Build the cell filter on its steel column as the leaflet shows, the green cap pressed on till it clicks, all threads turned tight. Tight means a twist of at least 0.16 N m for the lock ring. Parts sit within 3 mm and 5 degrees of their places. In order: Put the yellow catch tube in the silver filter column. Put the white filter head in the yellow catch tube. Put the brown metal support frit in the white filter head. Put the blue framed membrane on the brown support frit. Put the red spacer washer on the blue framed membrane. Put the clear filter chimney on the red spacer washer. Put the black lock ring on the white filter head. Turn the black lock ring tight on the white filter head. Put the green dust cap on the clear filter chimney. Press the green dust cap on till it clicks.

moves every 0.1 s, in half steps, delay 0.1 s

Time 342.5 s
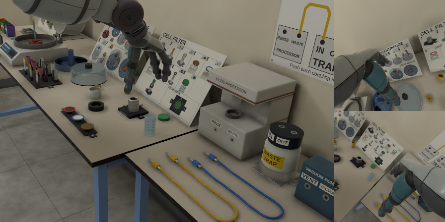C526 R488597496500600501563500578119t521486652i530630654m506630655e380512417 L424584658500600501437501422119t522514652i530370654m506370654e303565675

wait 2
L500502500
R500502500e502494499 Le498496500
Re504490499 Le498494500
Re507486498 L500500500e496492499
Re509486498 Le496492499
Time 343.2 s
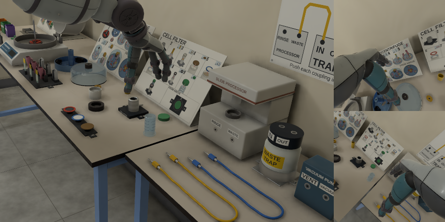C526 R488597496500600501563500578119t521486652i530630654m506630655e381510417 L424584658500600501437501422119t522514652i530370654m506370654e303564675

Re509484498 Le496488499
Re509482498 Le496488499
Re511478497 Le494486499
Re511476497 L500502500e494484499
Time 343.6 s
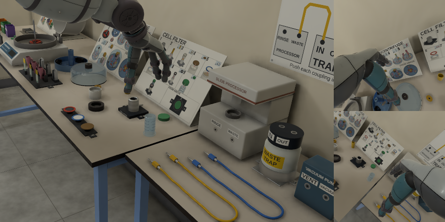C526 R488597496500600501563500578119t521486652i530630654m506630655e383506416 L424584658500600500437501422119t522514652i530370654m506370654e302561675

Re513476497 Le494482500
Re515474498 Le494482500
Re515472498 Le492480498
R500502500e515472498 Le492480498
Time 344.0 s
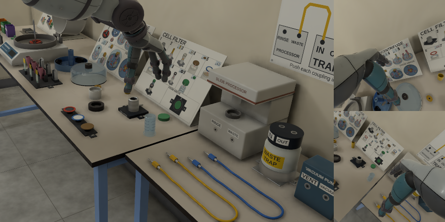C526 R488597496500600501563500578119t521486652i530630654m506630655e386501416 L424584658500600501437501422119t522514652i530370654m506370654e301557674

Re517472498 Le492480498
Re517470498 Le492478498
Re517470498 L500502500e492476498
Re517472498 Le492478498
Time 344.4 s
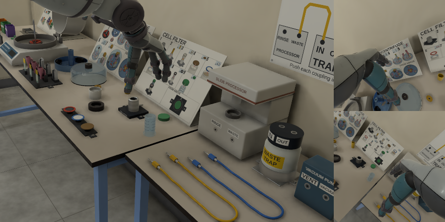C526 R488597496500600501563500578119t521486652i530630654m506630655e390494415 L424584658500600500437501422119t522514652i530370654m506370654e299552674

Re518472501 Le495478497
Re518472501 Le495478497
Re518472501 Le493476496
Re518472501 Le493476494
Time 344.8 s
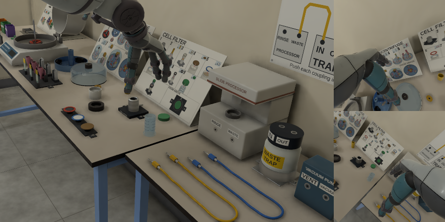C526 R488597496500600501563500578119t521486652i530630654m506630655e394489415 L424584658500600501437501422119t522514652i530370654m506370654e298547673

R500500500e519472499 Le493476494
Re521472499 Le494472492
Re521472499 Le492470492
R500498500e521472499 Le492470490
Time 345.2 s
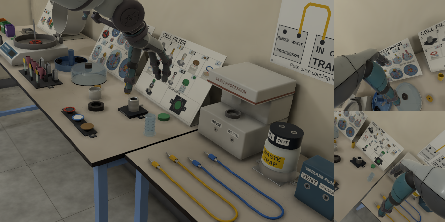C526 R488597496500600501563500578119t521486652i530630654m506630655e398483415 L424584658500600500437500422119t522514652i530370654m506370654e297541671

Re521474499 Le493468488
Re518476501 L498498500e493472488
R500500500e516482500 Le494478490
Re512484501 Le496482491
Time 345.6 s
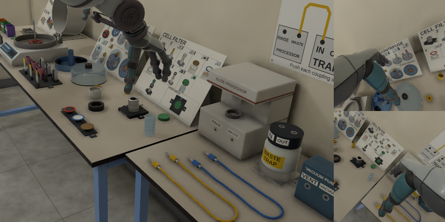C526 R488597496500600501563500578119t521486652i530630654m506630655e402478414 L424584658500600500437500422119t522514652i530370654m506370654e295535669

Re510486501 Le496482493
R500496500e508488500 L500496500e498484493
Re504490499 Le498488493
L500496500
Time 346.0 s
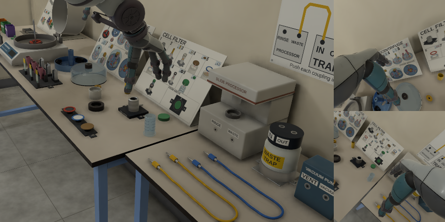C526 R488597496500600501563500578119t521486652i530630654m506630655e404476414 L424584658500600500437500422119t522514652i530370654m506370654e295532667

hold
hold
hold
hold
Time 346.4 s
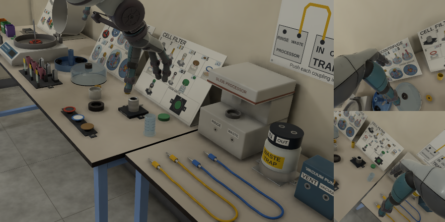C526 R488597496500600501563500578119t521486652i530630654m506630655e404476414 L424584658500600500437500422119t522514652i530370654m506370654e295532667

hold
B500499498
B502494491
B505487480
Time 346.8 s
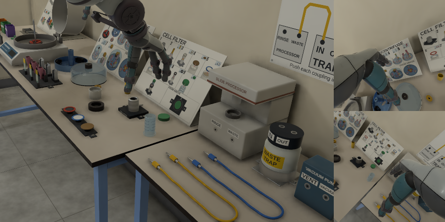C526 R488597494500600500564500577119t521486652i530630654m506630655e404476413 L426584656501600500436500423119t522514652i530370654m506370654e297532667

B507480469
B509474460
B510469453
B511466449
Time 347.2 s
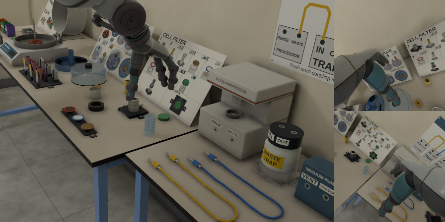C526 R494597471500600500570500571119t521486652i530630654m506630655e402475396 L448584639501600500429500429119t522514652i530370654m506370654e324532660

B511466448
B511468450
R498498502 B509472455
B508476463
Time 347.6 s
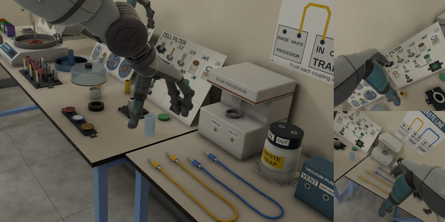C526 R500597429500600501581500558119t521486652i530630654m506630655e396476373 L482584602500600500418500442119t522514652i530370654m506370654e359531646

B506482472
B504490484
hold
hold
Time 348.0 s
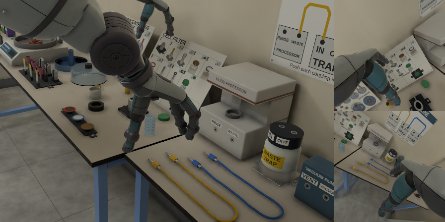C526 R500598415500600501585499553119t521486652i530630654m506630655e393476365 L492584588500600501415500447119t522514652i530370654m506370654e371531640

L484524521500506500500t500499500i500501500m500501500 B500500500
R498498500500500500500 L474550530500512500500t500496501i500504501m500505500
R502504496 L467572537500514500500t500493501i500507501m500508500
L463578543498516500500t500491501i500509501m500510500e441538543
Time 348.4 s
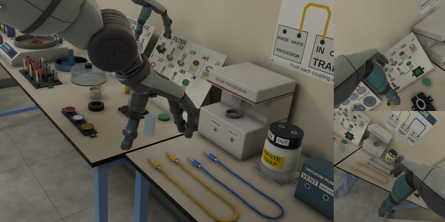C526 R499597416500600501584500554119t521486652i530630654m506630655e393476365 L487591594500600501413501452117t522511653i530373654m506373654e365537645

L458584549498518500500t500490500i500510500m500510500e437536543
L456584552498520498500t499490500i500510500m500510500e437538539
L456586550498520498500t499490500i500510500m500510500e437540535
L460582551498518498500t500489500i500510500m500511500e438538531
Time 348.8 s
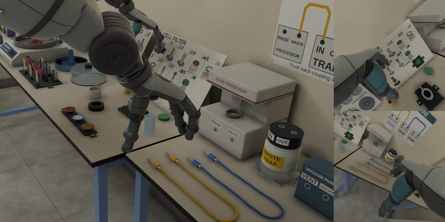C526 R499597416500600501584499554119t521486652i530630654m506630655e393476365 L478611605501600500406501466087t521496653i530389655m506388654e352545653

L460586547498518500500t500489500i500510500m500511500e442538527
L460588547500518500500t500489500i500510500m500511500e444536523
L462584547500518500500t500490500i500510500m500511500e447532518
L461584545498518500500t500491500i500511500m500511500e453530516
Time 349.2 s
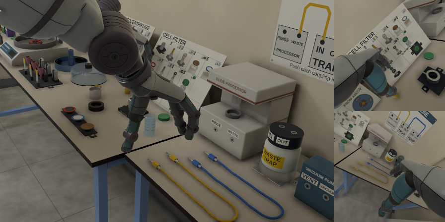C526 R499597416500600501584499553119t521486652i530630654m506630655e393476365 L469629615500600500402500479060t521483653i530402655m506402654e340552658

L469574535498514498500t500491500i500511500m500510500e465526511
L480556524500510498500t500491500i500506500m500505500
L493526511t500502500m500501500
L498510502t501495499i500507499m500503499
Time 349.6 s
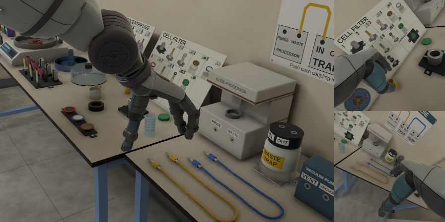C526 R499597416500600501584500554119t521486652i530630654m506630655e393476365 L465642621501600500401501487042t521474653i530412655m506411654e334557660

L500500500500500500500t500499500i500502500m500501500
Lt500496500m500502500
Lt500493499i500504499m500502500
Lt500499500i500499500m500501500
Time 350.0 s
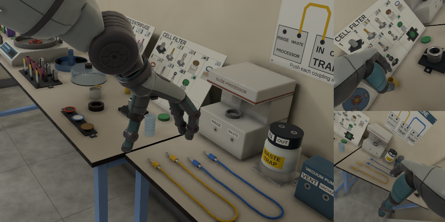C526 R499597415500600501584500554119t521486652i530630654m506630655e393476365 L464642621501600500401501487037t521471653i530414655m506413654e334557660

L500498502t500500501
L498500504
L494500506i500499500
L494502506
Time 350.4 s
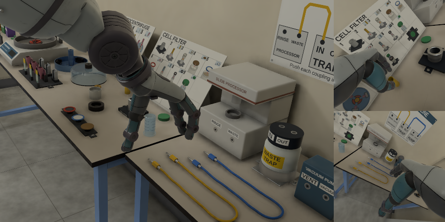C526 R499597416500600501584500554119t521486652i530630654m506630655e393476365 L464642621501600500401501487036t521470654i530414655m506414654e334557660

L496500504t500500499
L498502502500500502500
hold
L500500500
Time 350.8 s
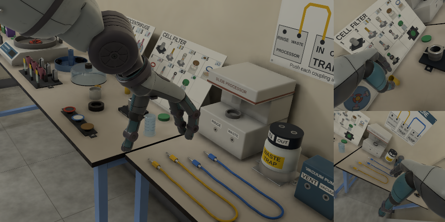C526 R499597416500600501584500554119t521486652i530630654m506630655e393476365 L463642622500600500401500487036t521470653i530414655m506414654e333556660

hold
L500500500t500499500i500502500m500501500
L500512500t500496500i500505500m500504500
L500524498i500505500
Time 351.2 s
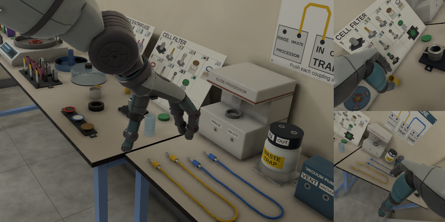C526 R499597416500600501584500554119t521486652i530630654m506630655e393476365 L463644622500600500401500487031t521468653i530417655m506416654e334557660

L500526498t500496500i500505500m500504500
L502520500t500497500i500505500m500504500
L502512500t500497500i500505500m500504500
Lt500497500i500505500m500504500
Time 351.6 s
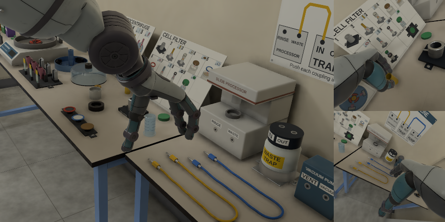C526 R499597416500600501584500554119t521486652i530630654m506630655e393476365 L464647622500600500401500487023t522465653i530422655m506421654e334559659

Lt500497500i500506500m500504500
Lt500502500i500500499m500504500
Lm500505500
L500498498t500499500i500502500m500499500
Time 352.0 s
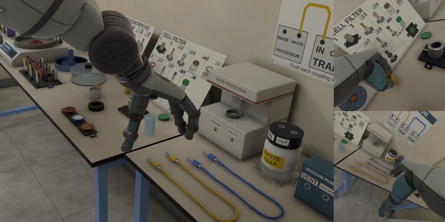C526 R499597416500600501584500554119t521486652i530630654m506630655e393476365 L464647622500600500401500487021t521466653i530424654m506425655e334559659

L502484494t500492499i500506500m500499500
L503468484t501489498i500508499m500500499
L509456457t501492498i500505498m500502499e516480497
L515456431t501492498i500506498m500503499e531484489
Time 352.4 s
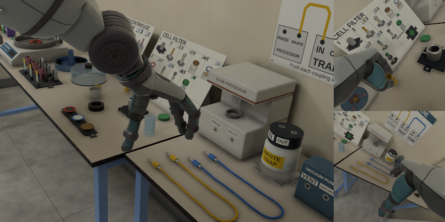C526 R499597416500600501584500554119t521486652i530630654m506630655e393476365 L464641618500600500401500487018t521463653i530426655m506424654e335557659

L521454412t501491498i500507498m500504499e543488485
L521460406t501490498i499508498e549494480
L522460404t501488497i499509497e552494476
L522462404t502487497i499509497m500504499e554494472
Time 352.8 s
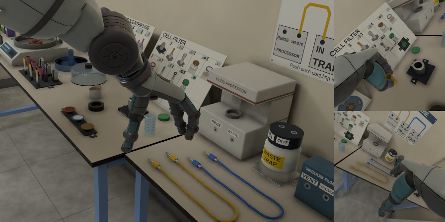C526 R499597416500600501584500553119t521486652i530630654m506630655e393476365 L469631595500600500401500487017t521463653i530427655m506425654e345555655

L522466402t502485496i500510496m500504498e558496467
L522470404e557498465
L518486420t502488497i499508497e548502468
L513500441t502487497e536506473
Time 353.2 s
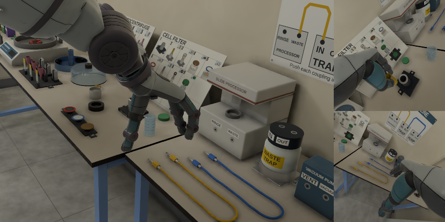C526 R499597415500600501584500553119t521486652i530630654m506630655e393476365 L473626578500600500401500487016t521463653i530427654m505425654e357555648

L506504469t502486496i499509497
hold
hold
hold
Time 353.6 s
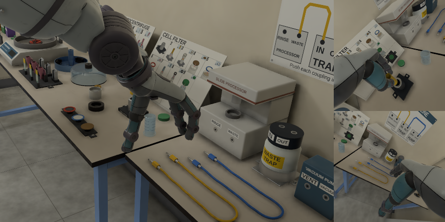C526 R499597416500600501584500554119t521486652i530630654m506630655e393476365 L474627575500600500401500487016t521463653i530427654m505425654e359556646

hold
hold
hold
L502516498498498496500
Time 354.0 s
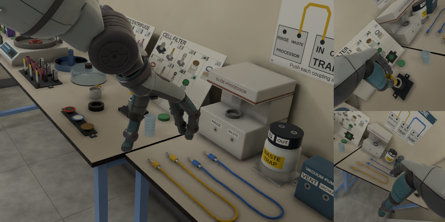C526 R499597416500600501584500554119t521486652i530630654m506630655e393476365 L474627575500600500401500487016t521463653i530427654m505425654e359556646

L502530498494498494500
L500538498
L502536502
L500538500e500516494
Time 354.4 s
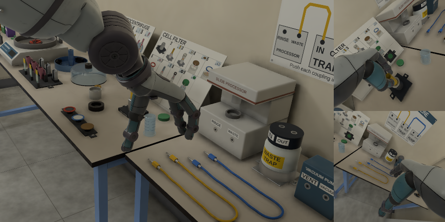C526 R499597416500600501584500554119t521486652i530630654m506630655e393476365 L474634574502600497401502486016t521463653i530427654m505425654e358561645

L500538500e500516496
L500534500500500498500e500518494
L500532498
L500518500
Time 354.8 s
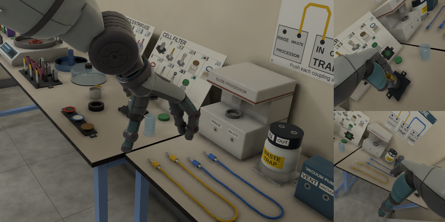C526 R499597416500600501584500554119t521486652i530630654m506630655e393476365 L474641574503600497401502486016t521463653i530427654m505425654e358565644

hold
hold
hold
Lt501493499i500505499m500502500
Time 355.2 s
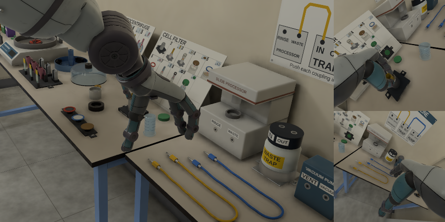C526 R499597416500600501584500554119t521486652i530630654m506630655e393476365 L474642574503600497401503486016t521463653i530427654m505425654e357566644

Lt500499500i500500501m500501500
Lt500501500i500499500m500499500
hold
Lt500500499i500499499m500499499
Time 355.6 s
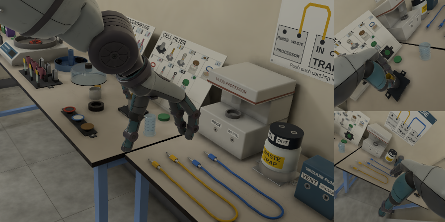C526 R499597416500600501584500554119t521486652i530630654m506630655e393476365 L474642574503600497401503486020t521465653i530425655m505424654e357566644

Lt500501500m500498500
Lt500505500i500495500m500494500
Lt500507500i500490500m500492500
Lt500504500i500492500
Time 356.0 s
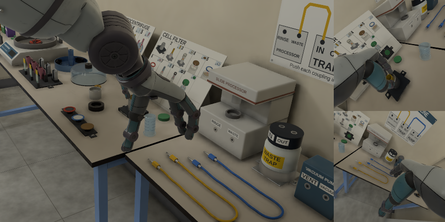C526 R499597416500600501584500554119t521486652i530630654m506630655e393476365 L474642574503600497401503486030t521469653i530420655m505418654e357566644

Lt501500500m501498500
L500496500t501498500
L500490500
L500484500t500499500
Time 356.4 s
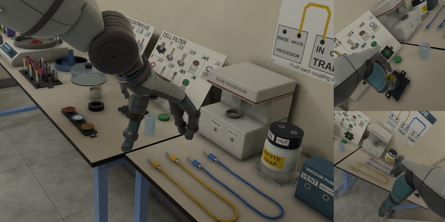C526 R499597416500600501584500554119t521486652i530630654m506630655e393476365 L474641574503600497401503486033t522469653i530416654m506416654e357565644

L500480500
L500484500
L500492500
L500498500
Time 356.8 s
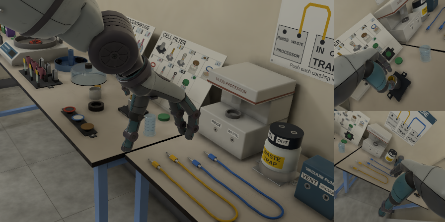C526 R499597416500600501584500554119t521486652i530630654m506630655e393476365 L474638574503600497401503486032t522469653i530416654m506416654e357564645

hold
hold
L479490516t500504500i500496500m500495500
L456482532502500502500t500507500i500492500m500492500e461480533
L434484547t500510500i500490500m500489500e441478545
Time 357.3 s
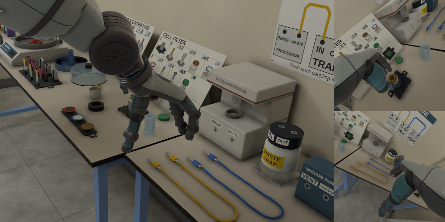C526 R500597415500600501584500554119t521486652i530630654m506630655e393476365 L470637577503600498401502486040t521472653i530412655m506412654e353562648

R498498502 L420494554500502502500t500511500i500489500m500489500e426482550
L415506561500502502500e416490549
L417508561e413490545
L416514559502500504500e413490539
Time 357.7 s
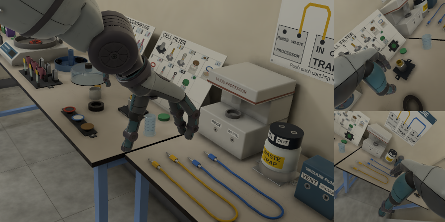C526 R499597416500600501584499554119t521486652i530630654m506630655e393476365 L452636590503600498401503487061t521483653i530401655m506401654e335559658

L416520559e412492533
L420524556e412492529
L424532554500502502500
L441538541
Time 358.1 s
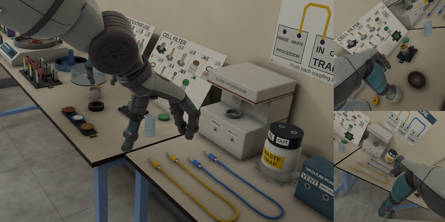C526 R499597416500600501584499554119t521486652i530630654m506630655e393476365 L435642602502600500401501488062t521483653i530401655m506401654e316558665

L462538527
L483524513502500502500
hold
hold
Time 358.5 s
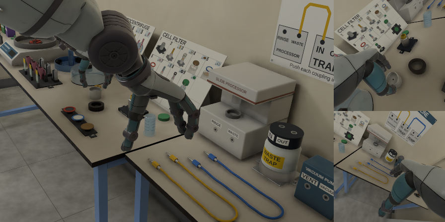C526 R499597416500600501584500553119t521486652i530630654m506630655e393476365 L430647606501600500401501488062t521483653i530401655m506401654e311560665

hold
L500500500
hold
L500504500t500497500i500502500m500501500
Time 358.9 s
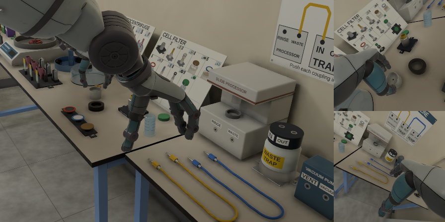C526 R499597416500600501584500554119t521486652i530630654m506630655e393476365 L430647606501600500401501488062t521483653i530401655m506401654e311560665

L500516498t500494500i500505500m500504500
L500528498
L500530500t500496500i500505500m500504500
L500524500t500497500i500505500m500504500e504506498
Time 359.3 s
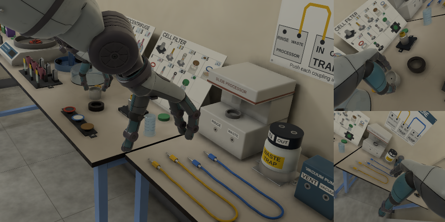C526 R499597416500600501584500554119t521486652i530630654m506630655e393476365 L430652606500600500401500488051t522477653i530407655m506405654e311563665

L498514498t500502500i500505500m500504500
Li500499500m500504500
Lm500504500
L500498500t500499500i500501500m500499500
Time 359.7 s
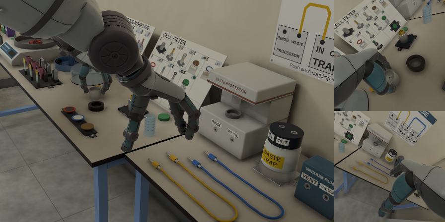C526 R499597416500600501584500554119t521486652i530630654m506630655e393476365 L430653605501600500401501488051t521480653i530407655m506409654e312563664

L504484498t500492499i500506499m500501500
L510468495t501485498i500510498m500503499
L529454482t501482497i499511498m500505499
L547448466
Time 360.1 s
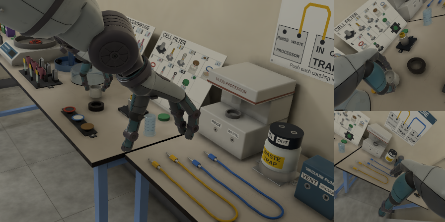C526 R499597416500600501584500554119t521486652i530630654m506630655e393476365 L432647604501600500401501488046t521476653i530410654m506409654e314561665

L565448455t501483497i499512498m500506498e573484486
L572454450e583484481
L576458448i500512498m500506499e586488475
L576462448e584492469
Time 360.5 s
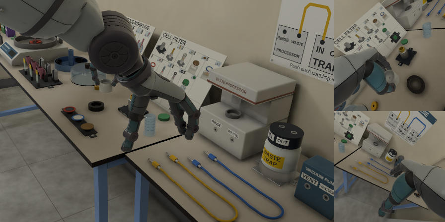C526 R499597416500600501584500554119t521486652i530630654m506630655e393476365 L447637593500600500401500488046t521476653i530411654m506410654e331558661

L578464446e584492465
L578466444e583494461
L578472446e581496457
L576480448e577496456
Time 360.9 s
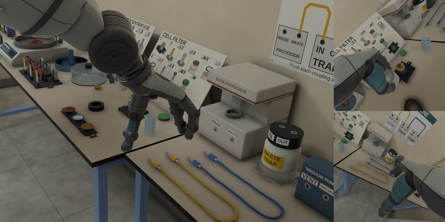C526 R499597416500600501584500554119t521486652i530630654m506630655e393476365 L466630580500600500401500488046t521476653i530411654m506410654e349557652

L563492457e561502461
L544504468e542506471
L523504484
hold
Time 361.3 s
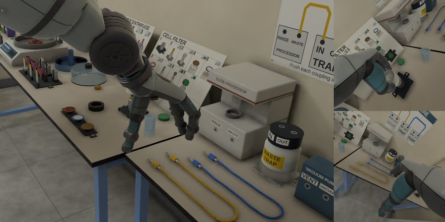C526 R499597416500600501584500554119t521486652i530630654m506630655e393476365 L474630575500600500401500488046t521476653i530411654m506410654e360557645

hold
L498500500
hold
hold
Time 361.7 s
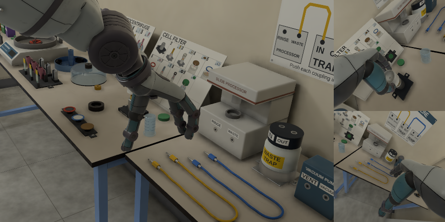C526 R499597416500600501584500553119t521486652i530630654m506630655e393476365 L474630575501600500401501488046t521476653i530411654m506410654e359557645

hold
hold
L500512502498500500500
L502524502
L500528502
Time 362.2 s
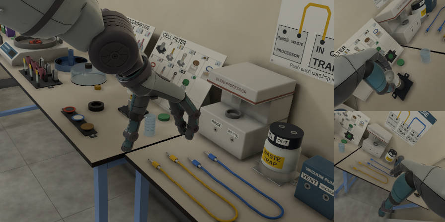C526 R499597416500600501584500554119t521486652i530630654m506630655e393476365 L474632575500600500401500488046t521476653i530411654m506410654e359559645

L500524500
L500520500
L500520498
L500520500
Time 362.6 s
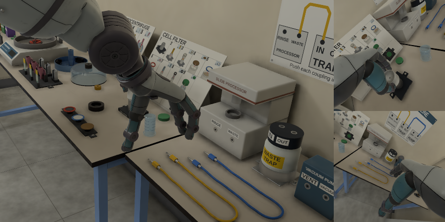C526 R499597416500600501584500554119t521486652i530630654m506630655e393476365 L474637575500600500401500488046t521476653i530411654m506410654e359562644

L500520500
L500512500
hold
hold
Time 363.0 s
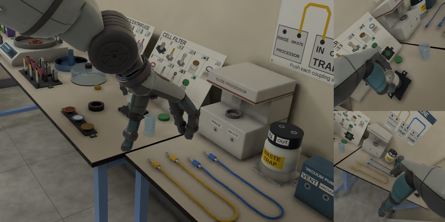C526 R499597416500600501584499554119t521486652i530630654m506630655e393476365 L474639574501600500401501488045t521477653i530411654m506410654e359563644

hold
Lt501491499i500505499m500503499
Lt500499500i500500501m500500501
Lt500501500i500499500m500499500
Lm500499500
Li500499500m500499500
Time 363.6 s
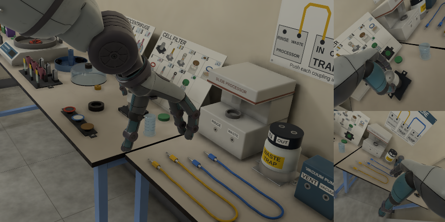C526 R499597416500600501584500553119t521486652i530630654m506630655e393476365 L474640574501600500401500488049t521479653i530410655m505409654e359563644

Lt500501500i500499500m500498500
Lt500504500i500495500m500495500
Lt500505500i500494500m500494500
Li500495500
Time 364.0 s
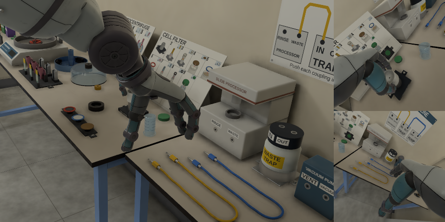C526 R499597416500600501584500554119t521486652i530630654m506630655e393476365 L474640575500600500401500488055t521481653i530406655m505405654e359563644

Lt501500500
L500494500
L500484500e502484504
L500476502
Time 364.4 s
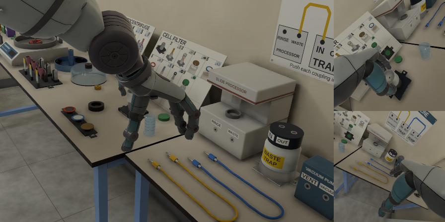C526 R499597416500600501584500554119t521486652i530630654m506630655e393476365 L474639575500600499401500488059t521482653i530403655m505402654e359562644

L500472500
L500478500
hold
hold
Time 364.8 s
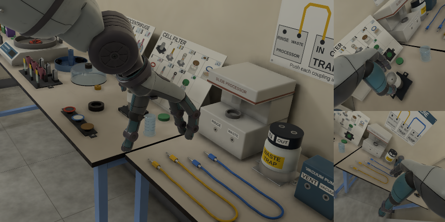C526 R499597416500600501584500554119t521486652i530630654m506630655e393476365 L474634575501600500401501488059t521482653i530403655m505402654e359560645

hold
Rm500499500
Ri497500500m500482500
Ri494500500m500450485
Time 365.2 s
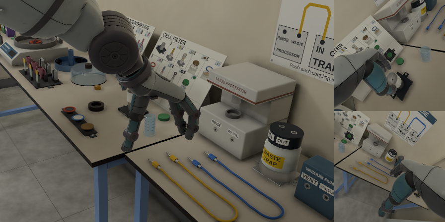C526 R499597416500600501584500554116t521486652i528629654m506617654e393476365 L474634575500600500401500488059t521482653i530403655m505402654e359560645

Ri493500499m502434457
Rm503450443
Rm503478458
Ri499500500
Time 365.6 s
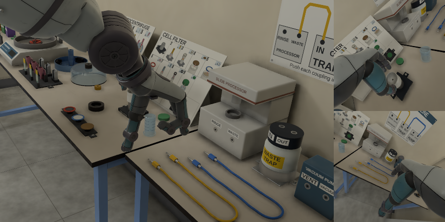C526 R499597416500600501584500553086t521486652i522630653m508556598e393476365 L474634575500600500401500488059t521482653i530403655m505402654e359560645

Rm500499495
hold
Rt500501500i500492502 L498498500
Rt500505501i500488502 L489486507491492493500
Rt500507501i500487501 L477472516481482485500
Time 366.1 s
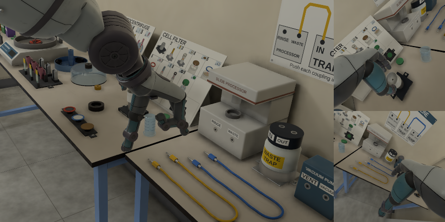C526 R499597416500600501584500553082t522487652i522624654m508555593e393476365 L474633575501600499401501487059t521482653i530403655m505402654e357560646

Rt500509501i500489500 L460466529472474478500
Rt500510501i500491500 L447464536466468475500e393538547
Rt500511500i500490500 L439466541464466471500e379546544
Rt500511500i500490494 L437466539464464471500e376552534
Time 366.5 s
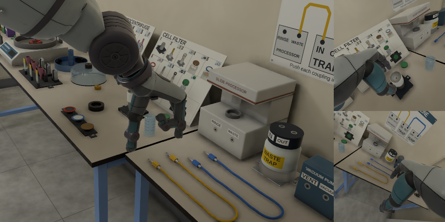C526 R499597416500600501584499554060t522501654i522607655m508555593e393476365 L465624581523595477408514463059t522482653i530403655m505402654e336568655

Rt500510500i501490488 L437472537462464471500e375558522
Rt500509498i502492487 L439472537462464471500e377556512
Rt501510491i501497492 L437476537464464471500e380556502
Rt502510484i501497493 L437476537464464471500e383556493
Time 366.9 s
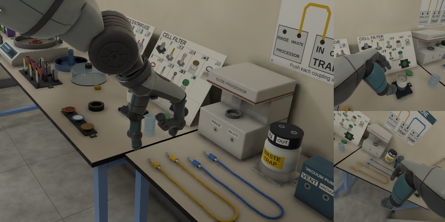C526 R499597416500600501584499554042t522513652i524595641m508555593e393476365 L454618588546581464423517439059t522482653i530403655m505402654e310579658

Rt502509490i500499500 L437478535461464469500e387554487
Rt499508502i501492496m500500497 L437480535461464469500
Rt499499500i500500499m500500499 L437482535464464471500
Rt500500496i500501500 L437482535464464471500
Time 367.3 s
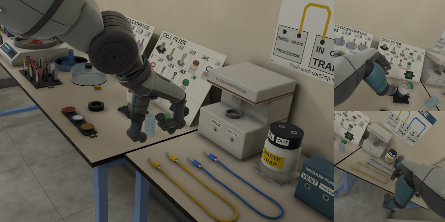C526 R499597416500600501584499554028t523524644i524590637m508555592e393476365 L441612596572557460445511417059t522482653i530403655m505402654e287590655

Rt500498493i499504500m500500501 L436486533463464469500e413544465
Rt501499496i500501499m500500501 L440490531465466469500e423544462
Rt500500496 L452498526470470474500e434552453
L463508519476478482500e448558446
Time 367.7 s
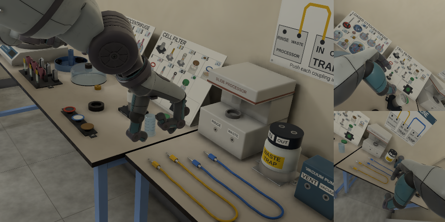C526 R499597416500600501584499554031t524522637i524593637m508555593e393476365 L429607603590531469468498405059t522482653i530403655m505402654e270599647

L481508510487486489500e469542458
Le488522479
hold
hold
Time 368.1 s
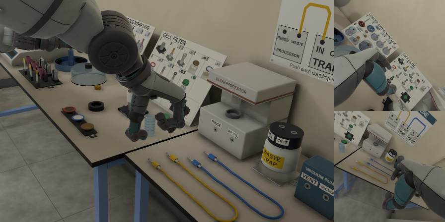C526 R499597416500600501584499553030t523523634i524593636m508555593e393476365 L426608605594523474475492404059t522482653i530403655m505402654e266604642

hold
hold
hold
R500502506
R501506516504498498500
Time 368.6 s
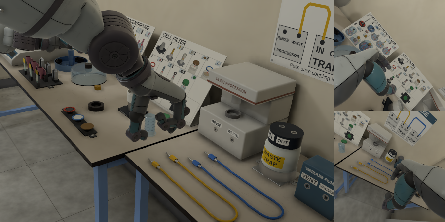C526 R499597416500600501584500553030t523523634i524593636m508555593e394476365 L426608605594523474475492403059t522482653i530403655m505402654e266604642

R502512530508496495500
R503516544509494493500e514524495
R504518554511492493500e520526496
R505522566513492491500
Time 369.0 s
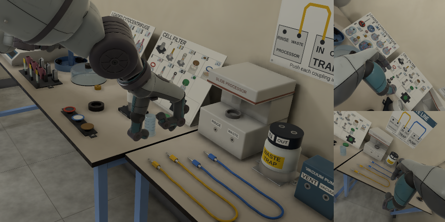C526 R500600425504600508582493557030t523523634i524593636m508555593e396481364 L425608605594523474475492403059t522482653i530403655m505402654e266604642

R506522576515492489500
R505524586517492487500
R503524592519492484500
R502524596519494484500
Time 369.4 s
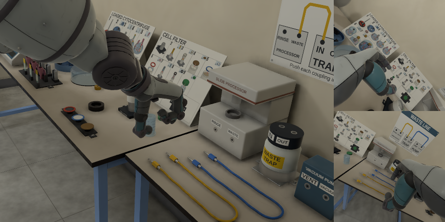C526 R501604441511598518578480560030t523523634i524593636m508555593e401492361 L426608605594523474475492403059t522482653i530403655m505402654e266604642

R500524602517496485500e534562499
R498522604517500485500
R494524607517502485500e534584499
R492522605515502485500e532590499
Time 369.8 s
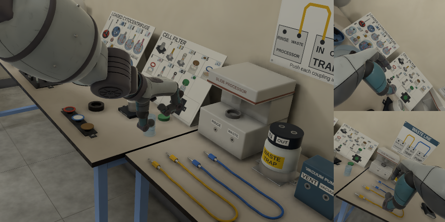C526 R501610463521593530574465557030t523523634i524593636m508555593e408506362 L426608605594523474475491403059t522482653i530403655m505402654e266604642

R488524601511504487500e532590503
R482526598507506491500e535594513
R476526596506508494500
R469528593502508496500
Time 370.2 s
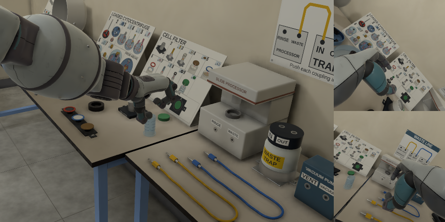C526 R499615484529589535573456552030t523523634i524593636m508555593e416526364 L426608605594523474475492403059t522482653i530403655m505402654e266604642

R461532587496506498500
R452534582492504503500
R444534577491502507500
R438534573489500509500
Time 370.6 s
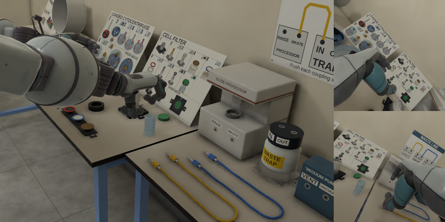C526 R489622503529590531576458551030t523523634i524593636m508555593e422546370 L426608605594523474475492403059t522482653i530403655m505402654e266604642

R429532570485498511500
R425530564483494511500
R420526558483490511500e517572541
R418524553483486513500e513570541
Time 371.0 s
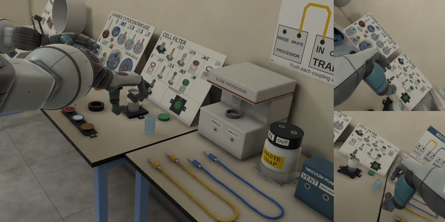C526 R471630518520596520576472558030t523523634i524593636m508555593e426562378 L426608605594523474476492403059t522482653i530403655m505402654e266604642

R417520547483484513500e511564541
R421514542483484513500e511556541
R425512536483482513500e509552539
R428508532485482511500e507546536
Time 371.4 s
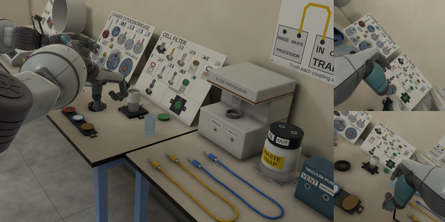C526 R455633526510599511571486568030t523523634i524593636m508555593e428575387 L426608605594523474475492403059t522482653i530403655m505402654e266604642

R436506525489484509500e507538532
R445500520491484509500e506532528
R453502516491486509500e504528524
R465498511492488507500e504520520 L500498500
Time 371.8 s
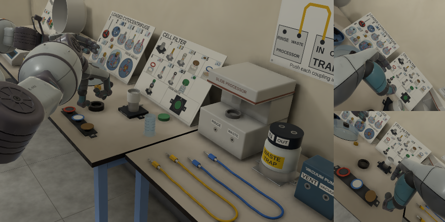C526 R442634531502600503563496578030t523523634i524593636m508555593e429582393 L426608605594523474475491403059t522482653i530403655m505402654e266604642

R475498508494492504500
R486502503
R494498502500498500500
hold
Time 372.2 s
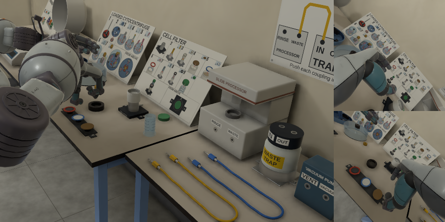C526 R437634532500600500559500581030t523523634i524593636m508555593e430584395 L426608605594523474475492403059t522482653i530403655m505402654e266604642

hold
hold
R496522498500500502500
R492546497500500504500
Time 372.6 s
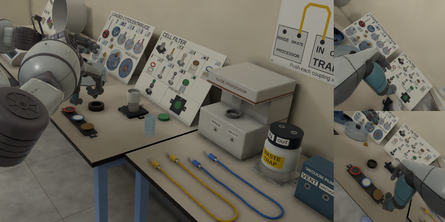C526 R436636532499600500559500581030t523523634i524593636m508555593e429585395 L426608605594523474475492403059t522482653i530403655m505402654e266604642

R492554499
R498550500
R500548500
R500548498
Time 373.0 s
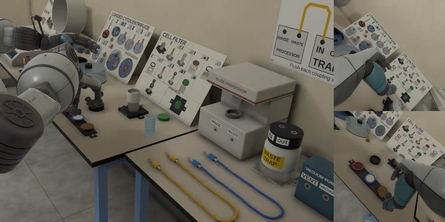C526 R435647532498600500559501581030t523523634i524593636m508555593e426589394 L426608605594523474475492403059t522482653i530403655m505402654e266604642

R500548500
R500548500500498500500
R500546500
R500540500
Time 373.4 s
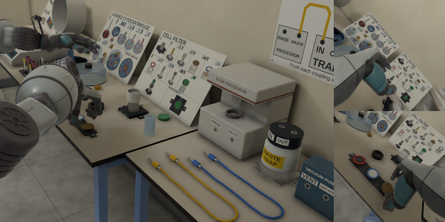C526 R435657532498600500558501582030t523523634i524593636m508555593e424592395 L426608605594523474475492403059t522482653i530403655m505402654e266604642

R500526500
hold
R500500500
hold
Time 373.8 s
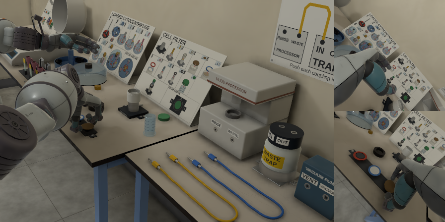C526 R435660532498600500558501582030t523523634i524593636m508555593e423594395 L426608605594523474475492403059t522482653i530403655m505402654e266604642

Rt501502499i501498499
R502500500t501505499i501495499
hold
R502500500i500496499
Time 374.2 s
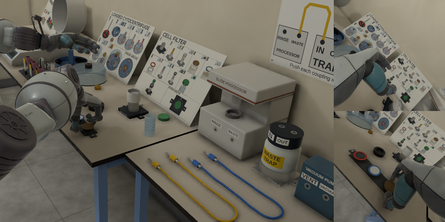C526 R435660532498600500558501581024t524527634i525588635m508555593e423594395 L426608605594523474475492403059t522482653i530403655m505402654e266604642

Rt500502500i501495500
Rt500500499i500499500
Rt500502499i500498499m500500498
Rt500503499i500498499m500499496
Rt500504499i500496499
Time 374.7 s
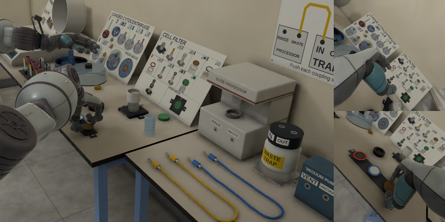C526 R435660532498600500558501581023t524527633i525587635m508554591e423594395 L425608605594523474475492403059t522482653i530403655m505402654e266604642

Rm500500496
Rm500500496
Rm500500496
Rm500500496
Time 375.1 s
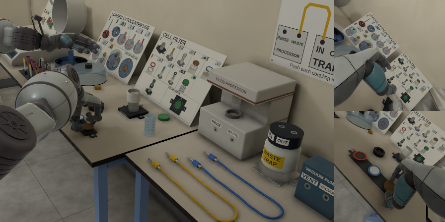C526 R435660532498600500558501582023t524528633i525587635m508554586e423593395 L425608605594523474475492403059t522482653i530403655m505402654e266604642

R500494500
R502484500m500501497
R507472508e514488505
R513462517
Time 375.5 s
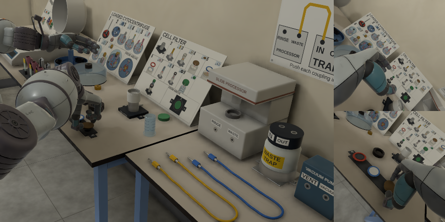C526 R436657532498600500558501581023t524528633i525588635m508555582e424592395 L426608605594523474475492403059t522482653i530403655m505402654e266604642

R529450534
R546442553
R557442566
R560448569
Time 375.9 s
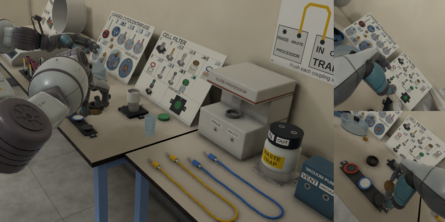C526 R445646542498600500558501582023t524528633i525588635m508555581e431593405 L425608605594523474476492403059t522482653i530403655m505402654e266604642

R560452573500502498500
R562454575500502498500e541504581
R564458575
R566464575
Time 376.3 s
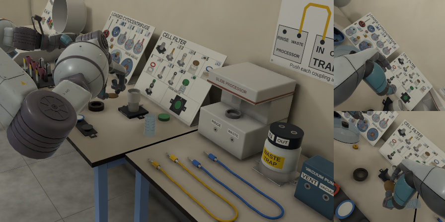C526 R458636558498600500558501581023t524528633i525588635m508555581e439595422 L426608605594523474476492403059t522482653i530403655m505402654e266604642

R566478577
R566486575
R551508558
R531526536
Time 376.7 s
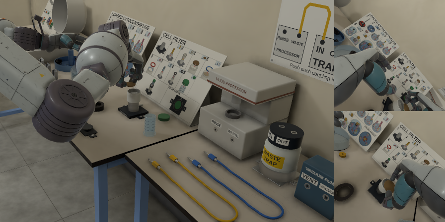C526 R472634575498600499558502581023t524528633i525588636m508555581e444596439 L426608606594523474476491403059t522482653i530403655m505402654e266604641

R513522515
hold
R500502498
hold
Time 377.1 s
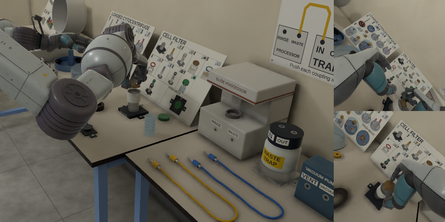C526 R473636576498600500558501581023t524528633i525588636m508555581e444597441 L426608605594523474475492403059t522482653i530403655m505402654e266604642

hold
hold
hold
R498508500504500502500
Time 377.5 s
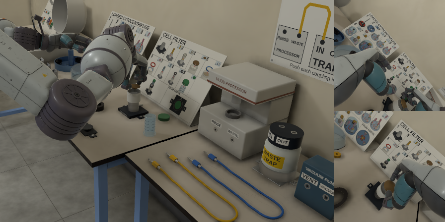C526 R473636576498600500558501581023t524528633i525588636m508555581e444597441 L426608605594523474475492403059t522482653i530403655m505402654e266604642

R498518500506500506500
R500522500506500506500
R502518500
R500512500
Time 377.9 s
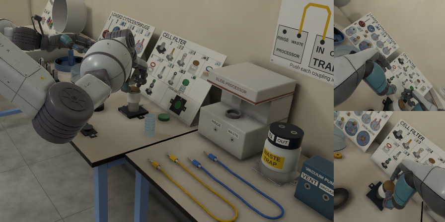C526 R473640576495600504558500581023t524528633i525588636m508555581e442599439 L426608605594523474475492403059t522482653i530403655m505402654e266604642

hold
hold
hold
R500498500t500502500i501497499
R500496500t500501500i500499500e506492500
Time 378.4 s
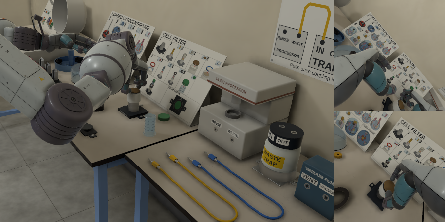C526 R473641576496600504558500581023t524528634i525588636m508555581e442599439 L426608605594523474475492403059t522482653i530403655m505402654e266604642

R500496500t500499500i500501500
R500496500
R498496500t500498500i500502500
R500492500t500496500i499504500m500499505
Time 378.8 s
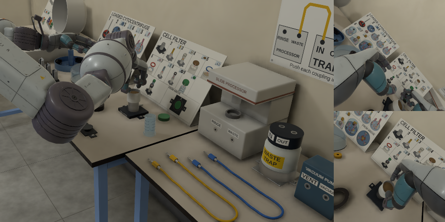C526 R473640576496600504558500581025t524527633i525589636m508555581e442598439 L426608605594523474475492403059t522482653i530403655m505402654e266604642

R500486500t500496501i499505501m500500507
R500482500m500500508
R500488500t500499501m500500506
R500496500m500500504
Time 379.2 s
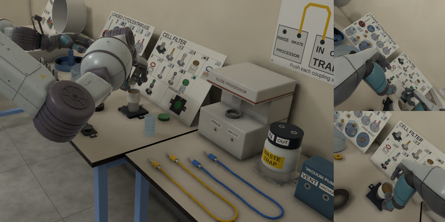C526 R473637576496600504558500581031t524523634i524594637m508554590e443597439 L426608605594523474475492403059t522482653i530403655m505402654e266604642

hold
Rm500500501
R496496498
R479480490500498500500
R458466475498496500500
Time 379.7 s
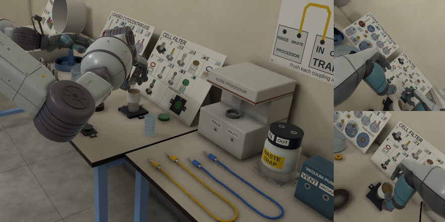C526 R472636576496600504558500581031t524523635i524594637m508554593e443597438 L426608605594523474475491403059t522482653i530403655m505402654e266604642

R431474459498492498500
R412494449498492498500
R403512445498492500500e479502439
R403520445498490500500e477500442
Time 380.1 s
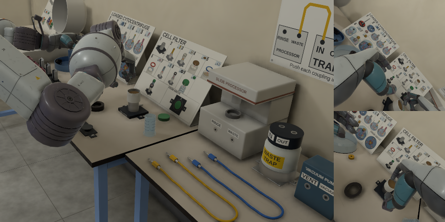C526 R454633565497600503553499585031t524523635i524594637m508554593e440596427 L425608605594523474475492403059t522482653i530403655m505402654e266604642

R403530445498490500500e473504444
R406536447496490500500e470506446
R408544449496492500500e468508450
R414548453498492498500
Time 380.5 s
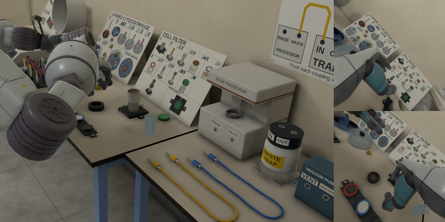C526 R436638555498600501548500588031t524523635i524594637m508554593e434597415 L426608605594523474475492403059t522482653i530403655m505402654e266604642

R435554461498492500500
R460546477498494500500
R481530489
hold
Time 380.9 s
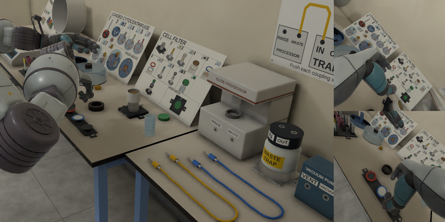C526 R424649548499600500544501590031t524523635i524594637m508554593e428600409 L425608605594523474475492403059t522482653i530403655m505402654e266604642

hold
R500500500
hold
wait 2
R500516500
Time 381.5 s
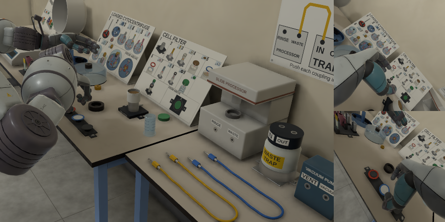C526 R424649548499600500544501590031t524523635i524594637m508554593e428600409 L426608605594523474475492403059t522482653i530403655m505402654e266604642

R500532500500498500500
R500538500
R500536500
R500534500
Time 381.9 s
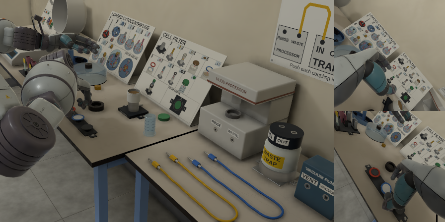C526 R424655548499600500543501590031t524523635i524594637m508554593e426602409 L426608605594523474475492403059t522482653i530403655m505402654e266604642

R500528500
R500516500
hold
hold
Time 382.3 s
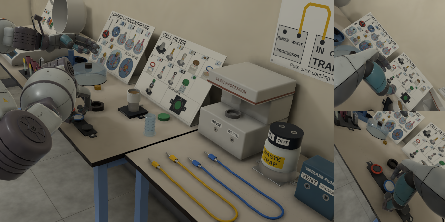C526 R424660548499600500543501590031t524523635i524594637m508554593e425603409 L426608605594523474475492403059t522482653i530403655m505402654e266604642

hold
Rt500503499i501496499
Rt500505499i501495499
hold
Ri500496499
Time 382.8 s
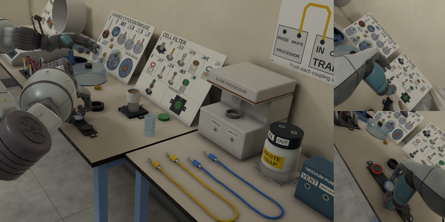C526 R424660548499600500543501590024t524527634i525589636m508554593e425603409 L426608605594523474475492403059t522482653i530403655m505402654e266604642

Ri501494500
Rt500503500
Rt500501499i500500499
R500502500t500503498i500499498m500500497
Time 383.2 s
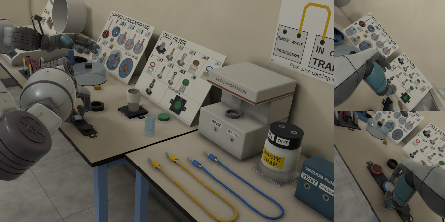C526 R424660548499600500543501590022t524527634i525586636m508554593e425603409 L425608605594523474475492403059t522482653i530403655m505402654e266604642

R500498500i500498498m500499496
R500488500t501503499i501496499m500500496
R502476502m500500496
R506464504m500500496
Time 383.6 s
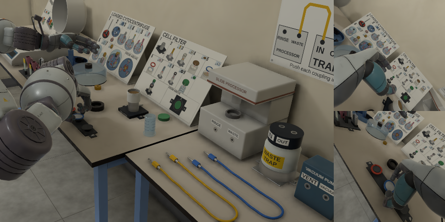C526 R424658548499600500543501590022t525529633i525587635m509554588e425603409 L426608605594523474475492403059t522482653i530403655m505402654e266604642

R521450512t500503499m500500496e527480514
R542436523
R561434535m500500497
R574442542
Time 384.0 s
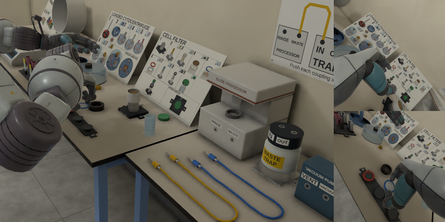C526 R432645552499600500543501590022t525529633i526587635m509554583e432598414 L425608605594523474475492403059t522482653i530403655m505402654e266604642

R582450546m500501498
R586456547
R588462549e536482551
R590470549e534482553
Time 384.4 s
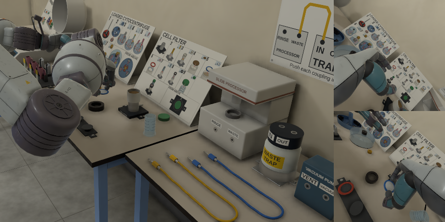C526 R450636563498600499543501590022t525529633i526587635m509555581e440595425 L426608605594523474476492403059t522482653i530403655m505402654e266604642

R590480551e528488554
R592488551500502498500e525492556
R580500544e518496549
R559518531
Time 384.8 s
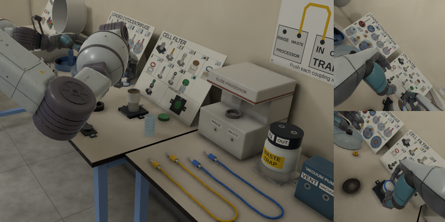C526 R469633573498600499543502590022t525529633i526587635m509555581e446592437 L426608605594523474476492403059t522482653i530403655m505402654e266604642

R533522517
R513512507
hold
hold
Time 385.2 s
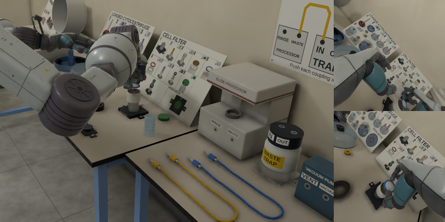C526 R473636576499600499544501590022t525529633i526587635m509555581e446593440 L426608605594523474475492403059t522482653i530403655m505402654e266604642

hold
hold
hold
hold
R500512500
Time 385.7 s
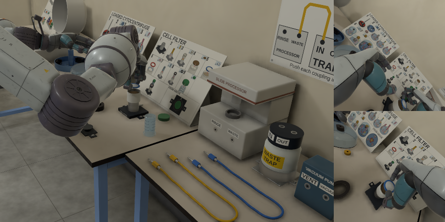C526 R473636576499600499544501590022t525529633i526587635m509555581e446593439 L426608605594523474475492403059t522482653i530403655m505402654e266604642

R500522500502500500500
R500524500
R502518500
R500510502
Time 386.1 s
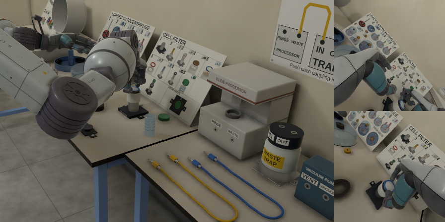C526 R473640576499600500544500590022t525529633i526587635m509555581e445595439 L426608605594523474475492403059t522482653i530403655m505402654e266604642

hold
R500500500
hold
Rt500502499i500497499
R500498500t500501500i500499500
R500496500t500499500i500501500
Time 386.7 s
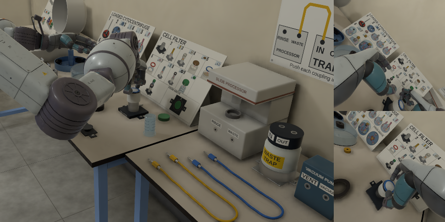C526 R473641576499600500544500590022t525529633i525587635m509555581e444595439 L426608605594523474475492403059t522482653i530403655m505402654e266604642

R500496500
R500496500t500498500i500501500
R500496500t500497500i500503500m500499503
R500492500t500495502i499505502m500499507
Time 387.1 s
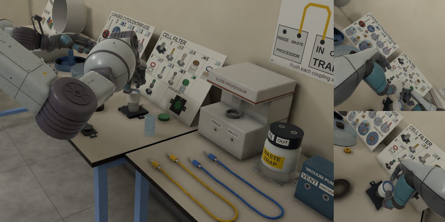C526 R473640576499600500544500590024t525527633i525588635m509555581e445595439 L426608605594523474475492403059t522482653i530403655m505402654e266604642

R500486500m500500508
R500482500t499498501m500500507
R500486500
Rm500500503
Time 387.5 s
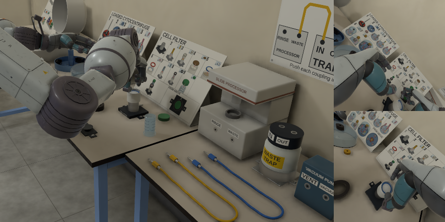C526 R473637576499600500544500590030t524523635i525593637m509554591e445594439 L426608605594523474475492403059t522482653i530403655m505402654e266604642

hold
hold
R478486496500498502500
R451474490500496502500
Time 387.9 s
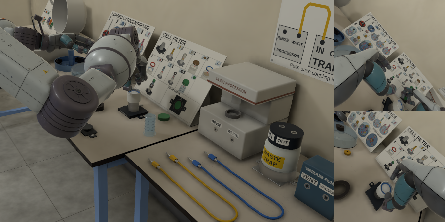C526 R470635575498600500543500590030t524523635i525593637m508554593e445594438 L426608605594523474475491403059t522482653i530403655m505402654e266604642

R427478486500494500500
R408494483500492500500e490504477
R400504482498492500500
R400510480498494500500
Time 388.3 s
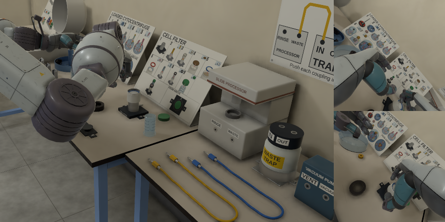C526 R453633572499600500539500592030t524523635i525593637m508554593e443595433 L425608605594523474475492403059t522482653i530403655m505402654e266604642

R400516482500494502500
R400522482500492502500
R402526482498492500500
R402530482498492500500e477522488
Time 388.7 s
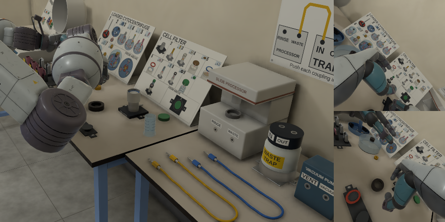C526 R429638567499600500533500594030t524523635i525593637m508554593e438600430 L425608605594523474475492403059t522482653i530403655m505402654e266604642

R406536483500494502500e475524488
R415540485500494502500
R435544487498494502500
R459540491500494500500
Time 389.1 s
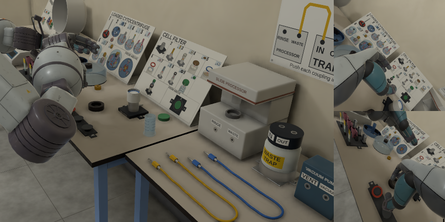C526 R414646564499600500530501595030t524523635i525593637m508554593e432606427 L425608605594523474475492403059t522482653i530403655m505402654e266604642

R480526496
hold
hold
hold
hold
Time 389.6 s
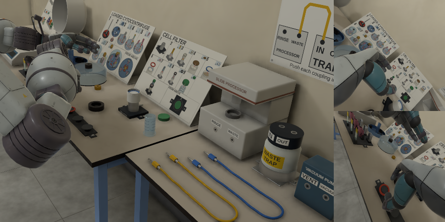C526 R412649564499600500528500596030t524523635i525593637m508554593e431607426 L426608605594523474475492403059t522482653i530403655m505402654e266604642

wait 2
R502518500
R502534502
R500540502498502500500
R500534500
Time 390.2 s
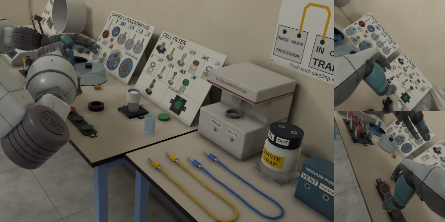C526 R412654564499600500529501596030t524523635i525593637m508554593e429609426 L426608605594523474475491403059t522482653i530403655m505402654e266604642

R500532500
R500530500
R498518500
R500506500
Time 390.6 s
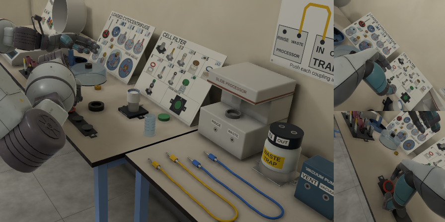C526 R412660564499600499529502596030t524523635i525593637m508554593e427611426 L426608605594523474475492403059t522482653i530403655m505402654e266604642

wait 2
Rt501502499i500499498
Rt500505499i500496498
Rt500505499
Rt500503499i500496499
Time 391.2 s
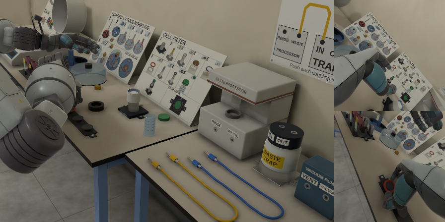C526 R412660564499600499529501596024t524527634i525589635m508554593e427611426 L426608605594523474475492403059t522482653i530403655m505402654e266604642

Ri500495500
Rt500504500
Rt501500500i500499500
Rt500502499i500498499m500500498
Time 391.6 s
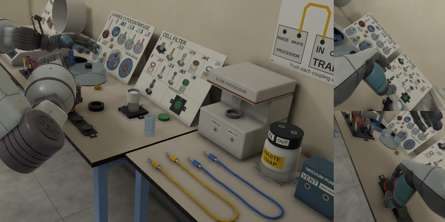C526 R412660564499600499529501596023t524528634i525587636m508554593e427611426 L425608605594523474475492403059t522482653i530403655m505402654e266604642

R500500500t500503499m500499496
R500492500t500505499i500496499
R502482500m500500496
R512472501i501496499m500500496
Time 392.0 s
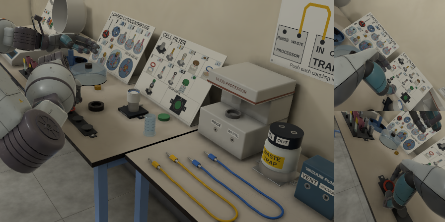C526 R412658564499600499529501596022t524528634i525587635m509554588e427610426 L426608605594523474475492403059t522482653i530403655m505402654e266604642

R529464506500502500500m500500496e524478504
R555452510m500500496
R581446516500504500500
R594446517m500501497
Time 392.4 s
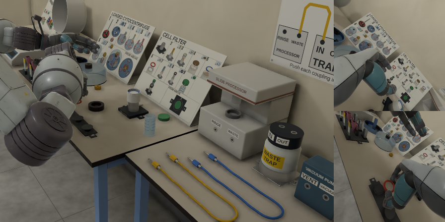C526 R423649566499600499531501595022t524528634i525587635m509554583e434604428 L425608605594523474475492403059t522482653i530403655m505402654e266604642

R596450518500504502500
R598450518500506500500
R598456518500506500500
R602460518e531464518
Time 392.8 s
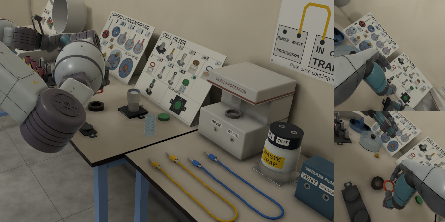C526 R447638571498600499534501594022t524528634i525587635m509555581e441597431 L425608605594523474475492403059t522482653i530403655m505402654e266604642

R604464520502504500500e532466520
R606470520502506498500
R600486518
R579504514500504498500
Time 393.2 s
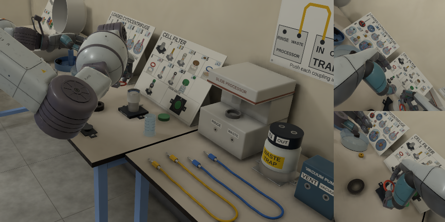C526 R466633574499600500537501593022t524528634i525587635m509555581e447591436 L426608605594523474475492403059t522482653i530403655m505402654e266604642

R553524508
R524522504
R506508502
R500500500
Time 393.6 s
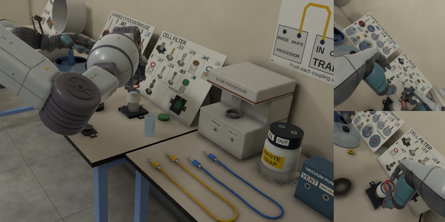C526 R474636576499600500538501593022t524528634i525587635m509555581e447592439 L426608605594523474475492403059t522482653i530403655m505402654e266604642

hold
hold
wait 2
R500510502500500502500
R500520504
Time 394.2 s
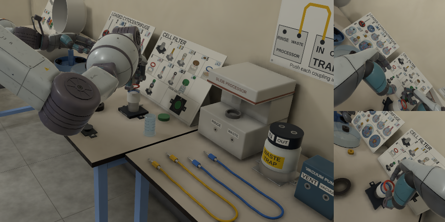C526 R474637576499600500538501593022t524528634i525587635m509555581e447592439 L426608605594523474475492403059t522482653i530403655m505402654e266604642

R500524502
R500518500
R500510500
hold
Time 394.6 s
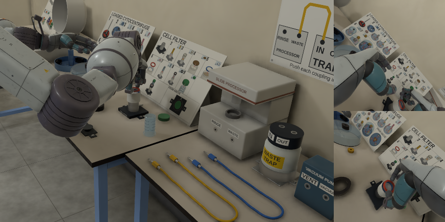C526 R474641576498600500538501593022t524528634i525587635m509555581e446594439 L426608605594523474475492403059t522482653i530403655m505402654e266604642

hold
R500498500t501503499i500497499
Rt500501500i500499500
R500496500t500499500i500501500
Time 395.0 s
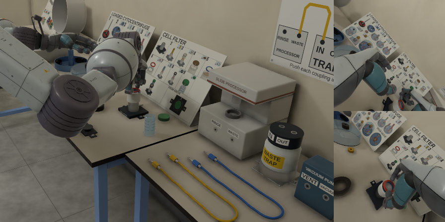C526 R474640576498600500538501593022t524528634i525587636m509555581e446594439 L426608605594523474475492403059t522482653i530403655m505402654e266604642

R500496500
R500494500t500499500i500501500
R500494500t500497500i500503500m500500503
R500486500t500495501i499506501m500500507
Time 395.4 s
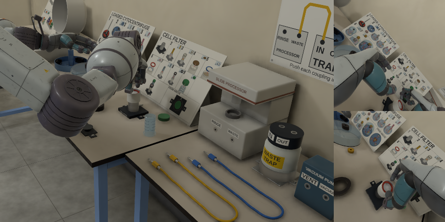C526 R474639576498600500538501593025t524527634i525589636m509555582e446593439 L426608605594523474475492403059t522482653i530403655m505402654e266604642

R500482500i499505501m500500508
R500486500m500500507
hold
Rm500500503
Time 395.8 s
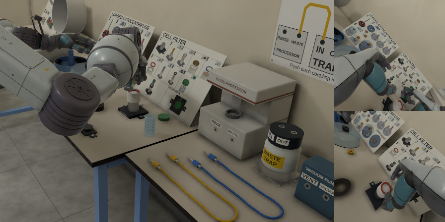C526 R474637576498600500538501593031t524523635i524594636m509554592e446592439 L425608605594523474475492403059t522482653i530403655m505402654e266604642

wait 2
Rt500498504i499504506m500500505
Rt500488514i500515515m499504524
Rt499475517i502527516m497529550
Rt500470511i504525509m497566552
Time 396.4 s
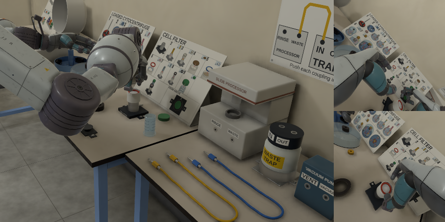C526 R474637576498600500538501593057t524509649i524612652m507561623e447592439 L426608605594523474475492403059t522482653i530403655m505402654e266604642

Rt500479504i506518502m499561532
Rt498490500m500541509
Rt497496499m500519500
Rt498498499
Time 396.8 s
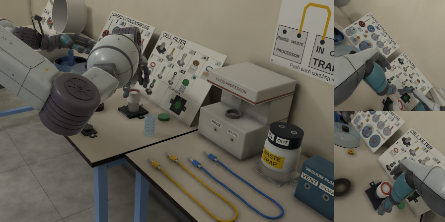C526 R474637576498600500538501593117t523488652i530628654m506624655e447592439 L426608605594523474475492403059t522482653i530403655m505402654e266604642

R502498496500502500500t499502500i500499500m500498499
R508486479500508500500t500506501i500496500m500491500
R519474456500516500500t500509501i500493500m500489500
R528478428500522500500t500510501i500494499m500489500e495478436
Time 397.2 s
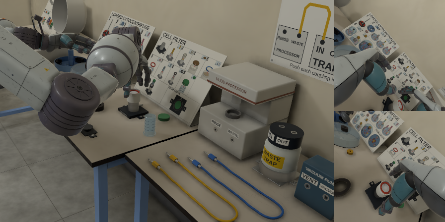C526 R475635573498600500542501591109t522492653i530621656m506622654e446591435 L426608606594523474475491403059t522482653i530403655m505402654e266604642

R535492407500526500500t500510500m500490500e488476421
R538504401500528500500t500511500i500495499m500490500e481478417
R538510401500530500500t500511500i500493500m500490500
R538518403500530500500t500511500i500491500m500489500
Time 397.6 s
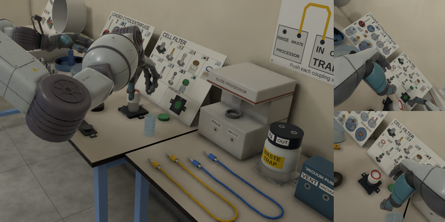C526 R484634551499600501561500579082t522507653i530612655m506607654e443586418 L425608605594523474475492403059t522482653i530403655m505402654e266604642

R537522409500528500500t500511500i500490500m500489500
R531526429498522500500t500510500i500490500m500490500
R520528450498516500500t500509500i500490500m500495500
R510518475t500502500i500496500m500497500
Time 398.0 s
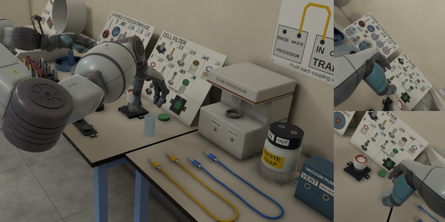C526 R490638536498600501573501568059t522518653i530601655m506595654e438584406 L425608605594523474475492403059t522482653i530403655m505402654e266604642

Rt500502500i500495500
Rt500499500i500498500
Rt500504499i500496499m500498499
Rt500502500i500498500m500499500
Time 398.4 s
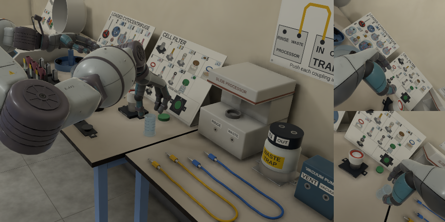C526 R490640534498600500574501567053t522521653i529595655m506594654e437584406 L426608605594523474475492403059t522482653i530403655m505402654e266604642

Rt500502500i500498500
R500504500500502500500
R500518500t500503500i500496500m500496500
R500534500500500500500t500504500i500495500m500495500
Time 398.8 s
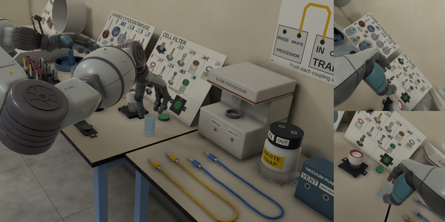C526 R491641534499600500575501566048t522524653i529592655m506592654e437585406 L425608605594523474475492403059t522482653i530403655m505402654e266604642

R500536500t500504500i500495500m500495500
R500528500t500504500i500495500m500495500
R500516500t499504500i500495500m500495500
Rt499504500i500495500m500495500
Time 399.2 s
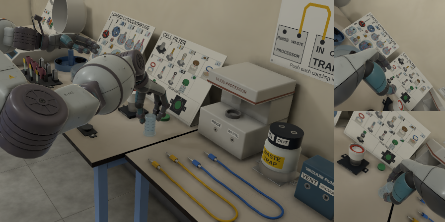C526 R491647534498600500575501566036t522529653i529585655m506585654e436587406 L426608605594523474475492403059t522482653i530403655m505402654e266604642

Rt499500500i500498500m500495500
Rt500503499i500498499m500500499
Rt501509498i500495499m500499499
R500498500t502515497i500492498m500498499
R500482502m500496499
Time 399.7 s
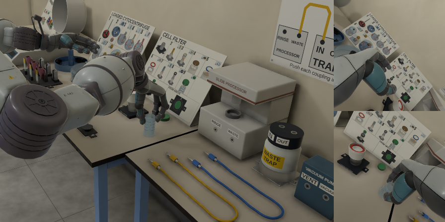C526 R490647534498600500575501566033t521530653i529584655m506584654e436587406 L426608605594523474475492403059t522482653i530403655m505402654e266604642

R498464504t501513498i500490498m500495499e510482499
R495444512e517480507
R488430525t501513497e520486519
R480426546t501514497e525496536
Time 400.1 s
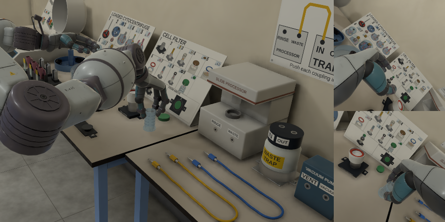C526 R490638536499600500575501566032t522530653i530583655m505583654e439584408 L426608605594523474475492403059t522482653i530403655m505402654e266604642

R475430562
R470442573
R468450579
R464458583
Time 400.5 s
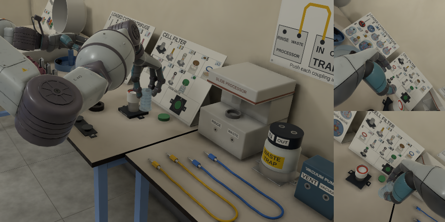C526 R484624550499600500575501566032t522531653i530583655m505583655e444586421 L426608605594523474475492403059t522482653i530403655m505402654e266604642

R463468585
R463476587e519514589
R463484585e515510587
R469496569
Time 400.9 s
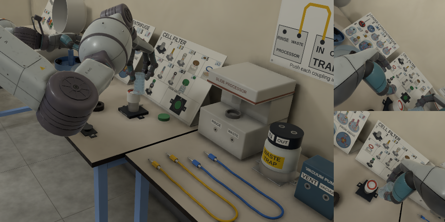C526 R476618568498600500575501567032t522531653i530583655m505583655e448590440 L426608605594523474476492403059t522482653i530403655m505402654e266604642

R478510548
R490508525
hold
R500500500
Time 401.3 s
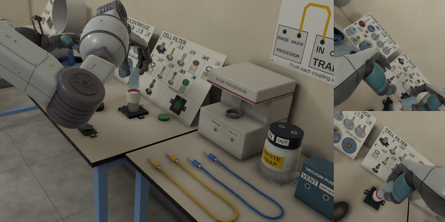C526 R472619577498600500575501567032t522531653i530583655m505583655e448592447 L426608606594523474475491403059t522482653i530403655m505402654e266604642

hold
hold
hold
R498512498502500500500
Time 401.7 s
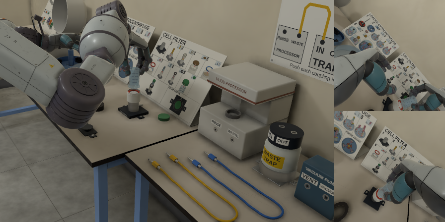C526 R472619577498600500575501567032t522531653i530583655m505583655e448592447 L426608605594523474475492403059t522482653i530403655m505402654e266604642

R498526498
R498530498502500498500
R500522500
R500512500
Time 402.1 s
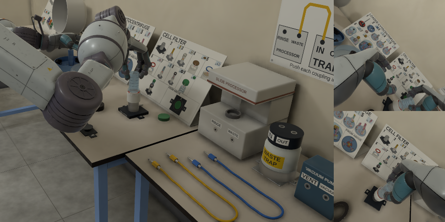C526 R472624577499600501575500567032t522531653i530583655m505583655e446594445 L426608605594523474475492403059t522482653i530403655m505402654e266604642

hold
hold
R500500500t501510498i500493498
Rt500503499i500498499m500499499
Rt500499500i500501500m500501500
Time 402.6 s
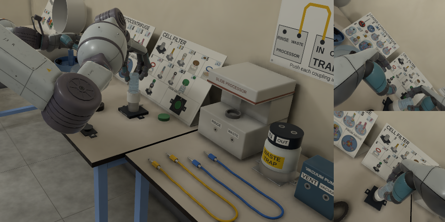C526 R472625577499600501575500567032t522530653i530583655m505583655e446595445 L426608605594523474475492403059t522482653i530403655m505402654e266604642

hold
Ri500501500m500501500
Rt500499500i500501500m500501500
Rt500497500i500503500m500503500
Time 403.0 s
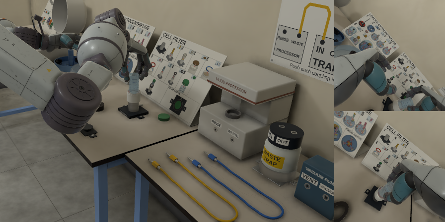C526 R472625577499600501575500567037t521528653i530585655m505585655e446595445 L426608605594523474475492403059t522482653i530403655m505402654e266604642

Rt500494500i500507500m500506500
Rt500496500i500505500
Rt500499500
R500498500t500501500
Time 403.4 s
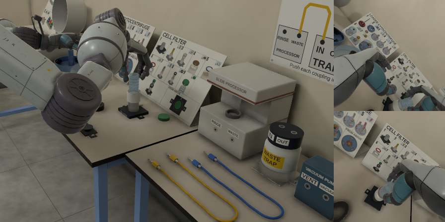C526 R472625577499600501575500567046t521524653i530591655m505591655e446595445 L426608605594523474475492403059t522482653i530403655m505402654e266604642

R500484500
R500466500
R500456500
R498458500e514480505
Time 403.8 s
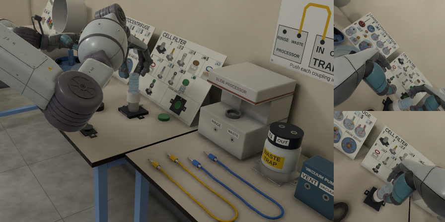C526 R472619577500600501575499567046t521525653i530591655m505591655e447593446 L426608605594523474475492403059t522482653i530403655m505402654e266604642

R500472500
hold
hold
hold
R478488502500492502500t500499500i500501500m501502500
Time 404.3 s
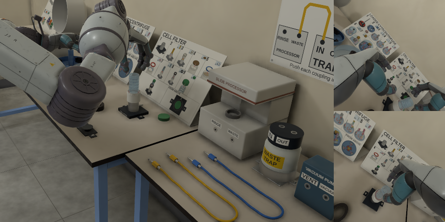C526 R472615577499600501575499567046t521525653i530591655m505591655e449591446 L426608605594523474475492403059t522482653i530403655m505402654e266604642

R454478506500484500500t500495500i500505500m501505500
R430488508500478500500t500492500i500508500m500508500
R412512507500474500500t500490500i500510500m500510500
R408534507500472500500t500491500i500509500m500509500
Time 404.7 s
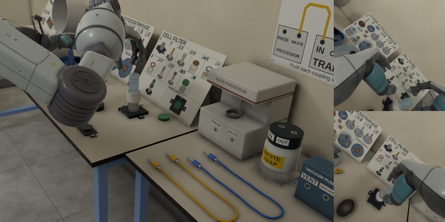C526 R458614578499600501564499577061t521517653i530599655m506599655e448592446 L425608605594523474475492403059t522482653i530403655m505402654e266604642

R414548509498472500500t500494500
R424562508498472502500e483522491
R432574507500472502500e483522485
R446582504500472502500
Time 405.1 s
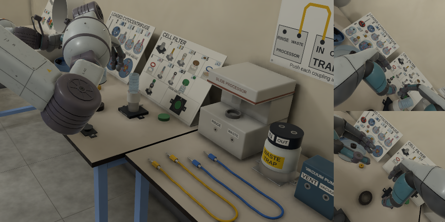C526 R443624579499600500548500588072t521512653i530604655m506605655e444597444 L425608605594523474475492403059t522482653i530403655m505402654e266604642

R456590501500472502500
R470592502500472502500
R480594502500474500500
R492578501500478500500
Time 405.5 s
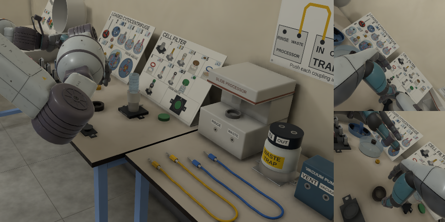C526 R434643580499600500529500596073t521512653i530605655m506605655e440602441 L425608605594523474475492403059t522482653i530403655m505402654e266604642

R498558500500484502500
R500530500
R500512498500498500500
hold
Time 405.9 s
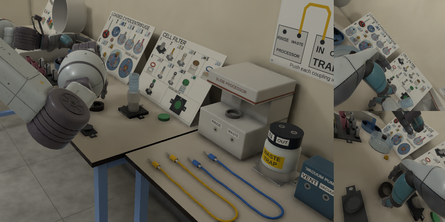C526 R433654580499600500520501598073t521512653i530605655m506605655e439603440 L426608605594523474475492403059t522482653i530403655m505402654e266604642

hold
hold
R502512500t500505500i500497500m500496500 Lt500503500i500496500m500497500
R502524500t500507500i500496500m500495500 Lt500506500i500493500m500493500
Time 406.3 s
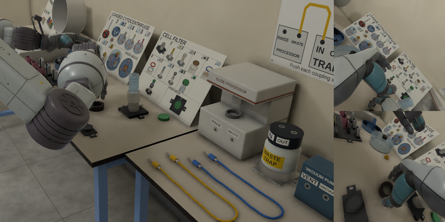C526 R433655580499600499520501598068t521514653i530603655m506603655e439603440 L426608605594523474475492403063t521484653i530400655m505401654e266604642

R500526500i500496500m500495500 Lt500508500i500492500m501492500
R500518502t500504500i500495500m500495500
R500510502t500503500i500495500m500495500
R500504500t500499500i500495500m500495500 Lm500499500
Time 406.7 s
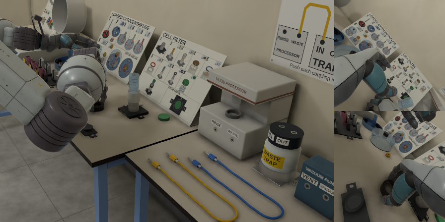C526 R433658580499600499520501598059t521518653i530598655m506598655e438605440 L426608605594523474475492403076t521490653i530394655m506394654e266604642

Ri500494500m500500499
Rt501510499i500494499m500497499
Rt502524497i500488498m500494499
R500498500t503533493i499483496m500490498
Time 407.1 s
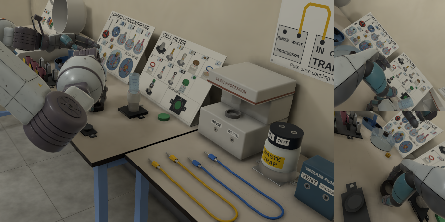C526 R433659580499600499520501598055t522520653i530595655m506596654e437605440 L426608605594523474475492403076t521491653i530394655m506394654e266604642

R500484500500498500500t502531494e510486499
R502466500500492500500t502531493i499479496m500488497
R506440500500484500500
R508426497500476502500
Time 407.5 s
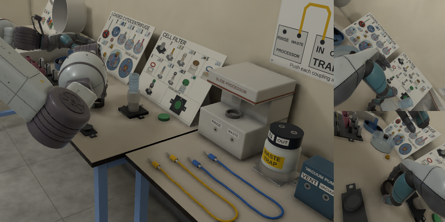C526 R434652580499600499514501599055t522520653i530595655m505596654e441600440 L426608605594523474475492403076t521491653i530394655m506394654e266604642

R518408499500472502500
R526404498500468502500
R538404497500466500500
R548410494500466500500
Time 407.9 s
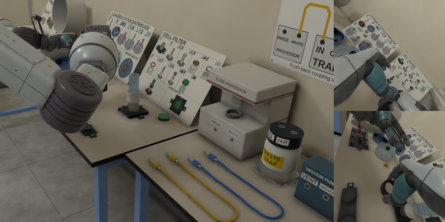C526 R439632579500600500491500600054t522521653i530595655m505596654e449588440 L426608605594523474475492403076t521491653i530394655m506394654e266604642

R556416494500468502500
R566422493498468502500 L502504496
R576430492498468502500 L517520481e509542465
R584440491498468502500 L533540463e518584426
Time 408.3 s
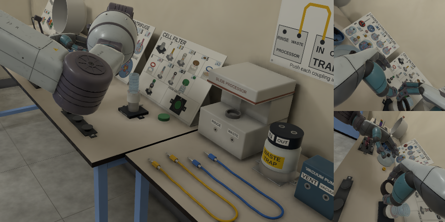C526 R454614578499600500464500593054t522521653i530595655m505596654e455577443 L428611603594523474475492404076t521491653i530394655m506394654e267608639

R589458489500468502500 L546558448e529598407
R589474489500468500500 L551566440e539584415
R568502493498474500500 L553572438e544568426
R542522497498482500500t501531493m501488497 L549572440e538566417
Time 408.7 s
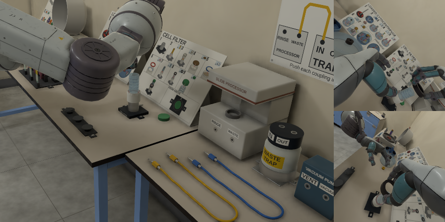C526 R470610576498600501446498584054t522521653i530595655m505596654e458573449 L438623592594523474475492403076t521491653i530394655m506394654e275625621

R518522499 L538564453500500500500e521560412
R504506500500498498500 L525550466
L513526481
hold
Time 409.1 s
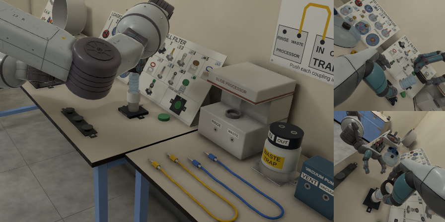C526 R472612575499600500443499582054t521521653i530595655m505596654e458573451 L444634584594523474475492403076t521491653i530394655m506394654e279634607

L500502502500500500500
hold
hold
hold
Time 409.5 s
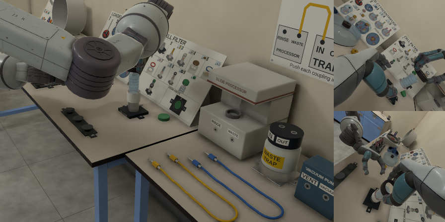C526 R472613576499600500443499582054t521521653i530595655m505596654e458573451 L444634584594523474475492403076t521491653i530394655m506394654e279634607

R500518500 L518516495
R500538500 L539534489
R500550500 L553546484
R502548500 L557548483e539530437
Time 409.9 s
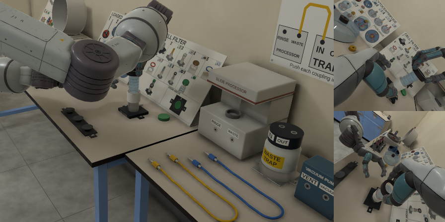C526 R472619576499600500443499582054t521521653i530595655m505596654e457576451 L451640582594523474475492404076t521491653i530394655m506394654e285637602

R500550498 L557542483e541528435
R500548498 L553532482500500500500e547520454
R500548500 L553516486e550510474
R500550502 L549510486500500500500e549506480
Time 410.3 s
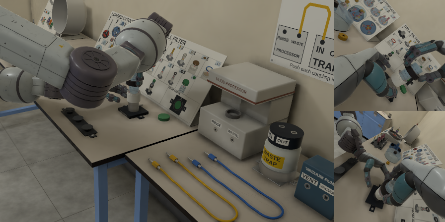C526 R472630575498600500443499582054t521521653i530595655m505596654e455581451 L463647578594522473475492404076t521491653i530394655m506394654e295642592

R500538502 L547504488e545502484
R500528500 L539506489e539500485
R498516498 L523502492e525500490
hold
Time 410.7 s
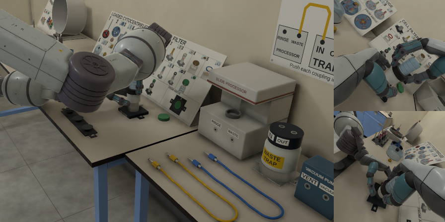C526 R472636576499600500443499582054t521521653i530595655m505596654e454583451 L471648576594522473475492404076t521491653i530394655m506394654e303642589

hold
hold
L500500500
hold
Lt500497500i500501500m500502500
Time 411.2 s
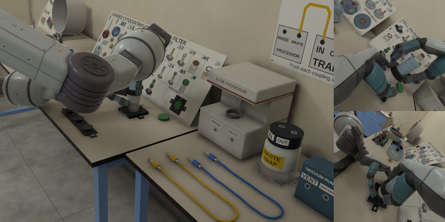C526 R472636576499600500443499582054t521521653i530595655m505596654e454583451 L471648576594522473475492404076t522490653i530394655m506394654e303642589

R500500502 Lt500493500i500505500m500505500
R500500502500506498500 Lt500490500i500508500m500508500
R500500502500536498500 Lt500489500i500510500m500510500
R498500502500568500500 Lt500489500i500511500m500511500
R498500500502580500500e483516443 Lt500491500i500511500m500511500
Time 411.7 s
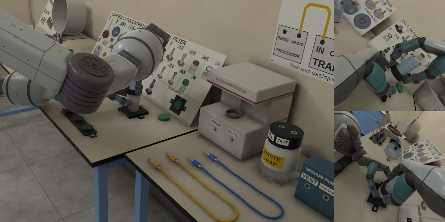C526 R472636576499600499466501594054t521521653i530595655m505596654e453584445 L471648576594522473475492404052t522478653i530406655m506406654e303642589

R498500502504580498500 Lt500497500i500501500m500505500
R498498502502578498500 Lt500502500i500502499m499500500
R498498504502576500500 Lt501490498i499510498m500503499
R500500502502576500500 Lt502478496i499517497m500507498
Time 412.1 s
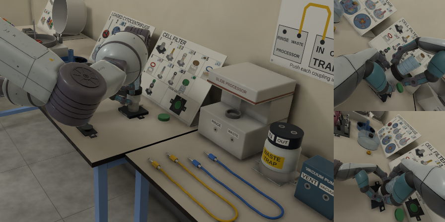C526 R471636576499600499517501599054t520520653i530595655m505596654e449588439 L471648576594522473474492404049t521477653i530407655m506409655e303642589

R500498502502582498500 Lt503470493i499521495m500510497
R502498502502590498500
R502498504500596498500 Lt503470492i500523495m500510497
R502498504500598498500
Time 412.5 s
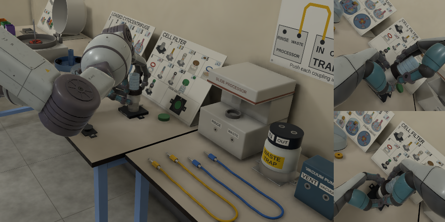C526 R472637577498600501572501570054t520521653i530595655m505596654e444598445 L471648576594522473474492404045t520475653i530408654m505411654e303642589

R502498504498600496500e473548592
R502498504498600496500
R502498502498586496500e476530598
R500498502496556498500
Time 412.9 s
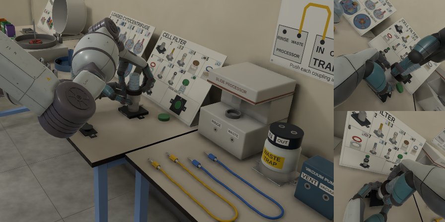C526 R472637577499600502600501505055t520520653i530594655m505596654e437608464 L471648576594522473475492404044t520475653i531408655m505411654e303642589

R502496500496532498500
R502496500498522498500
R502498500498520498500
R502498500498522498500
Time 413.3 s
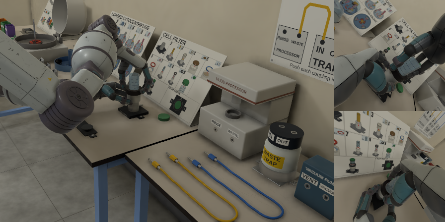C526 R472637577499600501598501480054t519520653i530594655m505596654e435610471 L471648576594522473475492404044t520475653i531408655m505411654e303642589

R500496504498522498500e506492526 Lt505470493i498523495
R498496506500520500500e549442512
R502498502500520500500e578400502
R504498496498522502500t505531493i499480496m502487497e573398504
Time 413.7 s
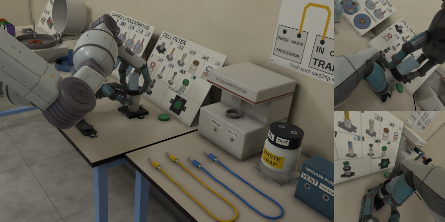C526 R472637578500600501594500465054t519520653i530594655m505596654e443600473 L471648576594522473475492404045t521475653i530408655m505412654e303642589

R502498498498526502500e566396517
R502498498500534502500e558392527
R504498498500538502500e547398534
R504498498498540504500e533414540
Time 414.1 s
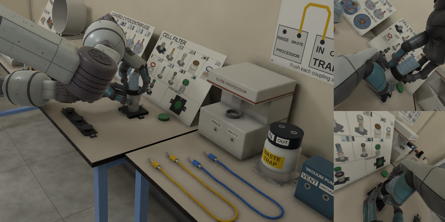C526 R473637577501600501584500446055t520520653i530594655m506596654e455578478 L471648576594522473475492404045t521475653i530408655m505412654e303642589

R502498498498540504500e525428540
R502498498498554502500e520422553 Lt504471493i499522495m501509498
R502498496500578502500e513416567
R502498496498570502500e504438556
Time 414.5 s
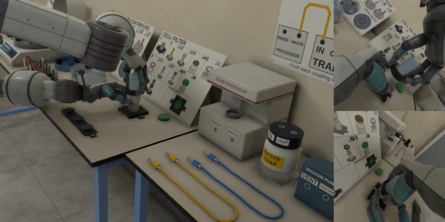C526 R473637577501600501559501419055t521520653i530594655m506596654e460562489 L471648576594522474475492404045t521475653i530408655m506412654e303642589

R502496498498536502500
hold
hold
Rt504530494i499481496
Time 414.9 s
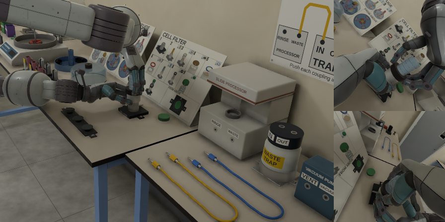C526 R473637577500600501538501407055t521520653i530594655m506596654e459559492 L471648576594522474475492404045t521475653i530408655m506412654e303642589

R500498500t502515498i499491499m500494499e502490504
R500500500t499500500i500500501m500500501e502482506 Lt503472493
Rt499500500i500501500m500501500e502486504
Rt499500500
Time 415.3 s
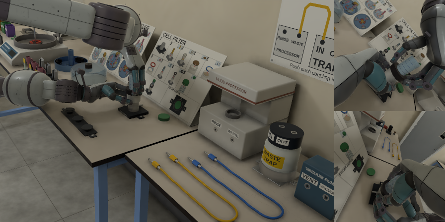C526 R473636577500600500538500407058t521518653i530596655m506597655e460557493 L471648576594522474475492404045t521475653i530408655m506412654e303642589

Rt500500499i500500499m500501499
Rt500499500i500501500m500502500
Rt500495500i500505500m500506500
Rt501494500i500507500m500506500
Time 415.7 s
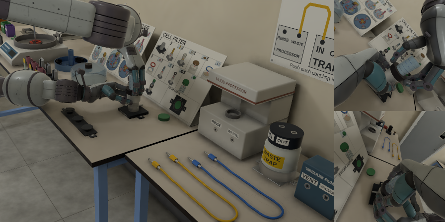C526 R473637577500600500538500407063t520515653i530598655m506600654e460557493 L471648576594522474475492404045t521475653i530408655m506412654e303642589

Rt501497500i500505500m500503500
Rt501500500
R500500500500472500500i499500500m500499500e507474491
R498500502500432500500t500501500e518450472
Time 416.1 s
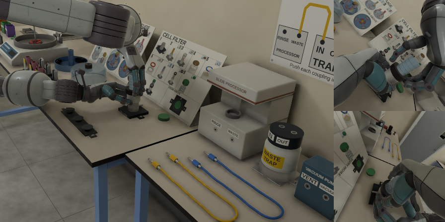C526 R473637577500600500545500411069t521513653i530603655m506603654e461555492 L471648576594522474475492404045t521475653i530408655m506412654e303642589

R498496500500404500500
R496500498498394500500e523450434
R496498498500390500500
R494498500502390500500
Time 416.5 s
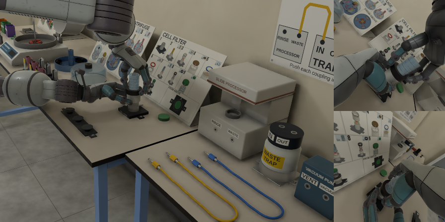C526 R473637577500600499594500466069t521513653i529603655m506602654e465544480 L471648576594522474475492404045t521475653i530408655m506412654e303642589

R494500498502390500500
R496500496502390500500e508470395
R496498496502392502500
R496498496502392502500e499464408
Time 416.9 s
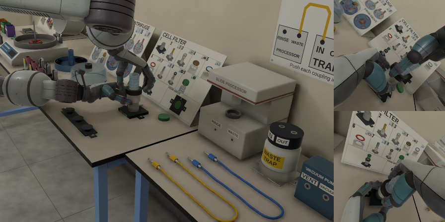C526 R472637577500600498589500545069t521513653i529603655m506602654e467537460 L471648576594522474475492404045t521475653i530408655m506412654e303642589

R498500496504398502500
R500498496504412504500e499452458
R500502496502424504500
R500498498502438504500
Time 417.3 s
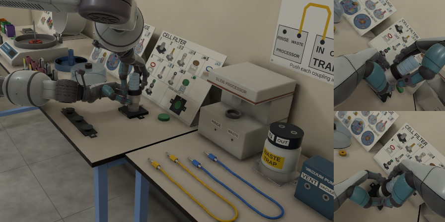C526 R471637577501600499541501591069t521513653i529603655m506602654e467527451 L471648576594522474475492404045t521475653i530408655m506412654e303642589

R502498500502456504500
R502498500502466502500
R502498498500472502500e497450532
R502498498500472502500e498470524
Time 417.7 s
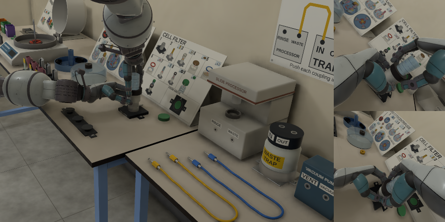C526 R471637576500600500514500599069t521513653i529603655m506602654e466516456 L471648576594522474475492404045t521475653i530408655m506412654e303642589

R504500500500472500500e500504502
R500504500500472500500
R502498500500470500500e503566468
R502500496498464500500
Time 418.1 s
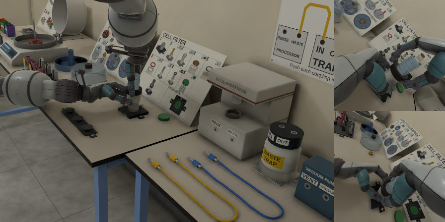C526 R472637576500600500489500599069t521513653i529603655m506602654e467522454 L471648576594522474475492404045t521475653i530408655m506412654e303642589

R502502496498456500500
R502498500500452500500
R500500500500452502500
R502500498500442502500e498548524
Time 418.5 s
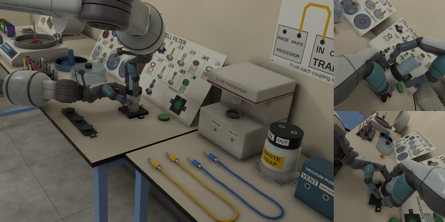C526 R472636576500600500454500589069t521513653i529603655m506602654e467537452 L471648576594522474475492404045t521475653i530408655m506412654e303642589

R504502498500424500500
R504502500498412498500e498536574
R504504500496402498500e498524600
R504500502496394500500e493512617
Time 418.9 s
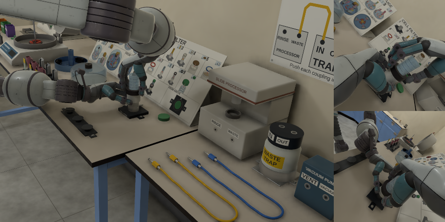C526 R472636575500600502413500549069t521513653i529603655m506602654e466545465 L471648576594522474475492404045t521475653i530408655m506412654e303642589

R502504500496390500500
R504500502496390498500e484496622
R504500502494390496500
R506498504494390494500e478480604
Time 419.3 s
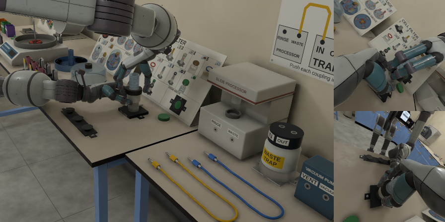C526 R472637576498600502408499461069t521513653i529603655m506602654e463546488 L471648576594522474475492404045t521475653i530408655m506412654e303642589

R504500504496390494500
R506498502496402494500e483472564
R504498500496440496500
hold
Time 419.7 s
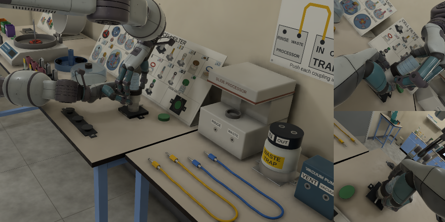C526 R473636576498600501442500418069t521513653i529603655m506602654e460542501 L471648576594522474475492404045t521475653i530408655m506412654e303642589

R502502500
R502500500498500496500
hold
Rt500503500i500498500m500498500
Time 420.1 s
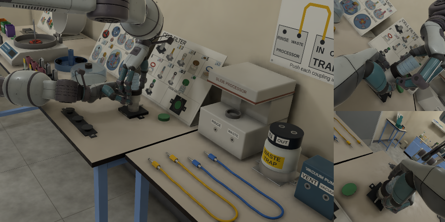C526 R473637576500600500444500417069t521513653i529603655m506602654e460542502 L471648576594522474475492404045t521475653i530408655m506412654e303642589

R500502500t500505500i500495500m500495500
Rt500505500
Rt500505500i500495500m500495500
Rt500499500i500495500m500495500 Lt505472493i500521495m500508498
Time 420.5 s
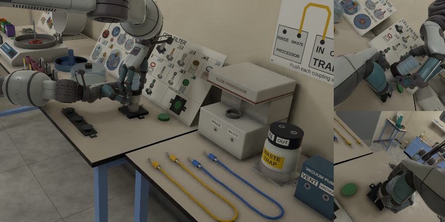C526 R473637576500600500444500417060t522517653i529597655m506597654e460542502 L471648576594522474475492404045t521475653i530408655m506412654e303642589

Ri500495500m500499500
Rt500501500i500499500
Rt501515499i500493499m500497499
Rt502527496i500486497m500492498
Rt502532494i500481496m500490498
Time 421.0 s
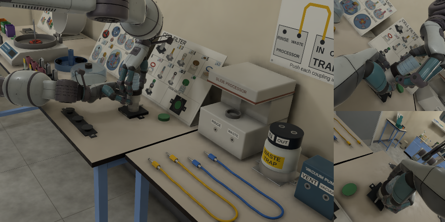C526 R473637576500600500444500417056t522519653i530595655m506596654e460542502 L471648576594522474475492404045t521475653i530408655m506412654e303642589

R500500500500510500500t502530494
R498500498500550500500t502531494i500479496m501488498e506510477
R498500496502588500500
R498500496502606502500t502531493e519520430
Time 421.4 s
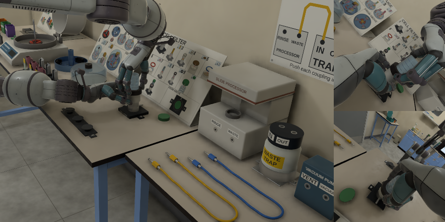C526 R473637576501600500414501449055t521520653i530594655m506596655e461544497 L471648576594522473475492404045t521475653i530408655m506412654e303642589

R498500496502610502500
R498500498502610502500e520510396
R498502498504610502500
R498500500504610500500e512496379
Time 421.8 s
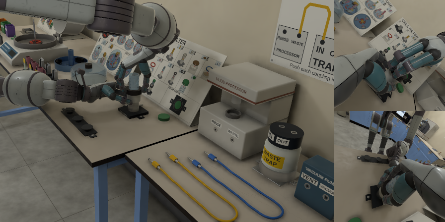C526 R472637576500600499402501518054t521520653i531594655m506596655e465546477 L471648576594522473474492404045t522475653i530408655m506412654e303642589

R498500500504610500500e509484381
R498500500506602502500
R500500500506594502500e501470410
R500500500504580500500t504531494m500487497
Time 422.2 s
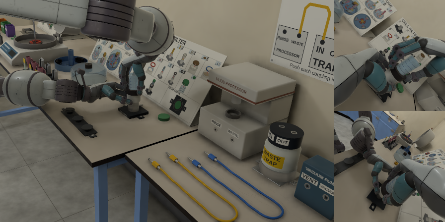C526 R472637576500600499447501585054t521520653i531594655m506596655e466541456 L471648576594522473475492404045t522475653i530408655m506412654e303642589

R498500500504564500500
R498500500502554500500e502450478
R500500500502550500500
R498500500502546498500e501422514
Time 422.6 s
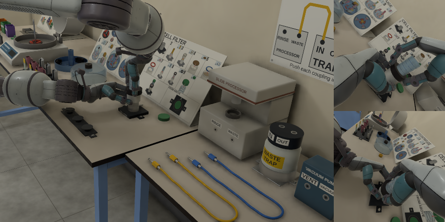C526 R472637576499600499481500598054t522520653i530594655m506595655e467531451 L471648576594522474475492404045t522475653i530408655m506412654e303642589

R498498498502540498500
R498500498500534500500e498442522
R498500498500532500500e498478506
R498500498500532500500e501512486
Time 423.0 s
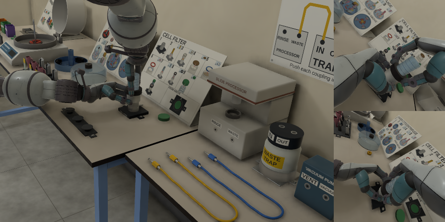C526 R472637577500600500508500600054t522520653i530594655m506595655e467520455 L471648576594522473475492404045t521475653i531408655m506412654e303642589

R498500500500532500500e502544470
R500500500500534500500e499562464
R502498500500544498500
R500498500500558498500
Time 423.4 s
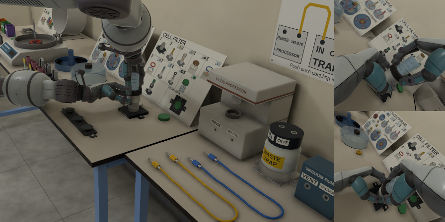C526 R472637577499600500535500594054t522520653i530594655m506595655e466530449 L471648576594522474475493404045t521475653i531408655m506412654e303642589

R500500500500566498500
R500498502500578498500e500548520
R502498502500594500500e500540550
R502498502500606498500
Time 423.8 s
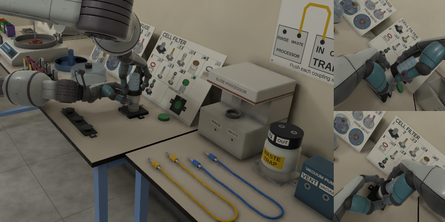C526 R472637577498600501586501551054t522520653i530594655m506595655e466542452 L471648576594522474475493404045t521475653i531408655m506412654e303642589

R502498502498610498500e499540594
R502500502498610498500
R504498502496610498500e488538607
R504496500496610498500
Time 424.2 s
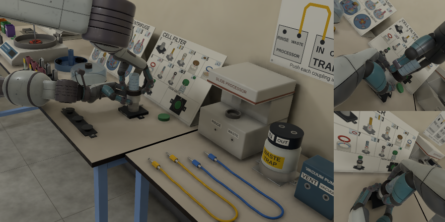C526 R473637577499600502596502472054t522520654i530594655m506595655e465551471 L471648576594522474475493404045t521475653i531408655m506412654e303642589

R502498500496610498500e480542598
R500502498496610500500e484508598
R502500496496610500500e488462597
R502496498496586500500e490452575
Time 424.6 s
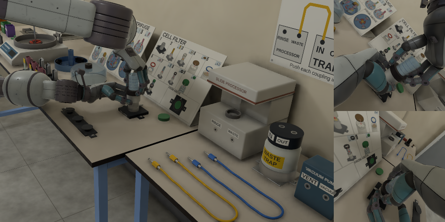C526 R473637577500600502547501412054t523519654i530594655m506595655e462552490 L471648576594522474475492404045t521475653i530408655m506412654e303642589

R500496500496542500500
hold
hold
hold
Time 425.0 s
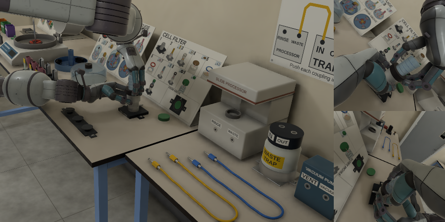C526 R473637577500600500538500408054t522519654i530594655m506595655e461550495 L471648576594522474475492404045t521475653i531408655m506412654e303642589

hold
hold
R500496498
hold
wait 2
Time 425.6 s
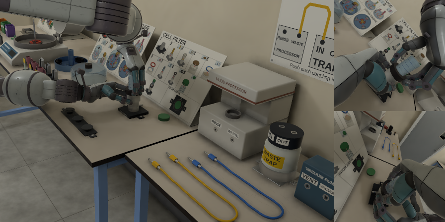C526 R473637577500600500538500408054t522519654i530594655m506595655e461550495 L471648576594522474475492404045t522475653i531408655m506412654e303642589

Rt501516498i499490499m500494499e502490502
Rt500501500i500499500m500499500e502482504
Rt500499500i500501500m500501500
hold
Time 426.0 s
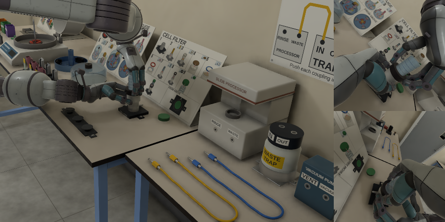C526 R473637577500600500538500408059t522517654i530595655m506596655e461547495 L471648576594522474475492404045t522475653i531408655m506412654e303642589

Ri500501500m500501500
R500500500t500500499i500501500m500501500
Rt500496500i500505500m500505500
Rt500495500i500507500m500506500
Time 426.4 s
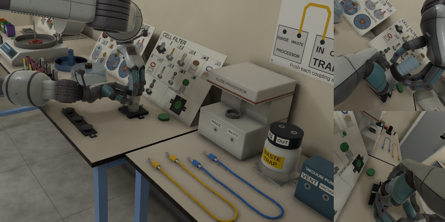C526 R473637577500600500538500408062t522515653i530597655m506598655e461547495 L471648576594522474475492404045t522475653i530408655m506412654e303642589

Rt499497500i500505500
Rt499500500
R500500500500478500500e506472496
R500500502500436500500e512450479
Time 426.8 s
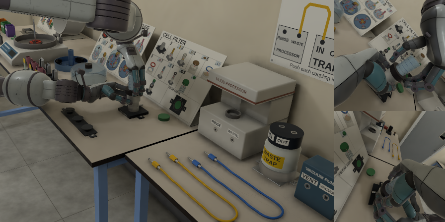C526 R473637577500600500544500410069t522513653i530602655m506603655e462545495 L471648576594522474475492404045t522475653i530408655m506412654e303642589

R498496502500406500500
R494498500500394500500
R494500498500392500500
R496500498502390500500e517462410
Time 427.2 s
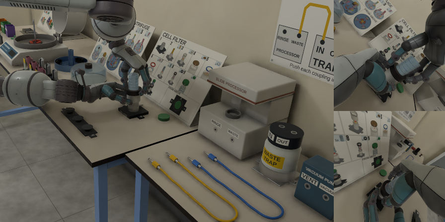C526 R473637577500600499596500473069t522513654i530602655m506603655e465536483 L471648576594522474475492404045t522475653i530408655m506412654e303642589

R496498500502390500500
R494498498502390500500e510464401
R494500496502390502500
R496498496502390502500e501464410
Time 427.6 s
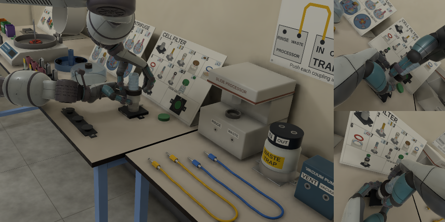C526 R472637577500600498590500543069t521513654i530602655m506603655e467529465 L471648576594522474475492404045t522475653i530408655m506412654e303642589

R498498496504396502500e497456432 Lt503472493
R498498496504404504500
R498500496502412504500e494426504
R502498498502440502500
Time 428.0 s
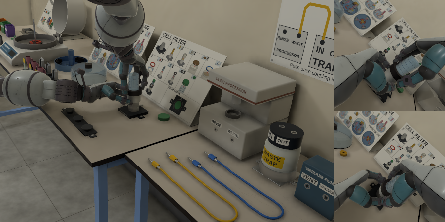C526 R471637576501600499533500594069t521513654i530602655m506603655e466516458 L471648576594522474475492404045t521475653i530408655m506412654e303642589

R504496502502470502500
R502498500500484504500
R500500500500486502500
R500500500500486500500
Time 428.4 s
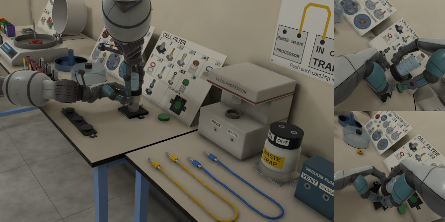C526 R472637576500600500521500598069t521513654i530602655m506603655e465507464 L471648576594522474475492404045t521475653i530408655m506412654e303642589

R498502498500486502500e493468533
R500498500500486502500e492472531
R502500500500488500500e494480525
R504500500500488498500e498496506
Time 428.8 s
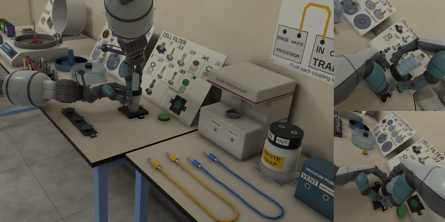C526 R472637576500600500511500599069t521513654i530602655m506603655e464502469 L471648576594522474475492404045t521475653i530408655m506412654e303642589

R502500498500486500500
R500502500500486500500e510538469
R498500500500486500500
R498500498500486500500
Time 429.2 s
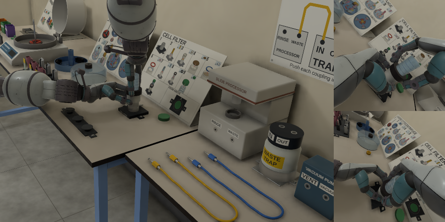C526 R471637576500600500501500600069t521513654i530602655m506603655e466509464 L471648576594522474475492404045t521475653i530408655m506412654e303642589

R502498498500486500500
R502500498500486500500
R502502500500480500500
R502500500500464500500
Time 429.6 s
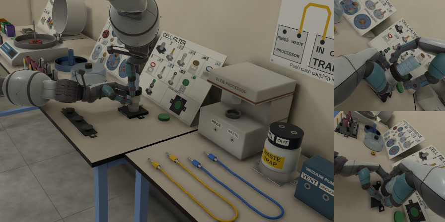C526 R472637576501600500485500599069t521513654i530602655m506603655e467520456 L471648576594522474475492404045t521475653i530408655m506412654e303642589

R502502496500452502500
R502500496500448502500e497572490
R502500498500444500500
R500500502500430500500e499548540
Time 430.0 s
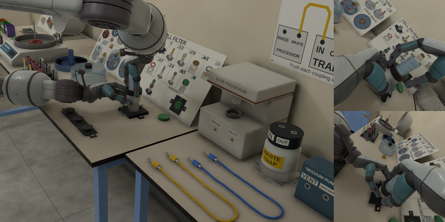C526 R472636576500600500452500588069t521513654i530602655m506603655e467536453 L471648576594523474475492404044t520475653i530408655m506412654e303642589

R500506500498416500500
R504502500498404500500e499530592
R504500500496396500500
R504500502496392498500e490508623
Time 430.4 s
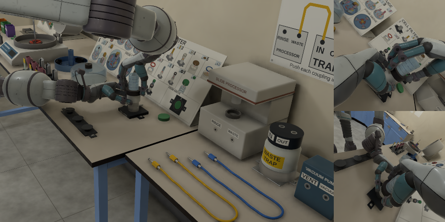C526 R472637575499600502407499537069t521513654i530602655m506603655e466544469 L471648576594522474475492404045t521475653i530408655m506412654e303642589

R504500502496390498500
R504498504496390496500e479492620
R504502504494390496500
R504498504494390494500e478476596
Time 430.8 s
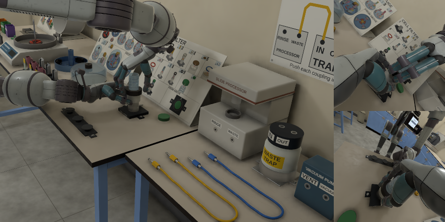C526 R473637575498600503410500457069t521513654i530602655m506603655e462544492 L471648576594522474475492404045t521475653i530408655m506412654e303642589

R502500504496394494500
R502496504496426494500
R502498500496470496500
hold
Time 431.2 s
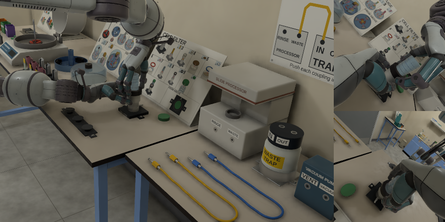C526 R473636576499600501444500417069t521513654i530602655m506603655e460541501 L471648576594522474475492404045t521475653i530408655m506412654e303642589

hold
hold
hold
R502502500
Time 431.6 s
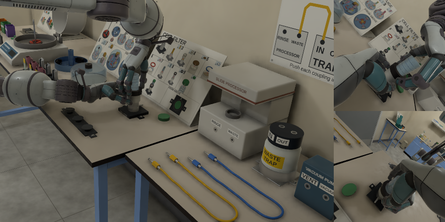C526 R473637576499600500443500418069t521513654i530602655m506603655e460541502 L471648576594522474475492404045t521475653i530408655m506412654e303642589

hold
R500502500
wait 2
R500500500
Rt500503500i500498500m500497500
Rt500505500i500495500m500494500
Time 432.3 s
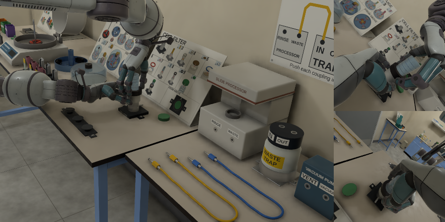C526 R473637576500600500443500418068t521514654i530602655m506602655e460541502 L471648576594522474475492404045t521475653i530408655m506412654e303642589

R500502500e500494504 Lt505472493
Rt500504500i500495500m500494500
Rt500499500i500495500m500494500
Ri500494500m500499500
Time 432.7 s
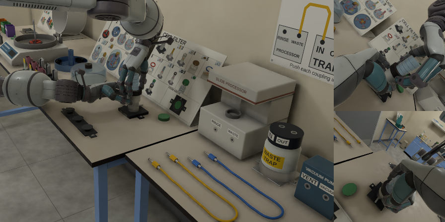C526 R473637576500600500443500418059t522517654i530596655m506597655e460540502 L471648576594522474475492404045t521475653i530408655m506412654e303642589

Rt500503500i500498500m500498499
Rt501516498i499492498m500495498
Rt502527496i499485497m500490498
Rt502532494i499481496m500488497
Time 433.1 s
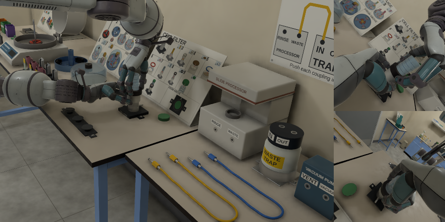C526 R473637576500600500443500418056t522519653i530594655m506596655e460540502 L471648576594522474475492404045t521475653i530408655m506412654e303642589

R500498500500516500500
R498500498500558500500t502532493i500479496m501486497
R498500496502594500500e514520449
R498500496502608500500
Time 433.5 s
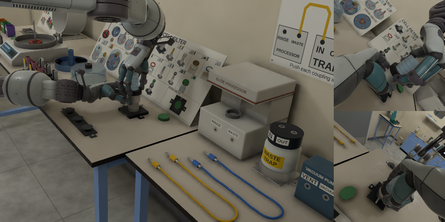C526 R473637576501600500417500444054t522519653i531593655m506595655e461543497 L471648576594522473475492404045t522475653i530408655m506412654e303642589

R498500498502610502500e521510410
R498502498504610502500
R498500498504610502500e519500382
R498500500504610502500
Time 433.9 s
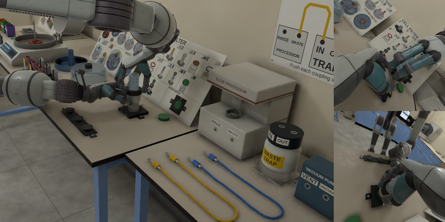C526 R472637575501600499401501512054t522520653i531593655m506596655e465544476 L471648576594522473475492404045t522475653i530408655m506412654e303642589

R500500500504608500500e509484383
R500500500504602500500e506472397
R500498500506592500500
R500498500506576500500e499456442
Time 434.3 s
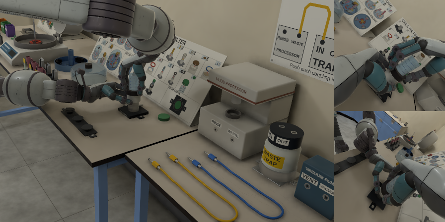C526 R471637576500600499444501583054t522520653i531593655m506596655e467539456 L471648576594522473475492404045t522475653i530408655m506412654e303642589

R500498500504562500500
R500498500502554500500
R500500500502550500500e501422510
R500500500502542498500
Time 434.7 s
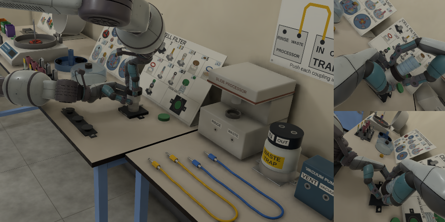C526 R471637576499600500478500598054t522520653i531593655m506596655e467526454 L471648576594522474475492404045t522475653i530408655m506412654e303642589

R500498498500530498500
R498500500500520500500
R500500500500518500500
R502498498498518498500e492436547
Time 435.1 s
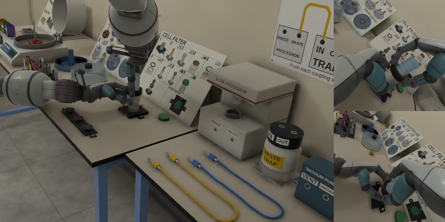C526 R471637577499600501502499600054t521520653i531593655m506596655e466512461 L471648576594522474475492404045t522475653i530408655m506412654e303642589

R500498498498518498500e491448541
R496500498498518500500e498490504
R500498498500518500500
R502500498500520500500
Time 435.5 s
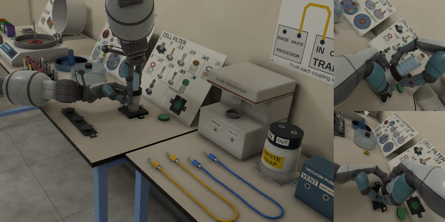C526 R471637577500600500513500599054t521520653i531593655m506596655e466510462 L471648576594522473475492404045t522475653i530408655m506412654e303642589

R502498498500520500500
R500498498500520500500e504536470
R500498498500524500500
R500500498498544500500
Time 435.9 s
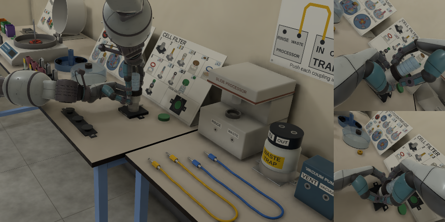C526 R471637577500600501528500596054t521520653i531593655m506596655e467519455 L471648576594522473475492404045t521475653i531408655m506412654e303642589

R502498500498568500500e500572478
R504498500500584500500e500564504
R504498500500598498500e501552536
R500500502498606498500e501546566
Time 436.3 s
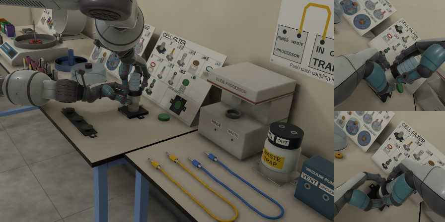C526 R472637577498600501571500570054t521520653i531593655m506596655e467533455 L471648576594522474475493404045t521475653i531408655m506412654e303642589

R502498500498610498500e499540586
R504498500498610498500e496538599
R504498498496610498500e490540603
R504498498496612500500e486542599
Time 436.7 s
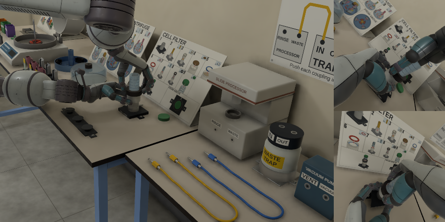C526 R473637577499600502599501486054t522520653i531592655m506596655e466542473 L471648576594522474475493404044t521475653i531409655m506412654e303642589

R502498498496612500500
R502498496496610500500e479550584
R500498496496608500500e480516582
R500498496496592502500e484480574
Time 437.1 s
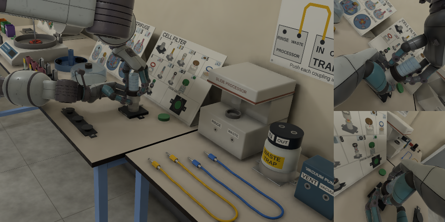C526 R474638577500600502566502425054t522519653i531592655m506595655e462550490 L471648576594522474475493404045t521475653i531409655m506412654e303642589

R498496498496552502500
R498496498
Rt504531493i498481495
hold
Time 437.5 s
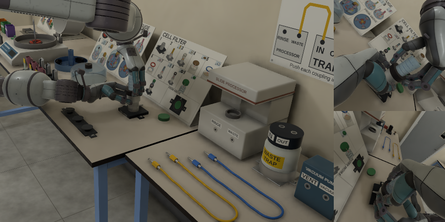C526 R473637577500600501538500407054t522519653i531592655m506595655e461548495 L471648576594522474475493404045t521475653i531408655m506412654e303642589

Rt502519497i499488498m500492498
Rt499504500i501498500m500499500
R500498500t499500500i501501500m500501500
Rt499500500m500501500
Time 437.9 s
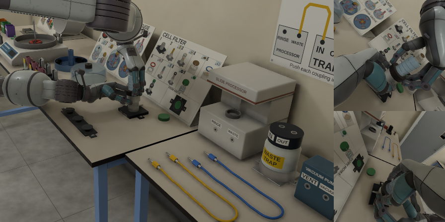C526 R473637577500600500538500408057t522517654i531593655m505595655e461548495 L471648576594522474475493404045t521475653i531408655m506412654e303642589

Ri500501500m500501500
Rt499500500i500501500m500501500
Rt499497500i500504500m500505500
Rt499495499i499510500m500507499
Ri499507500m500505499
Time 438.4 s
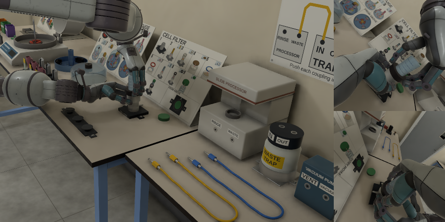C526 R473637577500600500538500408063t521515654i531597655m505600655e461547495 L471648576594522474475492404045t521475653i531408655m506412654e303642589

Rt500499500m500501499
R500502500500484500500t500501500e504488496
R498500502500442500500t500502500
R496498502500406500500e519454456
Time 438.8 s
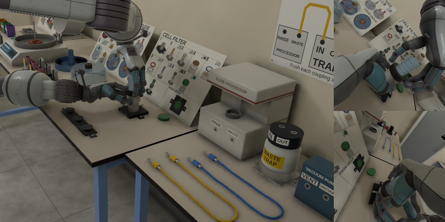C526 R474638577500600500547500412070t521512653i530602655m505602654e462545493 L471648576594522474475492404045t522475653i530408655m506412654e303642589

R496498500500392498500
R496500498500390498500e518448428
R494500498500390500500
R494498500502390502500e515456409
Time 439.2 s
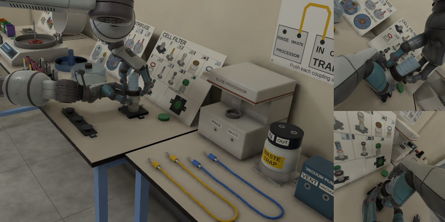C526 R473637577500600499596500472069t521513653i530602655m505602654e466534480 L471648576594522474475492404045t521475653i530408655m506412654e303642589

R494500496502390502500e510460403
R496498496502390500500
R496496496502390502500e501464410 Lt503471493i498521495m501508498
R496502494502394504500e498458430
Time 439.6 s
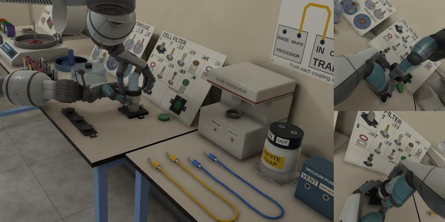C526 R472638577500600498581501559069t521513653i530602655m505602654e467526462 L471648576594522474475492404045t521475653i530408655m506412654e303642589

R498500496504402504500e497446462
R498500496504412504500
R500498498502438502500
R504494502502466502500
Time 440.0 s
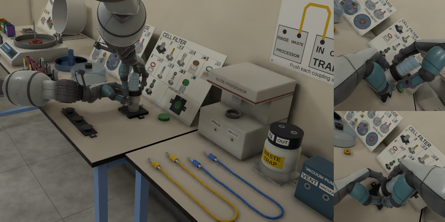C526 R471638576501600499534500594069t521513653i530602655m505602654e466513460 L471648576594522474475492404045t521475653i529408655m507412654e303642589

R500500500502482502500
R500500498500486502500
R500500498500488502500
R500498500500488502500e492468531
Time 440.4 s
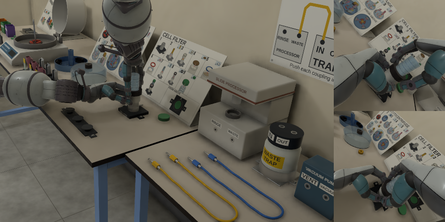C526 R472637576500600500520500598069t521513653i530602655m505602654e465506465 L471648576594522474475492404045t521475653i529408655m507412654e303642589

R498502498498486500500e492472529
R502500500500486500500e492474529
R504500500500488500500e499496510
R504500500500488500500e505516488
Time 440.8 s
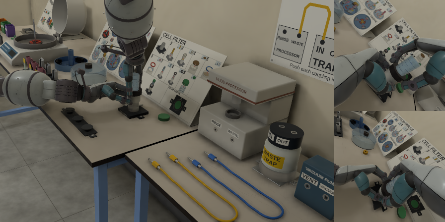C526 R472637577500600500509500600069t521513653i530602655m505602654e464503470 L471648576594522474475492404045t521475653i529408655m507412654e303642589

R500500498500486500500e508532471
R498498502500486500500
R498500500500486500500
R500504496500486500500
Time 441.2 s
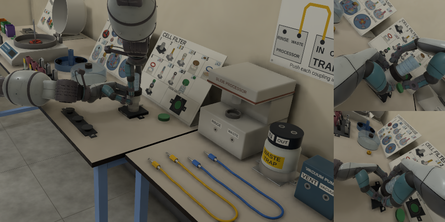C526 R471637577500600500500500600069t521513653i530602655m505602654e466512462 L471648576594522474475492404045t521475653i529408655m507412654e303642589

R502500498500486500500
R500498500500484500500
R500500500500472500500
R502500498500458500500
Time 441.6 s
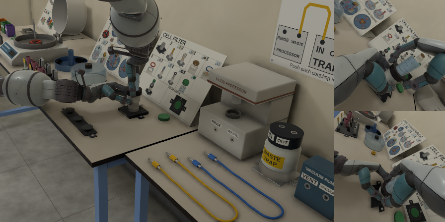C526 R471637576500600499488501599069t521513653i530602655m505602654e467523455 L471648576594522474475492404045t521475653i529408655m507412654e303642589

R504502494500452502500
R504500498502448502500e498562498
R502502500500436500500
R500502500498422498500e500546554
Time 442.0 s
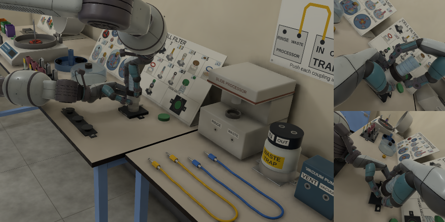C526 R472637576500600501452499588069t521513653i530602655m505602654e467538455 L471648576594523474475492404045t521475653i529408655m507412654e303642589

R502502500498410500500
R504500500498400500500e496526603
R504502500496394500500
R504500502496390498500e486502628
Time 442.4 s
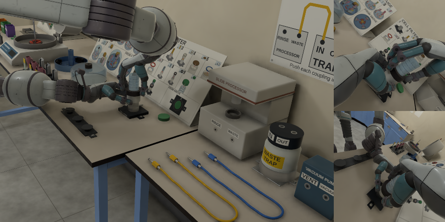C526 R473637575499600502404499527069t521513653i530602655m505602654e466545473 L471648576594522474475492404045t521475653i529408655m507412654e303642589

R502504502494390498500
R504498504494390496500e479486616
R502500504496390496500
R504498504496390494500e480474582
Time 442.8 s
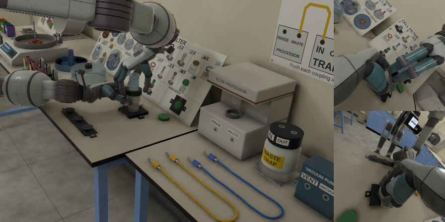C526 R473638575498600502410499457069t521513653i530602655m505602654e462544494 L471648576594522474475492404045t521475653i529408655m507412654e303642589

R504498504496408494500
R502498504496450494500
R502500500496484496500
hold
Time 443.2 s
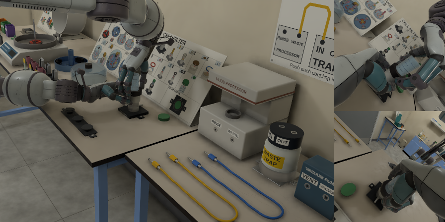C526 R473637576499600501443500418069t521513653i530602655m505602654e460541502 L471648576594522474475492404045t521475653i529408655m507412654e303642589

hold
hold
Rt500501500i500499500m500499500
Rt500505500i500496500m500496500
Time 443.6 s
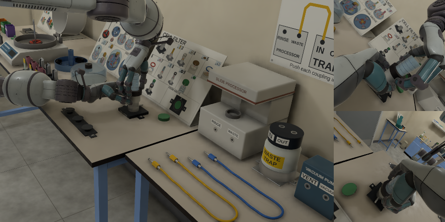C526 R473637576500600500444500417068t521513653i530602655m505602654e460541502 L471648576594522474475492404045t521475653i529408655m507412654e303642589

Ri500495500m500495500
Rt500505500i500495500m500495500
Rt500499500i500495500m500495500
Rt500499500i500495500m500495500
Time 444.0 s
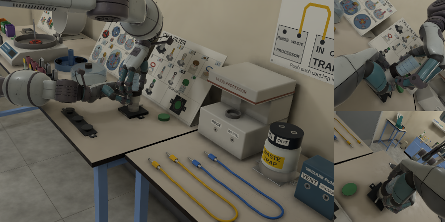C526 R473637576500600500444500417060t521517653i530597655m505597654e460541502 L471648576594522474475492404045t521475653i529408655m507412654e303642589

Ri500495500m501500500
Rt500503500i500498500m500499500
Rt501516499i500492499m500496499
Rt502527496i499485497m500491498
R500502500500504500500t502531494i499481495m501489497
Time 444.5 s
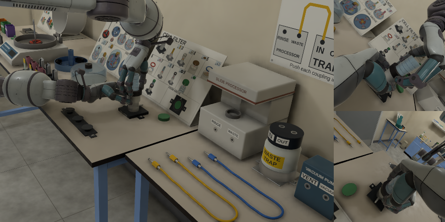C526 R473637576500600500444500417056t521518653i530593655m505596654e460541502 L471648576594522474475492404045t521475653i529408655m507412654e303642589

R500502500502536500500e505506486
R498500498502578500500t502531493i500479495m500487497
R498502496502604500500t502531494e517518436
R498502498502610502500
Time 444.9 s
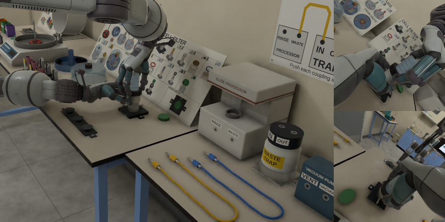C526 R473638576500600500417500444054t522519653i530593654m505595654e462544495 L471648576594522474475492404045t521475653i529408655m507412654e303642589

R498500498502610502500e520510402
R498502500502610502500
R500502500504612500500e517496380
R500500500506610500500
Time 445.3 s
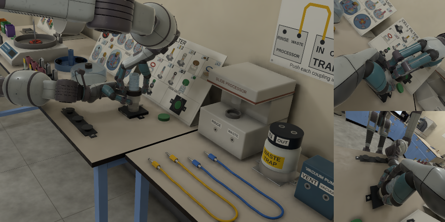C526 R472638576500600498402501522054t522519653i531593654m505595654e466544473 L471648576594522474475492404045t521475653i529408655m507412654e303642589

R500500500506604500500e507478389
R500500500504598502500 Lt503471492i501521495m499508497
R502500500504586502500e500458430
R502500500506568500500
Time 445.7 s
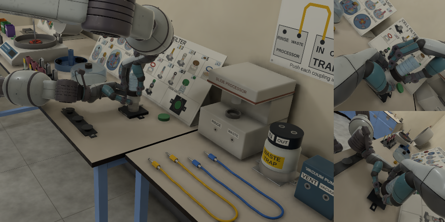C526 R471638576499600499450501586054t522519653i531593654m505595654e467538455 L471648576594522473475492404044t521475653i530408655m506412654e303642589

R500500500504556498500
R500500500502552500500e502432500 Lt503470492i499522495m500509498
R500500500502548500500
R500500500500536500500
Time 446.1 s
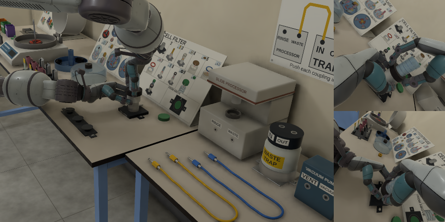C526 R471638576499600500483500598054t522519653i531593654m505595654e467524454 L471648576594522474475492404044t521475653i530408655m505412654e303642589

R500500498500524498500
R500500498500520498500e494430545
R500500498500518500500
R502500498500518500500e491446541
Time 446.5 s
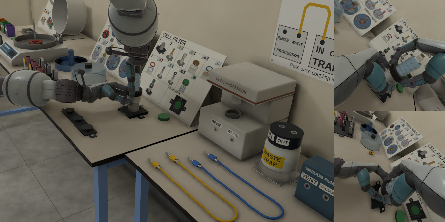C526 R472638577500600501502499600054t522519653i531593654m505595654e466511462 L471648576594522474475492404044t520475653i530408655m505412654e303642589

R498500498498518500500e496472522
R498500498498518500500
R500500498498518500500e507544459
R502500498500520500500
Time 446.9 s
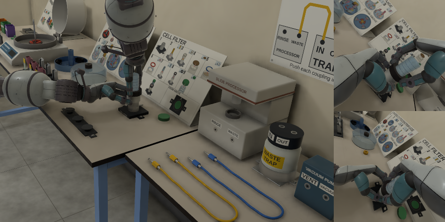C526 R471638577499600500517500599054t521519653i531593654m505595654e466512461 L471648576594522473475492404044t520475653i530408655m505412654e303642589

R502500498500520498500
R500500498500520498500 Lt505471493
R500500500498534500500e502550472
R502500500498560500500e502564476
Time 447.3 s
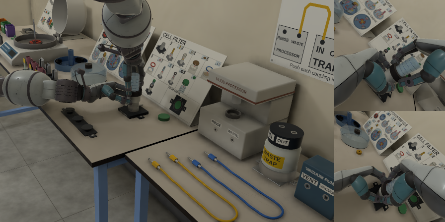C526 R471638577500600500531500595054t521519653i531593654m505595654e467522454 L471648576594522473475492404044t520475653i530408655m505412654e303642589

R504500500500578500500
R504498500500592498500e502560520
R504498500500604498500e500544556
R502500502500610498500
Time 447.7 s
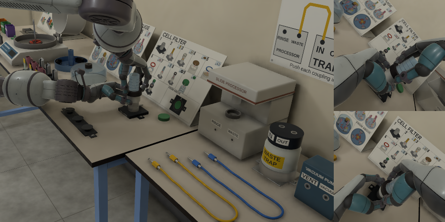C526 R472638577499600501579501561054t522519653i531593654m505595654e467535457 L471648576594522474475493404044t520475653i530408655m505412654e303642589

R502500500498610498500e497538594
R504500500496610498500
R504498500496610498500e488540603
R504498498496610500500 Lt505472493i499521495m501508498
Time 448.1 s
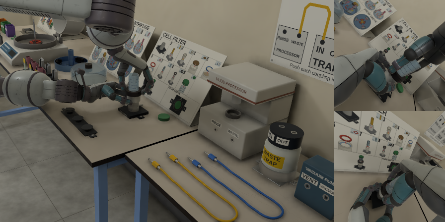C526 R473638577499600502599501484054t522519653i531593654m505595654e466544476 L471648576594522474475493404044t520475653i530408655m505412654e303642589

R502498498496610500500e477546588
R502498496496610500500e477530584
R500500496496604500500e482492582
R500498498496570500500e490478557
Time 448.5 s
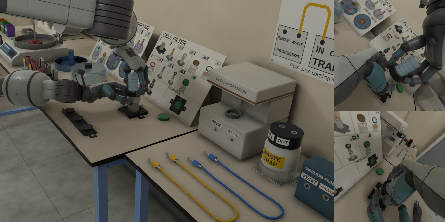C526 R473638577500600502556502417054t521519653i531592654m505595654e462549492 L471648576594522474475493404045t520475653i531408655m506412654e303642589

Lt505471493i499522495
hold
R498498498498502502500
Ri498481496m501487497
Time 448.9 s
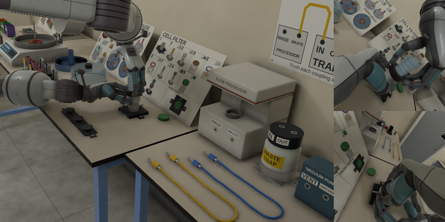C526 R473638577500600501538500408054t519519653i531592654m505595655e461548495 L471648576594522473474492404044t521475653i531408655m506412654e303642590

hold
hold
Rt506532493e501476508
Re501448518
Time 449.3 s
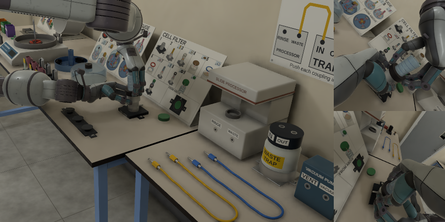C526 R473638577500600500538500408054t519519653i530592654m506595655e461546496 L471648576594522473474492404045t521475653i531408655m506412654e303642590

Re500436524
Re496436526
Re492438529
Rt507532493e491438533
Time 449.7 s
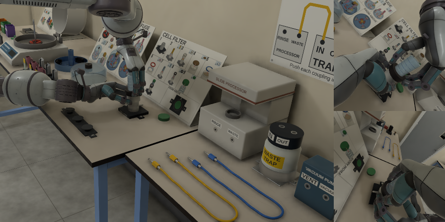C526 R473638577500600500538500408054t519519653i530592654m506595655e460532502 L471648576594522473474492404045t521475653i531408655m506411654e303642589

Re487438537
Re485440535
Re481442538
Re477444540 Lt506471493
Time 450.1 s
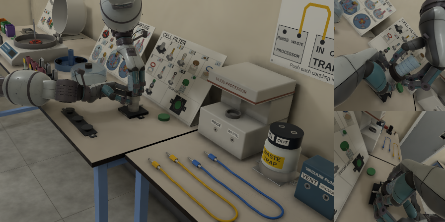C526 R473638577500600500538500408054t521519653i530592654m506595655e457519509 L471648576594522473474492404045t521475653i531408655m506411654e303642590

Re477452536
R500500498
R500500498500510500500
R502500496500536502500e499514508
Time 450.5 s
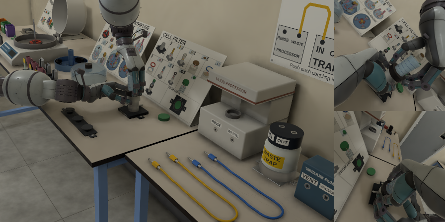C526 R473638577500600500538500407054t521519653i530592654m506595655e454513514 L471648576594522473474492404045t521475653i531408655m506411654e303642589

R502502496500552502500e488502527
R500502498498536500500
Lt507471492i498523494m500510497
R500500500
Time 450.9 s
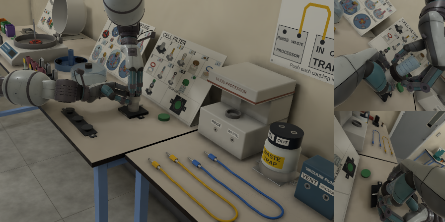C526 R473638576500600500514500401054t519519653i531592654m506595655e453513517 L470648576593522472473492404044t520474653i531408655m506411655e302642590

hold
Rt506521497i499487498m500491498 Lt505481496i499515497m500506498
R498502500500500502500t501505500i500497500m500498500 Lt501495500i500504500m500502500
R500502500500498500500t500499500i500501500m500501500e504506494 Lt500500501i501500500m500499500
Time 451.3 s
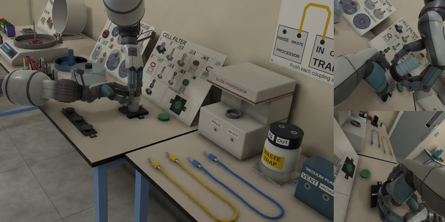C526 R473638577500600500514500401055t519518653i531592655m506596655e453514517 L471648576593522472473492404044t521474652i530408655m506411655e302642590

Re505508492 Lt500501500i500499500
R500502498i499501500m500501500 Lm500499500
Rt501500500m500501500 L504500500i500499500m500499500
Rt500497500i500503500m500504500 Lt500502500i500496500m500496500
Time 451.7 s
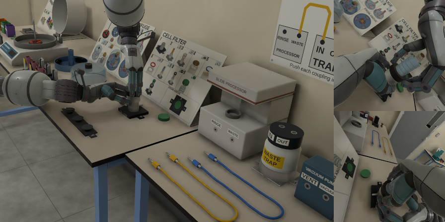C526 R474638576500600500515500401059t519516653i530594655m506597655e453514516 L471648576594522473474492404049t520477653i530406655m506409655e303642589

Rt501494500i500509500m500506500 Lt501507500i500494499m500491499
Rt501493500i500511500m500507500 Lt502511500i500492499m500489499
Rt501497500i499507500m500504499 Lt501511501i500492500m500489500
R500494502t501500500 L494500500t500506500m500494500
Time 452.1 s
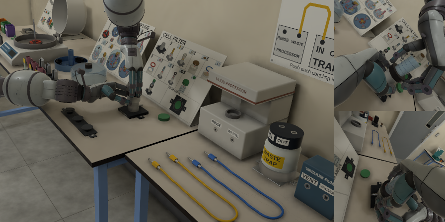C526 R473638576500600500515500401074t520510653i530604655m506604655e453514516 L471648576594522473475492404066t521485653i530398655m506399654e303642589

R500474502e505492486 L478498506t500502500
R500450502 L461496511
R500428500 L449494514
R500420500 L445496514e447496520
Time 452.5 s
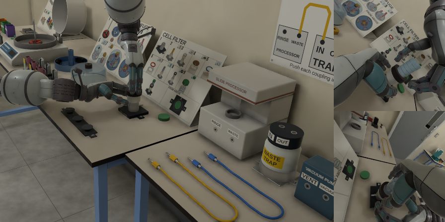C526 R474630577500600500515500401074t521511653i530605655m506605654e454510513 L466647578594522473475492404074t521489653i530395655m506395654e296642591

R500422498e506462471 L449496516e452494522
R500438500500500502500e504472478 L459498513e459494515
R502468500 L478500506e478496506
hold
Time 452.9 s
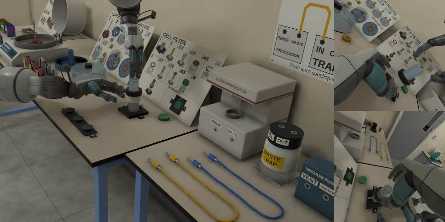C526 R474615576500600500515500401074t521511653i530605655m506605654e455502509 L455647581594523474475492404074t521489653i530395655m506395654e287641595

hold
hold
R525490492500496500500t500504500i500498500m499498500 L478474506
R551484482500492500500t500506500i500495500m499495500 L455448512e462486531
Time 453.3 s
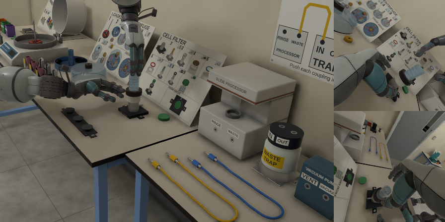C526 R476615576500600500516500401072t521511653i530604655m506604654e455503508 L454645581594522474475492404074t521489653i530395655m506395654e286640595

R572504474500488500500m500495500 L439432517e449478546
R584536471500486500500t500505500i500495500m500495500e520542474 L433428517e448474548
R584564473500484500500t500504500i500496500m500496500e526572470 L441436517e453476542
R576578476500484500500t501506500i500496500m500498500e526588470 L459450513e464480531
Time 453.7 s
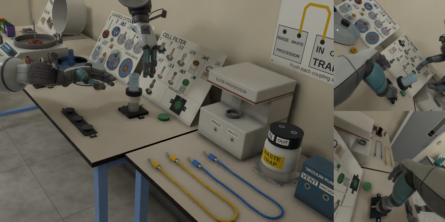C526 R490618571499600500524500403061t521517653i529599655m506599654e459510502 L441632584594522474475492404074t521489653i530395655m506395654e275635605

R561590479500486498500t500499500i500499500e516588479 L479472508e481488518
R547598484502486498500t500501500i500498500m500499500e511590483
R533604489502484498500t500499500i501500500e506584494 L498498500
R523604492502484498500e502584496
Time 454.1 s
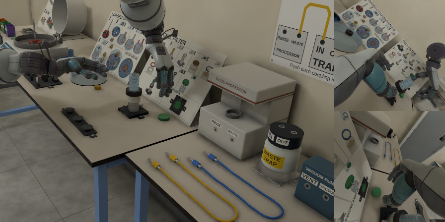C526 R503640567498600500536500407056t521520653i530596655m506597654e461529500 L437627586594522473475492404074t521489653i530395655m506395654e273634607

R512590497502488498500e498576494
R506566500502490498500e496554498
R500536500i499500500
R498516500
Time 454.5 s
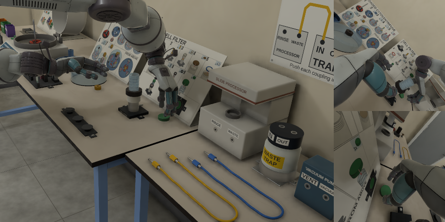C526 R505655566497600500543501409056t521519653i530596655m506596654e461541500 L438626586594522473475492404074t521489653i530395655m506395654e273634607

hold
hold
hold
hold
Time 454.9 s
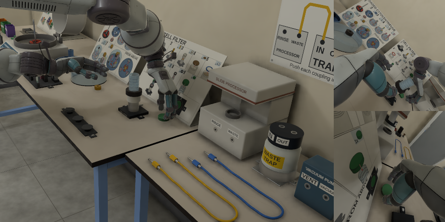C526 R505655566498600500543501410057t521519653i529596655m506596654e461541500 L437627586594522473475492404074t521489653i530395655m506395654e273634607

hold
R498508500t500501500i500498500m500499500
R498518500t500505500i500495500m500495500
R498522500i500495500
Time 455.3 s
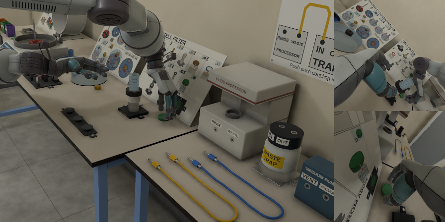C526 R504658566498600500543501410051t522522653i529593655m506593654e460543500 L437627586594522473475492404074t521489653i530395655m506395654e273634607

R500516502t500504500i500494500m500495500
Rt500504500i500494500m500495500
R500502500i500494500m500495500
Rt500499500i500494500m500495500
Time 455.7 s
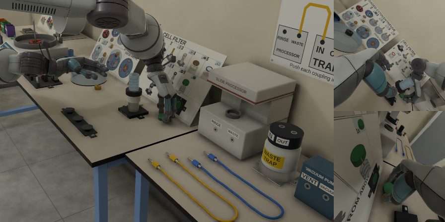C526 R504659567498600500543501410043t522525653i529588655m506588654e460544501 L437626586594522473475492404074t521489653i530395655m506395654e273634607

Rt500501500i500498500m500501500
Rt500505499i500498499m500501500
R500504500500500500500
Rt500506499i500497499m500498499
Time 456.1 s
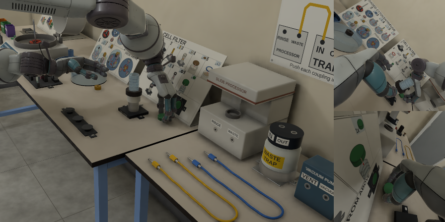C526 R504659567499600500543501410042t521525653i529587655m506588654e460544501 L437627586594522473475492404074t521489653i530395655m506395654e273634607

Rm500498500
Ri500496500
R502500500
R502494500
R502484500500498500500
R500468500500492500500
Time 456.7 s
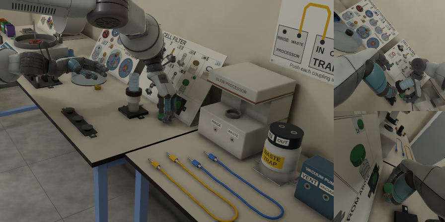C526 R504658567499600500543500410041t521526653i530587655m506588655e460543500 L437627586594522473475492404074t521489653i530395655m506395654e273634607

R498454500500482500500
R496440500500472500500e514442471
R494428500500466500500e515430465
R490422503500464502500e513428461
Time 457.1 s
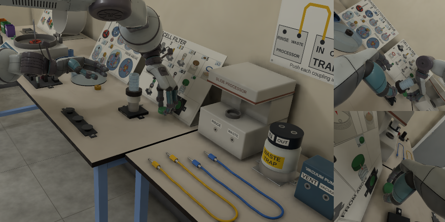C526 R504647567499600500557500418041t521526653i530587655m506588655e463532494 L437627586594522473475492404074t521489653i530395655m506395654e273634607

R486424503500462502500e509434459
R482424505500462502500e507436459
R481424508500464500500e503436460
R473430508500464500500e501442464
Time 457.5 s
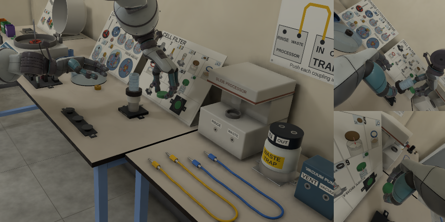C526 R501631568499600500577501437041t521526653i530587655m506588655e464518485 L437627586594522473475492404074t521489653i530395655m506395654e272634607

R469426512502462500500
R459438513500462502500
R453442516500464502500
R443450519500464502500e494456478
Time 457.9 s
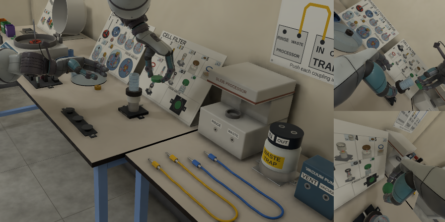C526 R493616570499600500592501461041t521526653i530587655m506588655e464507478 L437627586594522473475492404074t521489653i530395655m506395654e272634607

R437464521500462500500t501504500m500498499e495462482
R432480523500462500500e495474492
R432498523500464502500
R445514520500468502500
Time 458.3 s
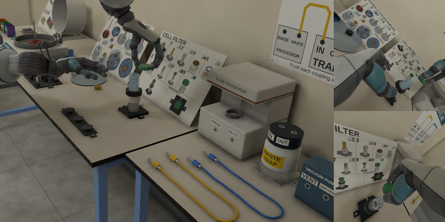C526 R478610575500600499600500491041t522525653i530587655m506587654e463501476 L437626586594522473475492404074t521489653i530395655m506395654e273634607

R461528513500474502500
R480524506500486502500
hold
hold
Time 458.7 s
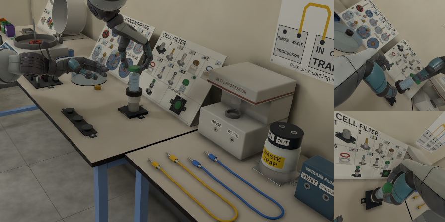C526 R473614577499600499600501503041t522525653i530587655m506587654e464503476 L437627586594522473475492404074t521489653i530395655m506395654e273634607

R500498500502500500500
hold
hold
hold
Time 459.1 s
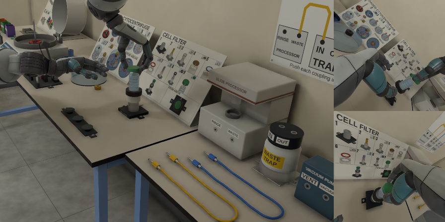C526 R472613577499600500600501503041t522525653i530587655m506587654e464503476 L437626586594522473475492404074t521489653i530395655m506395654e273634607

R502514502
R504526502e501512512
R504532502e501512512
R502524502
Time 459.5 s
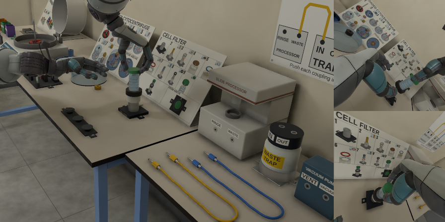C526 R473618578499600500600501503041t522525653i530587655m506587654e464505477 L437627586594522474475492404074t521489653i530395655m506395654e273634607

R500514498
R500506498
hold
hold
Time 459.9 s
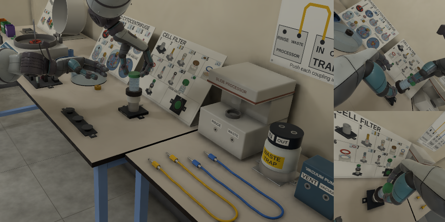C526 R473620577499600500600501503041t522525653i530587655m506587654e464506478 L437627586594522473475492404074t521489653i530395655m506395654e273634607

R500502500t500503499i500498499m501500500
Rt500501500i500499500m501500500
R500504500t500499500i500501500m499500500
R500504500m499501500
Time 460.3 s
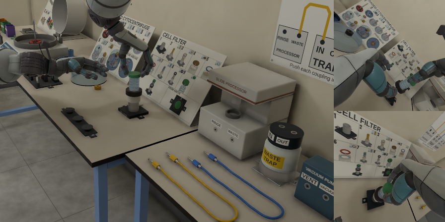C526 R473620577499600500600501503043t522524653i530587655m506588654e464506478 L437627586594522473475492404074t521489653i530395655m506395654e273634607

R500508500t500499500i500501500e504514496
R500510500t500499500i500501500m500502500e506522494
Rt500497500i500503500m500503500e504516496
Ri500503500
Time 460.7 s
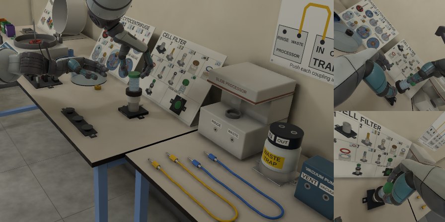C526 R473622577499600500600501503046t522523653i530589655m505589654e465510477 L437627586594522473475492404074t521489653i530395655m506395654e273634607

Ri500503500m500502500
R498502500t500501500i500503500
Rt500502500m501501500
Ri500501500
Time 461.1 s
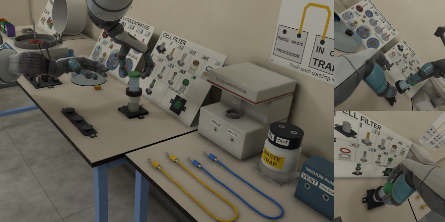C526 R473622577499600500600501503050t522522653i530593655m506592654e465510477 L437627586594522473475492404074t521489653i530395655m506395654e273634607

Rt500502500i500496500m500498500
Rt500505500i500493500m500495500
R498500500t500505500i500493500
Rt500505500i500493499m500495500
R500502500500498500500i500495499m500499500
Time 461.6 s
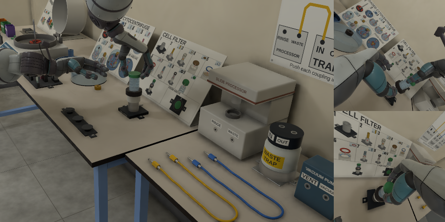C526 R473622577499600500600501503042t522525653i530588655m506588655e465510477 L437627586594522473475492404074t521489653i530395655m506395654e273634607

Rt501517496i500489497m500496498
Rt502528493i500482495m500493497
R500506500t503531491i499480494m500491497
R500512500t503531491i499479494m501489497
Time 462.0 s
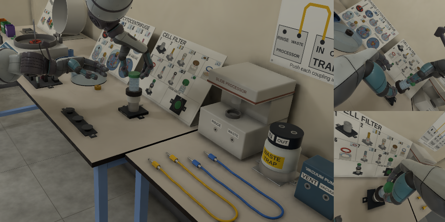C526 R473622577499600500600501504039t522527653i530586655m505587654e465510477 L437627586594522473475492404074t521489653i530395655m506395654e273634607

R500516500t503530492
R500518498
R500518498
R500516498
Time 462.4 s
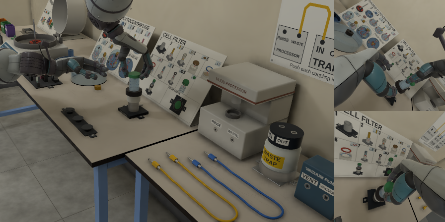C526 R473622578500600500600500504038t522528653i530586654m506587654e465511477 L437626586594522473475492404074t521489653i530395655m506395654e273634607

R500508498
R500498498
R500494500
R500490500
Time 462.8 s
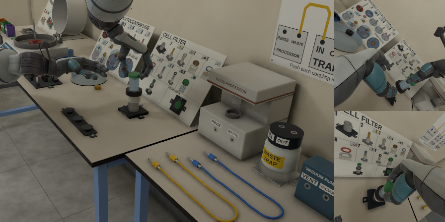C526 R473622577499600500600501504038t522528653i530585655m506587654e465511477 L437627586594522473475492404074t521489653i530395655m506395654e273634607

R500490500
hold
hold
hold
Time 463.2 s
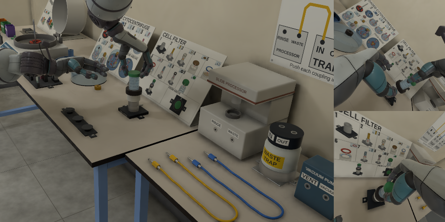C526 R473621577499600500600501504038t522528653i530585655m506587654e465510476 L437626586594522473475492404074t521489653i530395655m506395654e273634607

R500504500t502523495i499484496m500492498
R500508500t501508499i500495499m500497499
Rt500499500i500501500m500501500
hold
Rm500501500
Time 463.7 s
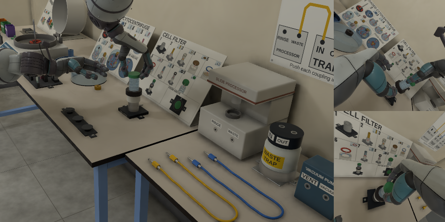C526 R473622578499600500600501504043t522525653i531588655m506589654e465511477 L437626586594522473475492404074t521489653i530395655m506395654e273634607

Rt500500499i500501500m500501500
Rt500498500i500502500m500503500
R500496500t500494500i500508500m500507500e498490502
R500474498t500492500i499510500m500509500e496478498
R498450494i499508500e495468486
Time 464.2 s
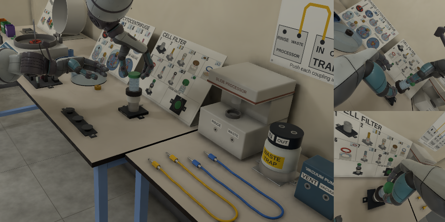C526 R473621577499600500600501504052t522521653i531593655m505594654e465508476 L437627586594522473475492404074t521489653i530395655m506395654e273634607

R491442469e497464458
R485450437e497466436
R481460413
R480468401
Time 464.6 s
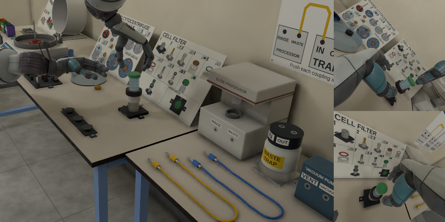C526 R471610569500600500600500504062t522517653i530599655m505599654e464501463 L437627586594522473474492404074t521489653i530395655m506395654e272634607

R478474397e495504388
R478474399e491518386
R479478415e488514403
R485482437
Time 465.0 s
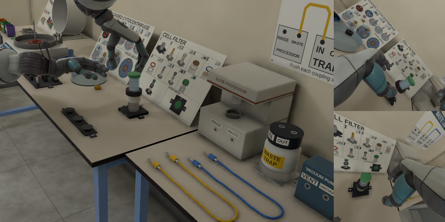C526 R466603547500600500600500504062t522517653i530599655m505599654e462503440 L437627586594522473474492404074t521489653i530395655m506395654e273634607

R491492467
R499498490
hold
hold
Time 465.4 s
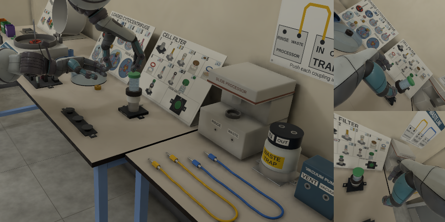C526 R465602541499600500600501504062t522517653i530599655m505599654e461503435 L437626586594522473475492404074t521489653i530395655m506395654e273634607

R500500500
hold
hold
hold
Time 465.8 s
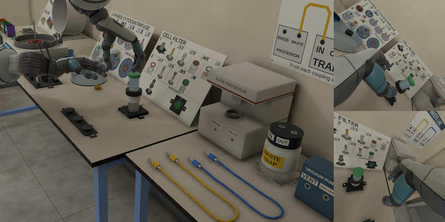C526 R465602541499600500600501504062t522517653i530599655m505599654e461503435 L437626586594522473475492404074t521489653i530395655m506395654e273634607

hold
hold
hold
hold
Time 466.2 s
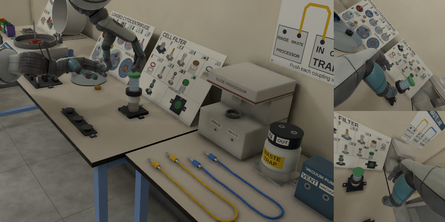C526 R465602541499600500600501504062t522517653i530599655m505599654e461503435 L437627586594522473475492404074t521489653i530395655m506395654e273634607

hold
hold
hold
hold
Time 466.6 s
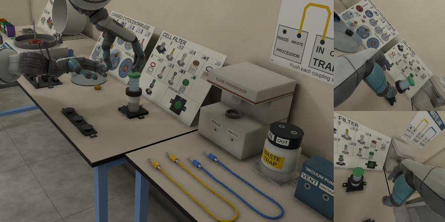C526 R465602541499600500600501504062t522517653i530599655m505599654e461503435 L437627586594522473475492404074t521489653i530395655m506395654e273634607

done
